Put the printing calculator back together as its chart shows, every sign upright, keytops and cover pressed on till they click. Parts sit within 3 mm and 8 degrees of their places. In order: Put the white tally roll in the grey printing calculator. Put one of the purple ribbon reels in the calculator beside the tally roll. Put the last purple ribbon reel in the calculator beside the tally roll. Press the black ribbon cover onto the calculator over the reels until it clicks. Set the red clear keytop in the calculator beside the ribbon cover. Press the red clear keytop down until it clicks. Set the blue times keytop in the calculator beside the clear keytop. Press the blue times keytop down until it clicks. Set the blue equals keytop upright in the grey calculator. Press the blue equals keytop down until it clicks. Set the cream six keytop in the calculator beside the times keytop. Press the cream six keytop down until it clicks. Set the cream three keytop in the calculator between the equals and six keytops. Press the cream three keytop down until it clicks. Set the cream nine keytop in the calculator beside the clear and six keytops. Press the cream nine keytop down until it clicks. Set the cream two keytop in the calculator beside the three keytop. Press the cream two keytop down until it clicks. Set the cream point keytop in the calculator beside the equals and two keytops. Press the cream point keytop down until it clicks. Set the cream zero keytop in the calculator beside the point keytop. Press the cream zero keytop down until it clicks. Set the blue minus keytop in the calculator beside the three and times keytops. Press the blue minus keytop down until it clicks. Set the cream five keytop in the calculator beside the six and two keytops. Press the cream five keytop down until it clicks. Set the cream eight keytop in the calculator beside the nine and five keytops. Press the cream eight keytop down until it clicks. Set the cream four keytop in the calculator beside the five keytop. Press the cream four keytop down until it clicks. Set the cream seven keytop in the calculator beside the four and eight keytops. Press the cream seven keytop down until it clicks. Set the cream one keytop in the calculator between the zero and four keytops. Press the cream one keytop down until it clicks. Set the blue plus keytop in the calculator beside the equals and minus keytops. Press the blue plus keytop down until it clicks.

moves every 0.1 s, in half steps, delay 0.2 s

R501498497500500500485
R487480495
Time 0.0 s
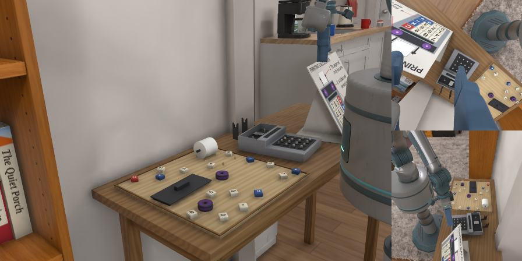C518 R600549553500600500461500408090e607412493

R466456490
R433448485500490500500
R402462478500476500500
R382480477500460500500
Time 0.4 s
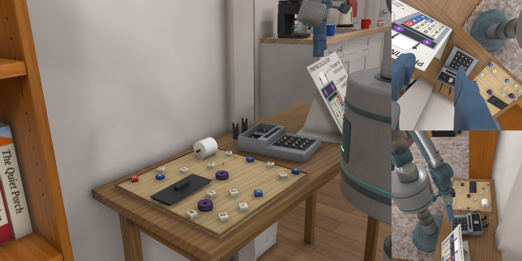C518 R593543552500600500464500407075e604409488

R376492475501448502500
R377498475500442502500
R378498475500440502500
R376498473500440502500
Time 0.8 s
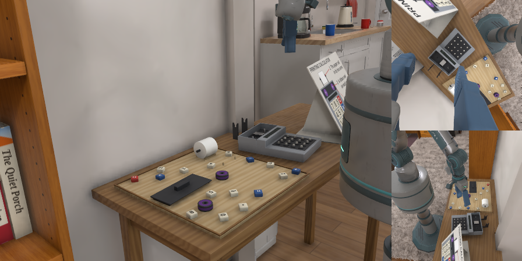C518 R570540548501600500492500400075e596409485

R376498473500440502500
R376498475500440502500
R375498475499440502500
R376502473499444502500
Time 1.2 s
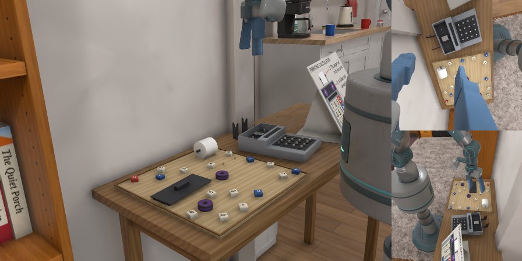C518 R540540542501600500541500409075e581413484

R377504475499448502500
R394510478500462503500
R420518484
R453518489500496503500
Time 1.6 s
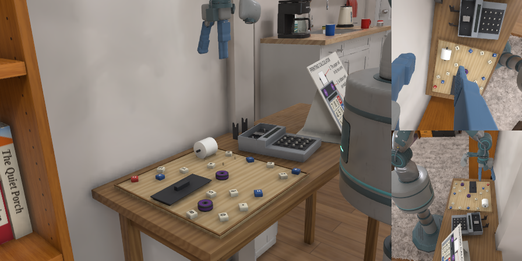C518 R514541538501600500571499430075e568419484

R482508495
hold
hold
hold
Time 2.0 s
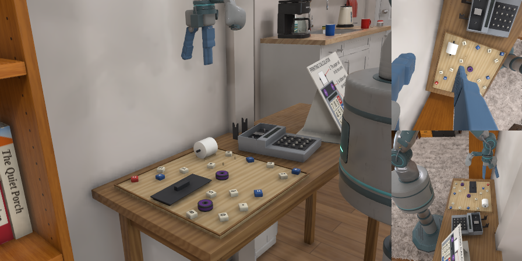C518 R508544537500600500573500431075e564422485

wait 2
R502496496
hold
R502496496
hold
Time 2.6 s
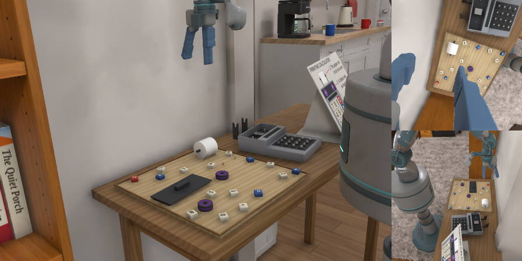C518 R508544537500600500573500431075e564422485

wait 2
R503502497
R503512497e496518501
R502524496e497532500
R502534496e497542500
R500538497e496546501
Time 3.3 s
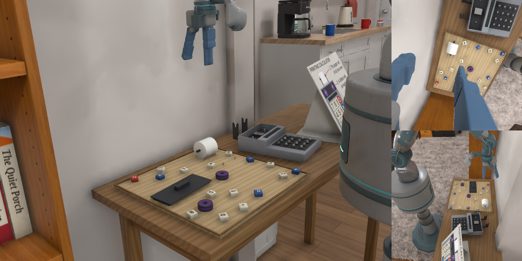C518 R508546537500600500573500431075e564425485

R501548499e493550504
R501550499e491550505
R502544496e494546503
R502538496e496544501
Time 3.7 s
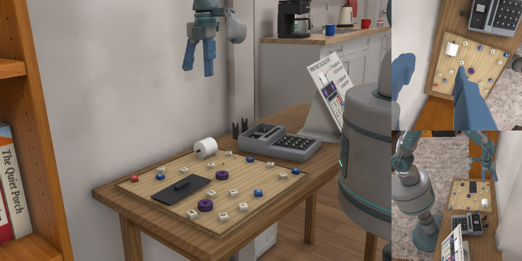C518 R508556537500600500573500431075e564435485

R502538496e496544501
R501536499e497544503
R501538499e497544503
R501536499e496544501
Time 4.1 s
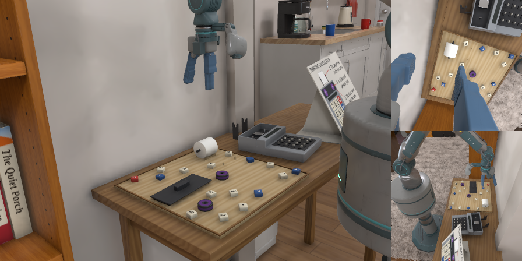C518 R508566536500600500573500431075e564443485

R500536497e497544500
R500536497e497546500
R502540496e496546501
R503540497e496546501
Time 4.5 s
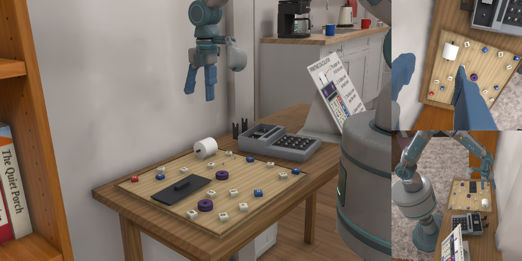C518 R508573537500600500573500431075e564450485

R501540499e496546501
R501540499e496546501
R500538497e496544501
R500538497e496544501
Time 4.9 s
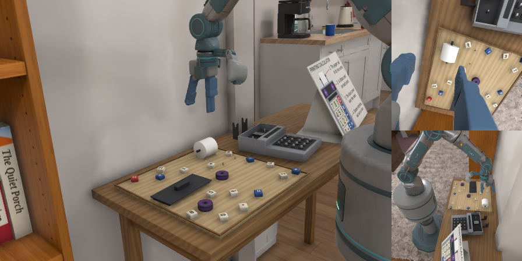C518 R508583537500600500573500431075e564462485

R500538497e496544501
R501536499e497544500
R501538499e499544501
R503536497e497544500
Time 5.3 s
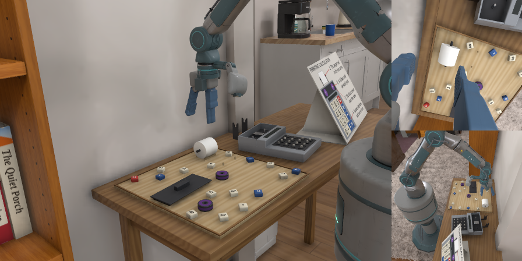C518 R508592536500600500573500431075e564470485

R502530496e499542499
R500520497e500532497
R500508497e497520500
hold
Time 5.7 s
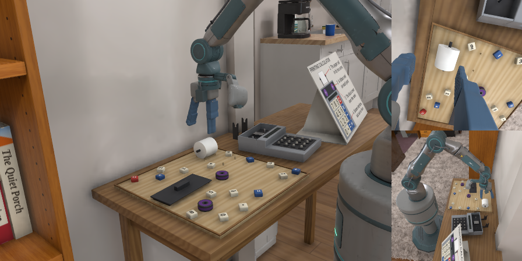C518 R508600536500600500573500431075e564478485

hold
R501500499
hold
hold
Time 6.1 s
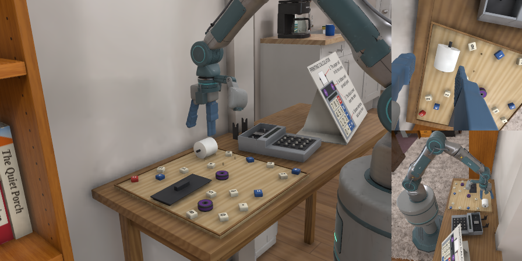C518 R508600536500600500573500431075e564479485

R507524502500502500500
R511548506
R507562504
R503560500
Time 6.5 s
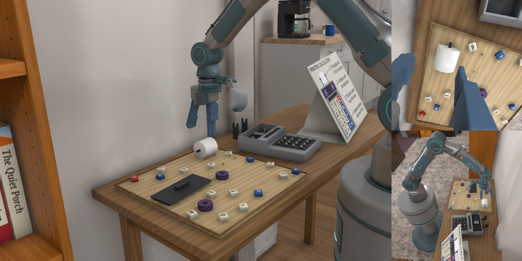C518 R509602537500600500572500431075e564479485

R501548499
R501532499
R503516497
hold
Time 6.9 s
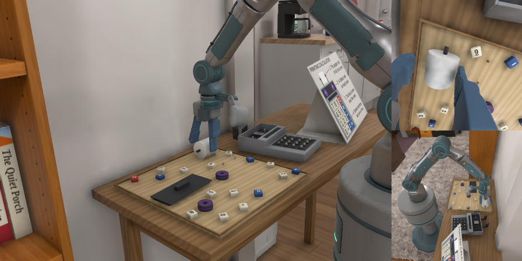C518 R509615538500600500572500431075e560485490

hold
R500496497500500500475
hold
hold
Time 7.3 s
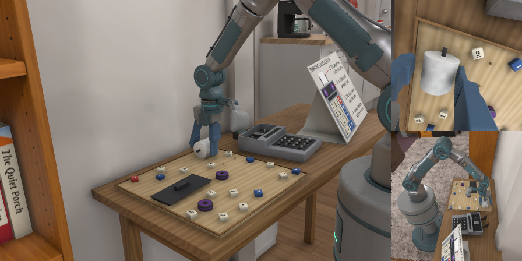C518 R510618538500600500572500431075e559486491

R501498499
R501494499
R501476499500500500492
R501454499
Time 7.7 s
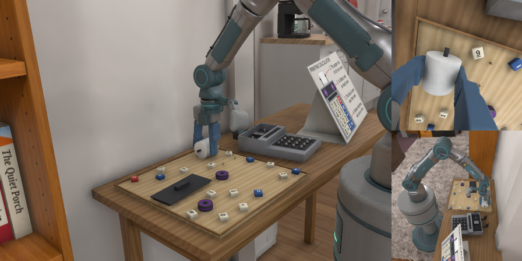C518 R510618537500600500572500431056e559486491

R503434500
R507422504
R521414522500498500500
R540416539500494500500
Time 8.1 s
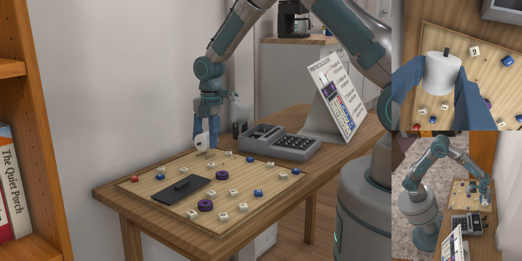C518 R510610538500600500572500431056e562482488

R559444560500490500500
R570474574501490499500
R576494582502490499500
R578498581502490499500
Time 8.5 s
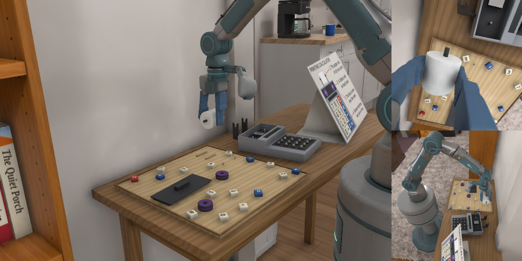C518 R517594546499600500575500434056e571476487

R580498580502490499500
R574502576502492499500
R558512561
R539520541503498500500
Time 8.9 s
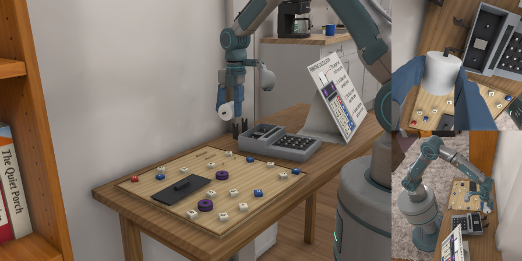C518 R534593564500600499580500440056e578479496

R520514518
hold
R500496497502500499500
hold
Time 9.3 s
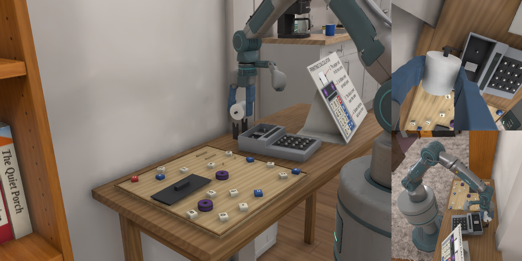C518 R543597574499600499581500442056e581482502

hold
R496502498
R493508497500502500500
R494522499
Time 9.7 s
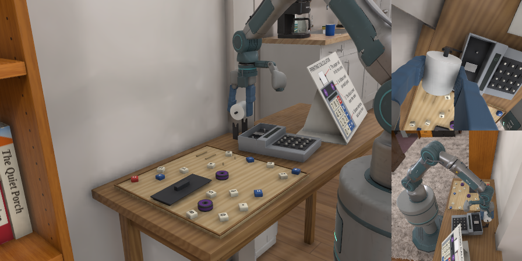C518 R543597574500600500581500442056e580482502

R499534498
R500538497
R502536496
R502528496
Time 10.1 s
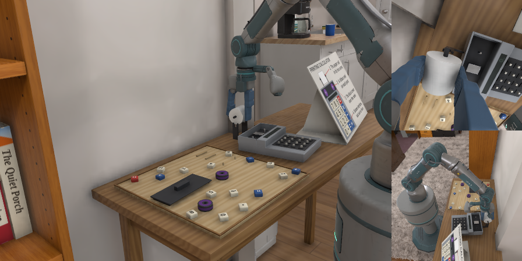C518 R542602574500600500581499441056e579485504

R502518499501500502510
R502508499
hold
hold
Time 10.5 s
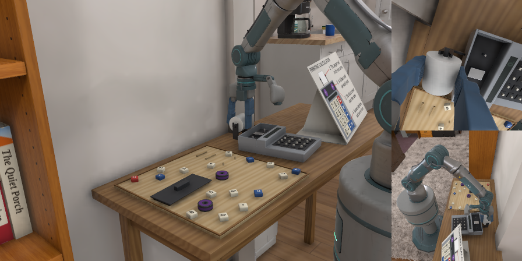C518 R542609574500600500581500441056e578487506

hold
hold
R502484496
R502468496
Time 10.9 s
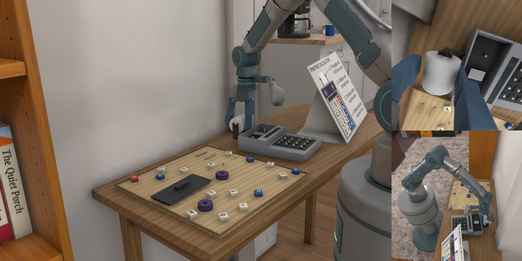C518 R542609574500600500581500441066e578488506

R502442496
R500426493500500500481
R491436467
R481460435
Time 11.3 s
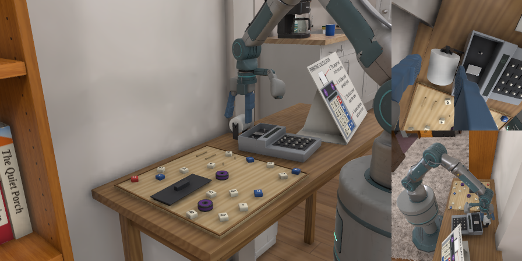C518 R542601574500600500581500441066e579485504

R470480406
R465488390499500498500
R464492381497502495500
R463494381495502494500
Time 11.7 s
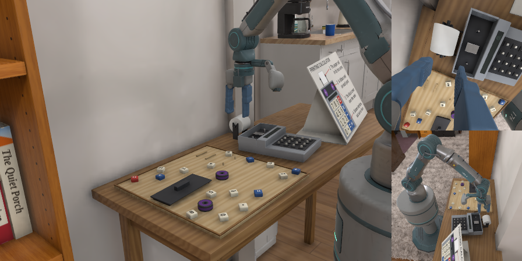C518 R537594558500600500581500441047e580476494

R462498381494502495500
R463498380494502495500
R464498379494502495500
R463498380494502495500
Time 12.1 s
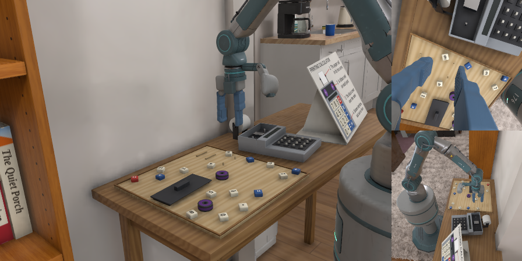C518 R528593530505600498579495439047e576469478

R463498379493504495500
R462498379493504495500
R464498380493502495500
R462498380493502495500
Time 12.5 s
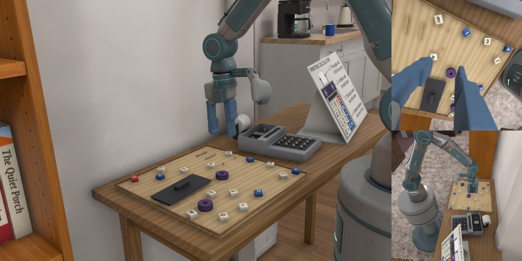C518 R520593505509599495578490438047e573466467

R463498379493502495500
R462502379493502495500
R463512381492504497500
R464526385492504497500
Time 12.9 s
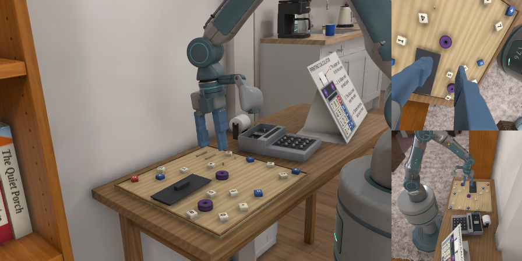C518 R512594479513599491576484437047e569466458

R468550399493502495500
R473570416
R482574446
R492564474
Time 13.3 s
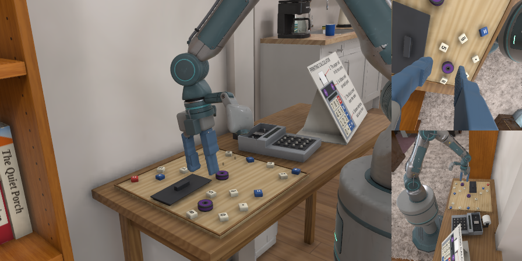C518 R506602460516598488575480436047e562469453

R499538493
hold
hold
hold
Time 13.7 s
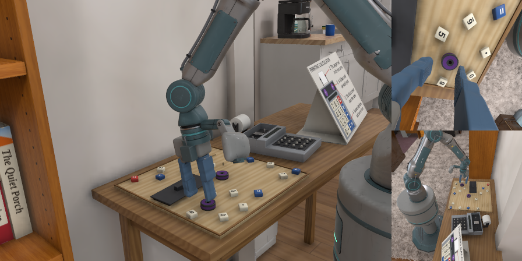C518 R504613454516598487574479436047e552475451

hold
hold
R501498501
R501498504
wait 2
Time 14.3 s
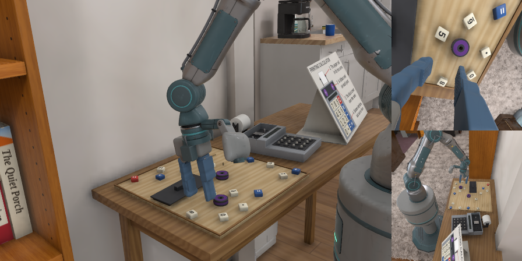C518 R504613454516598487575480437047e552475451

hold
R511482506500486500500
R521470513500466500500
R530476522500446500500
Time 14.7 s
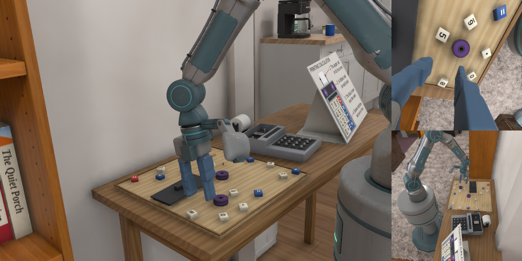C518 R505612455517598488577479440047e553475451

R536492525499432498500
R537500527499424498500
R535502527500426500500
R528512520502442500500
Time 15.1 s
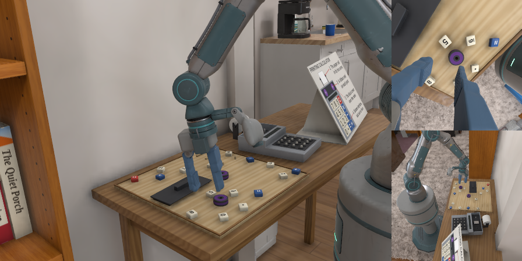C518 R510609460520598494594479475047e556472451

R517520512502462500500
R508516506502482500500
R504504502
R504498500500500500500
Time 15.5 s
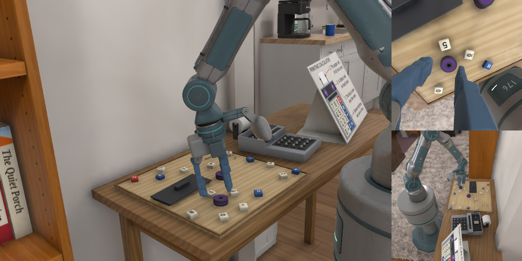C518 R515613463520598502597479513047e556472451

hold
hold
R508512501
R512524503
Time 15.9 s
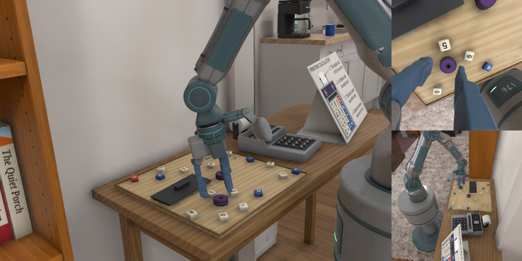C518 R515613463521598502597479513047e556472451

R510528503
R504520500
R502510500
R502502500500500500486
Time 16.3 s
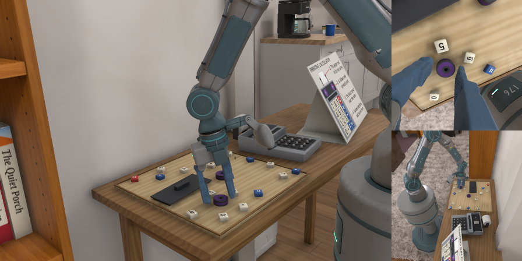C518 R517618464521598502597479512047e554474452

hold
hold
hold
hold
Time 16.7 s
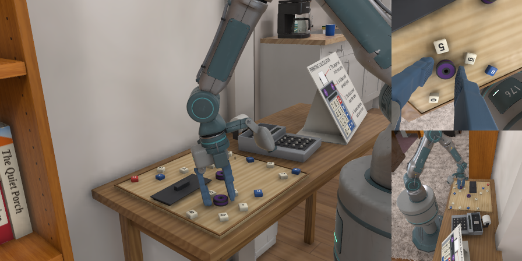C518 R517619464521598502597479512038e553475452

R502496500
R502492500502500500496
R502482500
R502468502500502500500
R507448515498520502500
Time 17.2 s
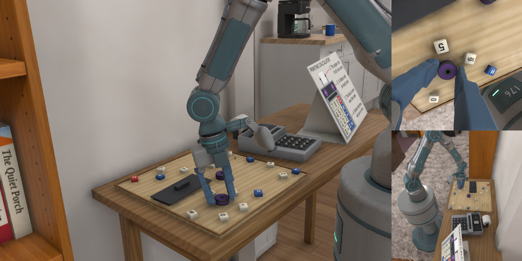C518 R517618464521598503597479512036e554474451

R514434533500540502500
R525440564500554504500
R535454592500562504500
R542472608501566504500
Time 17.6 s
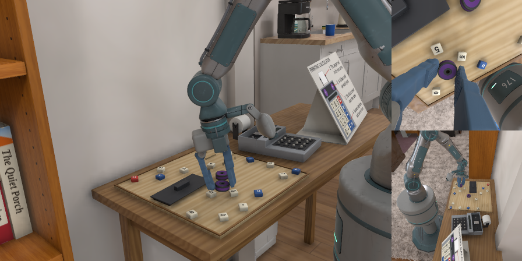C518 R519607469519598499598481493036e564468455

R543486612503566501500
R543494614503566501500
R542498615504566502500
R543498614507566502500
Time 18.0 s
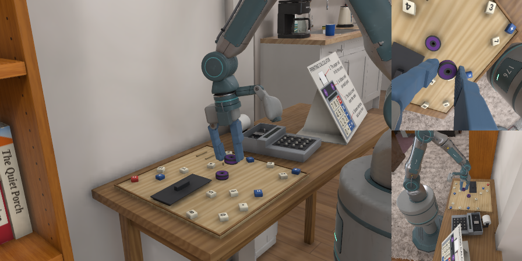C518 R526602489515598491586483452036e571466464

R542498614507566501500
R543500616506566502500
R542500615506566501500
R542500616506566501500
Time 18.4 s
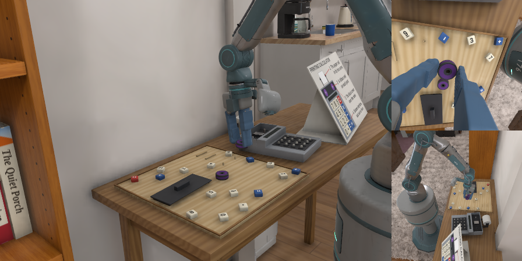C518 R535602513508599487553485416036e576468476

R542498616506566500500
R543500614506568499500
R542500613506568498500
R541504615506566499500
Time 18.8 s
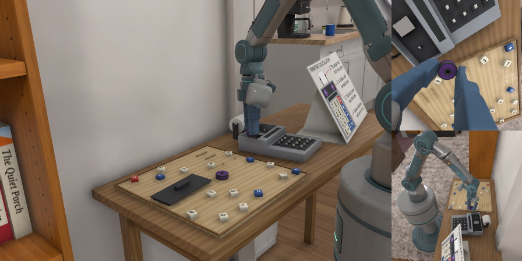C518 R545602542500599488500488401036e583474491

R540508612506564499500
R532514590506554498500
R522518563505540497500
R512514530506522499500
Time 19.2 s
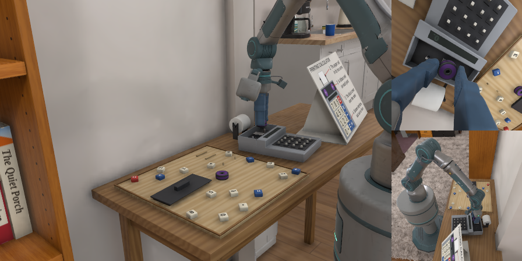C518 R554603566496600492453491412036e586481503

R504504509
hold
hold
hold
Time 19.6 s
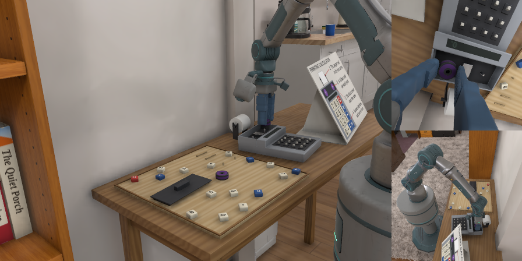C518 R556605572496600495441493420036e587483505

hold
R499498496
hold
R499496496
hold
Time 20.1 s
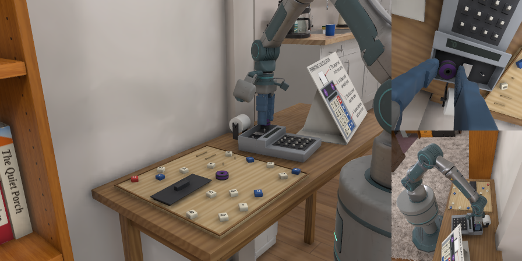C518 R556606572496600495441493419036e587483505

hold
hold
R500508500
R498518501
R498520501
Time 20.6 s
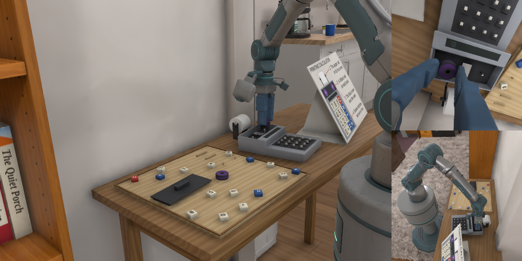C518 R556606572496600495441493419036e587483505

R500512500
R502510499
R502510496500500500510
R500506497500500500504
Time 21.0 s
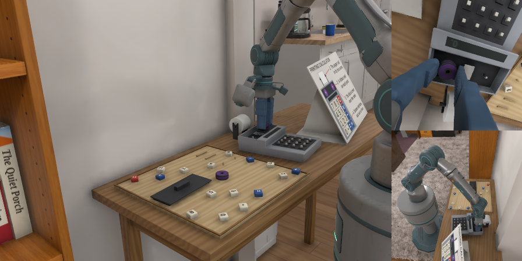C518 R555610572496600495441493419036e586485508

hold
hold
hold
R502498499
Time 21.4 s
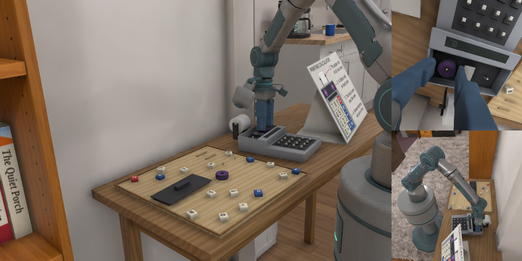C518 R555611572496600495441494419040e585485508

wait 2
R502478499
R500460493498500501507
R486456471
R471466444
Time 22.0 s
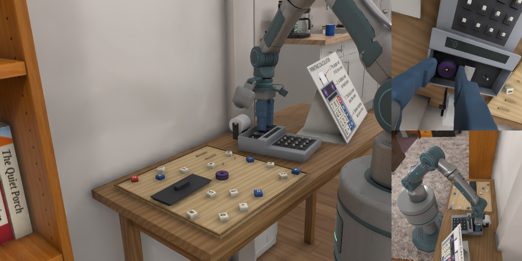C518 R555609572496600495441493419040e586484506

R455476417498498501500
R445486401
R442494396495498504500
R441496394494500505500
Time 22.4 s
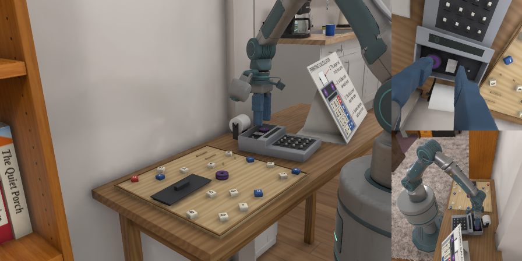C518 R548603559495600494442492419047e583476496

R443498393494500505500
R441498392494498505500
R442496393492498506500
R442496393492498506500
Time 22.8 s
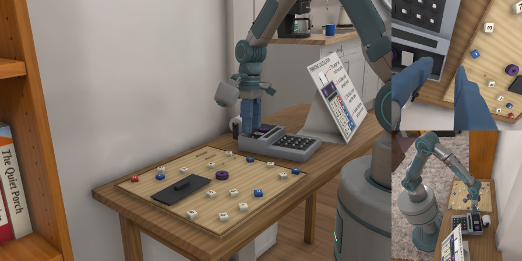C518 R535603537493599491442489419047e579472486

R442498393494498505500
R441502392494500505500
R442514396492500506500
R447528404
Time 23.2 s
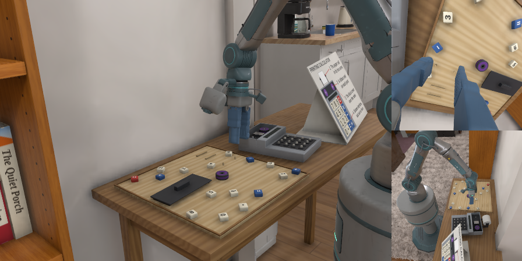C518 R524602517491599487444484419047e576469478

R462542431494498502500
R479546460
R493532485
R499510496
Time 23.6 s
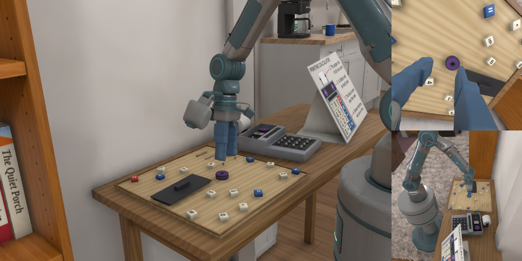C518 R513610497489598483445480419047e566472474

hold
hold
R496512495501500502500
R492526493
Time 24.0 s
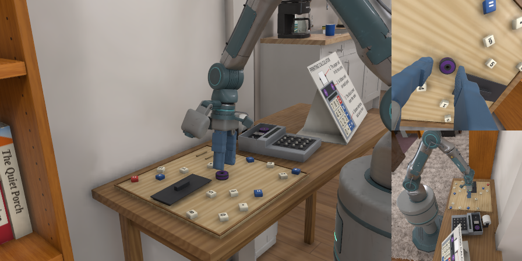C518 R512613496489598482445479419047e565473474

R494528492
R498520497
R502510499
R502502499500502500486
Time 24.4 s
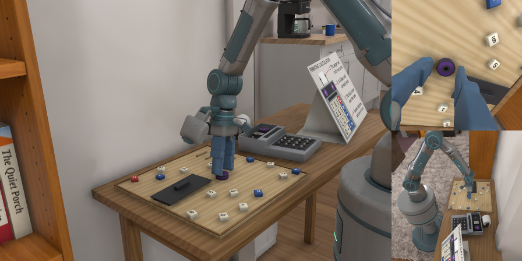C518 R511618495488598483445479419047e562476476

hold
R502498499
hold
hold
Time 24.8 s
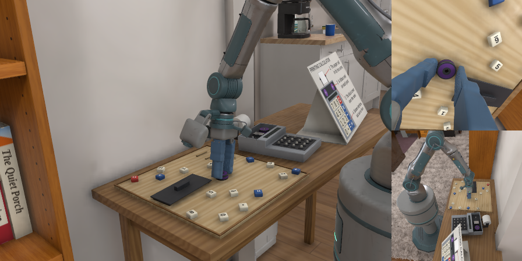C518 R511619495488598483444479420036e561476476

R502496499
R502492499
R502480499
R503466500
R507442509
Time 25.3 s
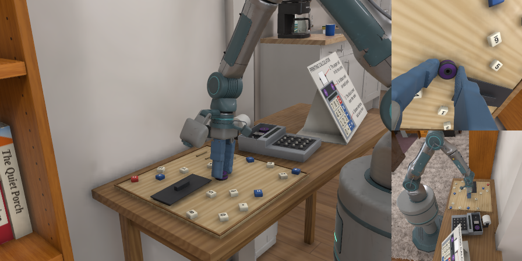C518 R511618495488598483444479420036e562476476

R514426525
R533432558
R550452593
R559476614
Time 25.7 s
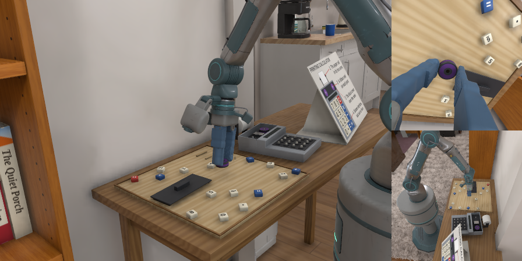C518 R513605499488598483444479420036e571469473

R564492618500502500500
R564500618
R565500617502502499500
R562502617
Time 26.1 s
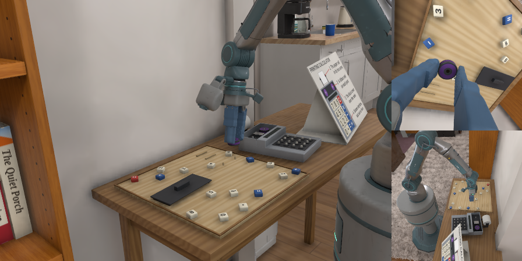C518 R526601523487598482444478420036e578471484

R560504613
R550514591502502499500
R536524564
R518518532
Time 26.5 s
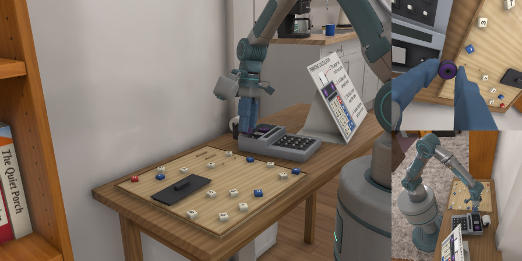C518 R539602548487598482443478421036e582477497

hold
hold
hold
R503508500503500500500
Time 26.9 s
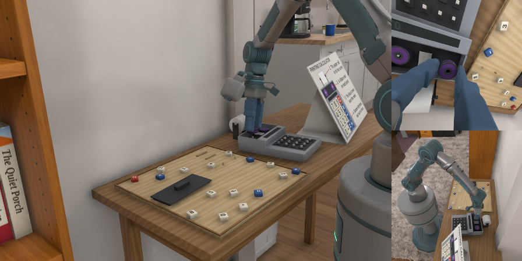C518 R542605554487598483443478421036e583480500

R504516502
R503518500
R502514499
R502516496
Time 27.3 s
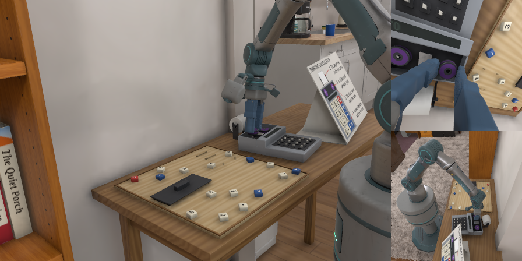C518 R542607554487598484443479421036e582481501

R502518496500500500504
R500512497
hold
R502498499
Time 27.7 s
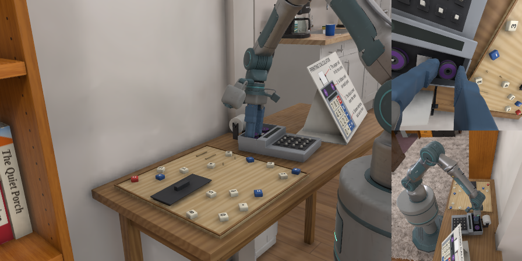C518 R542612554487598483443479421035e581483503

hold
hold
hold
R500480497
R497462493500500500479
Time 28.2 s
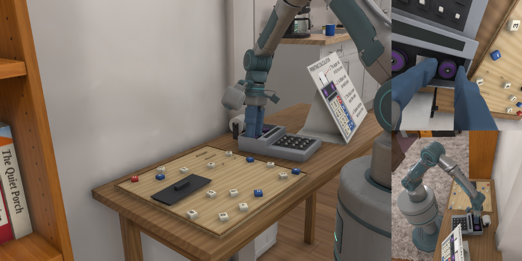C518 R542612554488598484443480421039e581483503

R480456472
R460464448501496502500
R441478421498480501500
R428488406496462501500
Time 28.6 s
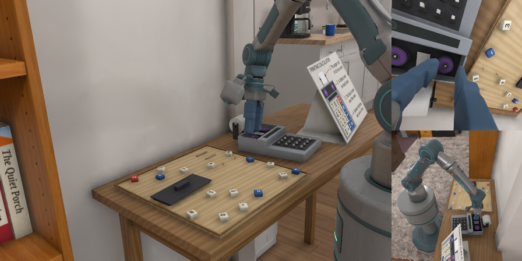C518 R539605550488598484443480421018e581478497

R423494400492446503500
R425496398490434503500
R427498399490428502500
R426498400490426501500
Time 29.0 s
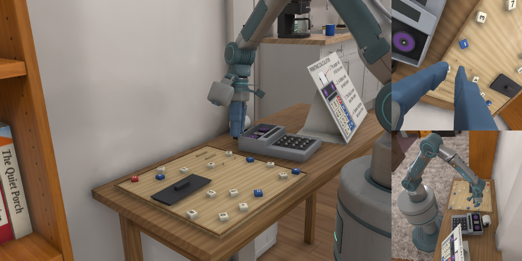C518 R524603531492597478470476408018e572477489

R425498400490426500500
R428498399490426498500
R427498401490428497500
R428500403493430496500
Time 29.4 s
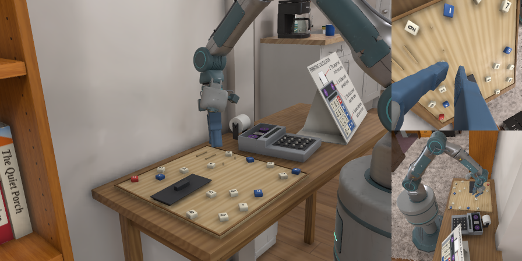C518 R510603513505596471516471406018e562480484

R427510404493434495500
R433520410494442494500
R449534433497466498500
R470542458497488500500
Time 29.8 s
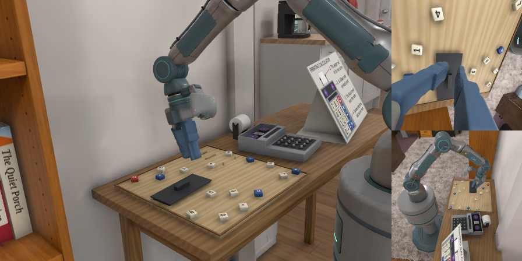C518 R494604492523594473560465429018e547487474

R490528482499500501500
hold
hold
hold
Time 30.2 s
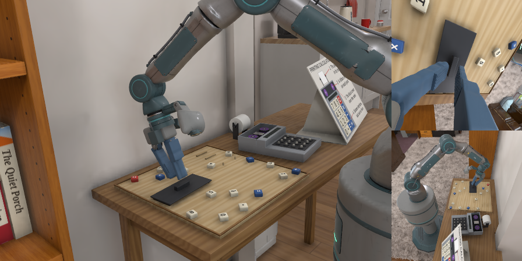C518 R486612482529593476570462440018e538494469

hold
hold
R501498501
R503498503
hold
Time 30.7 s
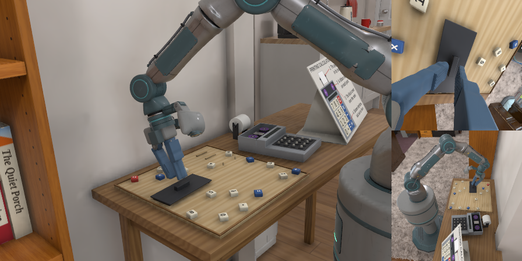C518 R486612482529593476570463439018e538494469

hold
hold
R507510487
R512524478
R508528483
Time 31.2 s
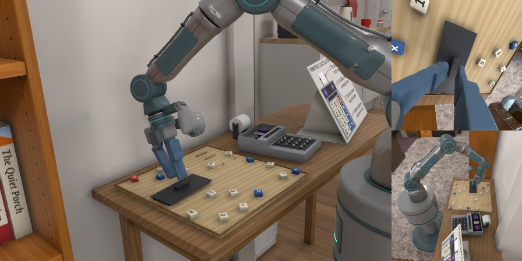C518 R486612482529593476570463439018e538494469

R503520494
R501510499
R503502500500502500489
hold
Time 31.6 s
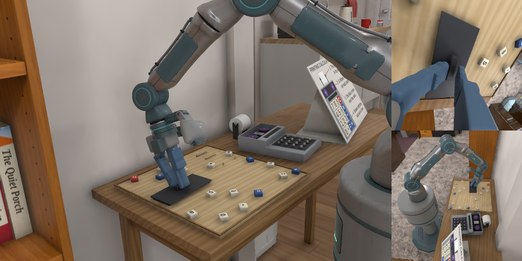C518 R487617479529593476570463439018e537495469

hold
hold
hold
hold
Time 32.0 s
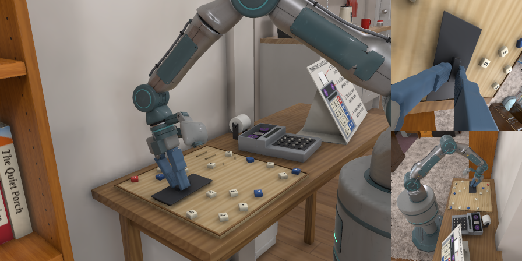C518 R488617479529593475569462439012e537496469

R500492500499500501495
R500478500
R504460501501500501500
R516440509
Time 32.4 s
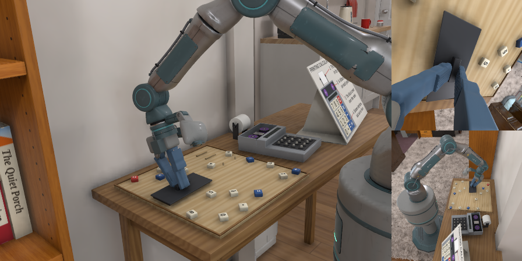C518 R487616479528593475570462439012e537495469

R531426523
R560434547499498499500
R585450571
R600470583498498496500
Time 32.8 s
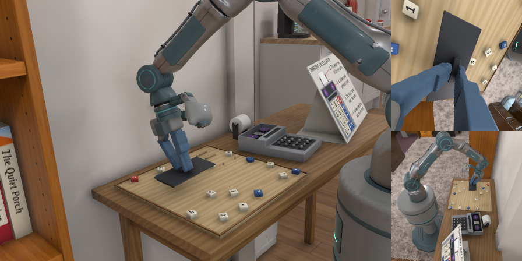C518 R494603484528593476570463439012e546485469

R603486586498496496500
R600496589498496496500
R598498594500496497500
R592498600501494496500
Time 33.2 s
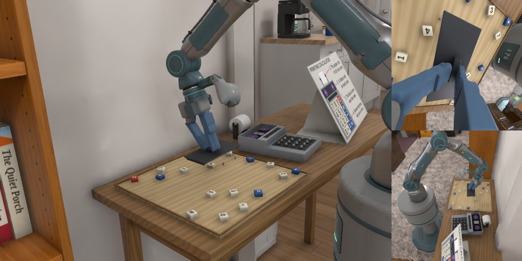C518 R515599503529592474571461441012e557480477

R586496603501494496500
R577498607500496494500
R572498612500496497500
R566500618500494497500
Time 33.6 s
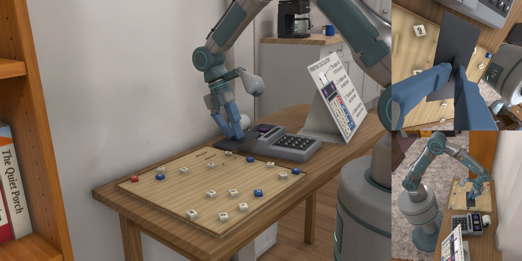C518 R533599525532591474572459444012e565480488

R562500618
R558502619502496496500
R555506616502496496500
R544514596
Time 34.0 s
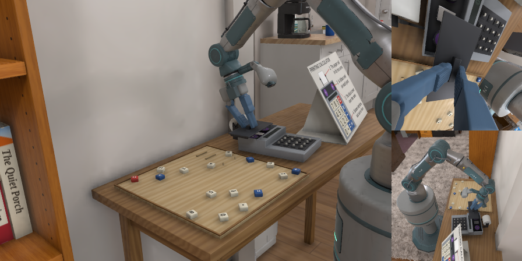C518 R547599550534591474573458446012e570488502

R533520568
R517514533
hold
hold
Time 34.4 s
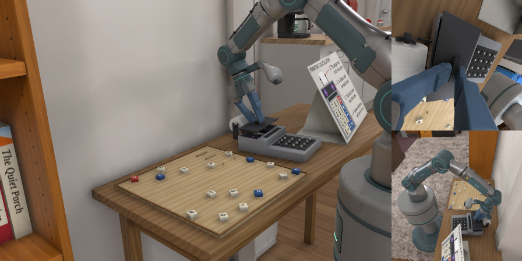C518 R554602566535590474573457447012e572496511

hold
R501498499
hold
hold
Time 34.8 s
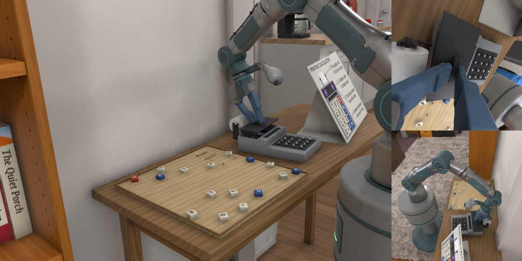C518 R554602566535590475573457447012e572496511

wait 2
R499508493
R498516489500500503500
R498518491
R499512496
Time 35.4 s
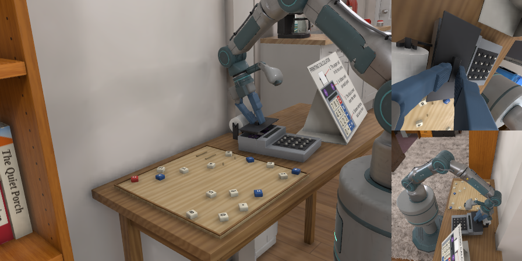C518 R554604565535590475573457447012e572496511

R500514497
R503514497
R503518497
R504526496
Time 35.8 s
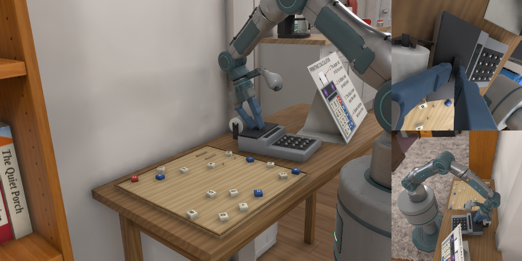C518 R553607564534591475573458447012e571497511

R504528496
hold
hold
R504512496
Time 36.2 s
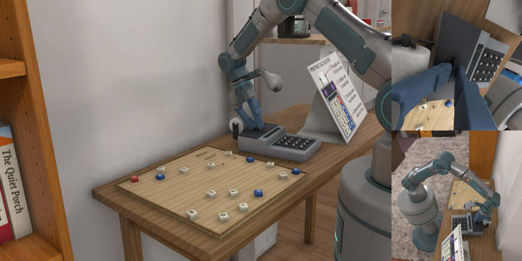C518 R553607564534591475574458447012e571498512

R503500497500500500510
R503498497500500500504
R503494497
R501478499
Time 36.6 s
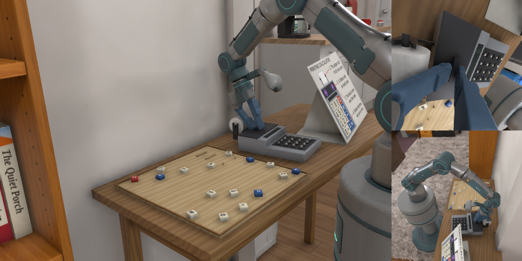C518 R553607564534591475574458447012e571497512

R497462494499502499508
R483446475499518499500
R462446453497538497500
R437460430494552494500
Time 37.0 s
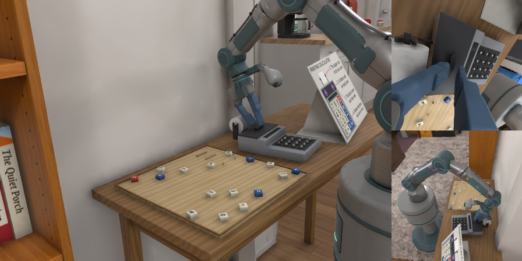C518 R553602564534590474572457446016e572495510

R419476413494560495500
R410488403492564497500
R407492400490564497500
R404496405490564499500
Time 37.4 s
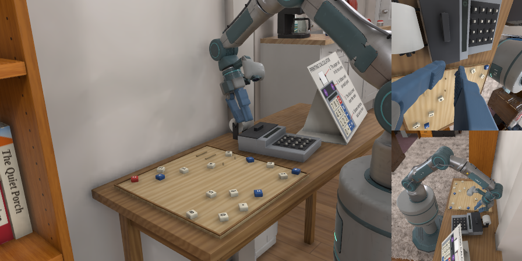C518 R538595548524588460544453424024e569492506

R399496410489564502500
R393496418490566503500
R388496425490566502500
R384498431490566504500
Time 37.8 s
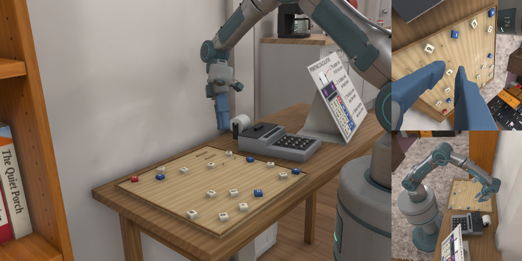C518 R514594527500585447499447415024e565489499

R381496434491566507500
R380496442492566508500
R378498448492564507500
R375506451493564508500
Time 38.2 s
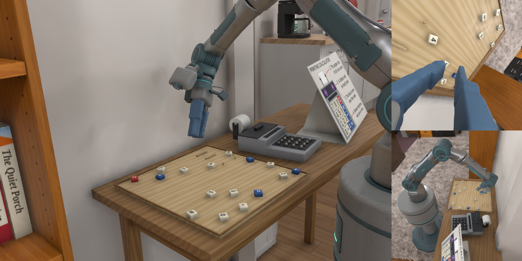C518 R492594515477582447466442426024e562487494

R378516454494566508500
R386536459496566512500
R401558466495564511500
R437568479498554508500
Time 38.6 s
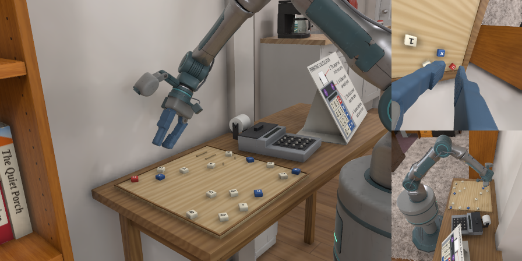C518 R462599504448577463437436456024e554487485

R471564493500542506500
R494536499501524504500
R502514500
hold
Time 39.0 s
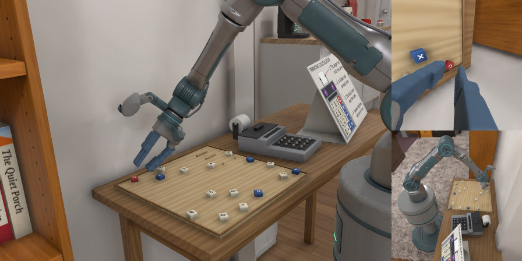C518 R453611502437575478429433477024e548490482

hold
R488510499500500500483
R478520499
R482526498
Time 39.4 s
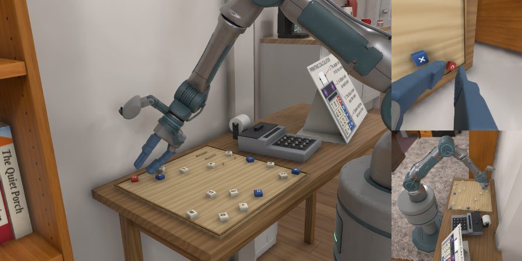C518 R453611502436574480429433478024e547491482

R494522497
R502518498
R502516496
R504508480
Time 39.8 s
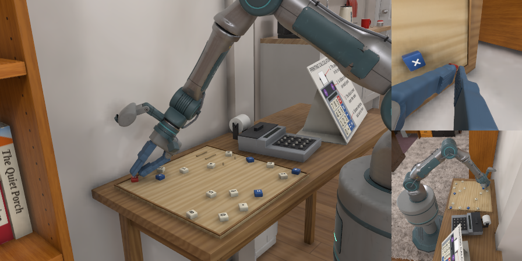C518 R450618502436574479429433478004e543496483

R506502463
R508502453
R507502455
R505502470
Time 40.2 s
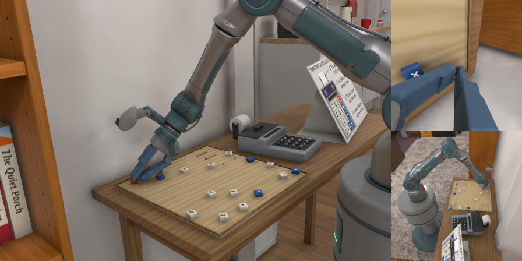C518 R451618497436574480429433478004e543496481

hold
R502502498500500500500
hold
hold
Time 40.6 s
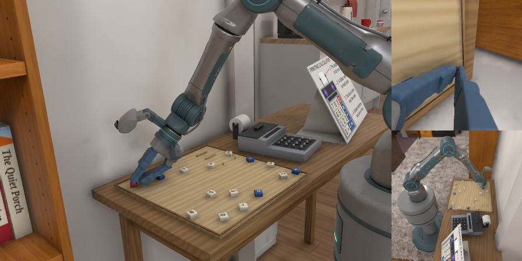C518 R451618493436574480429433478004e542494478

R502478498
R502460496500500496520
R500462498504506486500
R498484498507512475500
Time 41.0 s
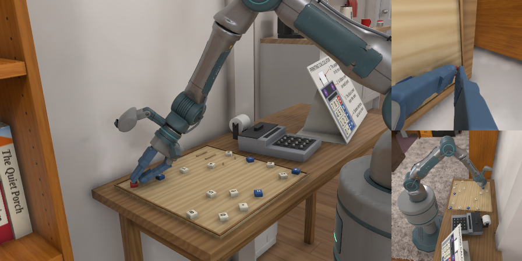C518 R451616493436574480429433478004e543493478

R494494499509514469500
R496500502509514469500
R500504502507514468500
R502504502506512476500
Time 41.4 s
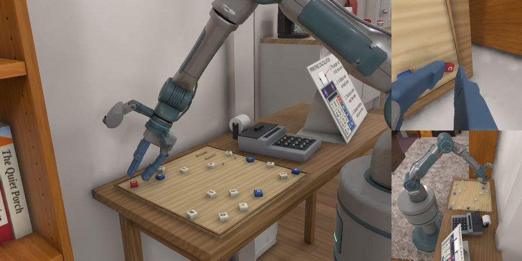C518 R450613492452587489415451482024e543489471

hold
hold
hold
R500500500500498500500
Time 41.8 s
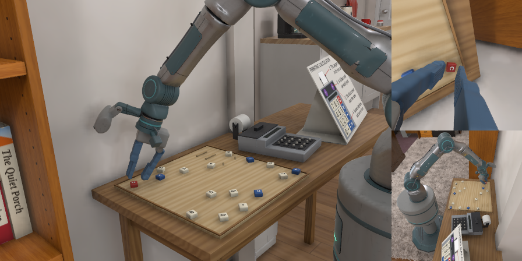C518 R450614493461592494409461485024e541491469

R490512499500492500500
R484522497500488500500
R488526497500492500500
R496518500500496500500
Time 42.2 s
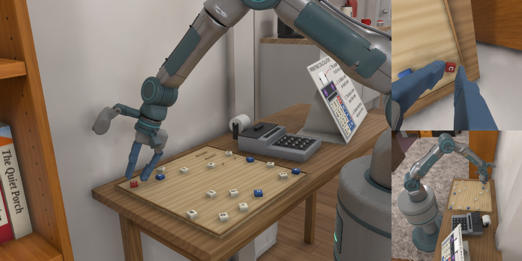C518 R449616493462592492410461482024e540492470

R502510500
R502502500500500500491
hold
hold
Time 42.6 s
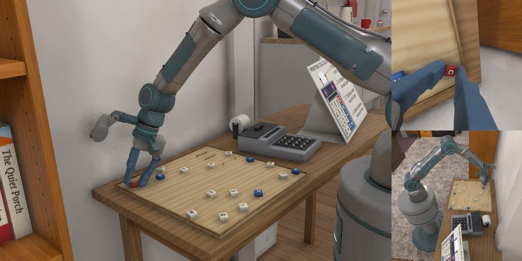C518 R448619493462592491410461479024e537496471

hold
hold
R502496498
R502492498
R500480500
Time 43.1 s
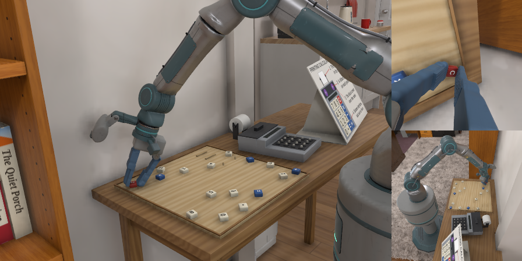C518 R448620493462592491410461479019e537496471

R504466500
R515446506
R532432516
R562432534
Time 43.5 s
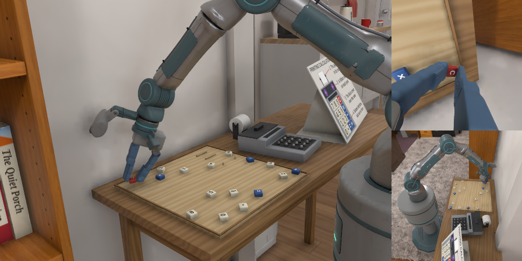C518 R448615493462592491410461479019e539494470

R589446549500502500500
R604464559500512500500
R610480561500522498500
R612492561500526498500
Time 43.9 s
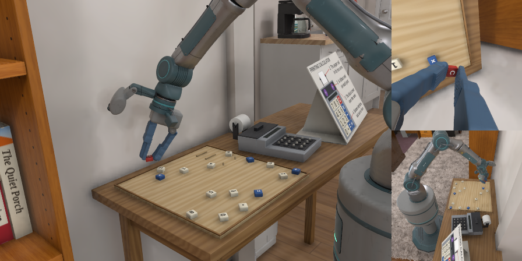C518 R463602501461592492410460481019e550483471

R612496562500526498500
R613498562500528498500
R614500563500528498500
R614500563502528498500
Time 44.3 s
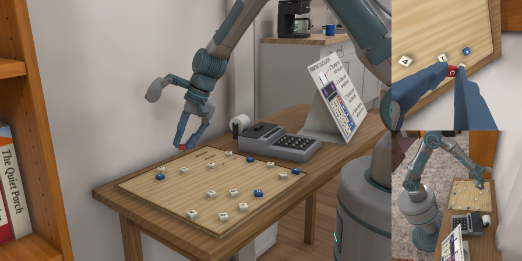C518 R489600516460592500408460501019e567472475

R614500562502528498500
R614500563502526498500
R615500562501526498500
R613500562499528498500
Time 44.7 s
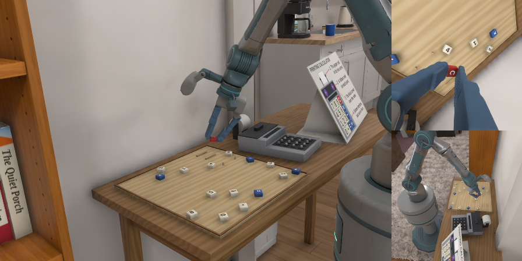C518 R510600527461592507410460517019e576469477

R613502562499528498500
R615502563501528497500
R615500561502528499500
R615502561502528499500
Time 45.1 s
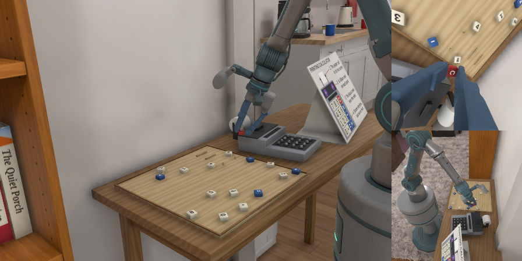C518 R537600543463592515416460537019e590466482

R613506563501528497500
R612512560500522497500
R609520557500514497500
R587530544
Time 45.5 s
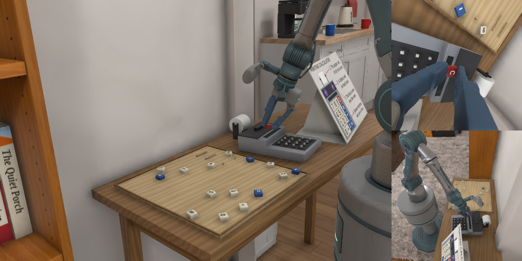C518 R561601556467592521424460551019e599467487

R558536529502504499500
R526524514
R508508503
hold
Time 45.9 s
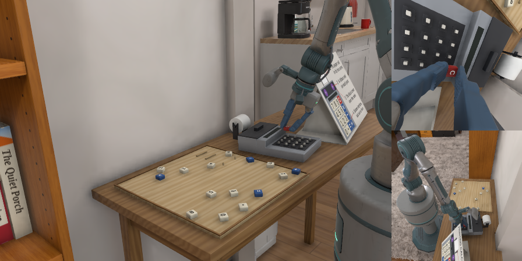C518 R574607563468592522426461554019e604470494

hold
R500508500503500497500
R500518500504500496500
R500518500
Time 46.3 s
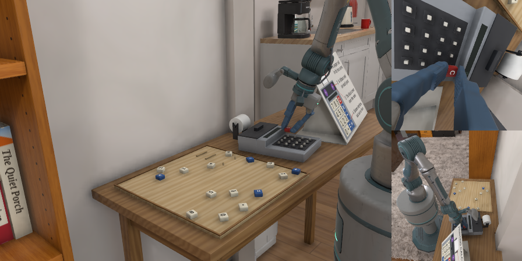C518 R574608563468592523425461554019e604470495

R501510499501500499510
R503504497500500500503
hold
R501490499
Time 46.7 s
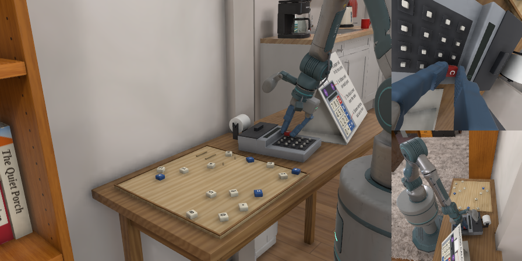C518 R574612563470592525425461553019e603472497

R504486496500500500488
R510486491
R516494485
R513502488
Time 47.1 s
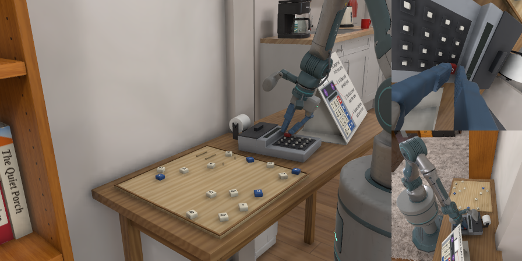C518 R574610563470592525425461553012e603471496

R506510495
R499520499
R497524500
R499522499
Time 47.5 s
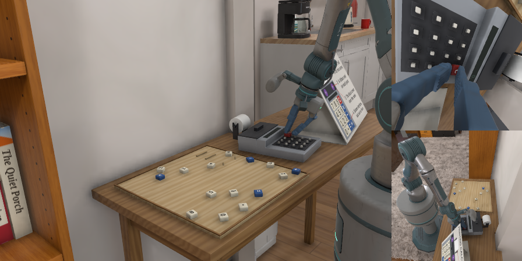C518 R576612562470592525425461553012e604471496

hold
hold
R500498497
R496476496499500499512
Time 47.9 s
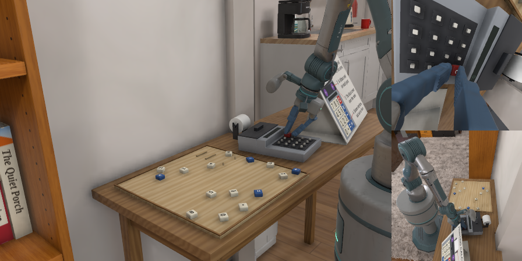C518 R576612562469592525425460553012e604472497

R475454485
R449444468501498499500
R419456452501492499500
R397474442500484500500
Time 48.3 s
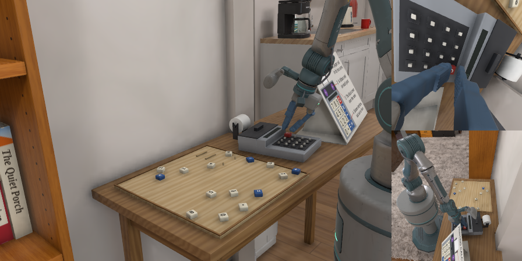C518 R571604559470592525425461553024e602467489

R385488438498468501500
R383494435498452501500
R383496433498446501500
R382496433498444501500
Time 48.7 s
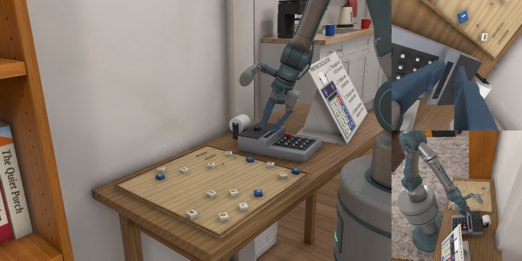C518 R550601548466592519416461539024e596465484

R384496433497444503500
R384496431497444503500
R384498432498444502500
R383498433498444502500
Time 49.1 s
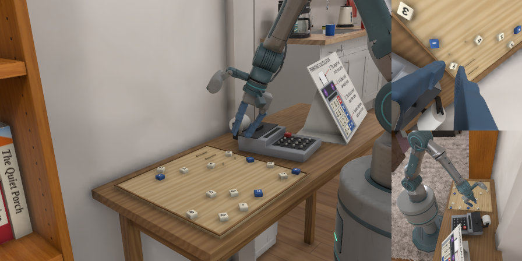C518 R525601534462592504408462503024e586467482

R384498433498444502500
R386498433498444502500
R388500433498444502500
R387506434497446501500
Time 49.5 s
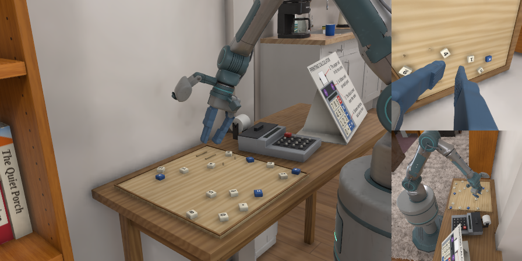C518 R497601518465593486416462462024e569474481

R389522435497454501500
R397538442498464503500
R429550459498478503500
R461552478
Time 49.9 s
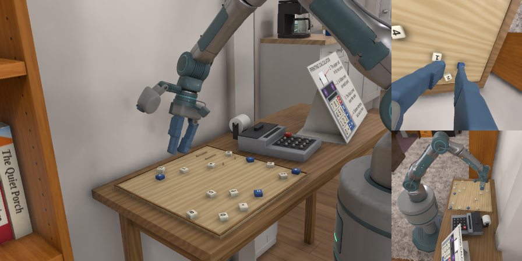C518 R474606505473593474433462436024e552486481

R485534490
hold
R500498500
hold
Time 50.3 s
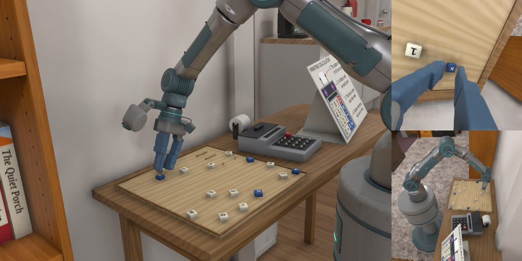C518 R468614502473592472436461434024e547491482

hold
hold
R495510493
R487522487500502500500
R490526490
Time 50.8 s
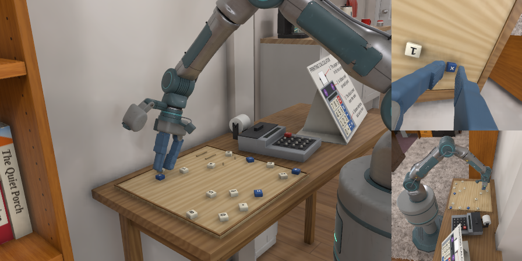C518 R468615502473592472436461434024e546492482

R495518496
R501508498
R503502500500500500491
hold
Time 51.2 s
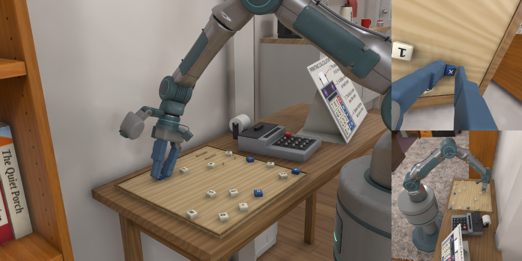C518 R466619501473592472435461435024e544495482

hold
hold
hold
R501496498
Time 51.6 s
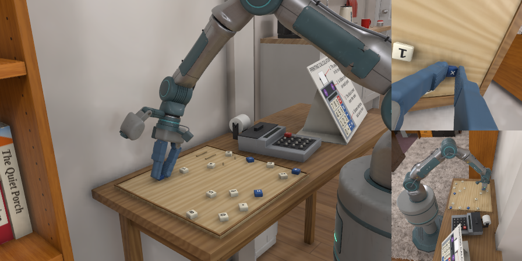C518 R466619501473592472435461435019e544495482

R501492498
R501482498
R503468500
R513446503
R528430513
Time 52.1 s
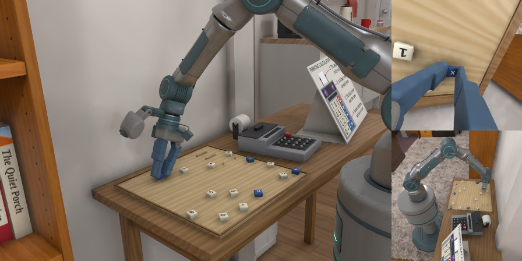C518 R466617501473592472435461435019e545493481

R560430528500502500500
R587444542500508500500
R601462552500524500500
R608480557498540499500
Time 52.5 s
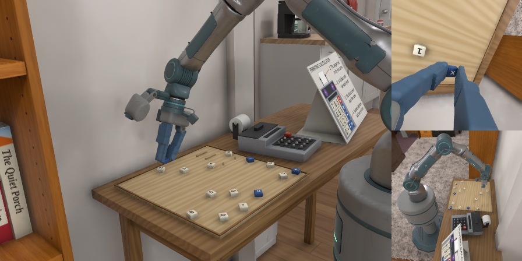C518 R475604505472592473434461436019e556482481

R609490556499548497500
R610496558501550498500
R611498557501550498500
R610500557501550498500
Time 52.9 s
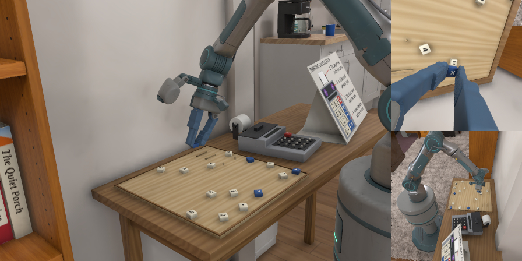C518 R498600517465592482418460458019e571473482

R610500558502548498500
R612500557502548498500
R612498557500550498500
R613498559500550498500
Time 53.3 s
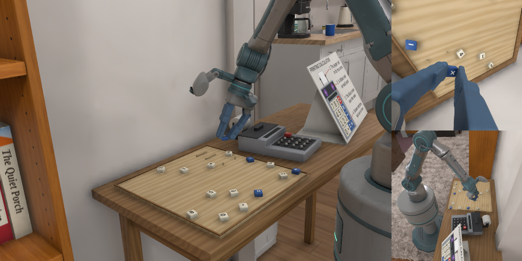C518 R519600528460592494409460486019e581469483

R613498559502550498500
R612498558501550498500
R612502557501550497500
R613506557501548497500
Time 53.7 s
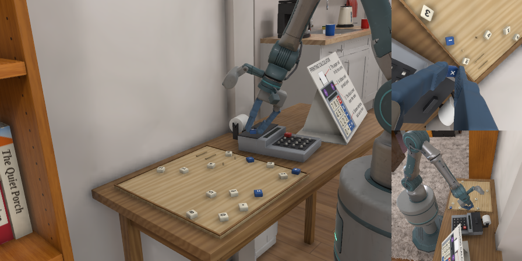C518 R546600542461592510412460524019e595465483

R612510557501540497500
R606518554501530497500
R583530542500518497500
R555536527
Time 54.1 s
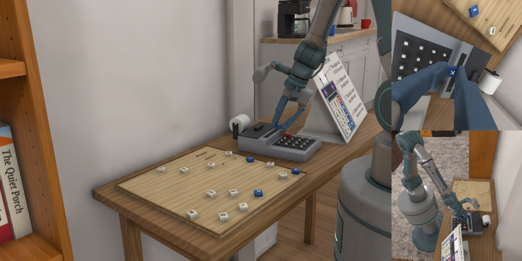C518 R566601553466592520422460548019e602465486

R526524511
hold
hold
R500498497
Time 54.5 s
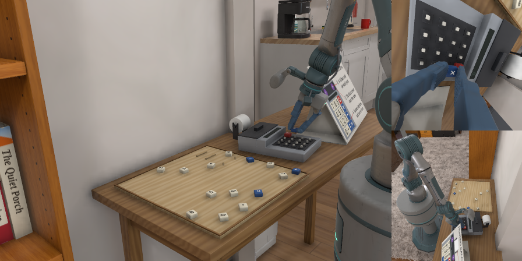C518 R579608560468592522426461554019e606469493

R501500499
R500510497503500500500
R500518497504498499500
R500518497
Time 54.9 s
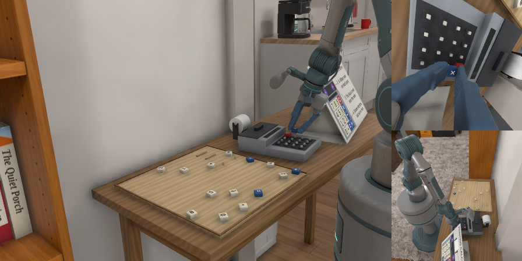C518 R579608560469592523425461554019e606469493

R500512497501500499510
R500504497500500500503
R502498496500500500500
R504496496
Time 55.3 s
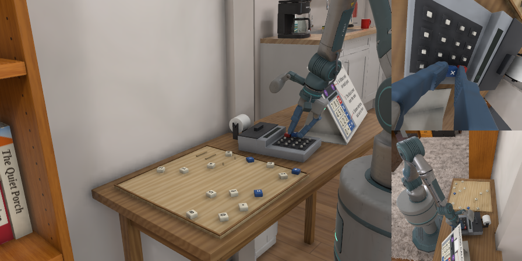C518 R579612560469592524425461553020e606471495

R506490495500500500486
R509486492
R516492485
R513502491
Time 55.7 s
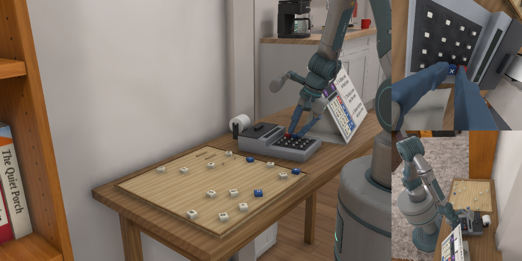C518 R579611560470592524425461553012e606470494

R506510495
R500520497
R499522499
R499522499
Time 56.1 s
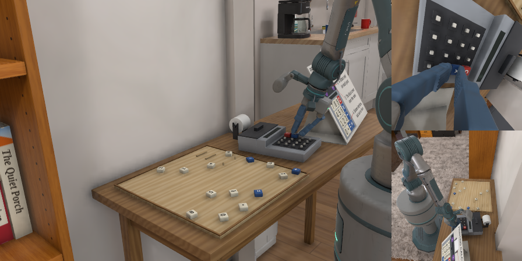C518 R582611558469592524425461553012e607470495

hold
hold
R500498497
R497476494499498499512
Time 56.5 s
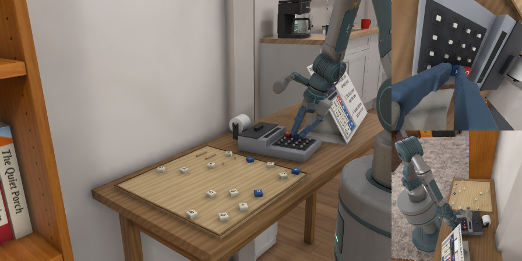C518 R582612558469592525425460553012e607470495

R489454475500480500500
R476444449500458500500
R462458420500442500500
R449474400499434498500
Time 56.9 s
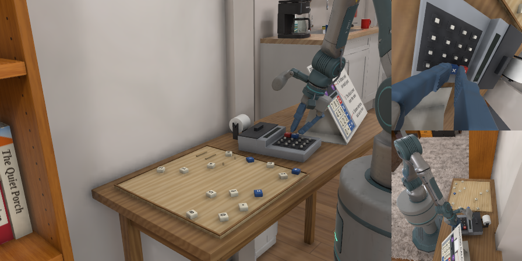C518 R580607556467592522422460548015e607468491

R442488388497430499500
R442494387498428501500
R442498387498426500500
R444498386498426500500
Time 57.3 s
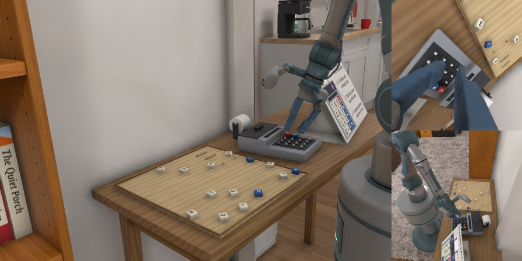C518 R568601534462592503408462502024e604462480

R444496386498428502500
R444496386498428502500
R444498387496428501500
R445500387496428500500
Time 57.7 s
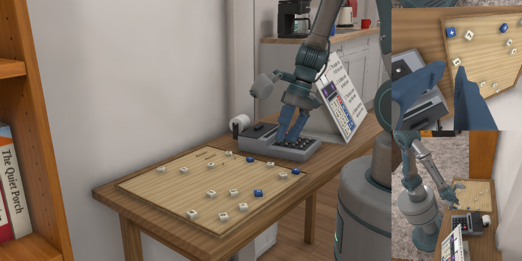C518 R556601510466592483420462454024e597461474

R446502388497428501500
R448506388499428501500
R451522395498428501500
R455540406497432499500
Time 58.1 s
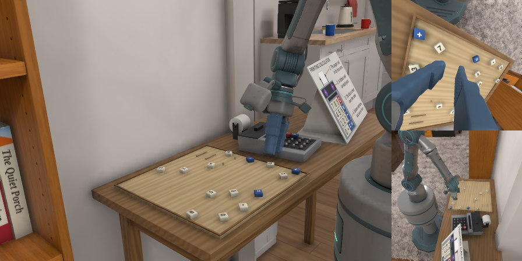C518 R546602490478592469449462423024e590461470

R470552434497442499500
R485552465498456501500
R497532486498476502500
R499510496
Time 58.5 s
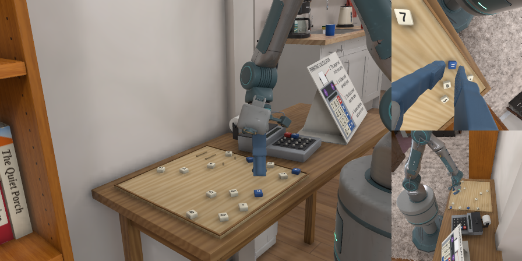C518 R537610471497593462491462408024e575466469

hold
hold
R499510488498504500500
R498522480
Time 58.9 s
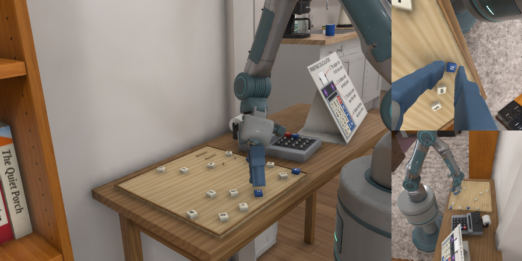C518 R536614469500592462501462408024e570469470

R498526484500504500500
R499520494
R502510500
R502502500500500500491
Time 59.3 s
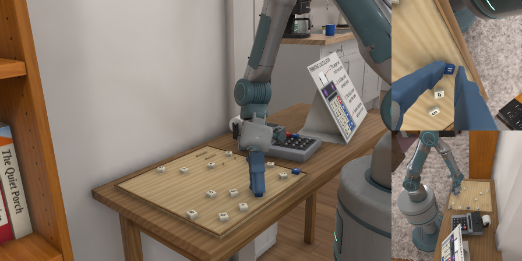C518 R536619467500592461498461408024e566472472

hold
hold
hold
hold
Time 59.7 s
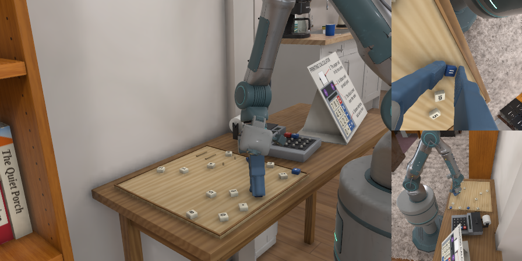C518 R536619467500592461498461408019e565472472

R502498498
R502494498
R502482500
R502468502500496500500
R511452511500476500500
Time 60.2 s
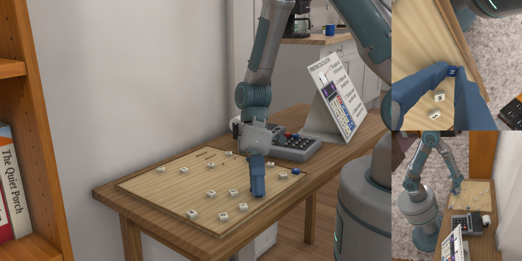C518 R536619467500592461498461408019e567471471

R523440525500452500500
R543444552500434500500
R560460577500422498500
R569478590500418498500
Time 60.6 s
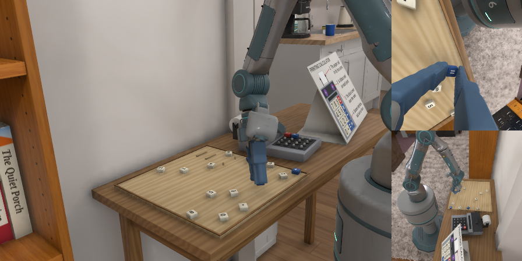C518 R538610469506592461515461409019e572467468

R570490596503418497500
R571496596504418497500
R570498597504416498500
R569498598504416499500
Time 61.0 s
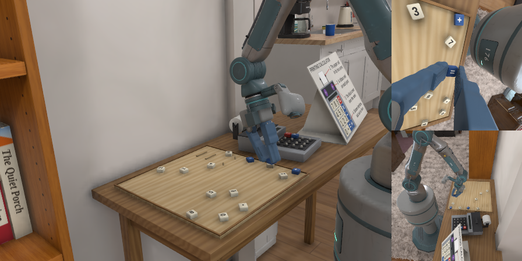C518 R551604488525592470563461433019e576467472

R566498598503416498500
R566498599504416498500
R566498598506416498500
R565496597506418499500
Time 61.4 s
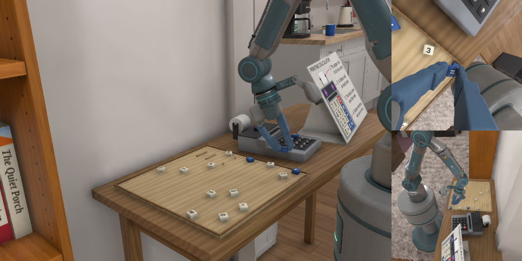C518 R568604511538592493592462488019e581466476

R563498597504418498500
R563502596502416498500
R560504593504418499500
R547512573504432500500
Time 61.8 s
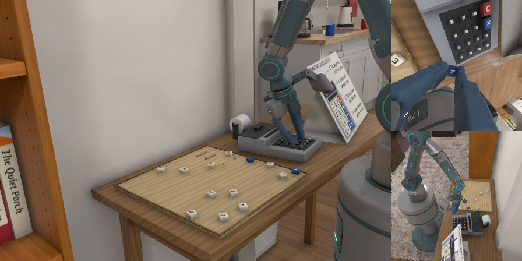C518 R580605530536592514585462536019e586465478

R531516550503450499500
R516512524503472500500
hold
hold
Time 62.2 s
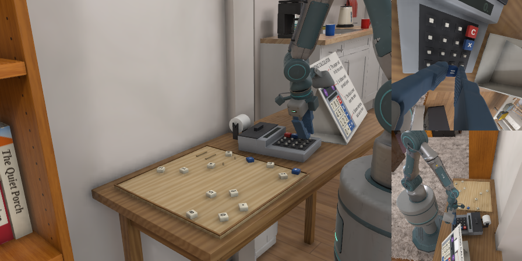C518 R590607546524592530558462572019e593466483

hold
R501508501
R501516501499500499500
R501516499
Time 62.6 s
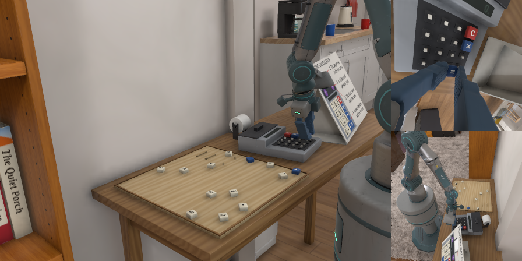C518 R590608547523592532554461574019e594466484

R500512497500498500510
R502506496501498501503
R501498499
R500492497
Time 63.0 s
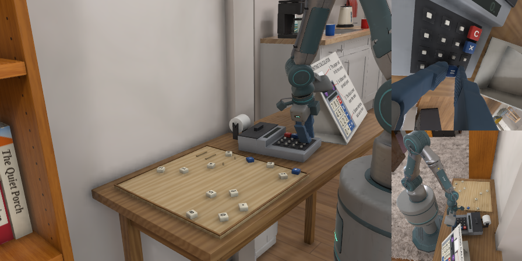C518 R590612547523592531554461575019e593468487

R499488493499500499487
R491488484
R488494481
R492504485
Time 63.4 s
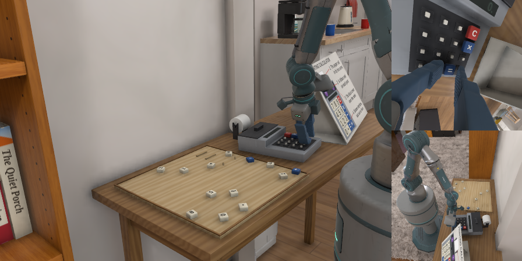C518 R590610547524592531554461575014e593467485

R499510496
R501518501
R503522500
R503522500
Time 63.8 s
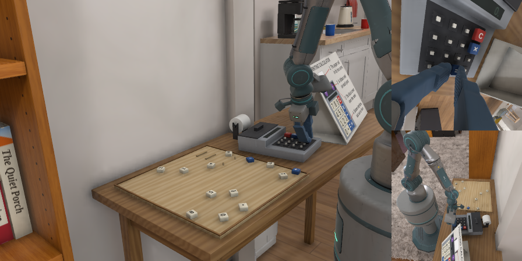C518 R589611545524592531553461575013e592467485

R503522500
R503522500499500501500
hold
hold
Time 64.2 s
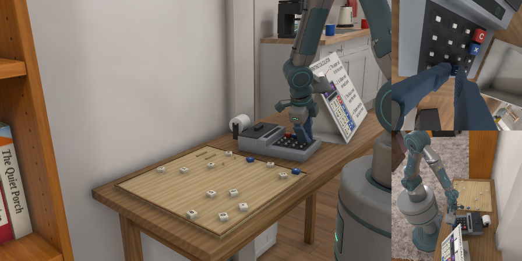C518 R589612545524592532553460574013e591468486

hold
R503498500
R497476494496500501511
R477462472
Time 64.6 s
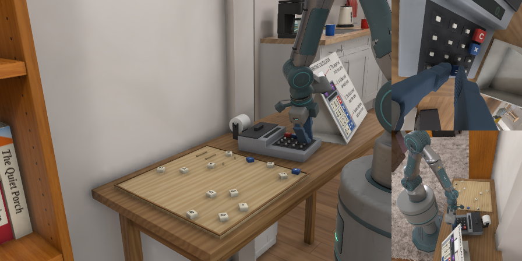C518 R589612545524591533553460574013e591468486

R453462445501502501500
R430476420501510501500
R418490407500518500500
R410496401497528500500
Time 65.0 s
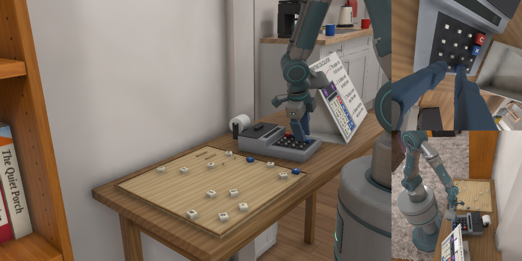C518 R584606539523592532554461574024e591464478

R410498397497534500500
R411500398499536502500
R411500399499536502500
R410500399496538502500
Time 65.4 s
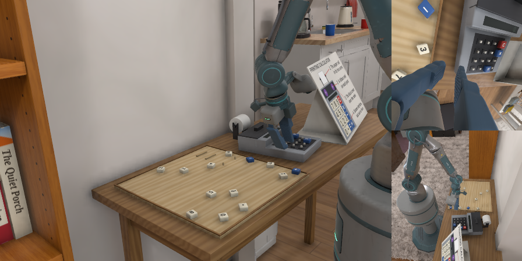C518 R563605517530592526569460560024e578464467

R411500398496538503500
R410500396497536501500
R409502396497536501500
R410510398497534501500
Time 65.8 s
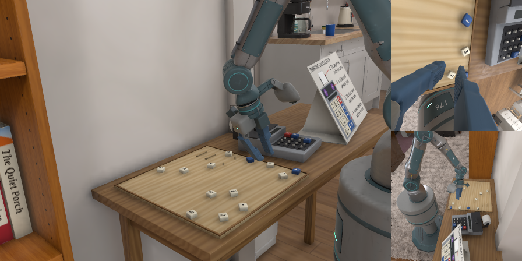C518 R546605498535592519581460542024e570466462

R416522405497530503500
R437538430498520502500
R463546457
R484532480
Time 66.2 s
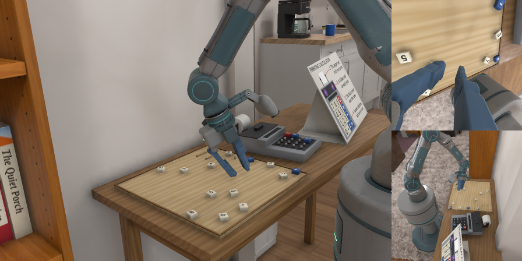C518 R526607477539592510589460521024e557472455

hold
R500498500
R500498500498500502500
R500498500
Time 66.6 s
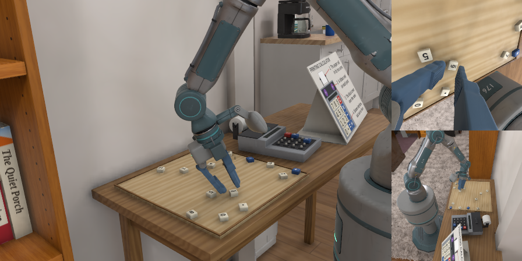C518 R521614472539592509590460518024e550477454

hold
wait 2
R502498502
hold
hold
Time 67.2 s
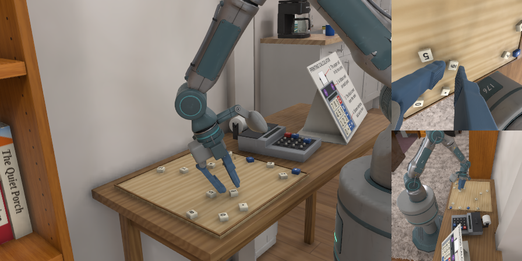C518 R521614472539592508590461519024e550477454

hold
R514510503
R524520506500502500500
R518524504
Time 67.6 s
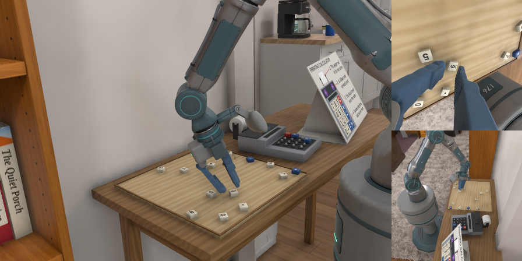C518 R521614472538592508590461519024e550477454

R508520501
R502512500
R502502500500500502492
hold
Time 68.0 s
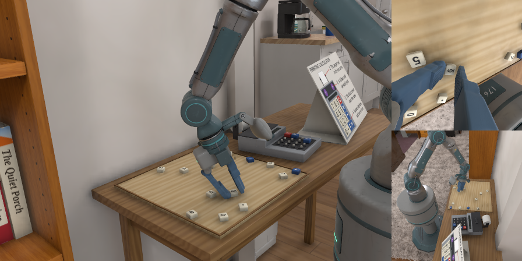C518 R524619473539592507590460518023e548479455

hold
hold
hold
R500496500500500500496
R500494500
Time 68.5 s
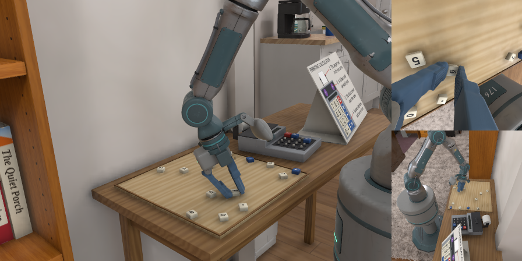C518 R524619473538592507590461518019e548479456

R502482500
R504468502
R515448515
R527436535500502500500
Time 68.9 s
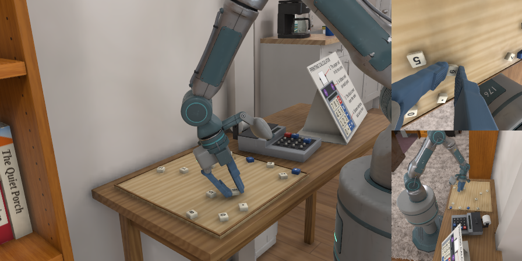C518 R524617473538592507590461518018e551477455

R550442565500510500500
R569462592500520498500
R576480605500530498500
R579492607502536498500
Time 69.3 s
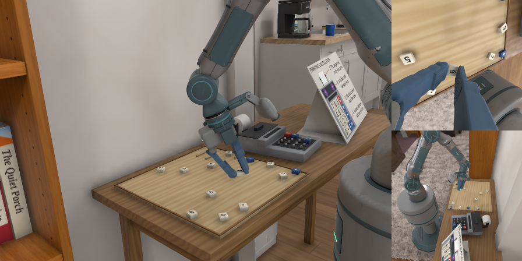C518 R532605483538593505592462513018e563470461

R580498606504540498500
R580498605502540498500
R579498604502540498500
R578498607504540499500
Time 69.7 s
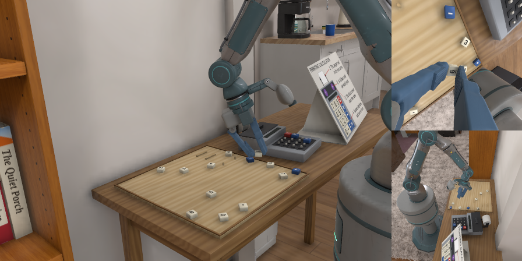C518 R548604505538592494591461488018e571470475

R577500606504540499500
R577500606501540497500
R579502605501536497500
R574508602502532499500
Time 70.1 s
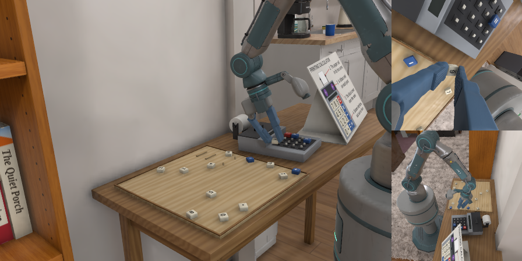C518 R562604525535592484585462464018e578472486

R560516582503520498500
R544520557503506497500
R521514529
R508504509
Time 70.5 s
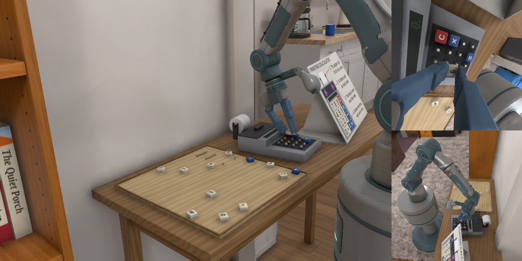C518 R579606548531592476574460446018e586480502

hold
hold
hold
hold
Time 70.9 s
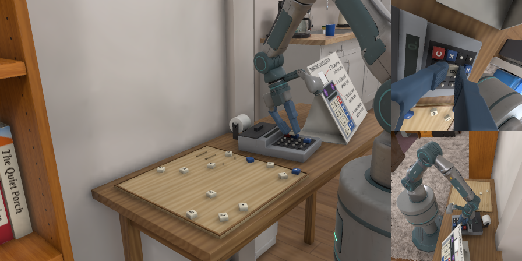C518 R580608550532592477575461446018e586481503

R500498497
R499498496
hold
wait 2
R500508497
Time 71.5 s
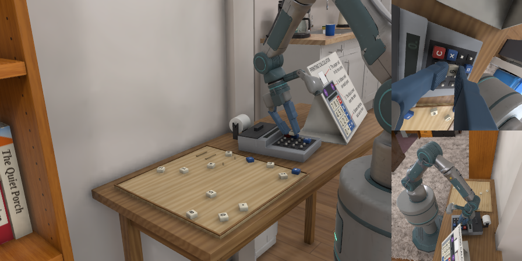C518 R580608550532592477574461446018e586481503

R500518497
R500518497
R499512499501500501510
R500504497501500501503
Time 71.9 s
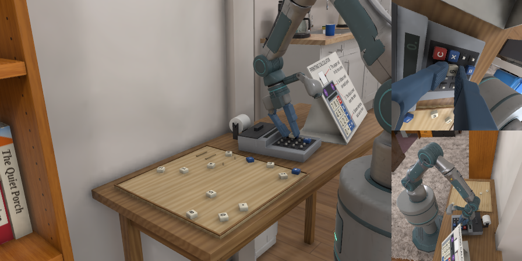C518 R580611550532592477574461446018e585482504

hold
R500492497
R497486500499500499491
R493484507
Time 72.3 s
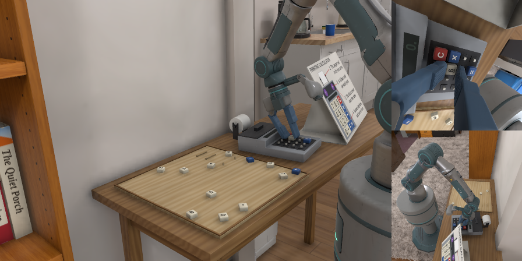C518 R580611550531592477575461446022e585482504

R488492514
R491504511
R497510503
R502518496
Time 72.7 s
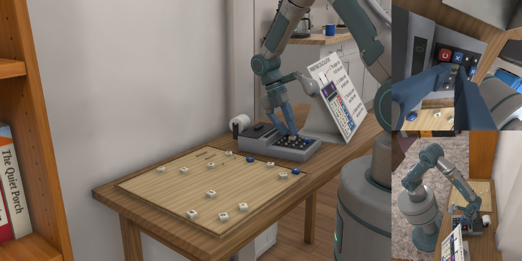C518 R578610552532592477574460446012e584484505

R503522494
R503522494
R504522496
hold
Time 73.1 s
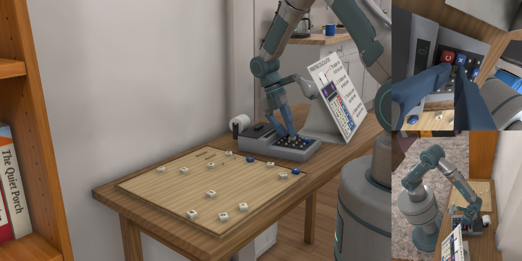C518 R578612552532592477574461446012e584485506

hold
R503498494
R500474494501500501511
R490448480
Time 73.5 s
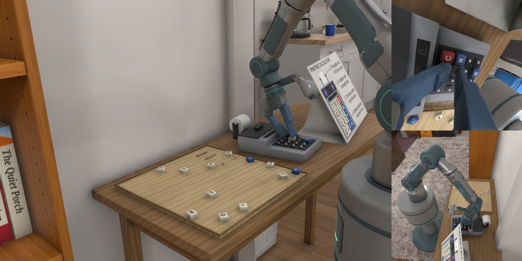C518 R578611552532592477574460446012e584485506

R477436456501496501500
R457456426501488501500
R439480404500480500500
R432492393499478498500
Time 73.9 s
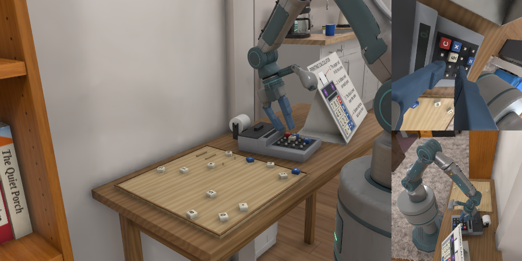C518 R573602544532592479577461449023e583476496

R432500394498476501500
R436518398498476501500
R444538410498478501500
R462556441498486501500
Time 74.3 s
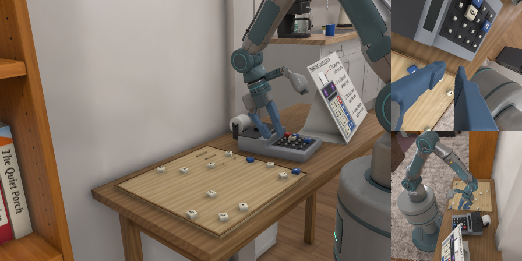C518 R558603522536592485584461463023e576472483

R484560472498494501500
R496540491
hold
hold
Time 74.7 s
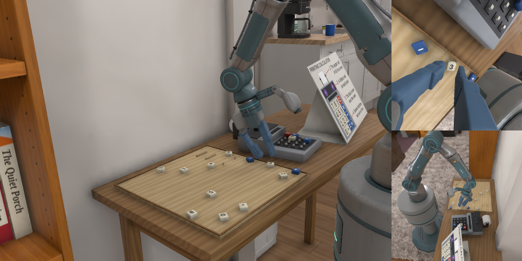C518 R553614514538592487587460470023e568476484

hold
R513510494
R523522491501502502500
R517524494
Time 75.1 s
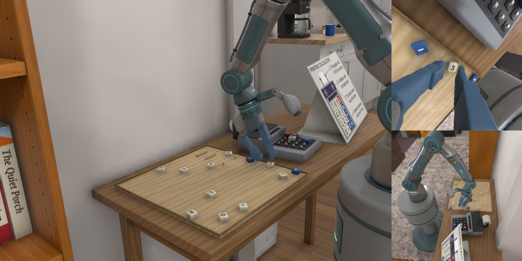C518 R554615513537592487587461470023e568476484

R507518497
R501510497500500500500
R501502497500500500492
hold
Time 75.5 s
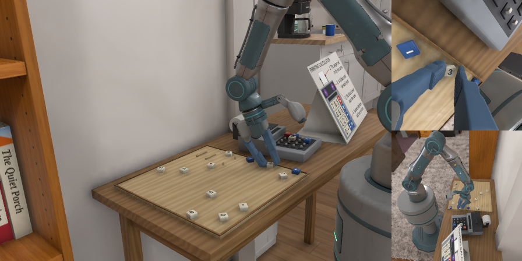C518 R556619513536592487587461469023e567478486

hold
hold
hold
R499496498500500500496
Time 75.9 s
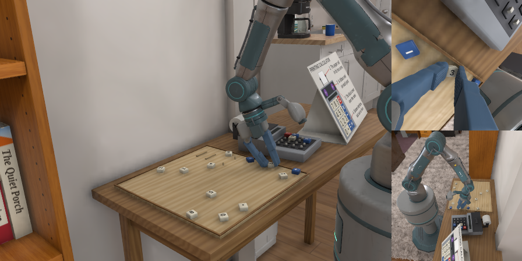C518 R556619513536592487587461469019e567478486

R499492498
R501482497
R504468500500496500500
R509446509500476500500
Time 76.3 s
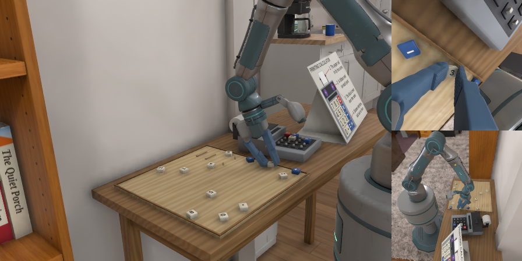C518 R556618513536592487587461469018e567477486

R519432522500454500500
R541442550502436499500
R565464577501426498500
R574482594502420498500
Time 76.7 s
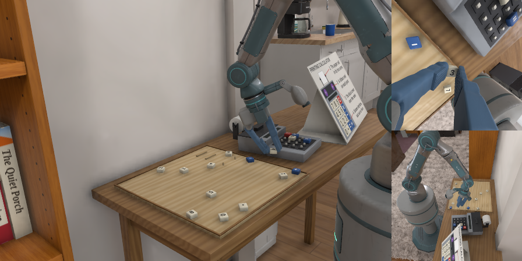C518 R559607517538593495592462490018e573472480

R576494598502418498500
R576498597504418499500
R574502592504422499500
R559512571504434500500
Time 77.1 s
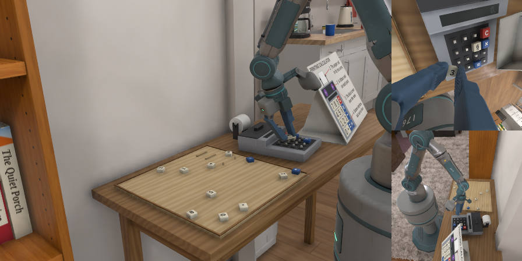C518 R574604537534592517581462544018e583467480

R538522550503450499500
R519516524503472500500
hold
hold
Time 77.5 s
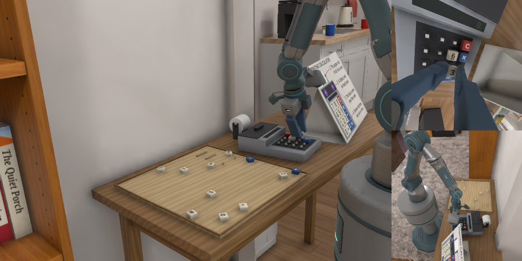C518 R585608551523592531554462575018e592467486

hold
R500510497
R500520497501500501500
R500520497
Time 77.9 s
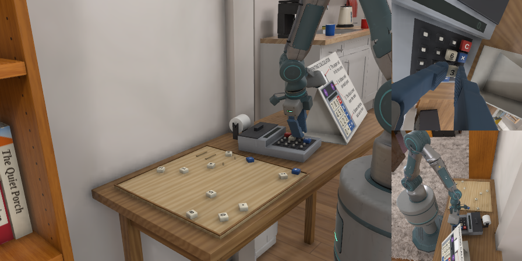C518 R585608551523592532554461575018e592467485

R500512497501500501510
R500504497501500501503
hold
R500494494
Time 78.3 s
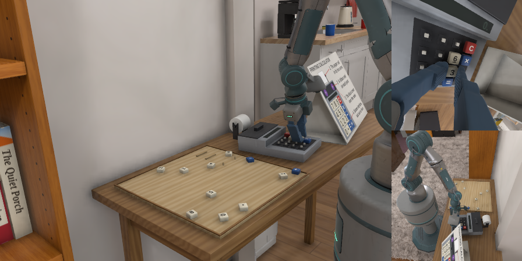C518 R585612551522592532554461574019e590469488

R499488493499500499487
R493486490500500500500
R488494484
R492502485
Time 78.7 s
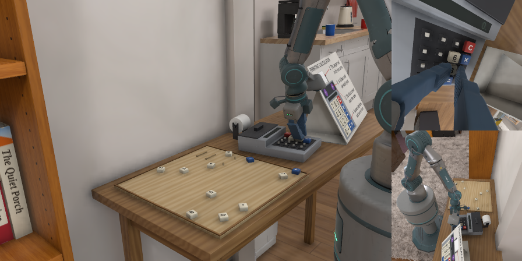C518 R585610550522592532554461574012e591468486

R497510494
R501518499
R503522500
R503524500
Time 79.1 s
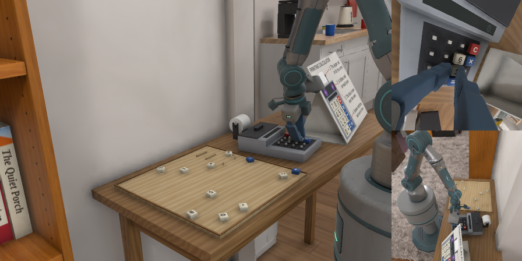C518 R583611549522592532554461574012e590468487

hold
hold
R501500499
R497476497496500501512
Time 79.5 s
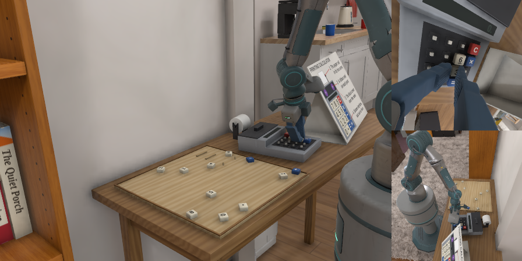C518 R583612549523592533554460574012e589469487

R479450495499500501500
R454438491501504501500
R418456488500528500500
R392480486500556500500
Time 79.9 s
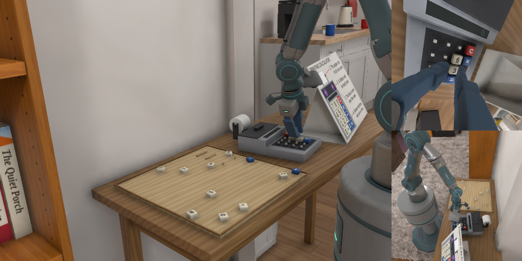C518 R578604548522592532555461574024e590465481

R376494483497572500500
R376496480497576500500
R376498478497576501500
R378502480499578502500
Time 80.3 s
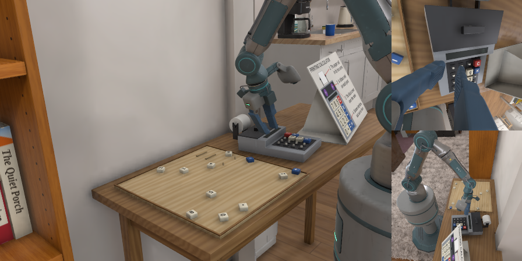C518 R554601545535592518583461540024e574473484

R381520482500578502500
R393542482498572502500
R429558486498546500500
R468560495498518500500
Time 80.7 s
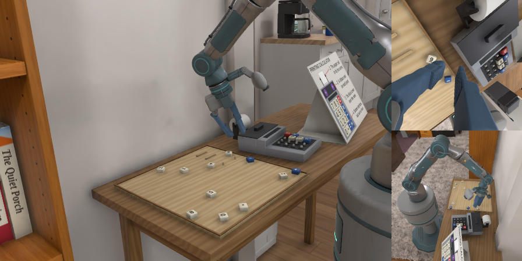C518 R528605541539592496591461490024e558488492

R491538496
R499512498
hold
R502498499501500502500
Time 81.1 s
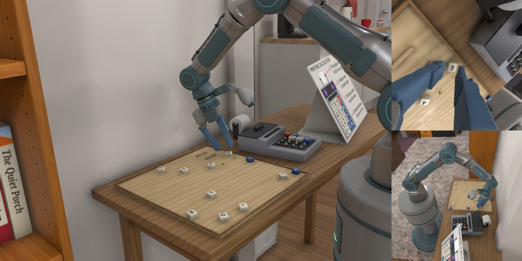C518 R524614541539592492590460483024e553495495

hold
R503500497
R511508497
R520518496500502500500
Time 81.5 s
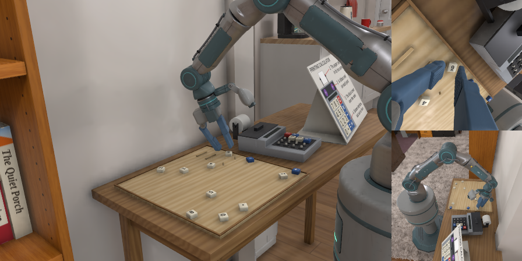C518 R524614541538592492591461483024e553495495

R515524495
R505520496
R501510497
R502502499502500499491
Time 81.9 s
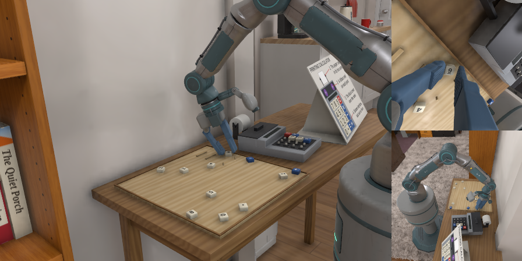C518 R526618540538592492590461482024e554496496

hold
R501498497
hold
hold
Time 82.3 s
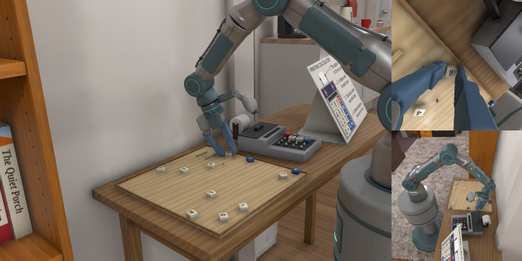C518 R526619541538592493590461482019e553496496

R501496497
R501492497500500500496
R501480497
R502466499
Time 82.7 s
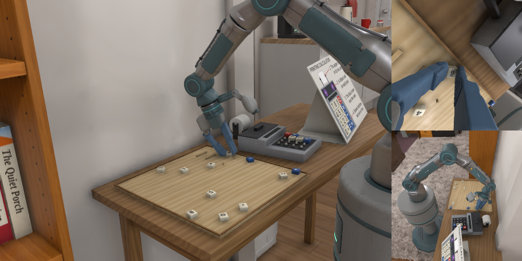C518 R526619541538592492590461482019e553496496

R506444500
R518428503500496500500
R547426515500470500500
R577438527500444500500
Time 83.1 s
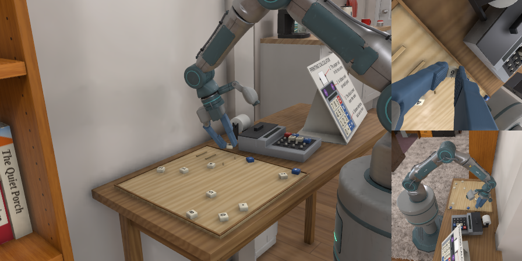C518 R527611541538592493590461482019e555493494

R595464535502430500500
R604486539502424500500
R606496539502424498500
R606498539502424498500
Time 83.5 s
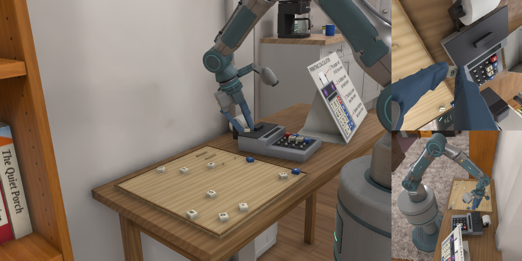C518 R547600548536593511588462527019e570477488

R605504539503424499500
R599514535503428499500
R573530525503454500500
R543540513503482500500
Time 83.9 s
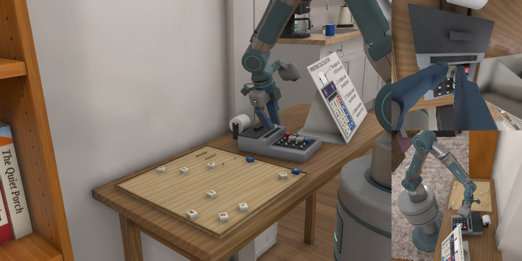C518 R569602557525592529561462570019e585470486

R518530505501496499500
hold
hold
hold
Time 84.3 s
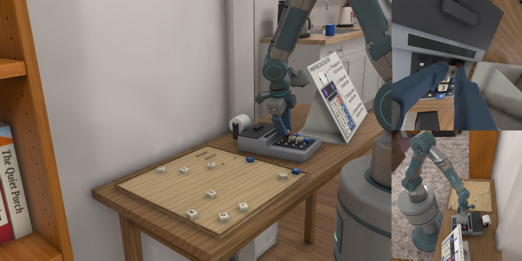C518 R575608559523592531555461574019e586471490

R500508497
R499516499
R499518499
R501512499500498500510
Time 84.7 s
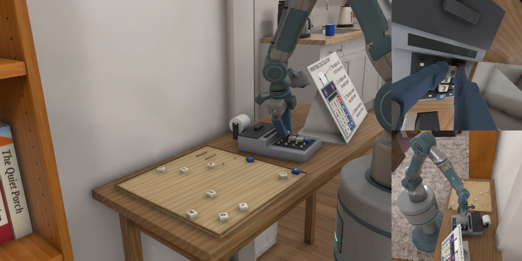C518 R575610559523592531555461574019e585472491

R501506499500498500503
R501498499
R500490497
R500486494500502500491
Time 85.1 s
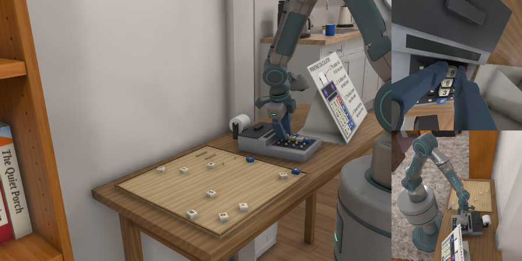C518 R575612559523592532554461575020e585473492

R495486488
R491494481
R491502484
R496508493
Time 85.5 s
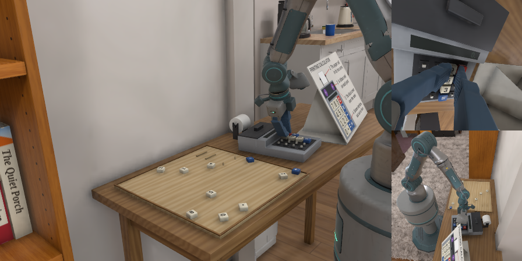C518 R574610557523592531555461574012e585472490

R501518499
R504524502
R503522500
hold
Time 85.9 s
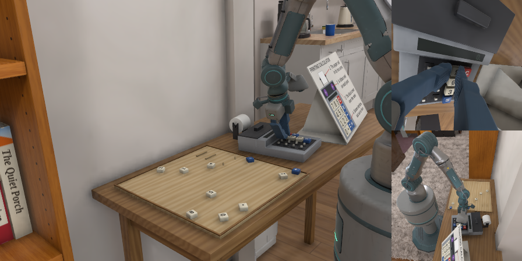C518 R573612556523592532554461574012e584473491

hold
R504498499
R499474496499498501512
R479452489
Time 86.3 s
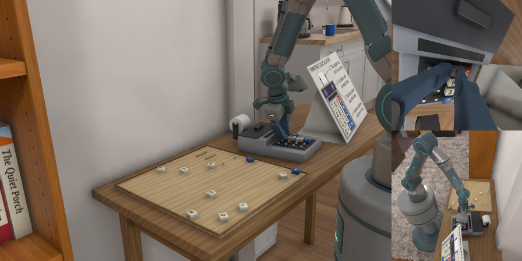C518 R573612556523592532554461574012e584473491

R454444477
R422458465
R399474459500496500500
R389488457500492500500
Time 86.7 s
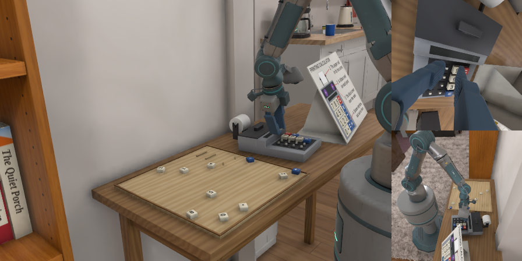C518 R563602552523592532554461575024e583469483

R389494456499488501500
R390496454498486501500
R388496454498486501500
R387498455500486500500
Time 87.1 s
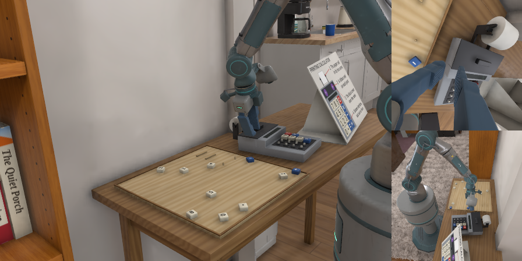C518 R542601545521592533549461578024e575470479

R387498457501486502500
R386500455499486503500
R389498455499486503500
R388498456498486501500
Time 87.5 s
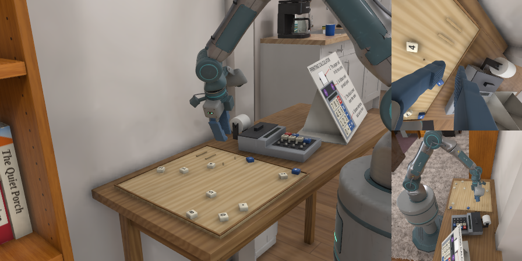C518 R518601535518592536540460582024e564474475

R389498456498486501500
R389502456501486502500
R389508456501486502500
R393524459499486503500
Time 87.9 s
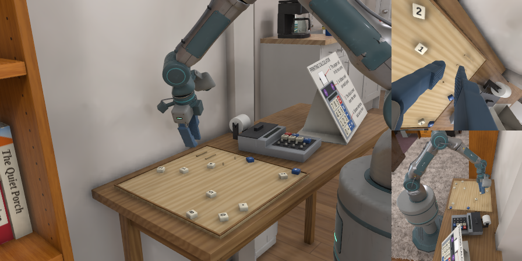C518 R493601526514592537532461586024e552480470

R404540463499490503500
R435550475
R466552486501498502500
R490532496
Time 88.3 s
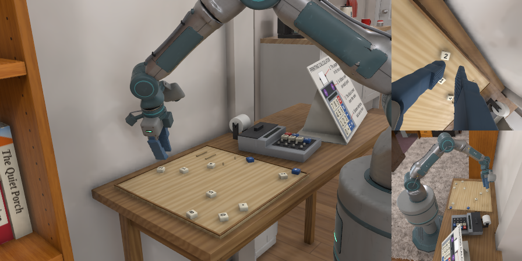C518 R471608518511592538525461589024e539492467

hold
hold
R503498501
hold
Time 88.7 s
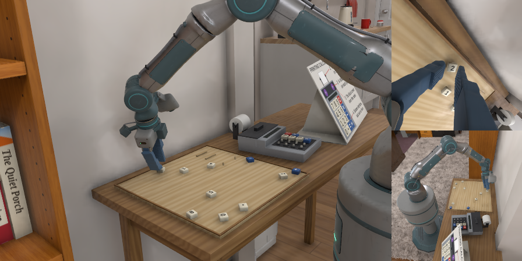C518 R468613517510592538525461589024e534497467

hold
hold
R503498501
hold
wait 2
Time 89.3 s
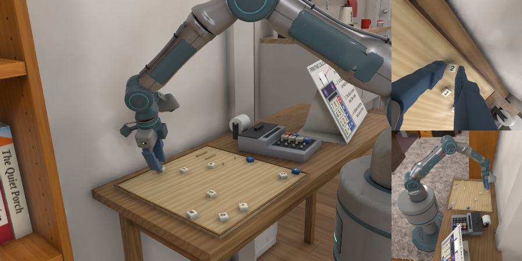C518 R469614517510592538525461589024e534498467

R506510510
R511522517
R508524514
R504518505500502500500
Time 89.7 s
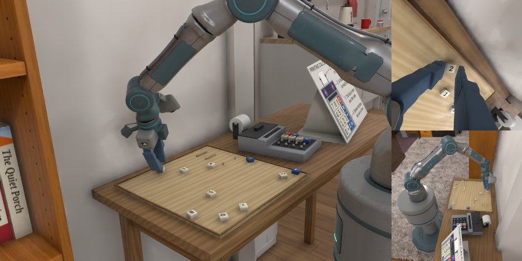C518 R469615519510592538525461589024e534498467

R502510499
R502504499500500500491
hold
hold
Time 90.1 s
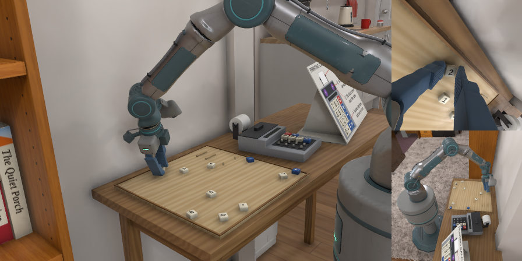C518 R470619520511592538525461589024e533501469

hold
R502496499
R502494499
R502492499
R502482499
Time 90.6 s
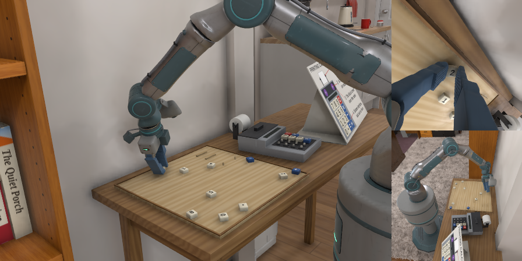C518 R470619520511592538525461589019e533501469

R504468500
R514444503
R531428507
R566430514500502500500
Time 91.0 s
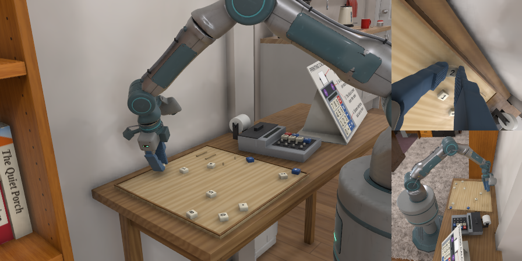C518 R470615520511592538525461589019e536496468

R597444521500504500500
R615464527500508500500
R620480528499512498500
R622492530499516498500
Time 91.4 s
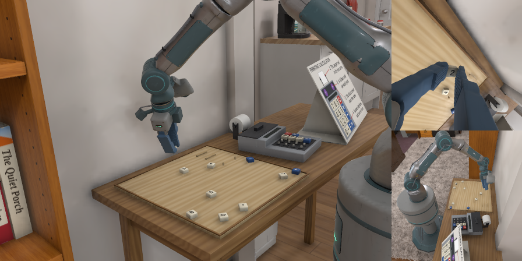C518 R486601523510592538527461588019e550482469

R624498529499516498500
R623498528501514497500
R623498527501514497500
R624498529501514497500
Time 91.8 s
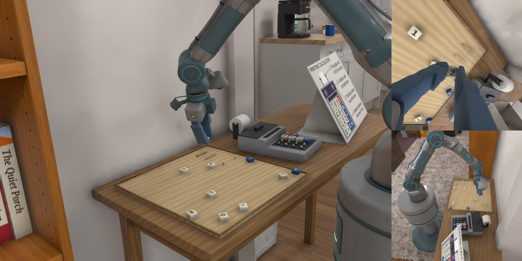C518 R512600530514592536536462585019e563473471

R624498528499514498500
R624498528500514500500
R623498528502514499500
R623498528502514499500
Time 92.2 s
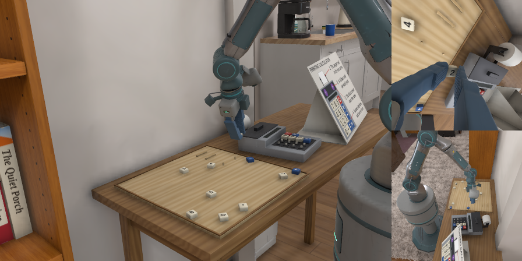C518 R535600535518592534543462582019e572469473

R622500526500514497500
R622508526500512497500
R615516526502510499500
R589528521
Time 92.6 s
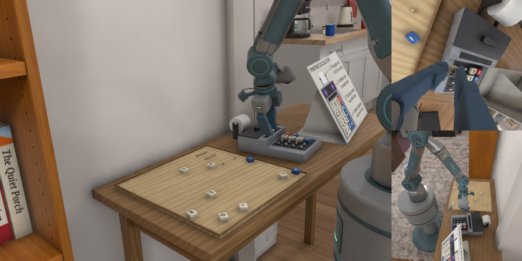C518 R565601542521593532552462576019e586465477

R557534513
R525524504
hold
hold
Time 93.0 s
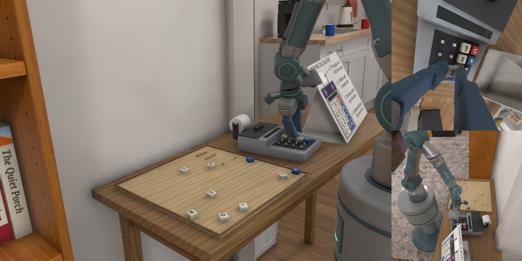C518 R581608546522592531555462575019e590466483

R501496499
R501500499
R501508499
R501516499
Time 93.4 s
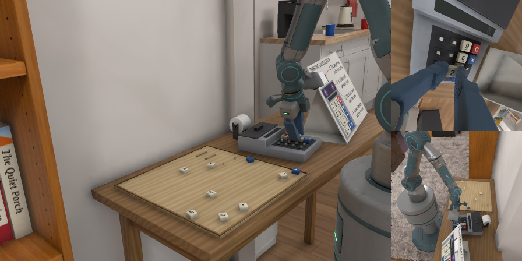C518 R582608546523592531554461574019e590467483

R501518499
R500514497500500500510
R500506497501500499504
R500502497
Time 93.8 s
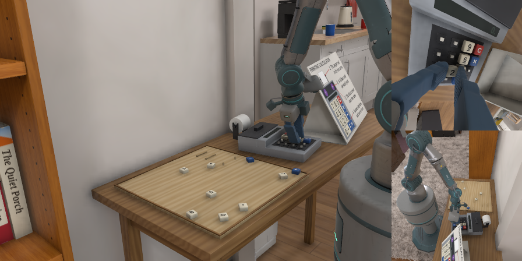C518 R582611546523592531554461574018e588468486

R500496497
R500488497500500500490
R493488490
R488492481
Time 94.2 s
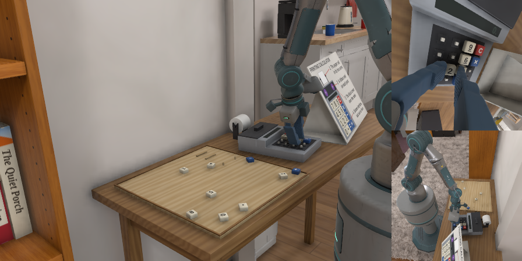C518 R582611546523592532554461574017e589468485

R491502484
R497508494
R501518499
R503522500
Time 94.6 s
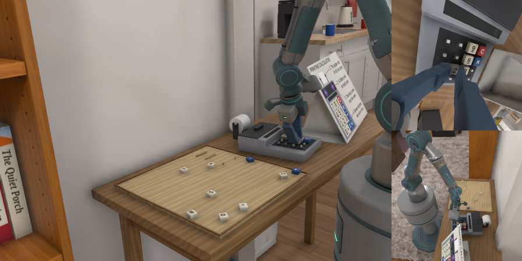C518 R580610543523592532554461574013e588467483

R501522499
hold
hold
hold
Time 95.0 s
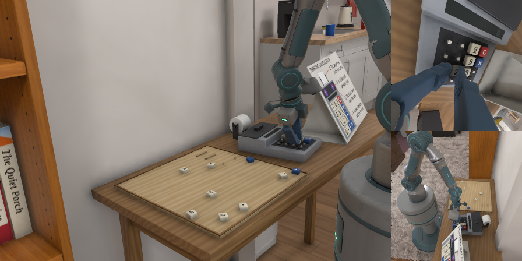C518 R580612543523592533554460574013e587468485

R501498499
R499476493497500503511
R484462471499500501500
R467462440
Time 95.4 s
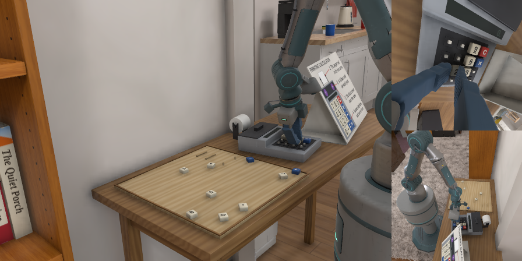C518 R579610543523592532554461574013e588467483

R450476416500506500500
R441488402500516500500
R438496394499526501500
R438498392499532501500
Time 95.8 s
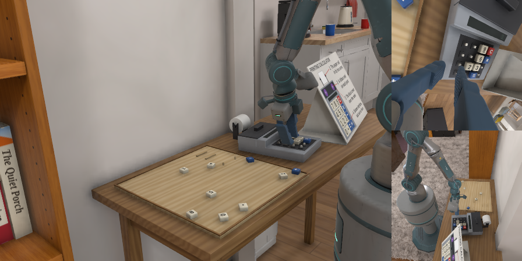C518 R570605527525592531558460571024e585463472

R439498390497536500500
R438498391497538500500
R436500392497538501500
R437500390496538502500
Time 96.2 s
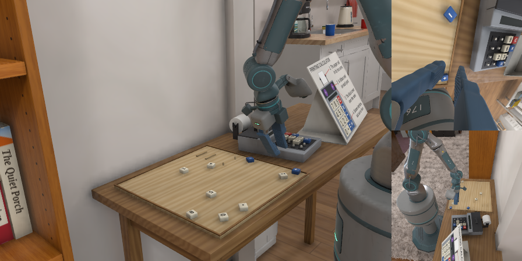C518 R556604505532592524574460554024e577464463

R438500390496538503500
R438500391497538501500
R437500391496538501500
R437504391496536501500
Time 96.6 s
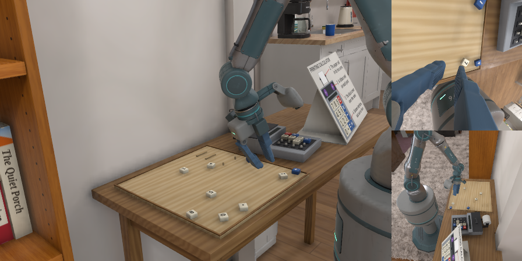C518 R545605485536592516585460535024e570465457

R438512393496532501500
R441524399496528502500
R455536425498518502500
R473542456
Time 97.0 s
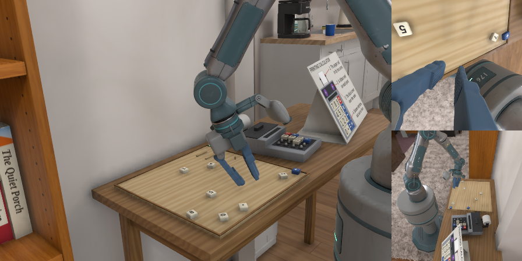C518 R531607462539592507591460513024e561469449

R490530480
hold
R502498500
hold
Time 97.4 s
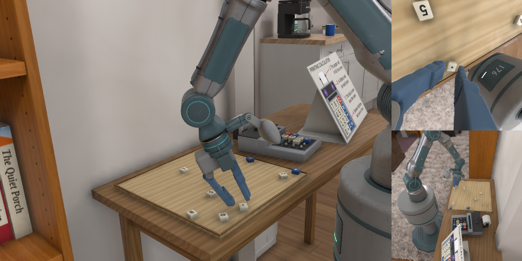C518 R526614454539592504591460508024e552475445

R502500502
R510510504498502500500
R518520504
R516522502
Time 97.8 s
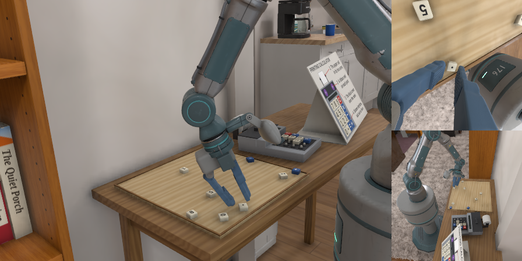C518 R526615454539592503592461508024e552475446

R508518500
R502512500
R500504500500500500491
hold
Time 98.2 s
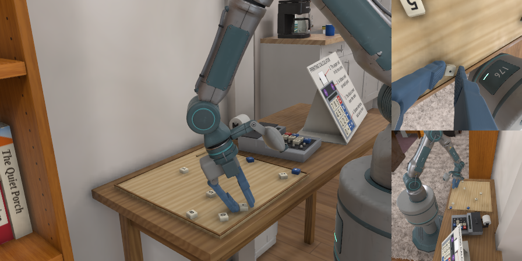C518 R528619454539592503592461508024e550477447

hold
hold
R502498502
R502496502
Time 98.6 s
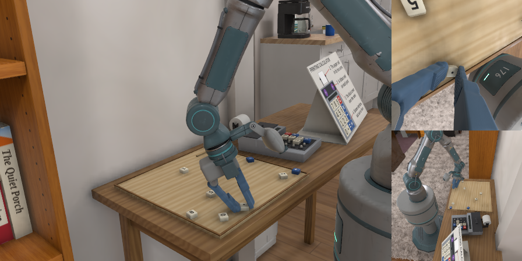C518 R528619454539592503592461508019e549477447

R502492500
R502482500
R504468502
R514450516
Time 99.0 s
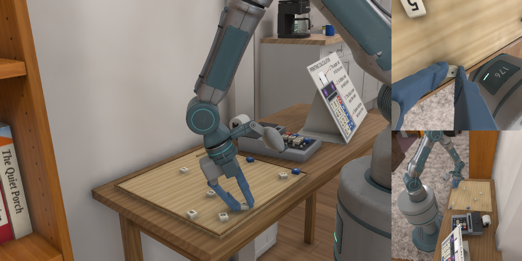C518 R528618454539592503592461508019e550476447

R525438535
R546446565500494500500
R560462589500486500500
R571480602502474500500
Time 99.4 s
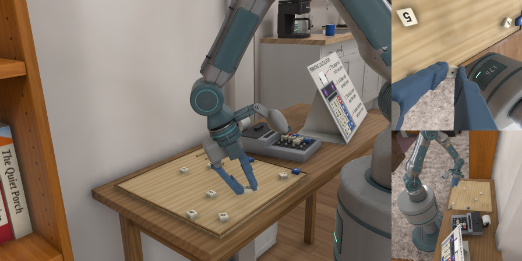C518 R531608459538592503592461508019e558471448

R571490606504466498500
R572496606504462498500
R571498608502462498500
R573498606502462498500
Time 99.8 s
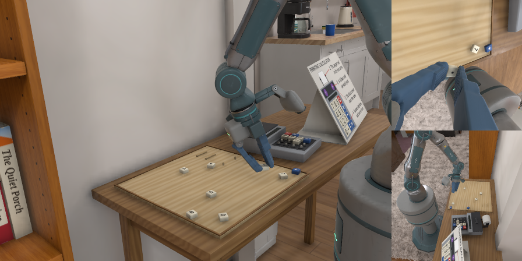C518 R546604481537592510589462527019e569465455

R571498606504462499500
R570498605504462500500
R571498605504462500500
R570498606504462500500
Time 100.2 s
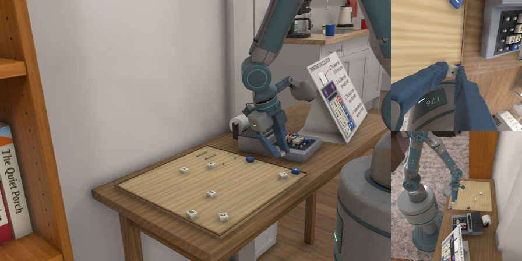C518 R561604504533593519578462550019e578463463

R570498606504462500500
R570500604504466498500
R568504599504472498500
R553512581504484498500
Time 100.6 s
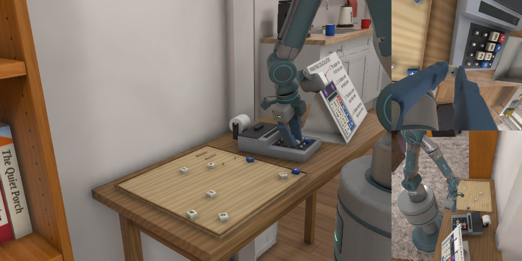C518 R578605529525593528560463571019e589462473

R540518556
R520512528
R505504509
hold
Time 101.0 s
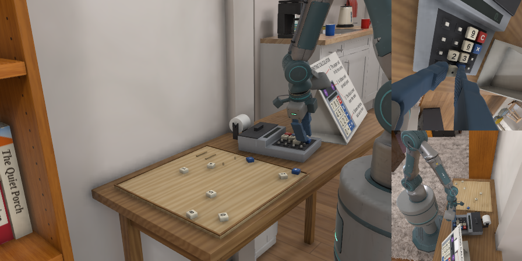C518 R587608542523592531555462574019e592465480

hold
R501498499
hold
hold
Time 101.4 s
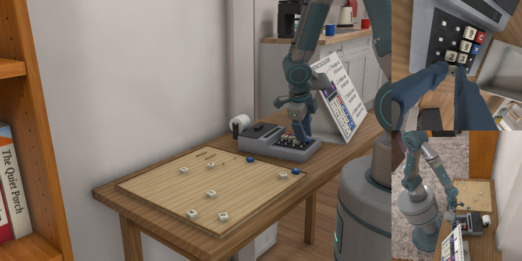C518 R587608542523592531554461574019e592465481

R500496497
hold
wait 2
R502508496
R502518493
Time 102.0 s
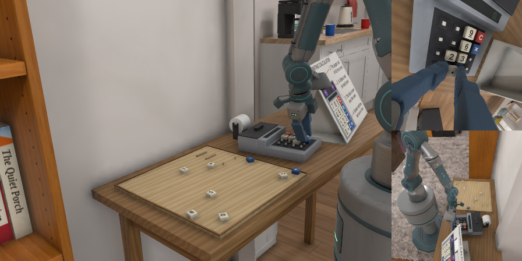C518 R587608542523592531554461574019e592465481

R502520496
R500514497500498500510
R500504497501498501504
hold
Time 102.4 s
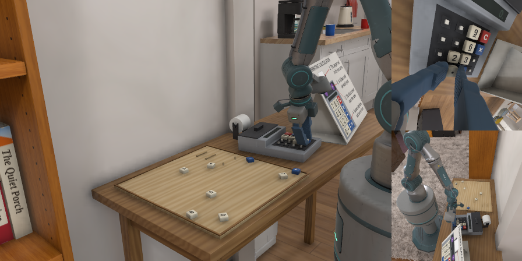C518 R587611542523592531554461574019e591467484

R500492497
R500488494500500500492
R494488487500500500500
R488492481
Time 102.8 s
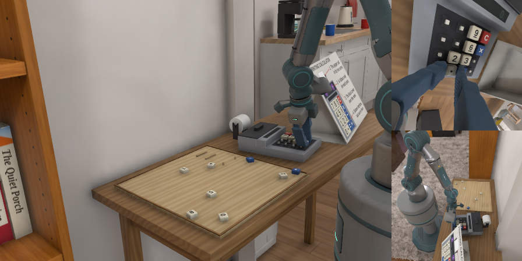C518 R587611542522592532554461575023e591467484

R489500485
R497510494
R503520500
R503524500
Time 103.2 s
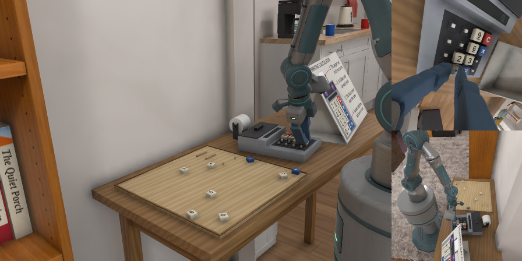C518 R585610539523592532554461575013e590466482

R503522500
hold
hold
R503498500
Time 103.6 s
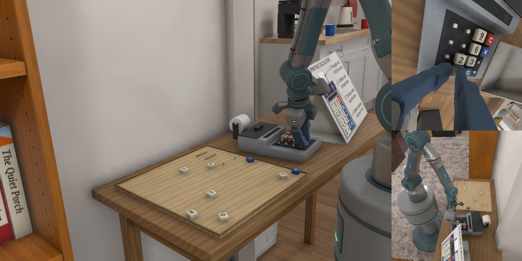C518 R585612539523592533554460574013e589467483

R499476496496500501511
R481464474
R462464443500502500500
R441476419500504500500
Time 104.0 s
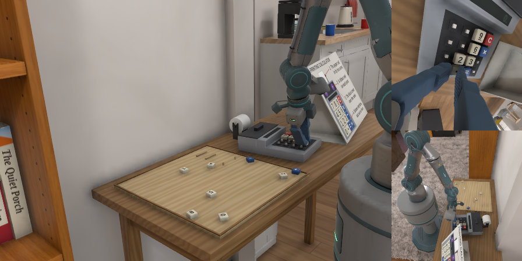C518 R584609539523592531554461575016e591464478

R429486405500508500500
R427494398499518501500
R426498397499526501500
R427500397499528501500
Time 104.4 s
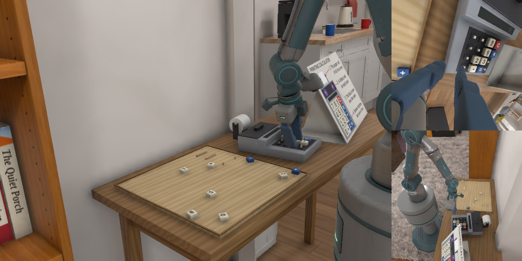C518 R571605521525592531557460572024e585462467

R426500396499528502500
R427498395496530502500
R427498395496530502500
R426500396497530501500
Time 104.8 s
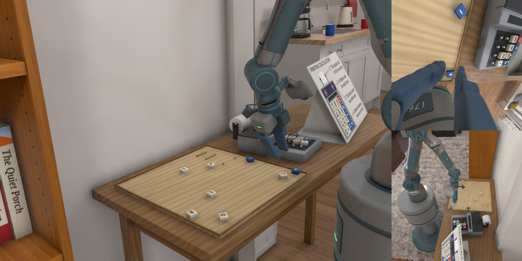C518 R555605500530592526571460558024e576463459

R425500395497530501500
R425498396496530500500
R425498398495530502500
R425500398497530503500
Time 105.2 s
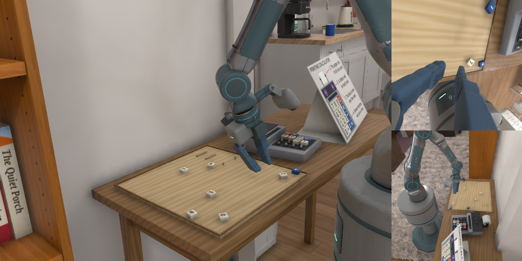C518 R541605481535592520581460543024e568466453

R426504397498530501500
R427512397496526501500
R429524404496520501500
R447536428
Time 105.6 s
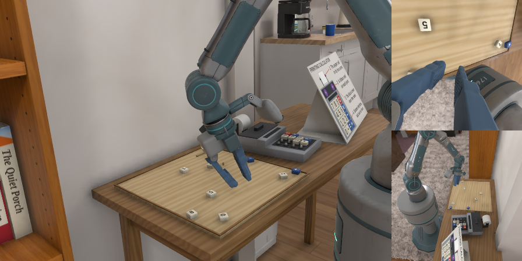C518 R525605459538592512588460525024e558470445

R468540455498504502500
R488526481
R497508494
hold
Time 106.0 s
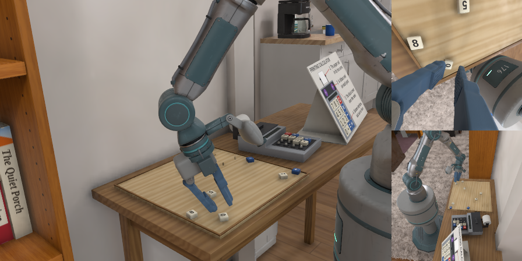C518 R513612443539592508590460517024e547478439

hold
hold
R502498502
R502498504
hold
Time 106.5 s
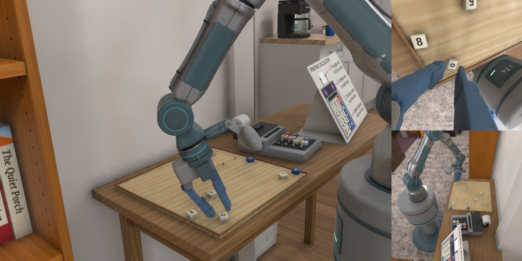C518 R513613443538592507590461517024e547479438

hold
hold
R512510503
R520522506500502500500
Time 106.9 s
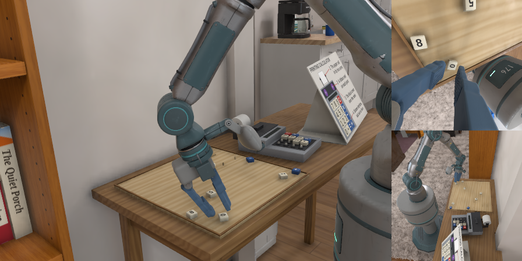C518 R513613443538592507590461517024e547479439

R516526505
R506520502
R504510502
R502502502500500500492
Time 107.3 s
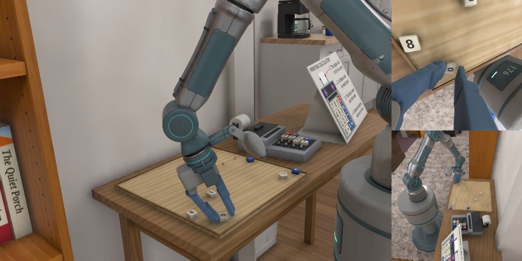C518 R515618444538592507591461517024e545480439

hold
R502498500
hold
hold
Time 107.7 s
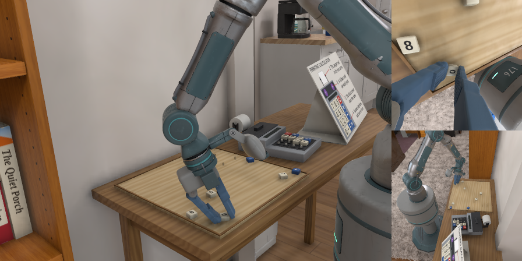C518 R515619444539592507590461517019e544481439

R502496500500500500496
R502492500
R502482500
R504468504
R515448519
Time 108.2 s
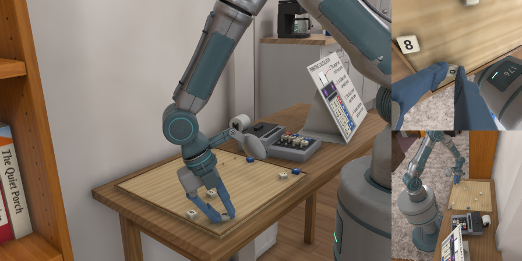C518 R515618444539592507590461517018e545480439

R529436538
R553444566500506500500
R572462590500514500500
R580480603500524498500
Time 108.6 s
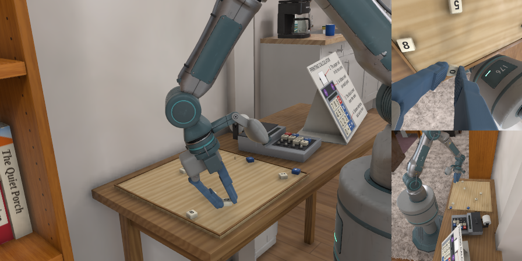C518 R519608449538592507591461516018e555472443

R583490606502532498500
R583496606502534498500
R582498605502534500500
R582500606502534498500
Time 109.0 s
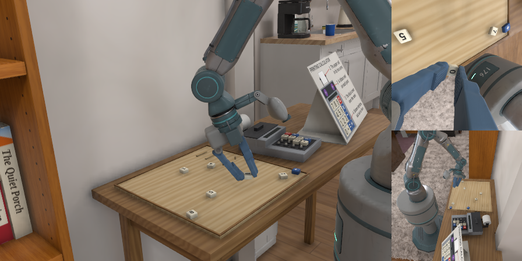C518 R536604471539592498592461498018e566467457

R582498607502534498500
R582498605503534497500
R581498604504534499500
R582500604504534498500
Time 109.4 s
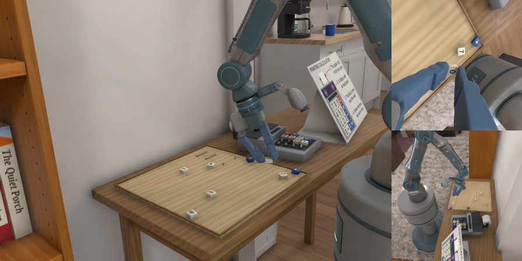C518 R551604490537592489589461478018e572467467

R583500605502534499500
R581504605502530499500
R579508601503526498500
R565516581
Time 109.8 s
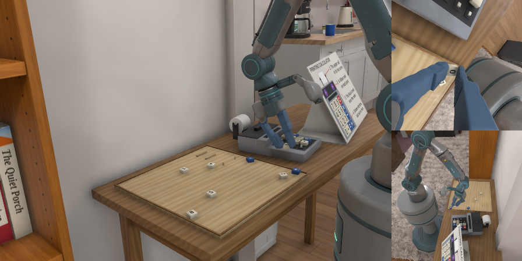C518 R568604513533592480581461456018e582468481

R546518558503504497500
R523512531
R507504510501500499500
R501500499
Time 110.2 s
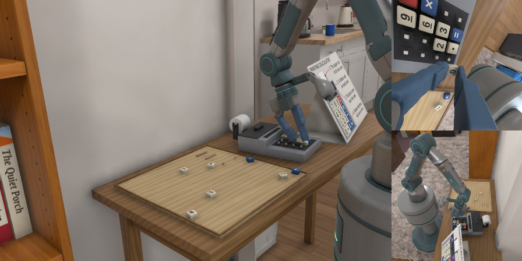C518 R583607531531592476574461446018e588473494

hold
hold
hold
R500498497
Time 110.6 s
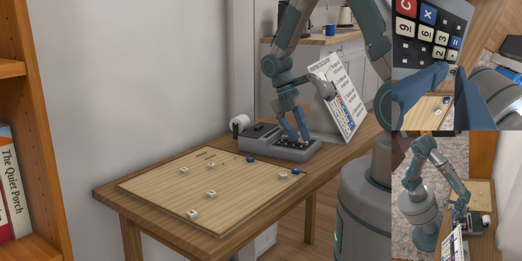C518 R583608532531592477574461446018e588473494

hold
hold
R500498497
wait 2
R500506497
R499516499
R499518499
R500512497500498500510
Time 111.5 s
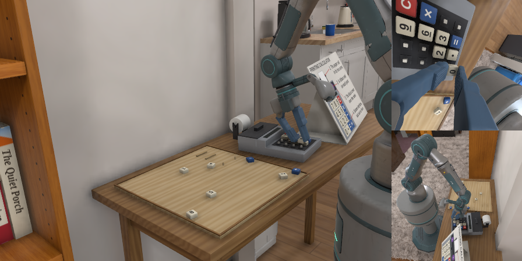C518 R583609531531592477574461446018e587474495

R503504497500498500503
R500500497
R500492497
R497486500500500500492
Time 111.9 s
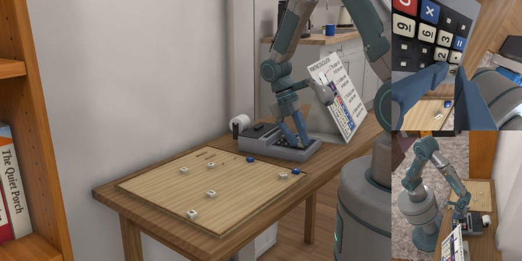C518 R583612531532592477575461446020e586475496

R493486507
R488494514
R491504511
R497510503
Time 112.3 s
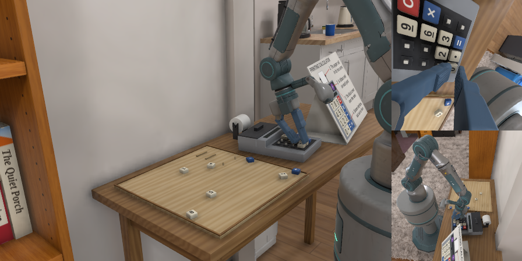C518 R582610533532592477575461446013e586475496

R502516496
R503522494
R504524496
hold
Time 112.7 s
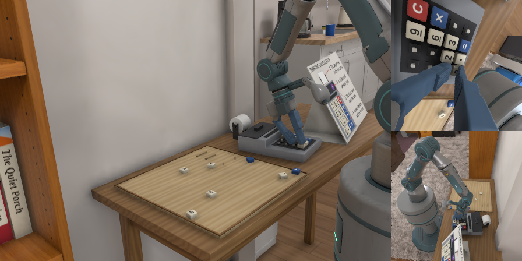C518 R581611534532592477575460446013e585476497

hold
R503498494
R499474496501502501511
R483450493
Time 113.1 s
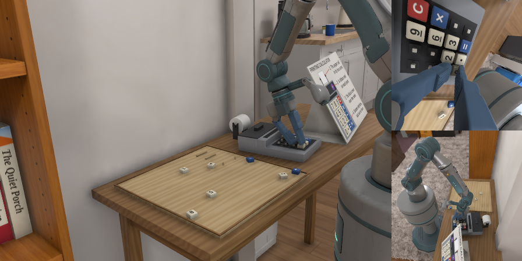C518 R581612534532592477574460447013e585477497

R462438488501506501500
R427456483500524500500
R399478477499542499500
R382494474496552499500
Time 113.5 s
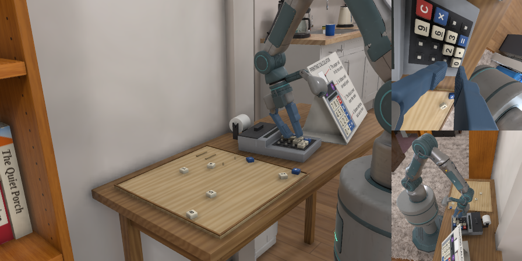C518 R577603533531592477573461444024e586473492

R381500473496554499500
R391520474497554501500
R404542477497552501500
R437556485497536501500
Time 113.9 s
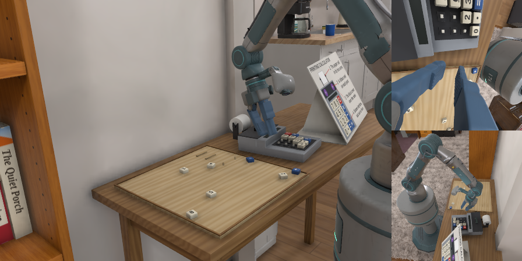C518 R550602528522591465546459421024e575479494

R471556492497518503500
R493536496499506504500
R500512498
hold
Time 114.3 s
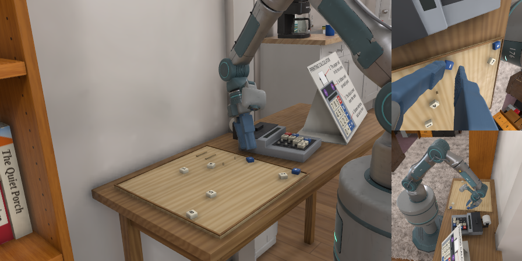C518 R539612525514590459528457414024e569485498

hold
R500502502500500500483
R497506504
R498512502
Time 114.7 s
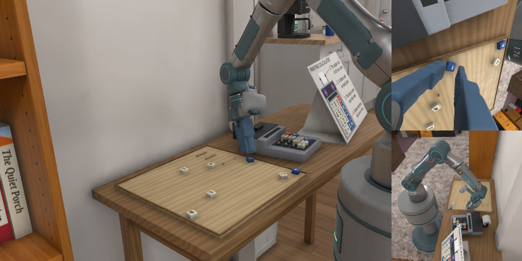C518 R539613525513591459528457414024e569486499

R500516498
R500518498
R500516498
R491508492
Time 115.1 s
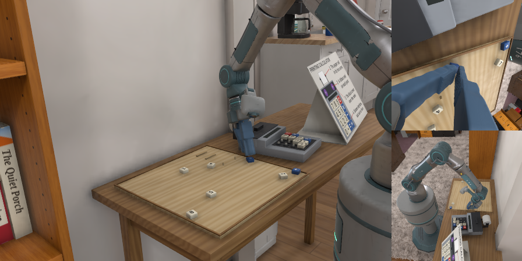C518 R538617526513590459527457414003e568489501

R485504485
R479504480
R479504480
R487504485
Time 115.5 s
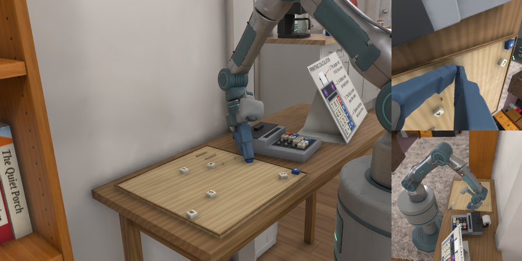C518 R536618525513590459528457414003e566489500

R496504491502502502500
hold
hold
R501480496500500500500
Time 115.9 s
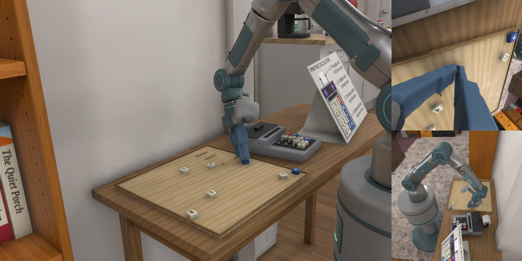C518 R534618523513591460527458413003e565489499

R503460496500500500521
R505468497504504501500
R505490495506508501500
R503500496506506501500
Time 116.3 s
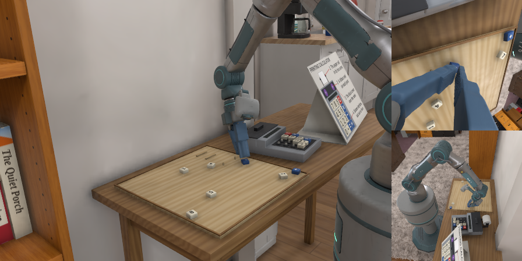C518 R534614523512591460527458413013e567485497

hold
hold
hold
hold
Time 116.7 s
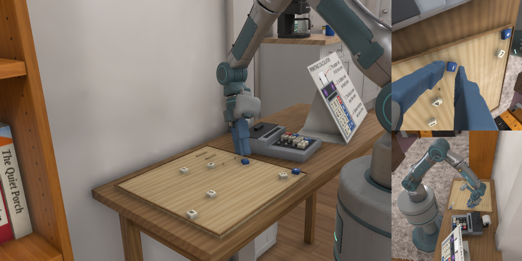C518 R534614522511592463524461411024e568484496

hold
R502512486500502502500
R502524478
R501524482500502500500
R501520492
hold
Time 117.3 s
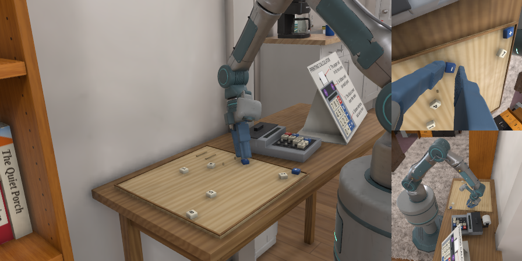C518 R534617520509592462524461411024e567485496

R500502498500500500491
R500500498
hold
hold
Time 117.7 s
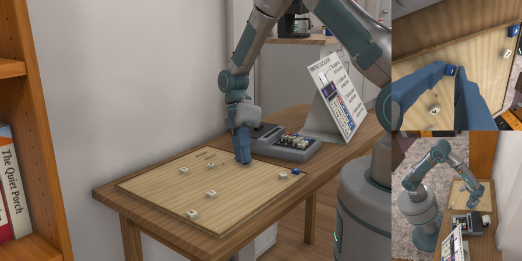C518 R534619519510592462523461411024e566486497

hold
R500496498
R500492498
R500482498
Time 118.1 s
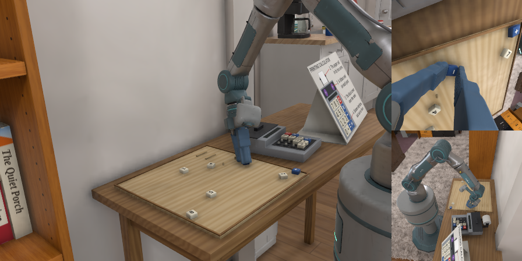C518 R534619519510592462523461411019e566486497

R502468498500504500500
R504454499500522500500
R506444503500546500500
R517436511500564502500
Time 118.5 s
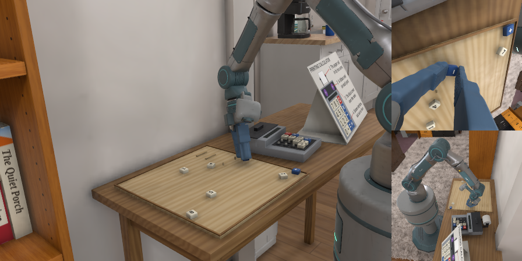C518 R534614519507592462517461409019e569483495

R533436521500574502500
R550452535498578500500
R561472541498578501500
R565488546500578500500
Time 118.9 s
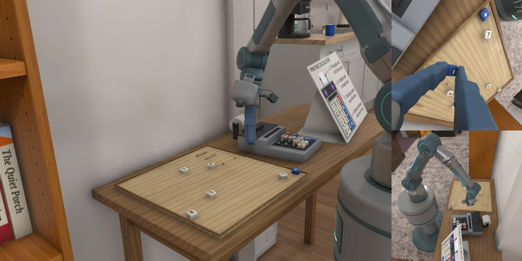C518 R541601524487592463469461414019e583473492

R566494547502578499500
R568498546501578499500
R570498547501578498500
R571498550503578499500
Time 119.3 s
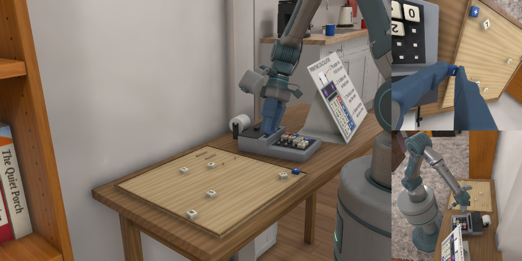C518 R555600535468592476426460446019e596469491

R571498549503578499500
R571498549500578498500
R571500549500578498500
R570510549502578500500
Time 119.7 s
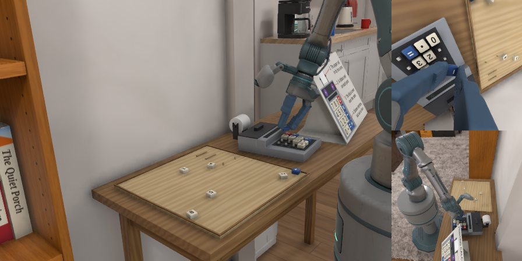C518 R568600544461592495409460490019e603467489

R565520545502576500500
R548530531501564497500
R528534516502548496500
R509522506503526498500
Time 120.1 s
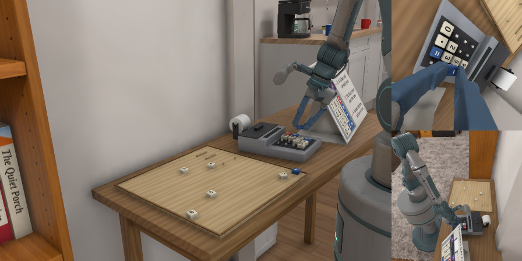C518 R584605555465592518420461546019e610467490

R502506499502508499500
hold
hold
R499508499501498499500
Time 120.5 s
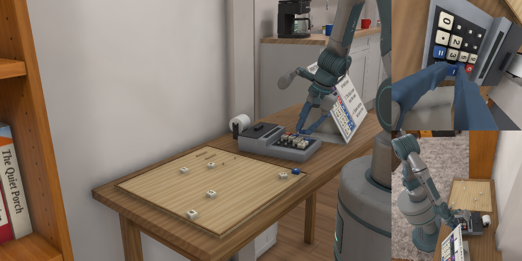C518 R585608556469592523426461555019e609468491

R500518497
R500518497503498500500
R500512497503500500510
R502504496501500499503
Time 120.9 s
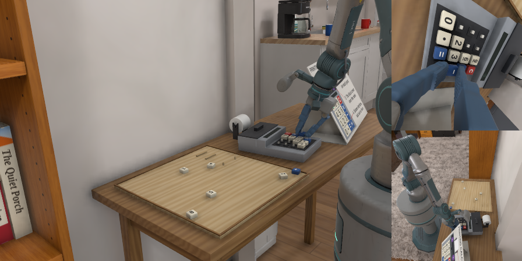C518 R585611556469592524425461553019e609469493

hold
R502492496
R503488494499500501487
R508486490
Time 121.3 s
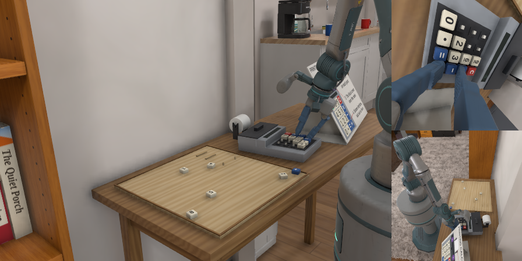C518 R585611556470592524425461553022e609469493

R515494484
R512504486
R503510494
R499518499
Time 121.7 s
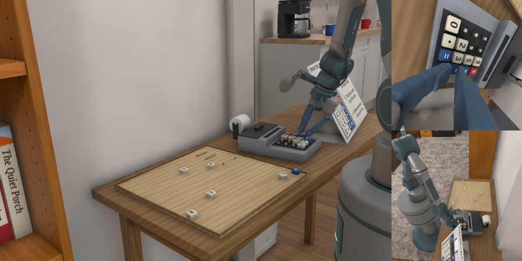C518 R587610554469592524425461554012e610468492

R499522501
R500522500
hold
hold
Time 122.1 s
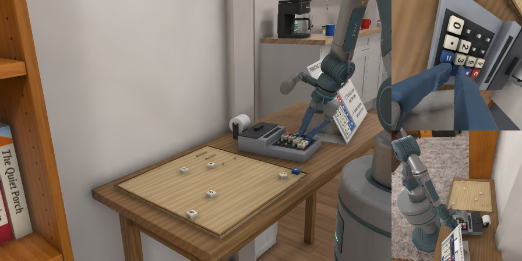C518 R587612554468592524425460553012e610469494

R500498500
R497474494500500497512
R481454479
R464446457
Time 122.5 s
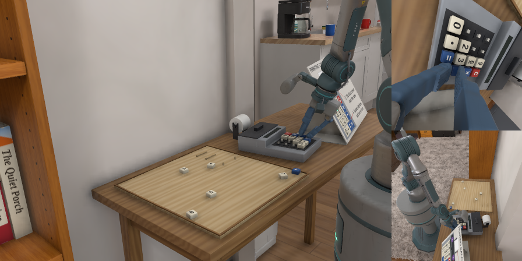C518 R587611554468592524425461553012e610469493

R440458436500494500500
R420474421499486501500
R412488412498470501500
R411492410498456501500
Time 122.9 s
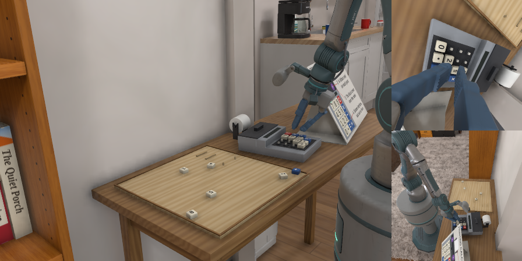C518 R574602542468592523423461550015e605462478

R410496409498450501500
R410498407498450501500
R410498407499450503500
R411496407499450503500
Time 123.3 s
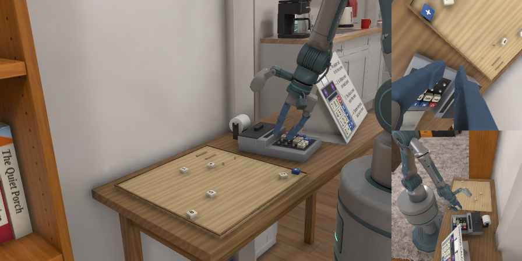C518 R557601525464592512411462525024e601460473

R411496408497448503500
R411496407496448503500
R411496408498450502500
R412498408498450502500
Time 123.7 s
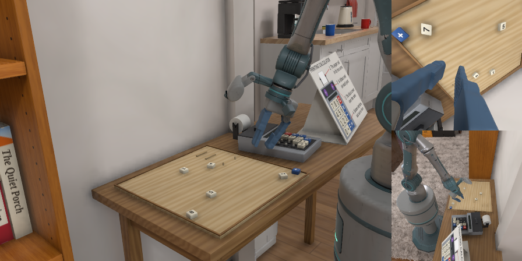C518 R538601506462592498408462492024e593460468

R414502406498450502500
R413506408498450502500
R416520411497456501500
R424538421497466501500
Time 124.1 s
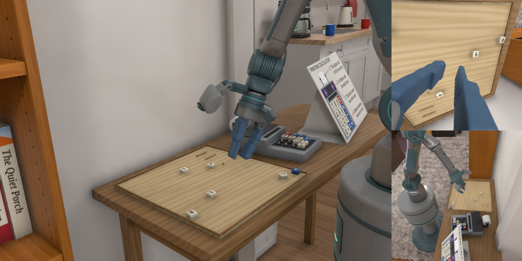C518 R520602487465593484417462459024e584462465

R447550446496482503500
R470552471
R490532489
R498510496499500502500
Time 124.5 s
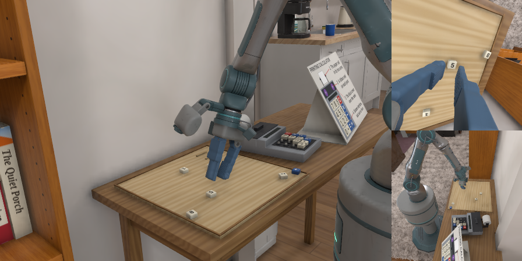C518 R505612472470592477427462444024e566469465

hold
hold
R493512496
R486524492
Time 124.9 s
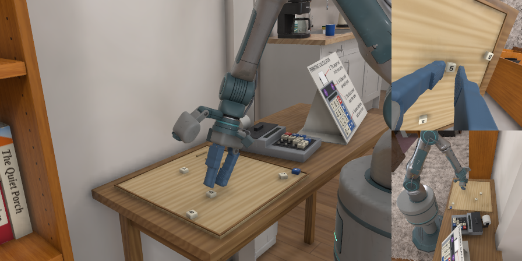C518 R505614472469592476427461444024e564470466

R488526493
R497520498
R501510498
R503502499502500501491
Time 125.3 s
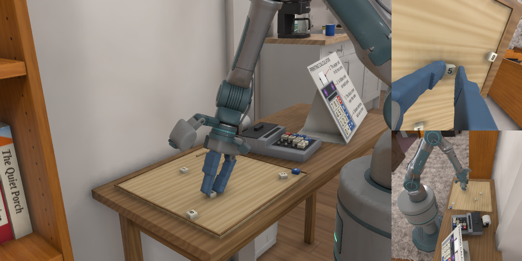C518 R502618471469592476427461444024e560473467

hold
hold
hold
hold
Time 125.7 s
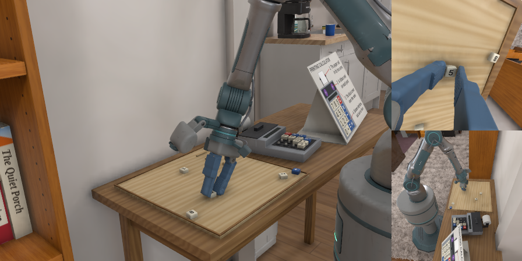C518 R503619471469592477427461444019e559474467

R500496500
R500492500
R501482498
R503470499500498500500
R509456505500478500500
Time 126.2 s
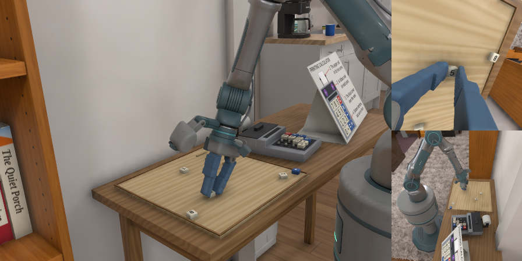C518 R502618471469592477427461444019e560473466

R519448514500452500500
R540450533498434499500
R557460550498424499500
R566474560499420498500
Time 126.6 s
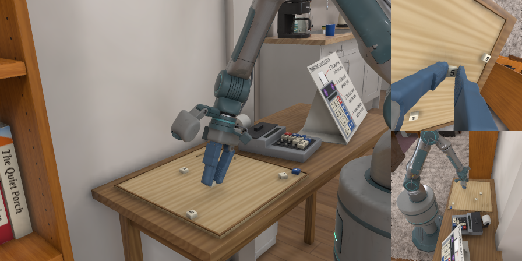C518 R505609473475592470442461428019e567469467

R569486562501418497500
R569494565501418497500
R571496567501418498500
R571498568502418498500
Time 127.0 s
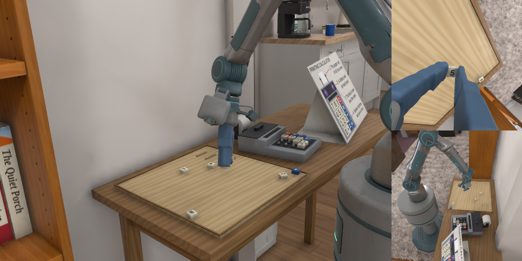C518 R519604486495592461493461408019e569471475

R570500568502416496500
R569500568503416496500
R567498568503418497500
R568498568503418499500
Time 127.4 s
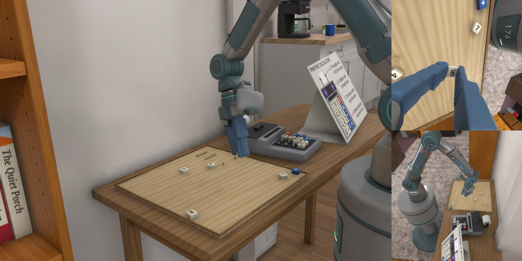C518 R533604500519592465547461421019e568474481

R567500570501416498500
R566500570503416497500
R564498570503418498500
R565498571504418498500
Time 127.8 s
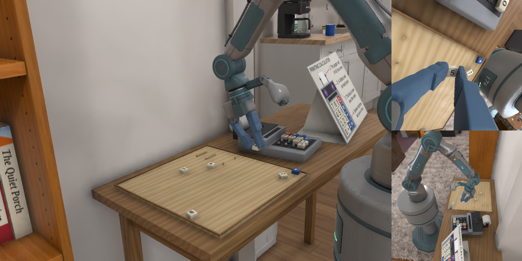C518 R548604516534592482584461462019e571474482

R563498572504418499500
R560498571504416499500
R561500569502416500500
R561504569502418498500
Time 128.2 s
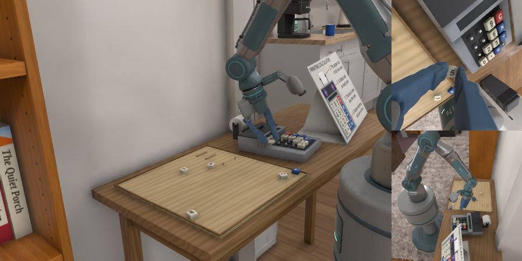C518 R561604531538592506591462516019e577471482

R557506568502420499500
R544512552503432499500
R531516533502450501500
R514512515502472501500
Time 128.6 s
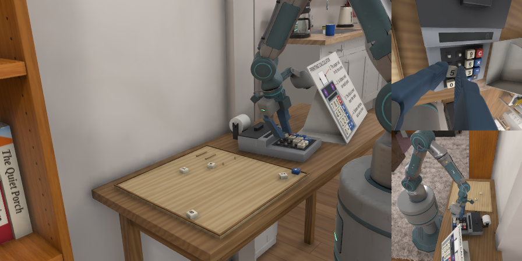C518 R572606545530592524570462560019e584469483

R506502503
hold
hold
hold
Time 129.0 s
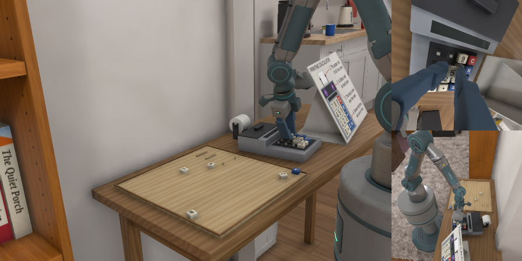C518 R576608550523592531554461575019e587468485

hold
R500508497
R500518497
R501520499
R501512499503500500510
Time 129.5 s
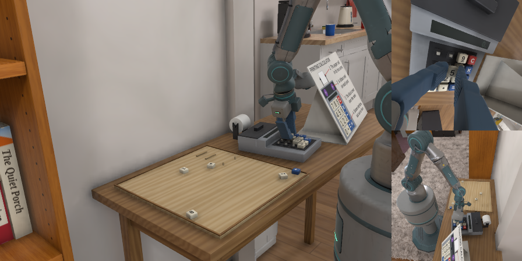C518 R576609550523592531555461574019e587469486

R500504497503500500503
hold
R501494499
R499490493500500500490
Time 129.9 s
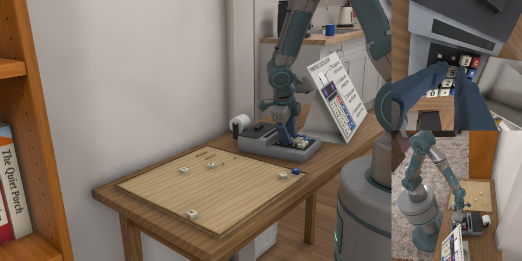C518 R576612550523592532554461574019e585470488

R493486487
R490492480500500500500
R492502486
R497510494
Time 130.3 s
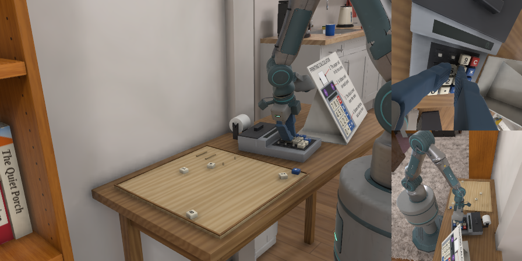C518 R576610549523592532554461574013e586469486

R501518499
R503522500
R501524501
hold
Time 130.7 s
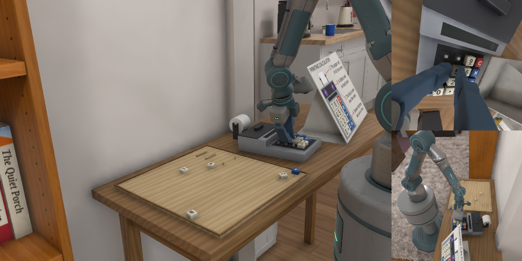C518 R574611547523592532554460574013e584470486

hold
R501500499
R497478494497500503511
R479464471
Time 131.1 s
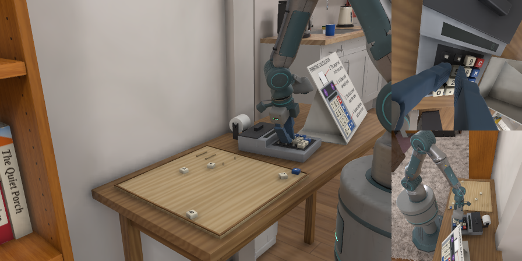C518 R574612547524592532554460574013e584470486

R457462442
R434476416
R422488403500502500500
R418494396500506500500
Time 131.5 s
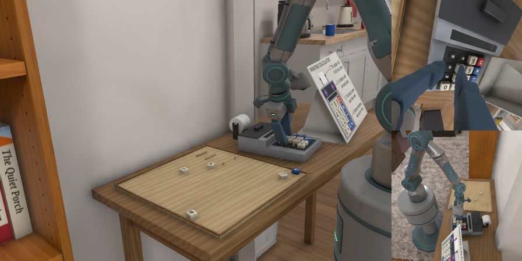C518 R568606539523592532555461574024e583466477

R419498395500510500500
R417498394500512500500
R416498394499512499500
R417500393497512500500
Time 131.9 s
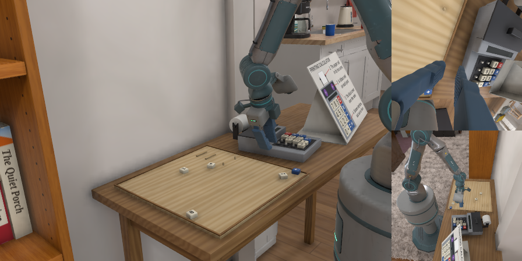C518 R552605521525591532557459571024e576465469

R417500395499510501500
R419498395499510502500
R418500395497512500500
R418500395497512500500
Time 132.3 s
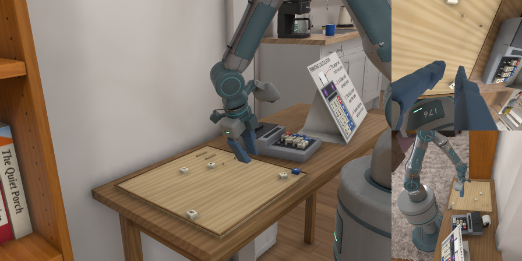C518 R532605496528591531563458565024e564468456

R417500395498512499500
R417500394498510499500
R417504395497510500500
R420512398499510502500
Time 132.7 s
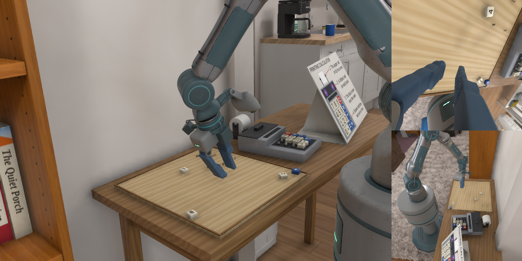C518 R514605474532590529568457559024e553474446

R423522402499508502500
R440534425
R462542454497502501500
R485528479
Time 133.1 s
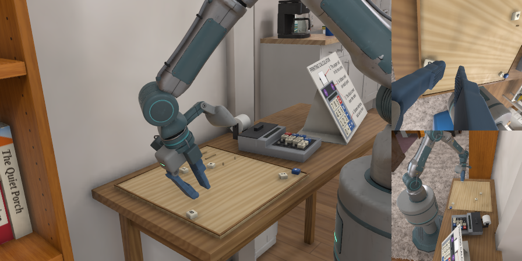C518 R497609453533590527571457555024e541484436

hold
hold
R502498501
hold
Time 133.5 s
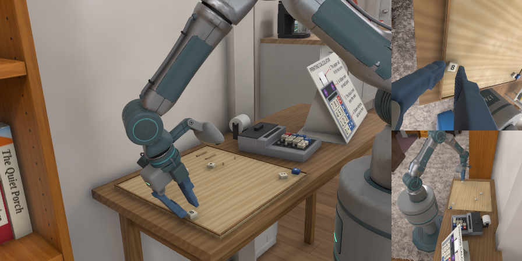C518 R494614449534590526572457555024e539487435

hold
R503498502
hold
hold
hold
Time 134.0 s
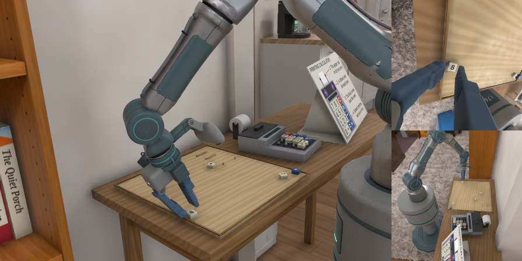C518 R494614449534591526572458555024e538487435

R499498502500500500483
R497502501
R497510501
R500516500
R502518501
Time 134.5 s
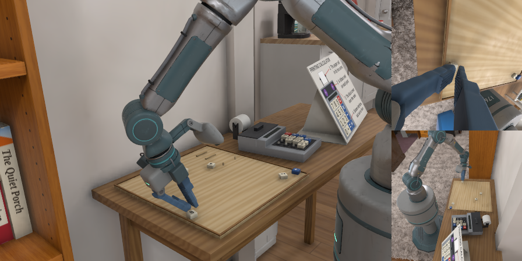C518 R493615449534590526572457555004e537488435

R506516501
R521508503
R538502506
R547502507
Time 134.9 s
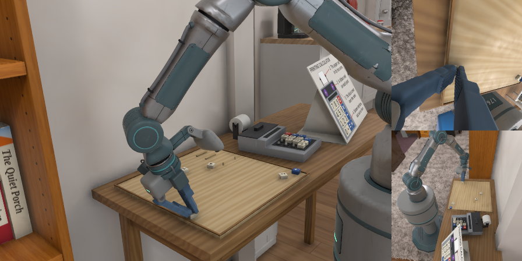C518 R494618449534590526572457555004e537489435

R545502506
R530502504
hold
hold
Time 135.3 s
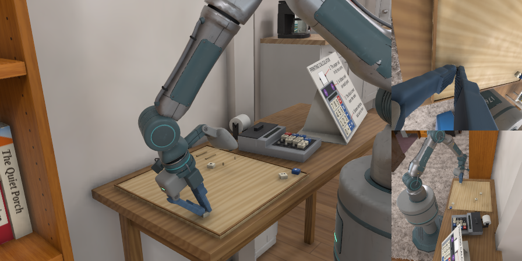C518 R502618450533591526572458555004e539486436

hold
R503478502
R503460502499502502520
R502468501498508503500
R501490503497512505500
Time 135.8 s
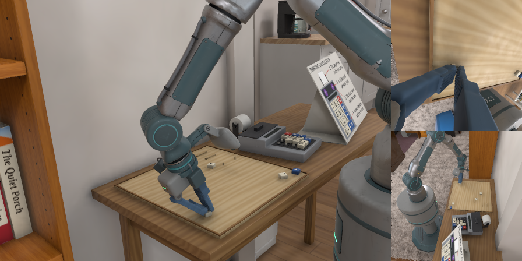C518 R502616450533591526572458555004e542483436

R501502503495510504500
hold
R502496501500500500500
hold
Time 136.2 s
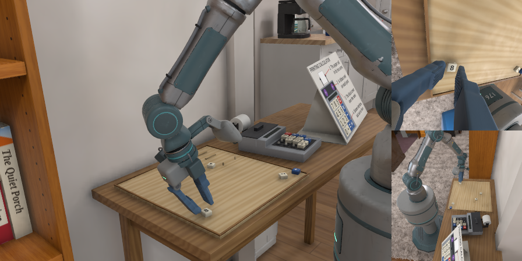C518 R503614450533592522577461551024e543482438

hold
hold
R510510507500494500500
R517522511500488500500
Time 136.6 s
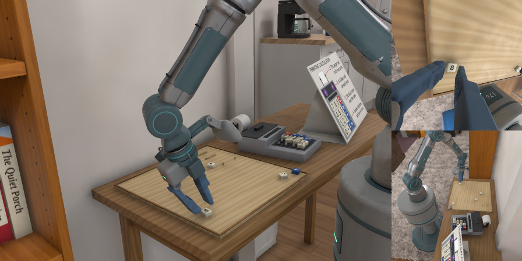C518 R502614450533592522576461551024e543482437

R513526509
R507520504
R503512502
R502502501499500502492
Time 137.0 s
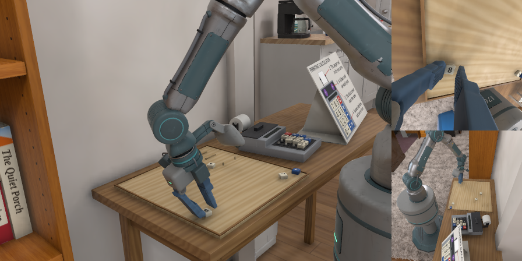C518 R504618452532592524574461555024e542483438

hold
hold
hold
hold
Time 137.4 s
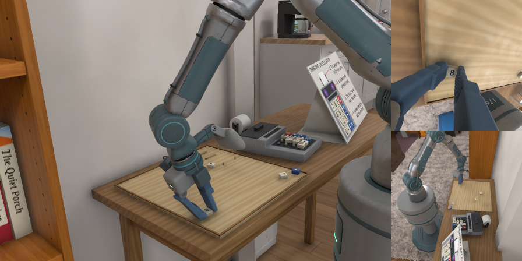C518 R505619452531592523574461555019e542484438

R502496501500500500496
R502492501
R502482501
R505468503
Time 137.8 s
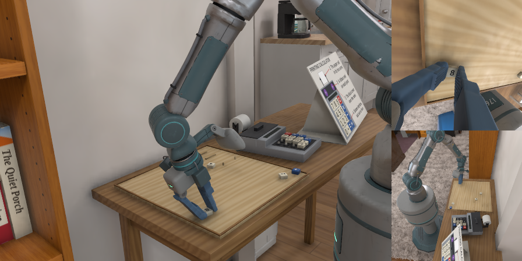C518 R504619452531592523574461555019e542483438

R515450518
R526438539
R546446567500498500500
R561462592501496498500
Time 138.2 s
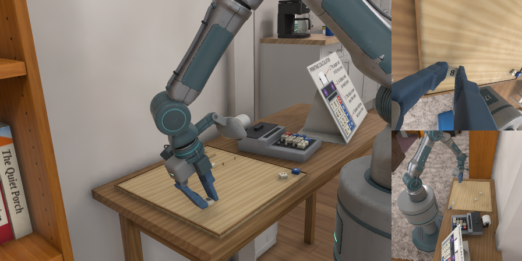C518 R506611455531592523574461555019e546480439

R570478605501494498500
R570488608503490499500
R571494609503488499500
R573496608503488499500
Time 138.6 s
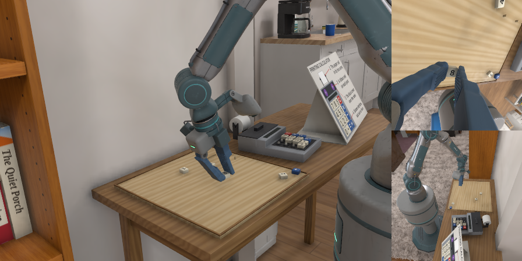C518 R521604477530592524571462559019e559470450

R571498608503488499500
R570498608503488500500
R572498607503488500500
R572498608503488500500
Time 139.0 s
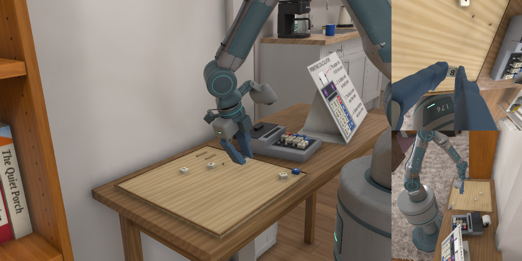C518 R534604497528592526567462564019e566467457

R571498608503488500500
R571498607504488498500
R570498607504488498500
R569498607503490500500
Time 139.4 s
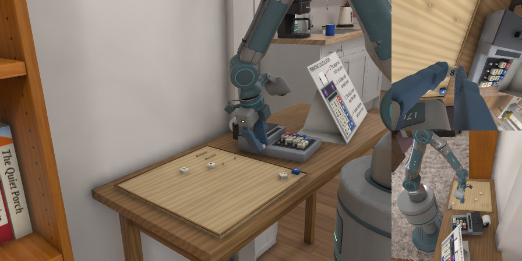C518 R551604523525593529560462570019e576466470

R568502607503490500500
R567506603504492499500
R557512584
R540518558
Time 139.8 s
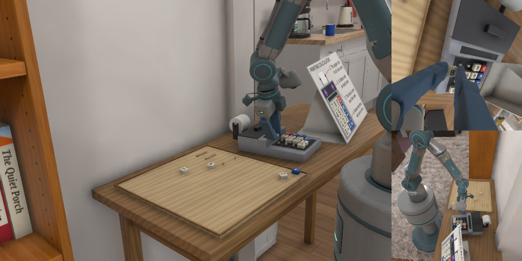C518 R564605543523593530555462574019e582467478

R520512531
hold
hold
hold
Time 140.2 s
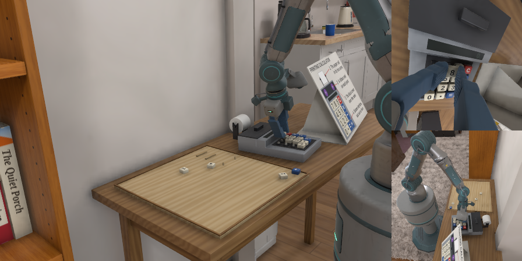C518 R571608554523592532555461574019e584470487

hold
hold
hold
R500498497
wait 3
R502508496501498501500
R500516494
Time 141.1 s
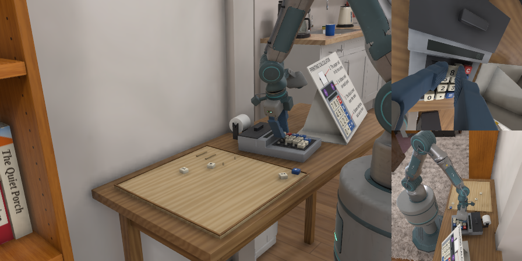C518 R571608554523592532554461574019e584470487

R500518494500498503500
R500512497499498501510
R501504499500500500503
hold
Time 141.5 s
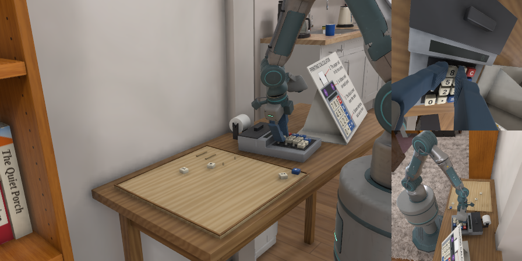C518 R571612553522592532554461575019e583472488

R500494497
R499486496501500501491
R495486488
R490492480
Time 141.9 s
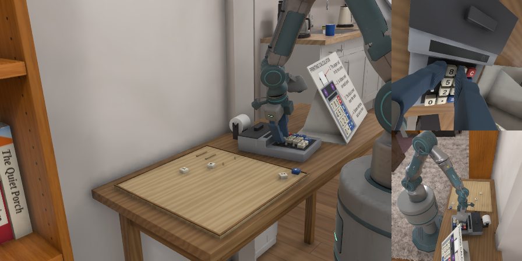C518 R571611553522592532554461575017e583472489

R491502484
R497508494
R503518500
R503522500
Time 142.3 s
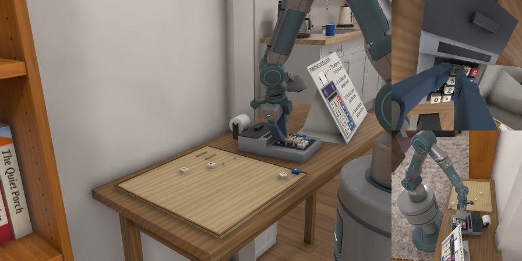C518 R569611551521592533554461574012e583471487

R503522500
hold
hold
R501498499499500501500
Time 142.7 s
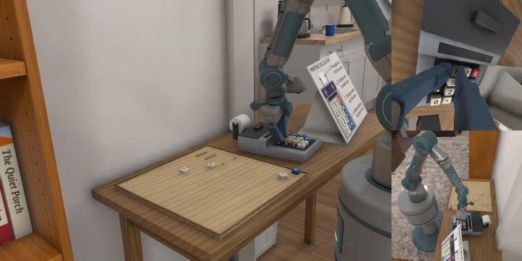C518 R569612551522592533554460574012e582472488

R497474497499500501512
R481452488
R462442475
R433456461500496500500
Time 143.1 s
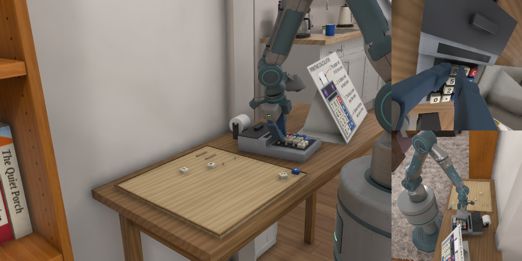C518 R568609551522592532554461575015e583471486

R409476450500492500500
R397490444500490500500
R397496443498490501500
R396498443497490500500
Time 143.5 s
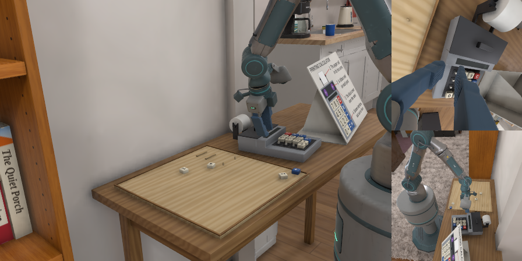C518 R550601541521592534550460577024e578467476

R396498445497488500500
R397500443498488501500
R398504443498490501500
R402522446500490500500
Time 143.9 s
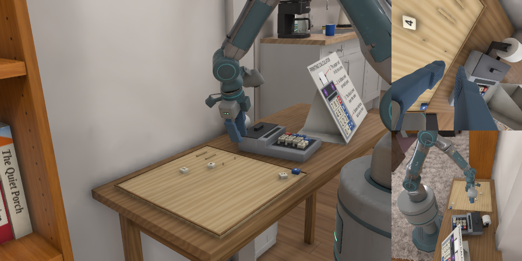C518 R530601531519592534544461581024e570470472

R413542452498490501500
R445556469498492501500
R474554485
R492534495
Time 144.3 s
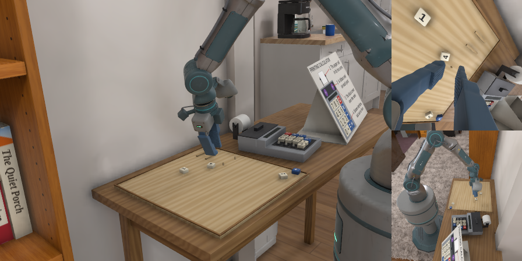C518 R510607520517592535538461584024e557476468

hold
R503500501
hold
hold
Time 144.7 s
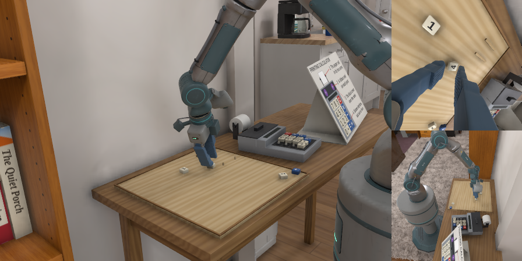C518 R508613519516592535538461584024e552480469

hold
R508510509500502500500
R511522519
R509524515
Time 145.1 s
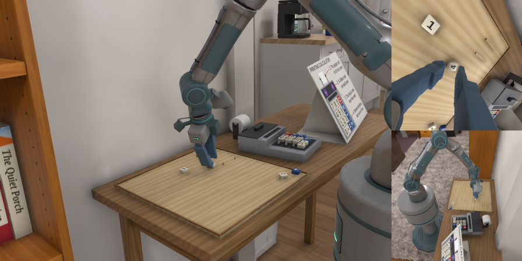C518 R508614519516592535538461584024e552480469

R503518505
R503510498
R501504497501500502491
hold
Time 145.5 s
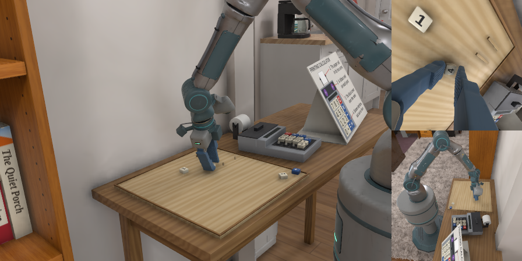C518 R510619522517592535538461584024e550483473

hold
hold
hold
R502496499500500500496
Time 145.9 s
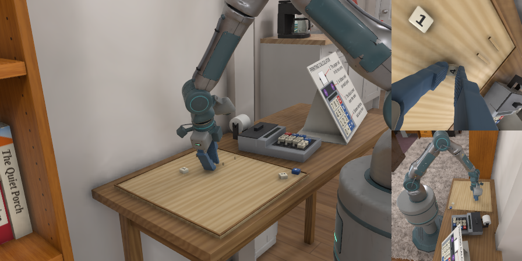C518 R510619522516592535539461584019e550483472

R502492499
R502480499
R503466501500504500500
R510446501500522500500
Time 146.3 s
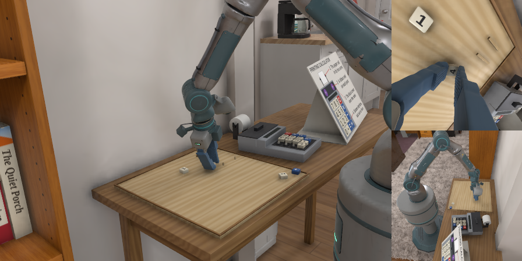C518 R510618522516592535539461584018e550483472

R524430504500544500500
R552428512499562498500
R583440521499572498500
R602464528499574499500
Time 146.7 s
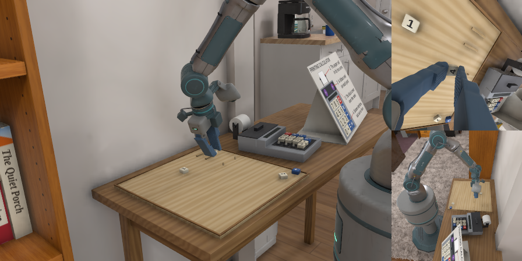C518 R513607523523592531556461573018e555479471

R610484530499576497500
R614496531499576497500
R614500530499576497500
R615500529500576498500
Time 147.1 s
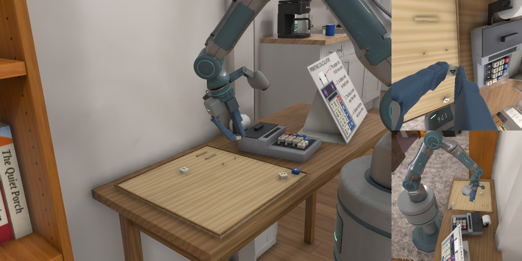C518 R534600529536592514587462532018e564475476

R613500529500576498500
R610506529500574498500
R601514526500572498500
R575530519500560500500
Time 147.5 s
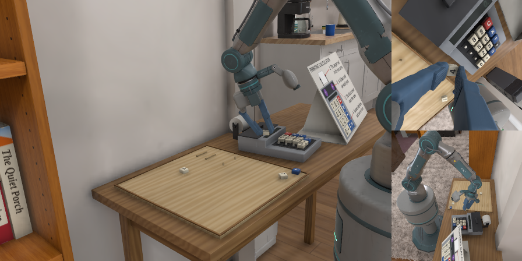C518 R561601536537592489589461475018e577474489

R544538509500544500500
R518526501502524499500
R504508499502508499500
hold
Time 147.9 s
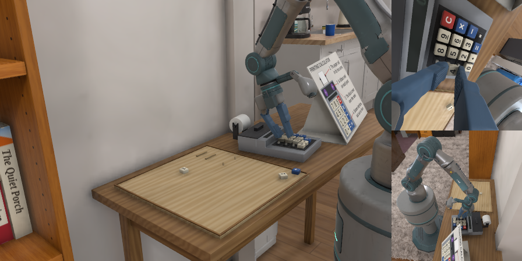C518 R572608539531592477575461446018e582478498

hold
R501506499
R501516499
R501518499
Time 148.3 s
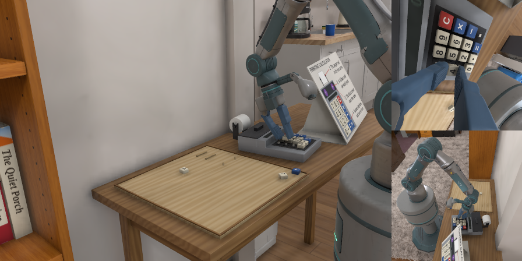C518 R572608539531592477574461446018e582478498

R501512499500500500510
R501504499500500500503
R500498497
R497496500
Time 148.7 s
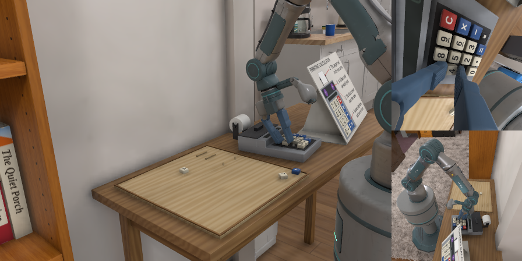C518 R573611539532592476574461446022e581480500

R499486501500500500491
R494484505
R490492512
R490504509
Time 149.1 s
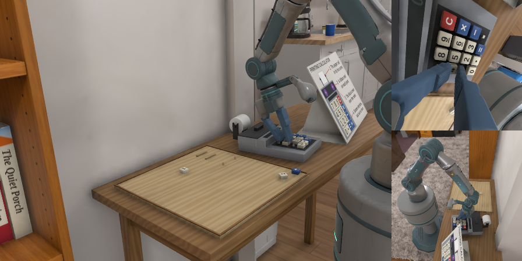C518 R572610540531592477574461446012e581480499

R497510503
R503518497
R504522496
R504522496
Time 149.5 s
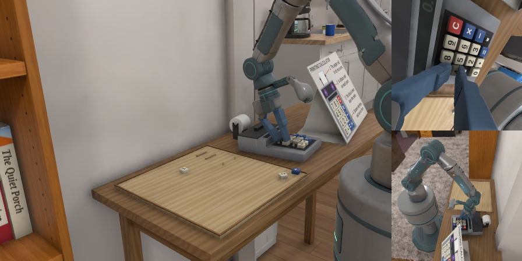C518 R570611542531592477574461446012e580481500

hold
hold
R504498496
R500476492501500501512
R496460469501502501500
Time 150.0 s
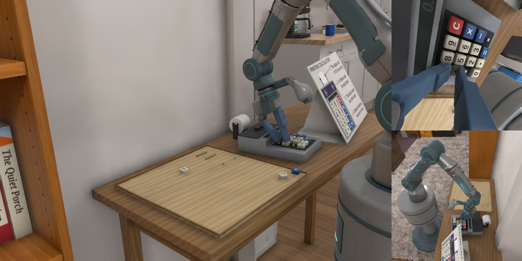C518 R570612542532592477574461446012e580482501

R487458439501508501500
R477474407500528500500
R473490388500550500500
R470496378500562500500
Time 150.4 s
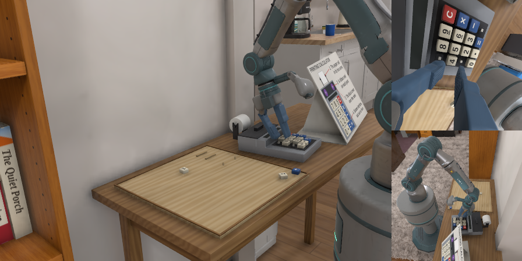C518 R569606535531592476573461444024e581476495

R468498378499566502500
R469506379496566502500
R471518388497560503500
R478534421498542501500
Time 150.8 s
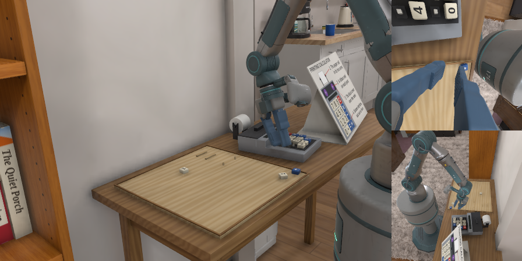C518 R562605508517592466539462416024e583468482

R489544456498520502500
R496532481
R500510494498502502500
hold
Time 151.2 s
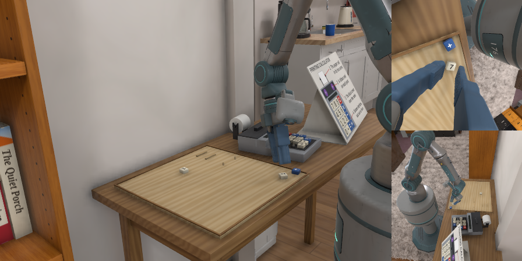C518 R558612494508592462517461409024e581469482

hold
R501512488500502500500
R499524480
R501526484
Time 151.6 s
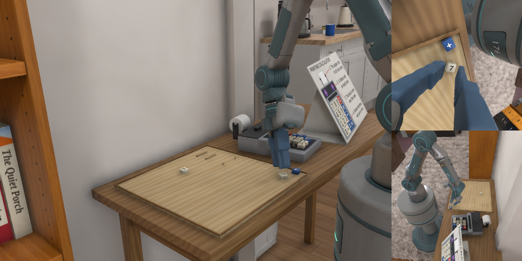C518 R558614493507592461516461410024e580470484

R500520494
R500510498
R500502498502500500491
hold
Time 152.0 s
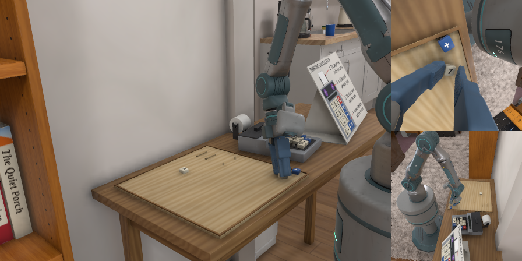C518 R558619491507592461516460409024e577472486

hold
hold
hold
hold
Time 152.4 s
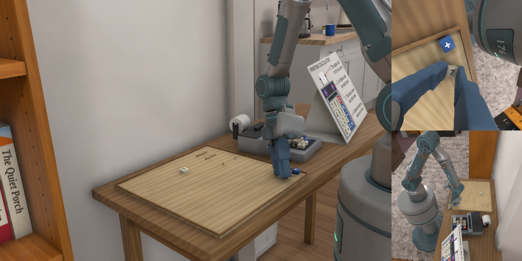C518 R558619491507592462516461409019e577473486

R502498498500500500496
R502496498
R500492498
R500482498
R502470498500496500500
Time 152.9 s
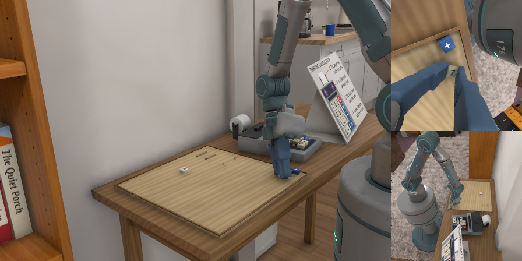C518 R558619491507592462515461409019e577472485

R504460502500478500500
R505454508500458500500
R507452525500440500500
R511454543500428498500
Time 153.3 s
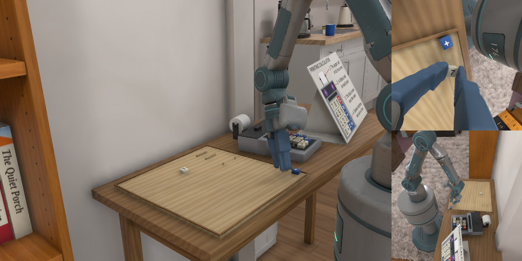C518 R558611492512592463530461413019e580468480

R515468559501424498500
R516482568501424498500
R515492571501426498500
R514498572503424500500
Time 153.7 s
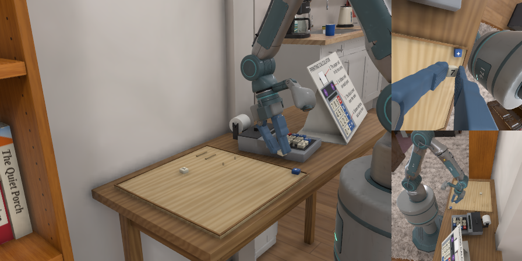C518 R561604504529592474571461442019e579468478

R514500573504424499500
R512498574503424498500
R512498573504424499500
R512500573502424500500
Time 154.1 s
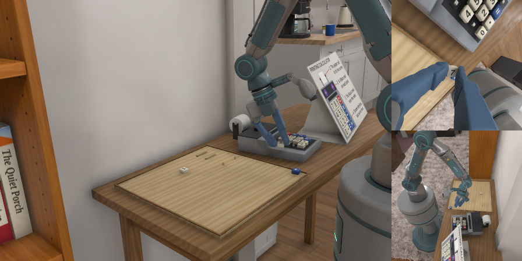C518 R564604520538592494591461489019e577469480

R511498573502424500500
R509498574504424500500
R509502573504422501500
R506508568502424501500
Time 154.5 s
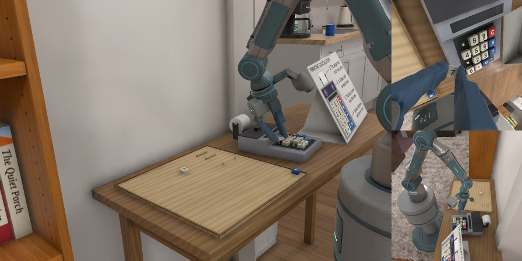C518 R566604534537592513586461533019e579469481

R506514550502438501500
R504518532502454501500
R501514514502474501500
hold
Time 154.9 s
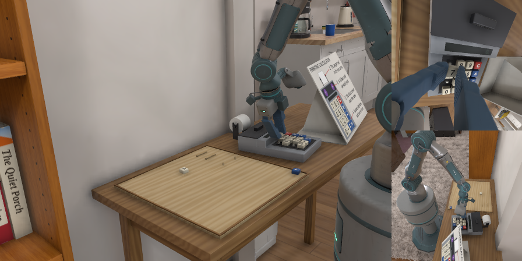C518 R567606547526592529559461570019e582469483

hold
hold
R503506497501500499500
R503516497
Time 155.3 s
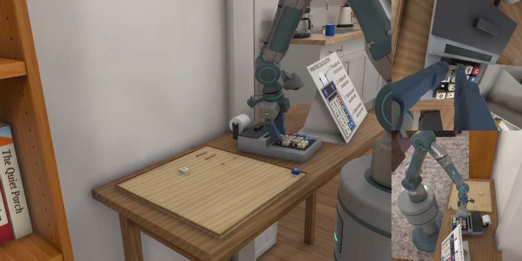C518 R567608548523592531554461575019e582469484

R500518497501500499500
R501512499501500499510
R503506497500500500504
R503498497
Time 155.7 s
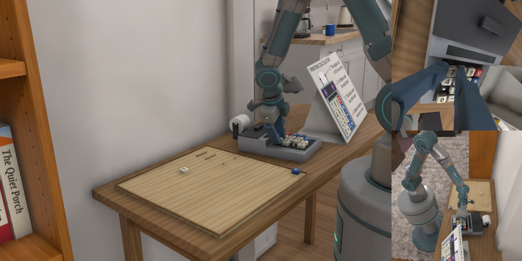C518 R567612548524592532554460574019e580471486

R500490497
R499482496500500500490
R495486488
R489494483
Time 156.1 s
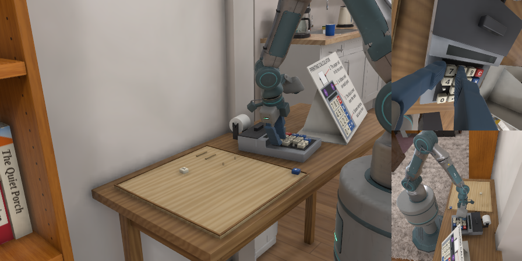C518 R567611548524592532554460574018e581471486

R491504487
R496510493
R501518499
R503522500
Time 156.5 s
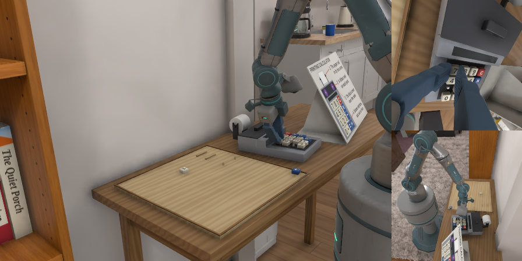C518 R565610546524592532554460574013e580470484

R501522499
hold
hold
R504520499499500501500
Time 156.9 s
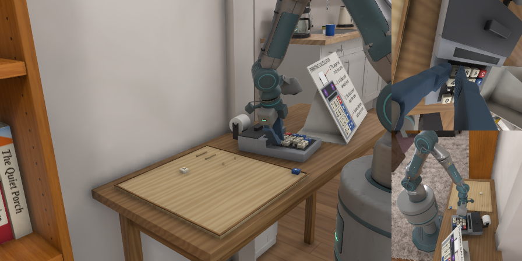C518 R565612546524591533554459574013e579472486

hold
hold
R503496497
R497474494497500503511
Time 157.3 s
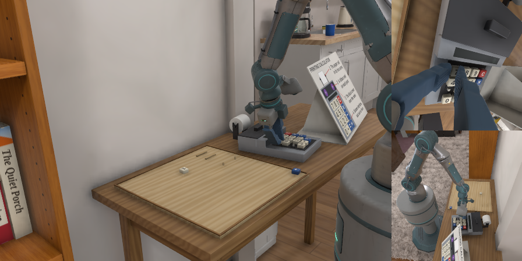C518 R565612546524591533554459574013e579472485

R481452488499500501500
R457442477
R425456466500504500500
R401476457500506500500
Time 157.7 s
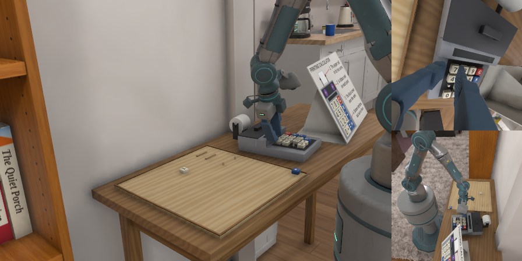C518 R562605544524592532554460574024e581469482

R390490453500508500500
R389496451499512501500
R388498450499512501500
R389498452499512501500
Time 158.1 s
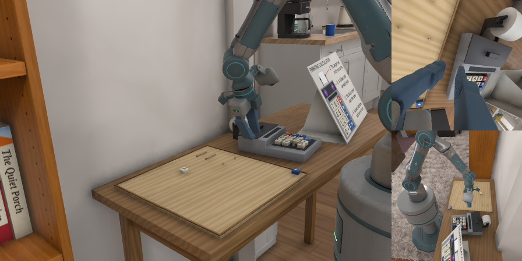C518 R538601534526591531558460570024e570470474

R387498451499512501500
R391500452499512502500
R389502452500510503500
R392506452500510503500
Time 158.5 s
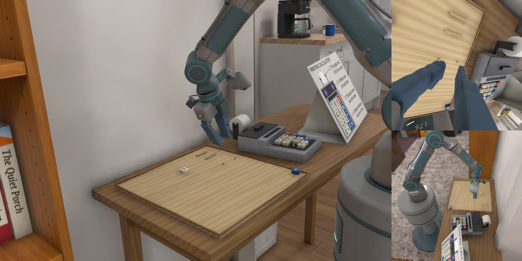C518 R514601524529592528565460565024e557477471

R397522453499510502500
R405540460499510502500
R435554474
R469556486
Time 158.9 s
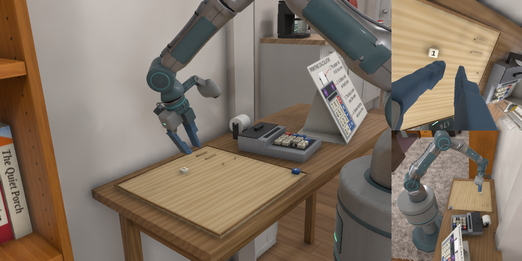C518 R491606515530592526569460560024e542489469

R493534496
R500510500
hold
R502498501499500502500
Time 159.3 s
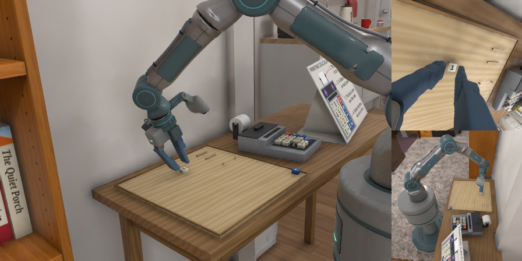C518 R487614513530592526570460559024e537495469

hold
R503500499
R511510505
R517522511
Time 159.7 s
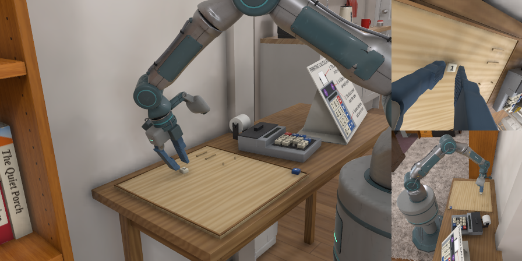C518 R487614513530592525570461560024e537495469

R513526509
R505520503
R503510499
R503502499500500500492
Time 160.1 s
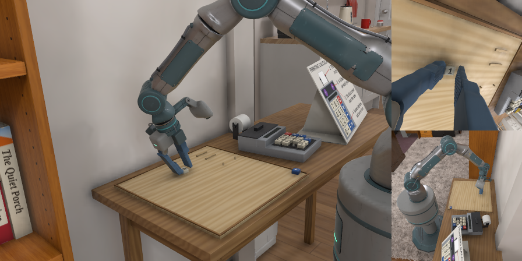C518 R489619515530592525570461560024e536497471

hold
R500498500
hold
hold
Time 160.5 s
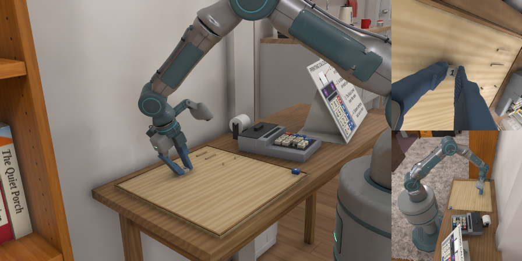C518 R489619515530592525570461560019e536497471

R503496499500500500496
R503492499
R503480499
R504468501
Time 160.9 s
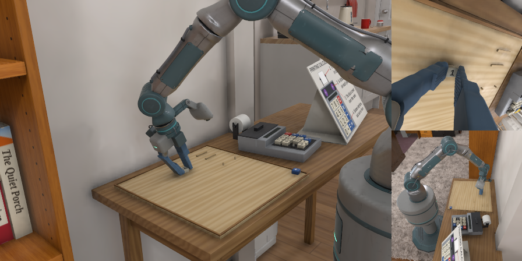C518 R489619515530592525570461560019e536497471

R519448503
R539436510
R573442521500498500500
R603460529500494500500
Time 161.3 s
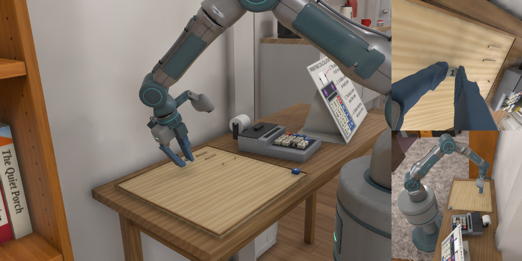C518 R493609516529592525570461560019e542490470

R620478534500492500500
R622490535501490498500
R621498535501490498500
R620498534501488498500
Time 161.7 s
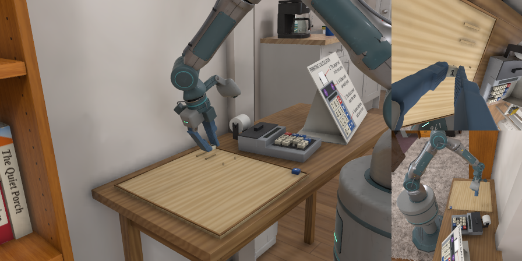C518 R514604522527592526568462563019e554479471

R622498534501488498500
R622498535501488498500
R621498535501488499500
R622498534501490499500
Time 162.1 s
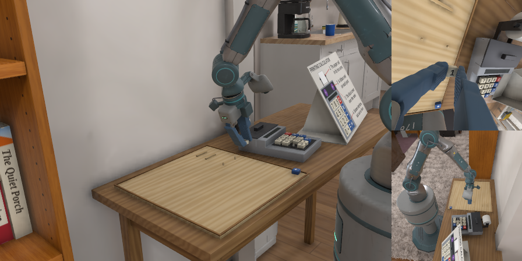C518 R543604530525592529561462570019e572470474

R622500535501490499500
R617504533501492499500
R594512526501494499500
R567518517
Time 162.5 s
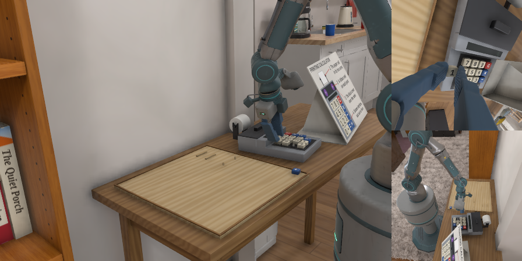C518 R566605537522593531556462574019e582466476

R535512509
R511504503
hold
hold
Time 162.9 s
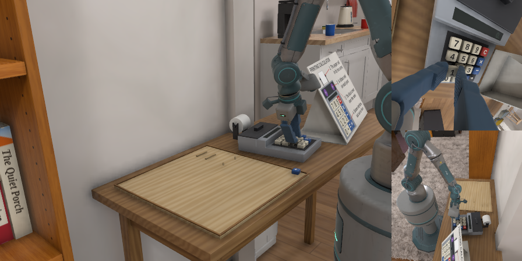C518 R578608540522592531554462575019e588466480

R500506497
R502516496499500499500
R500518497
R501512499501500499510
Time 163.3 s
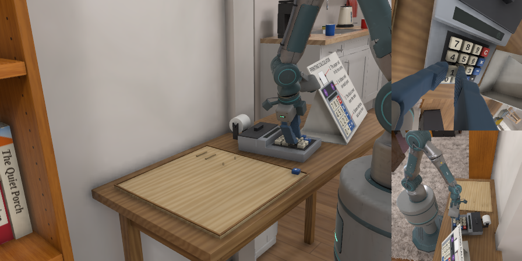C518 R578610540523592531554461575019e587467482

R501506499501500501504
R501498499500500500500
R501492499
R499484496500500500489
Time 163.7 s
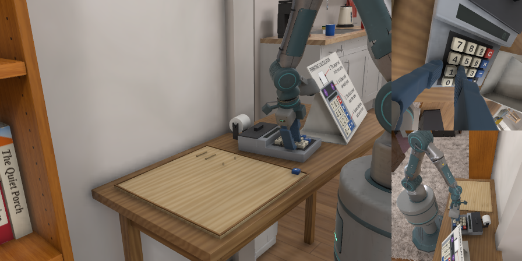C518 R578612540523592531554461575028e586468483

R494484487
R490494480
R491504487
R496510496
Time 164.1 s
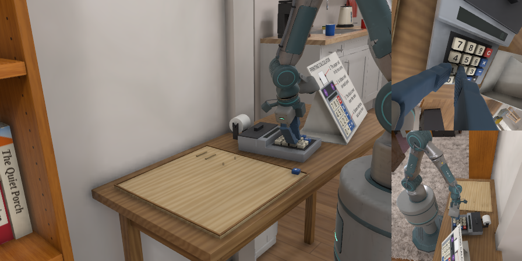C518 R577610539523592531554461575012e586467481

R501518499
R503522500
R503522500
R503522500
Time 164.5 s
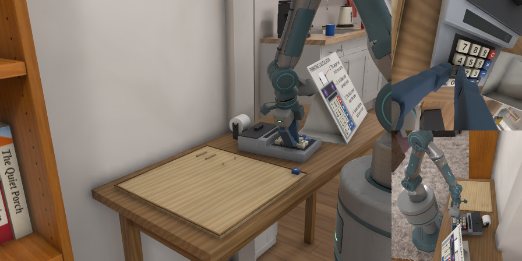C518 R576612538524592532554460574012e584468482

hold
hold
R503498497
R502478493499504501512
R500472476499524501500
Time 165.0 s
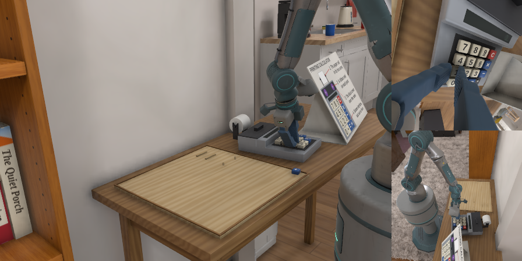C518 R576612538524592532554460574012e584468482

R496478455499546501500
R491490439500564500500
R491496430500574500500
R489498424499578502500
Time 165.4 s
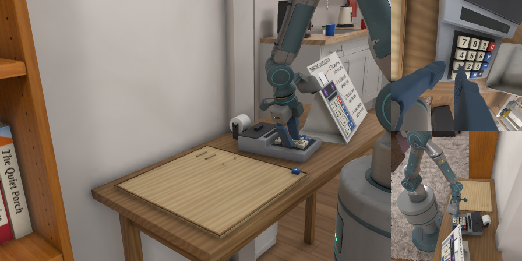C518 R575608534528592527566461564024e585466478

R489498422499578502500
R489498421498580500500
R488500422498580500500
R486506425498580500500
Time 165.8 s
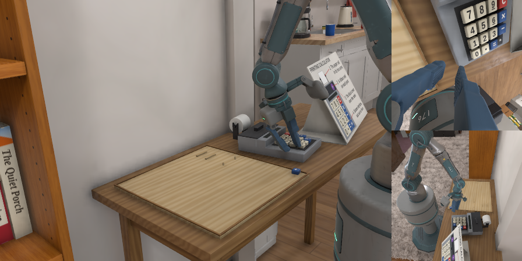C518 R573608518538592509590461519024e581467476

R488514429498576500500
R490524448498564501500
R494528471498550501500
R498518487497528502500
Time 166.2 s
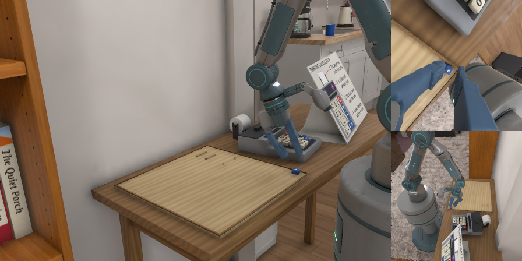C518 R570609503537592487585461466024e578468477

hold
R500498497
hold
R503500497
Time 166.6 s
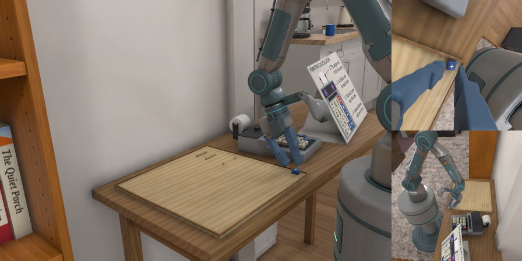C518 R569613499532592477575461448024e577470481

R510512494
R515522490501502502500
R511524491
R505520496
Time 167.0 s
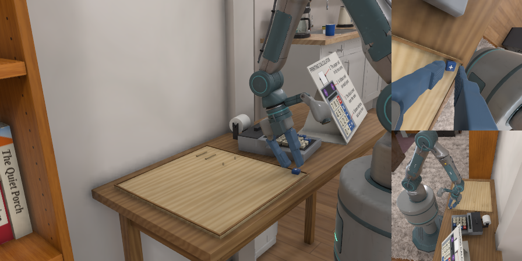C518 R570615499532592477576461448024e577470481

R502512499
R502504499502500499491
hold
R500500497500500500500
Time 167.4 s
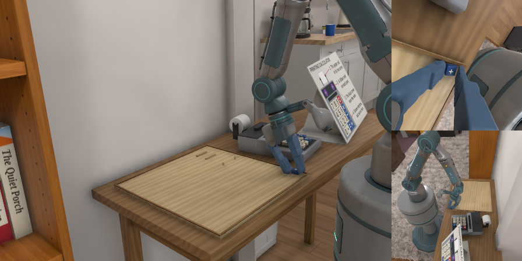C518 R571619498532592478575461447024e575472484

hold
hold
R502496499
R502492499
R502482499
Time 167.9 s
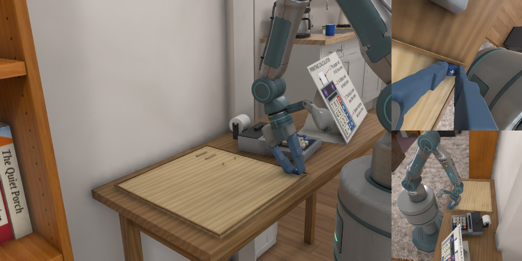C518 R571619498532592478575461447019e575473484

R499472498500498500500
R487464503500486500500
R475466511500472500500
R461478519500452500500
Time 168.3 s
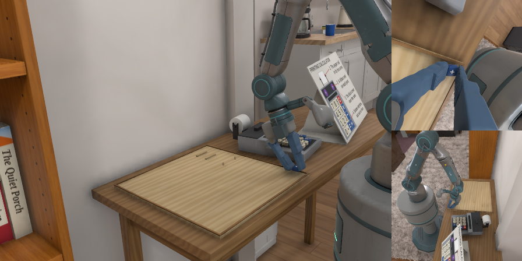C518 R571616498532592478576461447019e577471482

R453492523502436499500
R449498524502430499500
R451502524502432499500
R463512518500446502500
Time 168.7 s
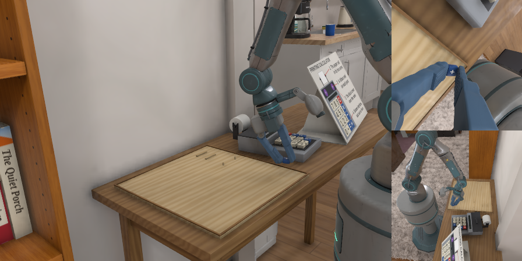C518 R562612503539592492590461481019e571470476

R475524511500464502500
R488526506
R496524500502496500500
R500518498
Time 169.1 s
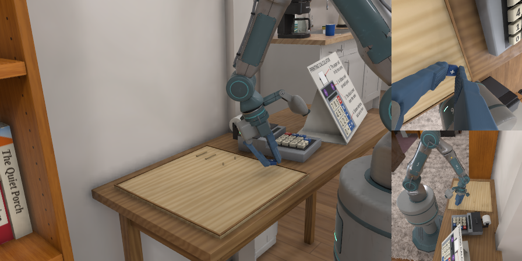C518 R555615506539592505591461512019e567472475

R502512498500500500510
R502504500500500500505
hold
R502500498
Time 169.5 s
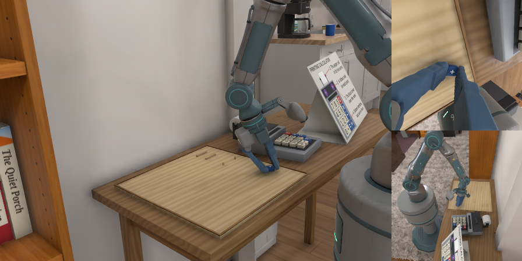C518 R554619507539592506591461514020e563475477

R502496498
R502480498
R502464498
R502470498
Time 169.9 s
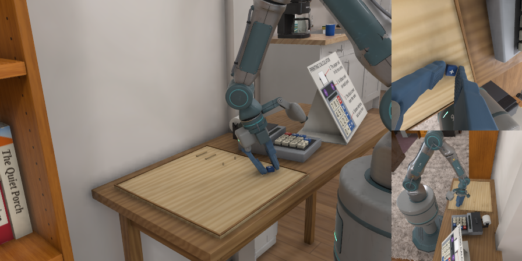C518 R554619507539592506591461514024e563475477

hold
hold
hold
R502492496500520500500
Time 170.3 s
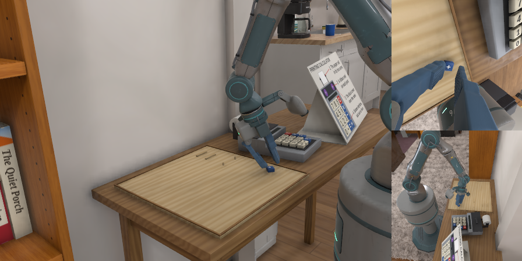C518 R554614507539592506591461514024e566472475

R502486494500544502500
R502486494500564502500
R501490494500576500500
R499492494498582500500
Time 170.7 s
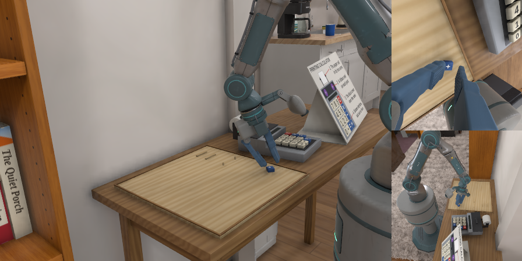C518 R554613506539592498592461494024e568472477

R498492494498584501500
R499492494498582501500
R498492494498582501500
R497492495500582500500
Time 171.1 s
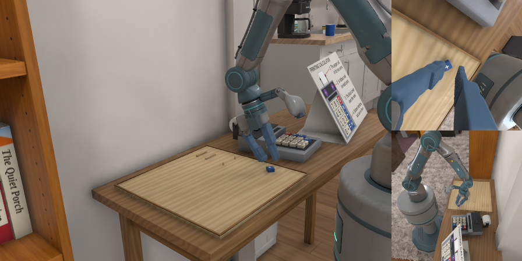C518 R554611505531592476571461442024e572473483

R496492495500582500500
R497492497499582502500
R498494500500582502500
R498498500500582502500
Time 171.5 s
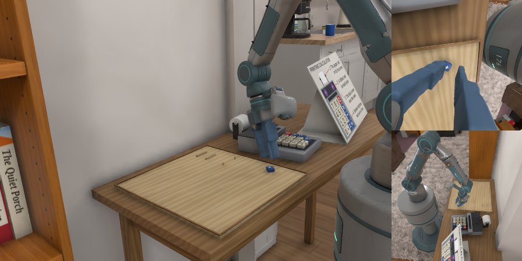C518 R553610505514592463531461413024e577473486

R494502500500580502500
R496504501500580502500
R496504501500582500500
R496502500500582500500
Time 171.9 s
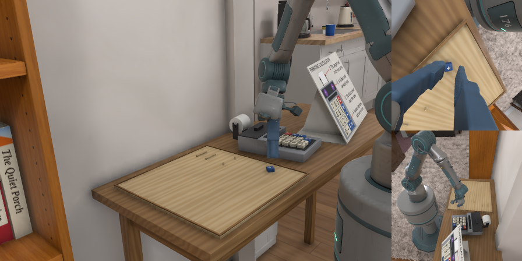C518 R552611505487592463469461414024e586470487

R496502501501582502500
R497504503501582501500
R498504503502578501500
R498504504502564501500
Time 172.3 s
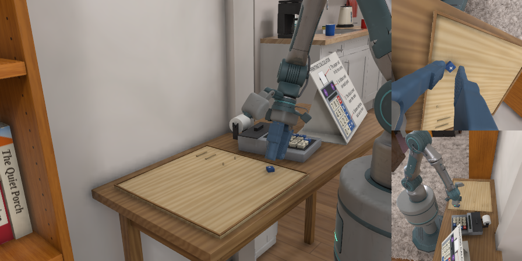C518 R551612506468592478424461449024e591467483

R502506501502546501500
R502504500500524502500
R500500498500508502500
hold
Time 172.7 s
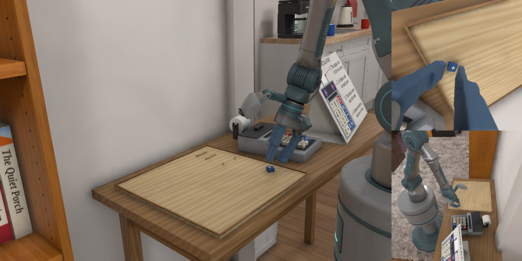C518 R551614507462592493409461485024e591465481

hold
hold
hold
R488510498502500500500
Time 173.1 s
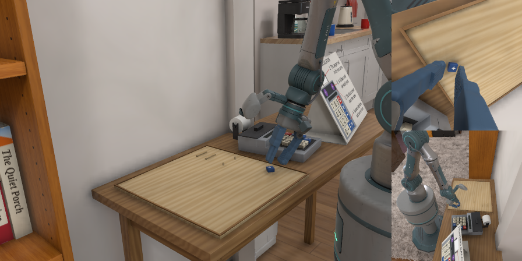C518 R550614507461592494409461486024e591465481

R476522497
R480526497
R494520498
R502510498
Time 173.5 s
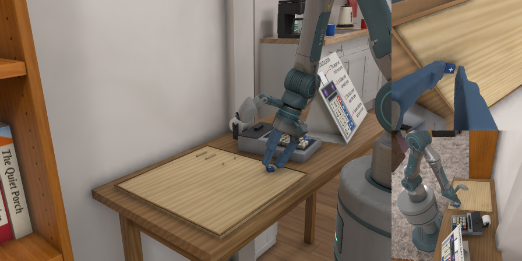C518 R547618507461592494409461486024e587468485

R502502498500500500492
hold
hold
hold
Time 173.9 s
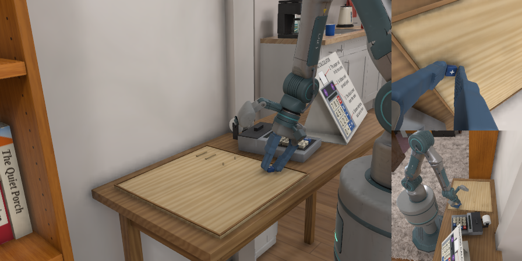C518 R547619507461592494409461486019e586469486

hold
R500496498500502500496
R500492498
R500482496
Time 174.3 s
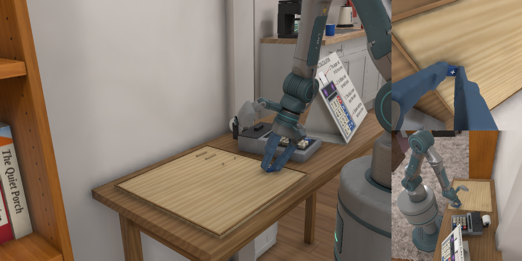C518 R547619507461592494409461487019e586469486

R502468498
R510448506
R523434521500502500500
R548442548500518500500
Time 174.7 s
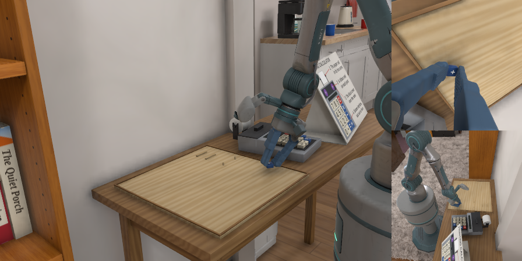C518 R547613507461592495409461487018e590465480

R568460572500538500500
R580480586500550500500
R584494592500552498500
R586500591502552498500
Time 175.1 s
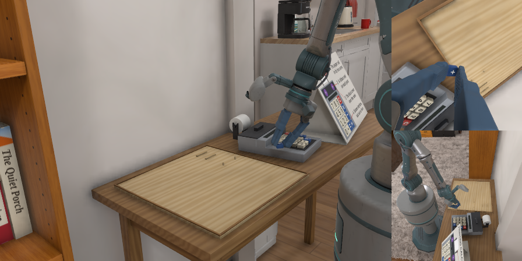C518 R560604521460592503409460509018e601461476

R586500591501554498500
R587502590502554499500
R584504589502550499500
R568514570503532498500
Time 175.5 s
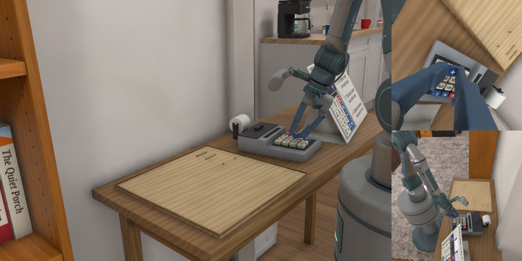C518 R579604541464592517419460543018e608463481

R546522548503514497500
R523516523
R508504506
hold
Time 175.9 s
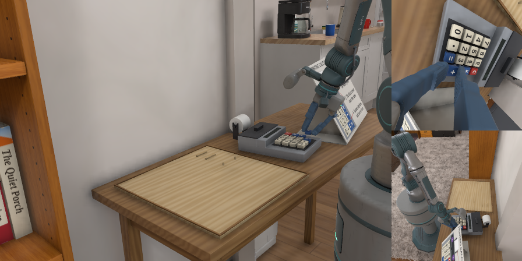C518 R589608552468592523426460554018e612466489

hold
R501508499501500499500
R504518499503498497500
R503518497
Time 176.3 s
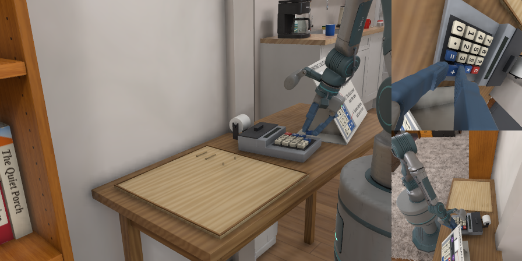C518 R589608552468592524426460554018e612466488

R503514497500500500510
R501506499500500500503
R501498499
R500488497
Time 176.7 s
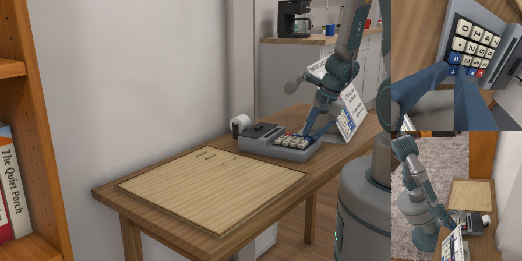C518 R590612552469592524425461553024e612468492

R502482496500500500486
R510486491
R516496485
R512506489
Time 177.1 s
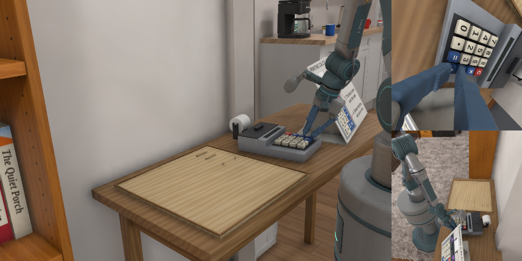C518 R591609551469592524425461553013e612467490

R505512493
R500520497
R499522499
R499522499
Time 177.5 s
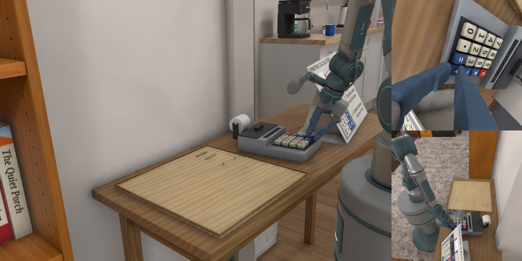C518 R592611550469592524425461553013e613468491

hold
hold
R500498497
R503472497497500497537
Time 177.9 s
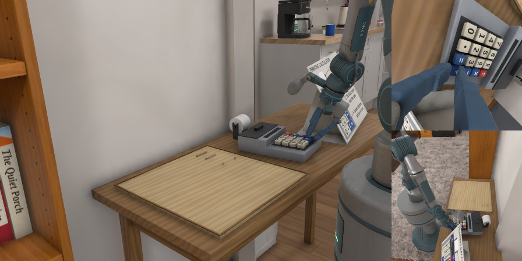C518 R592612550468591525425460553013e613468492

R500436497
R502408493501500499500
R504390486
R507388475
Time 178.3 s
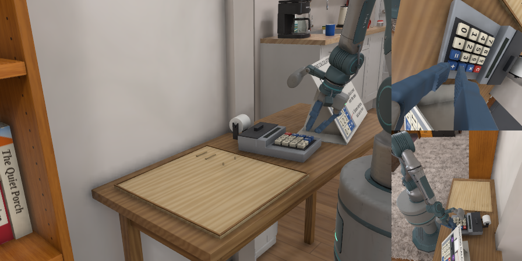C518 R592603550469592524425461553022e613465486

R512428457
R516478446
R509504462
hold
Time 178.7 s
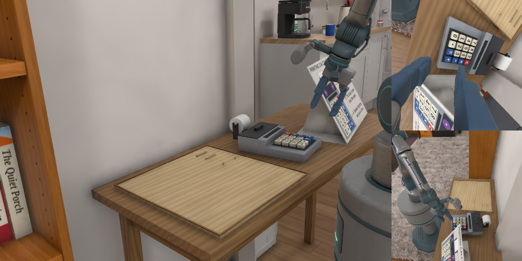C518 R594585542469592525425461553050e614456462

R502500496
hold
hold
hold
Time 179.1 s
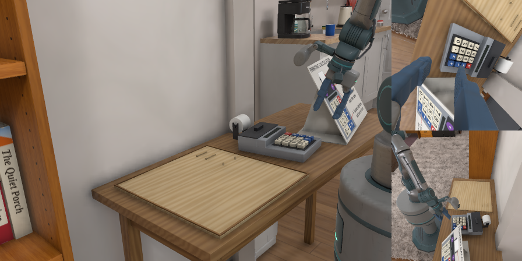C518 R594586540469592524425461553050e614456461

hold
hold
hold
hold
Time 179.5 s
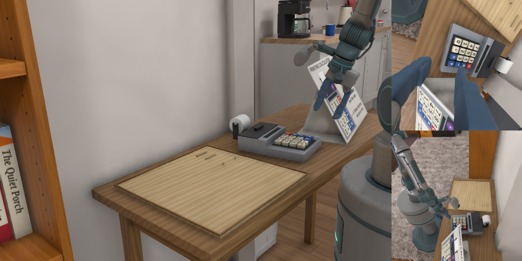C518 R594586540469592524425461553050e614456461

hold
hold
hold
hold
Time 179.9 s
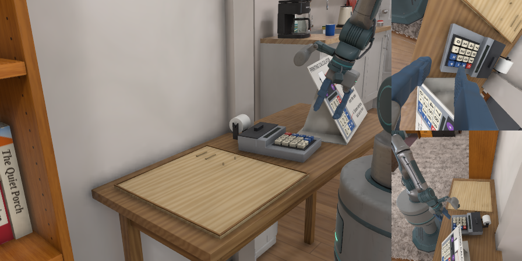C518 R594586540469592524425461553050e614456461

done
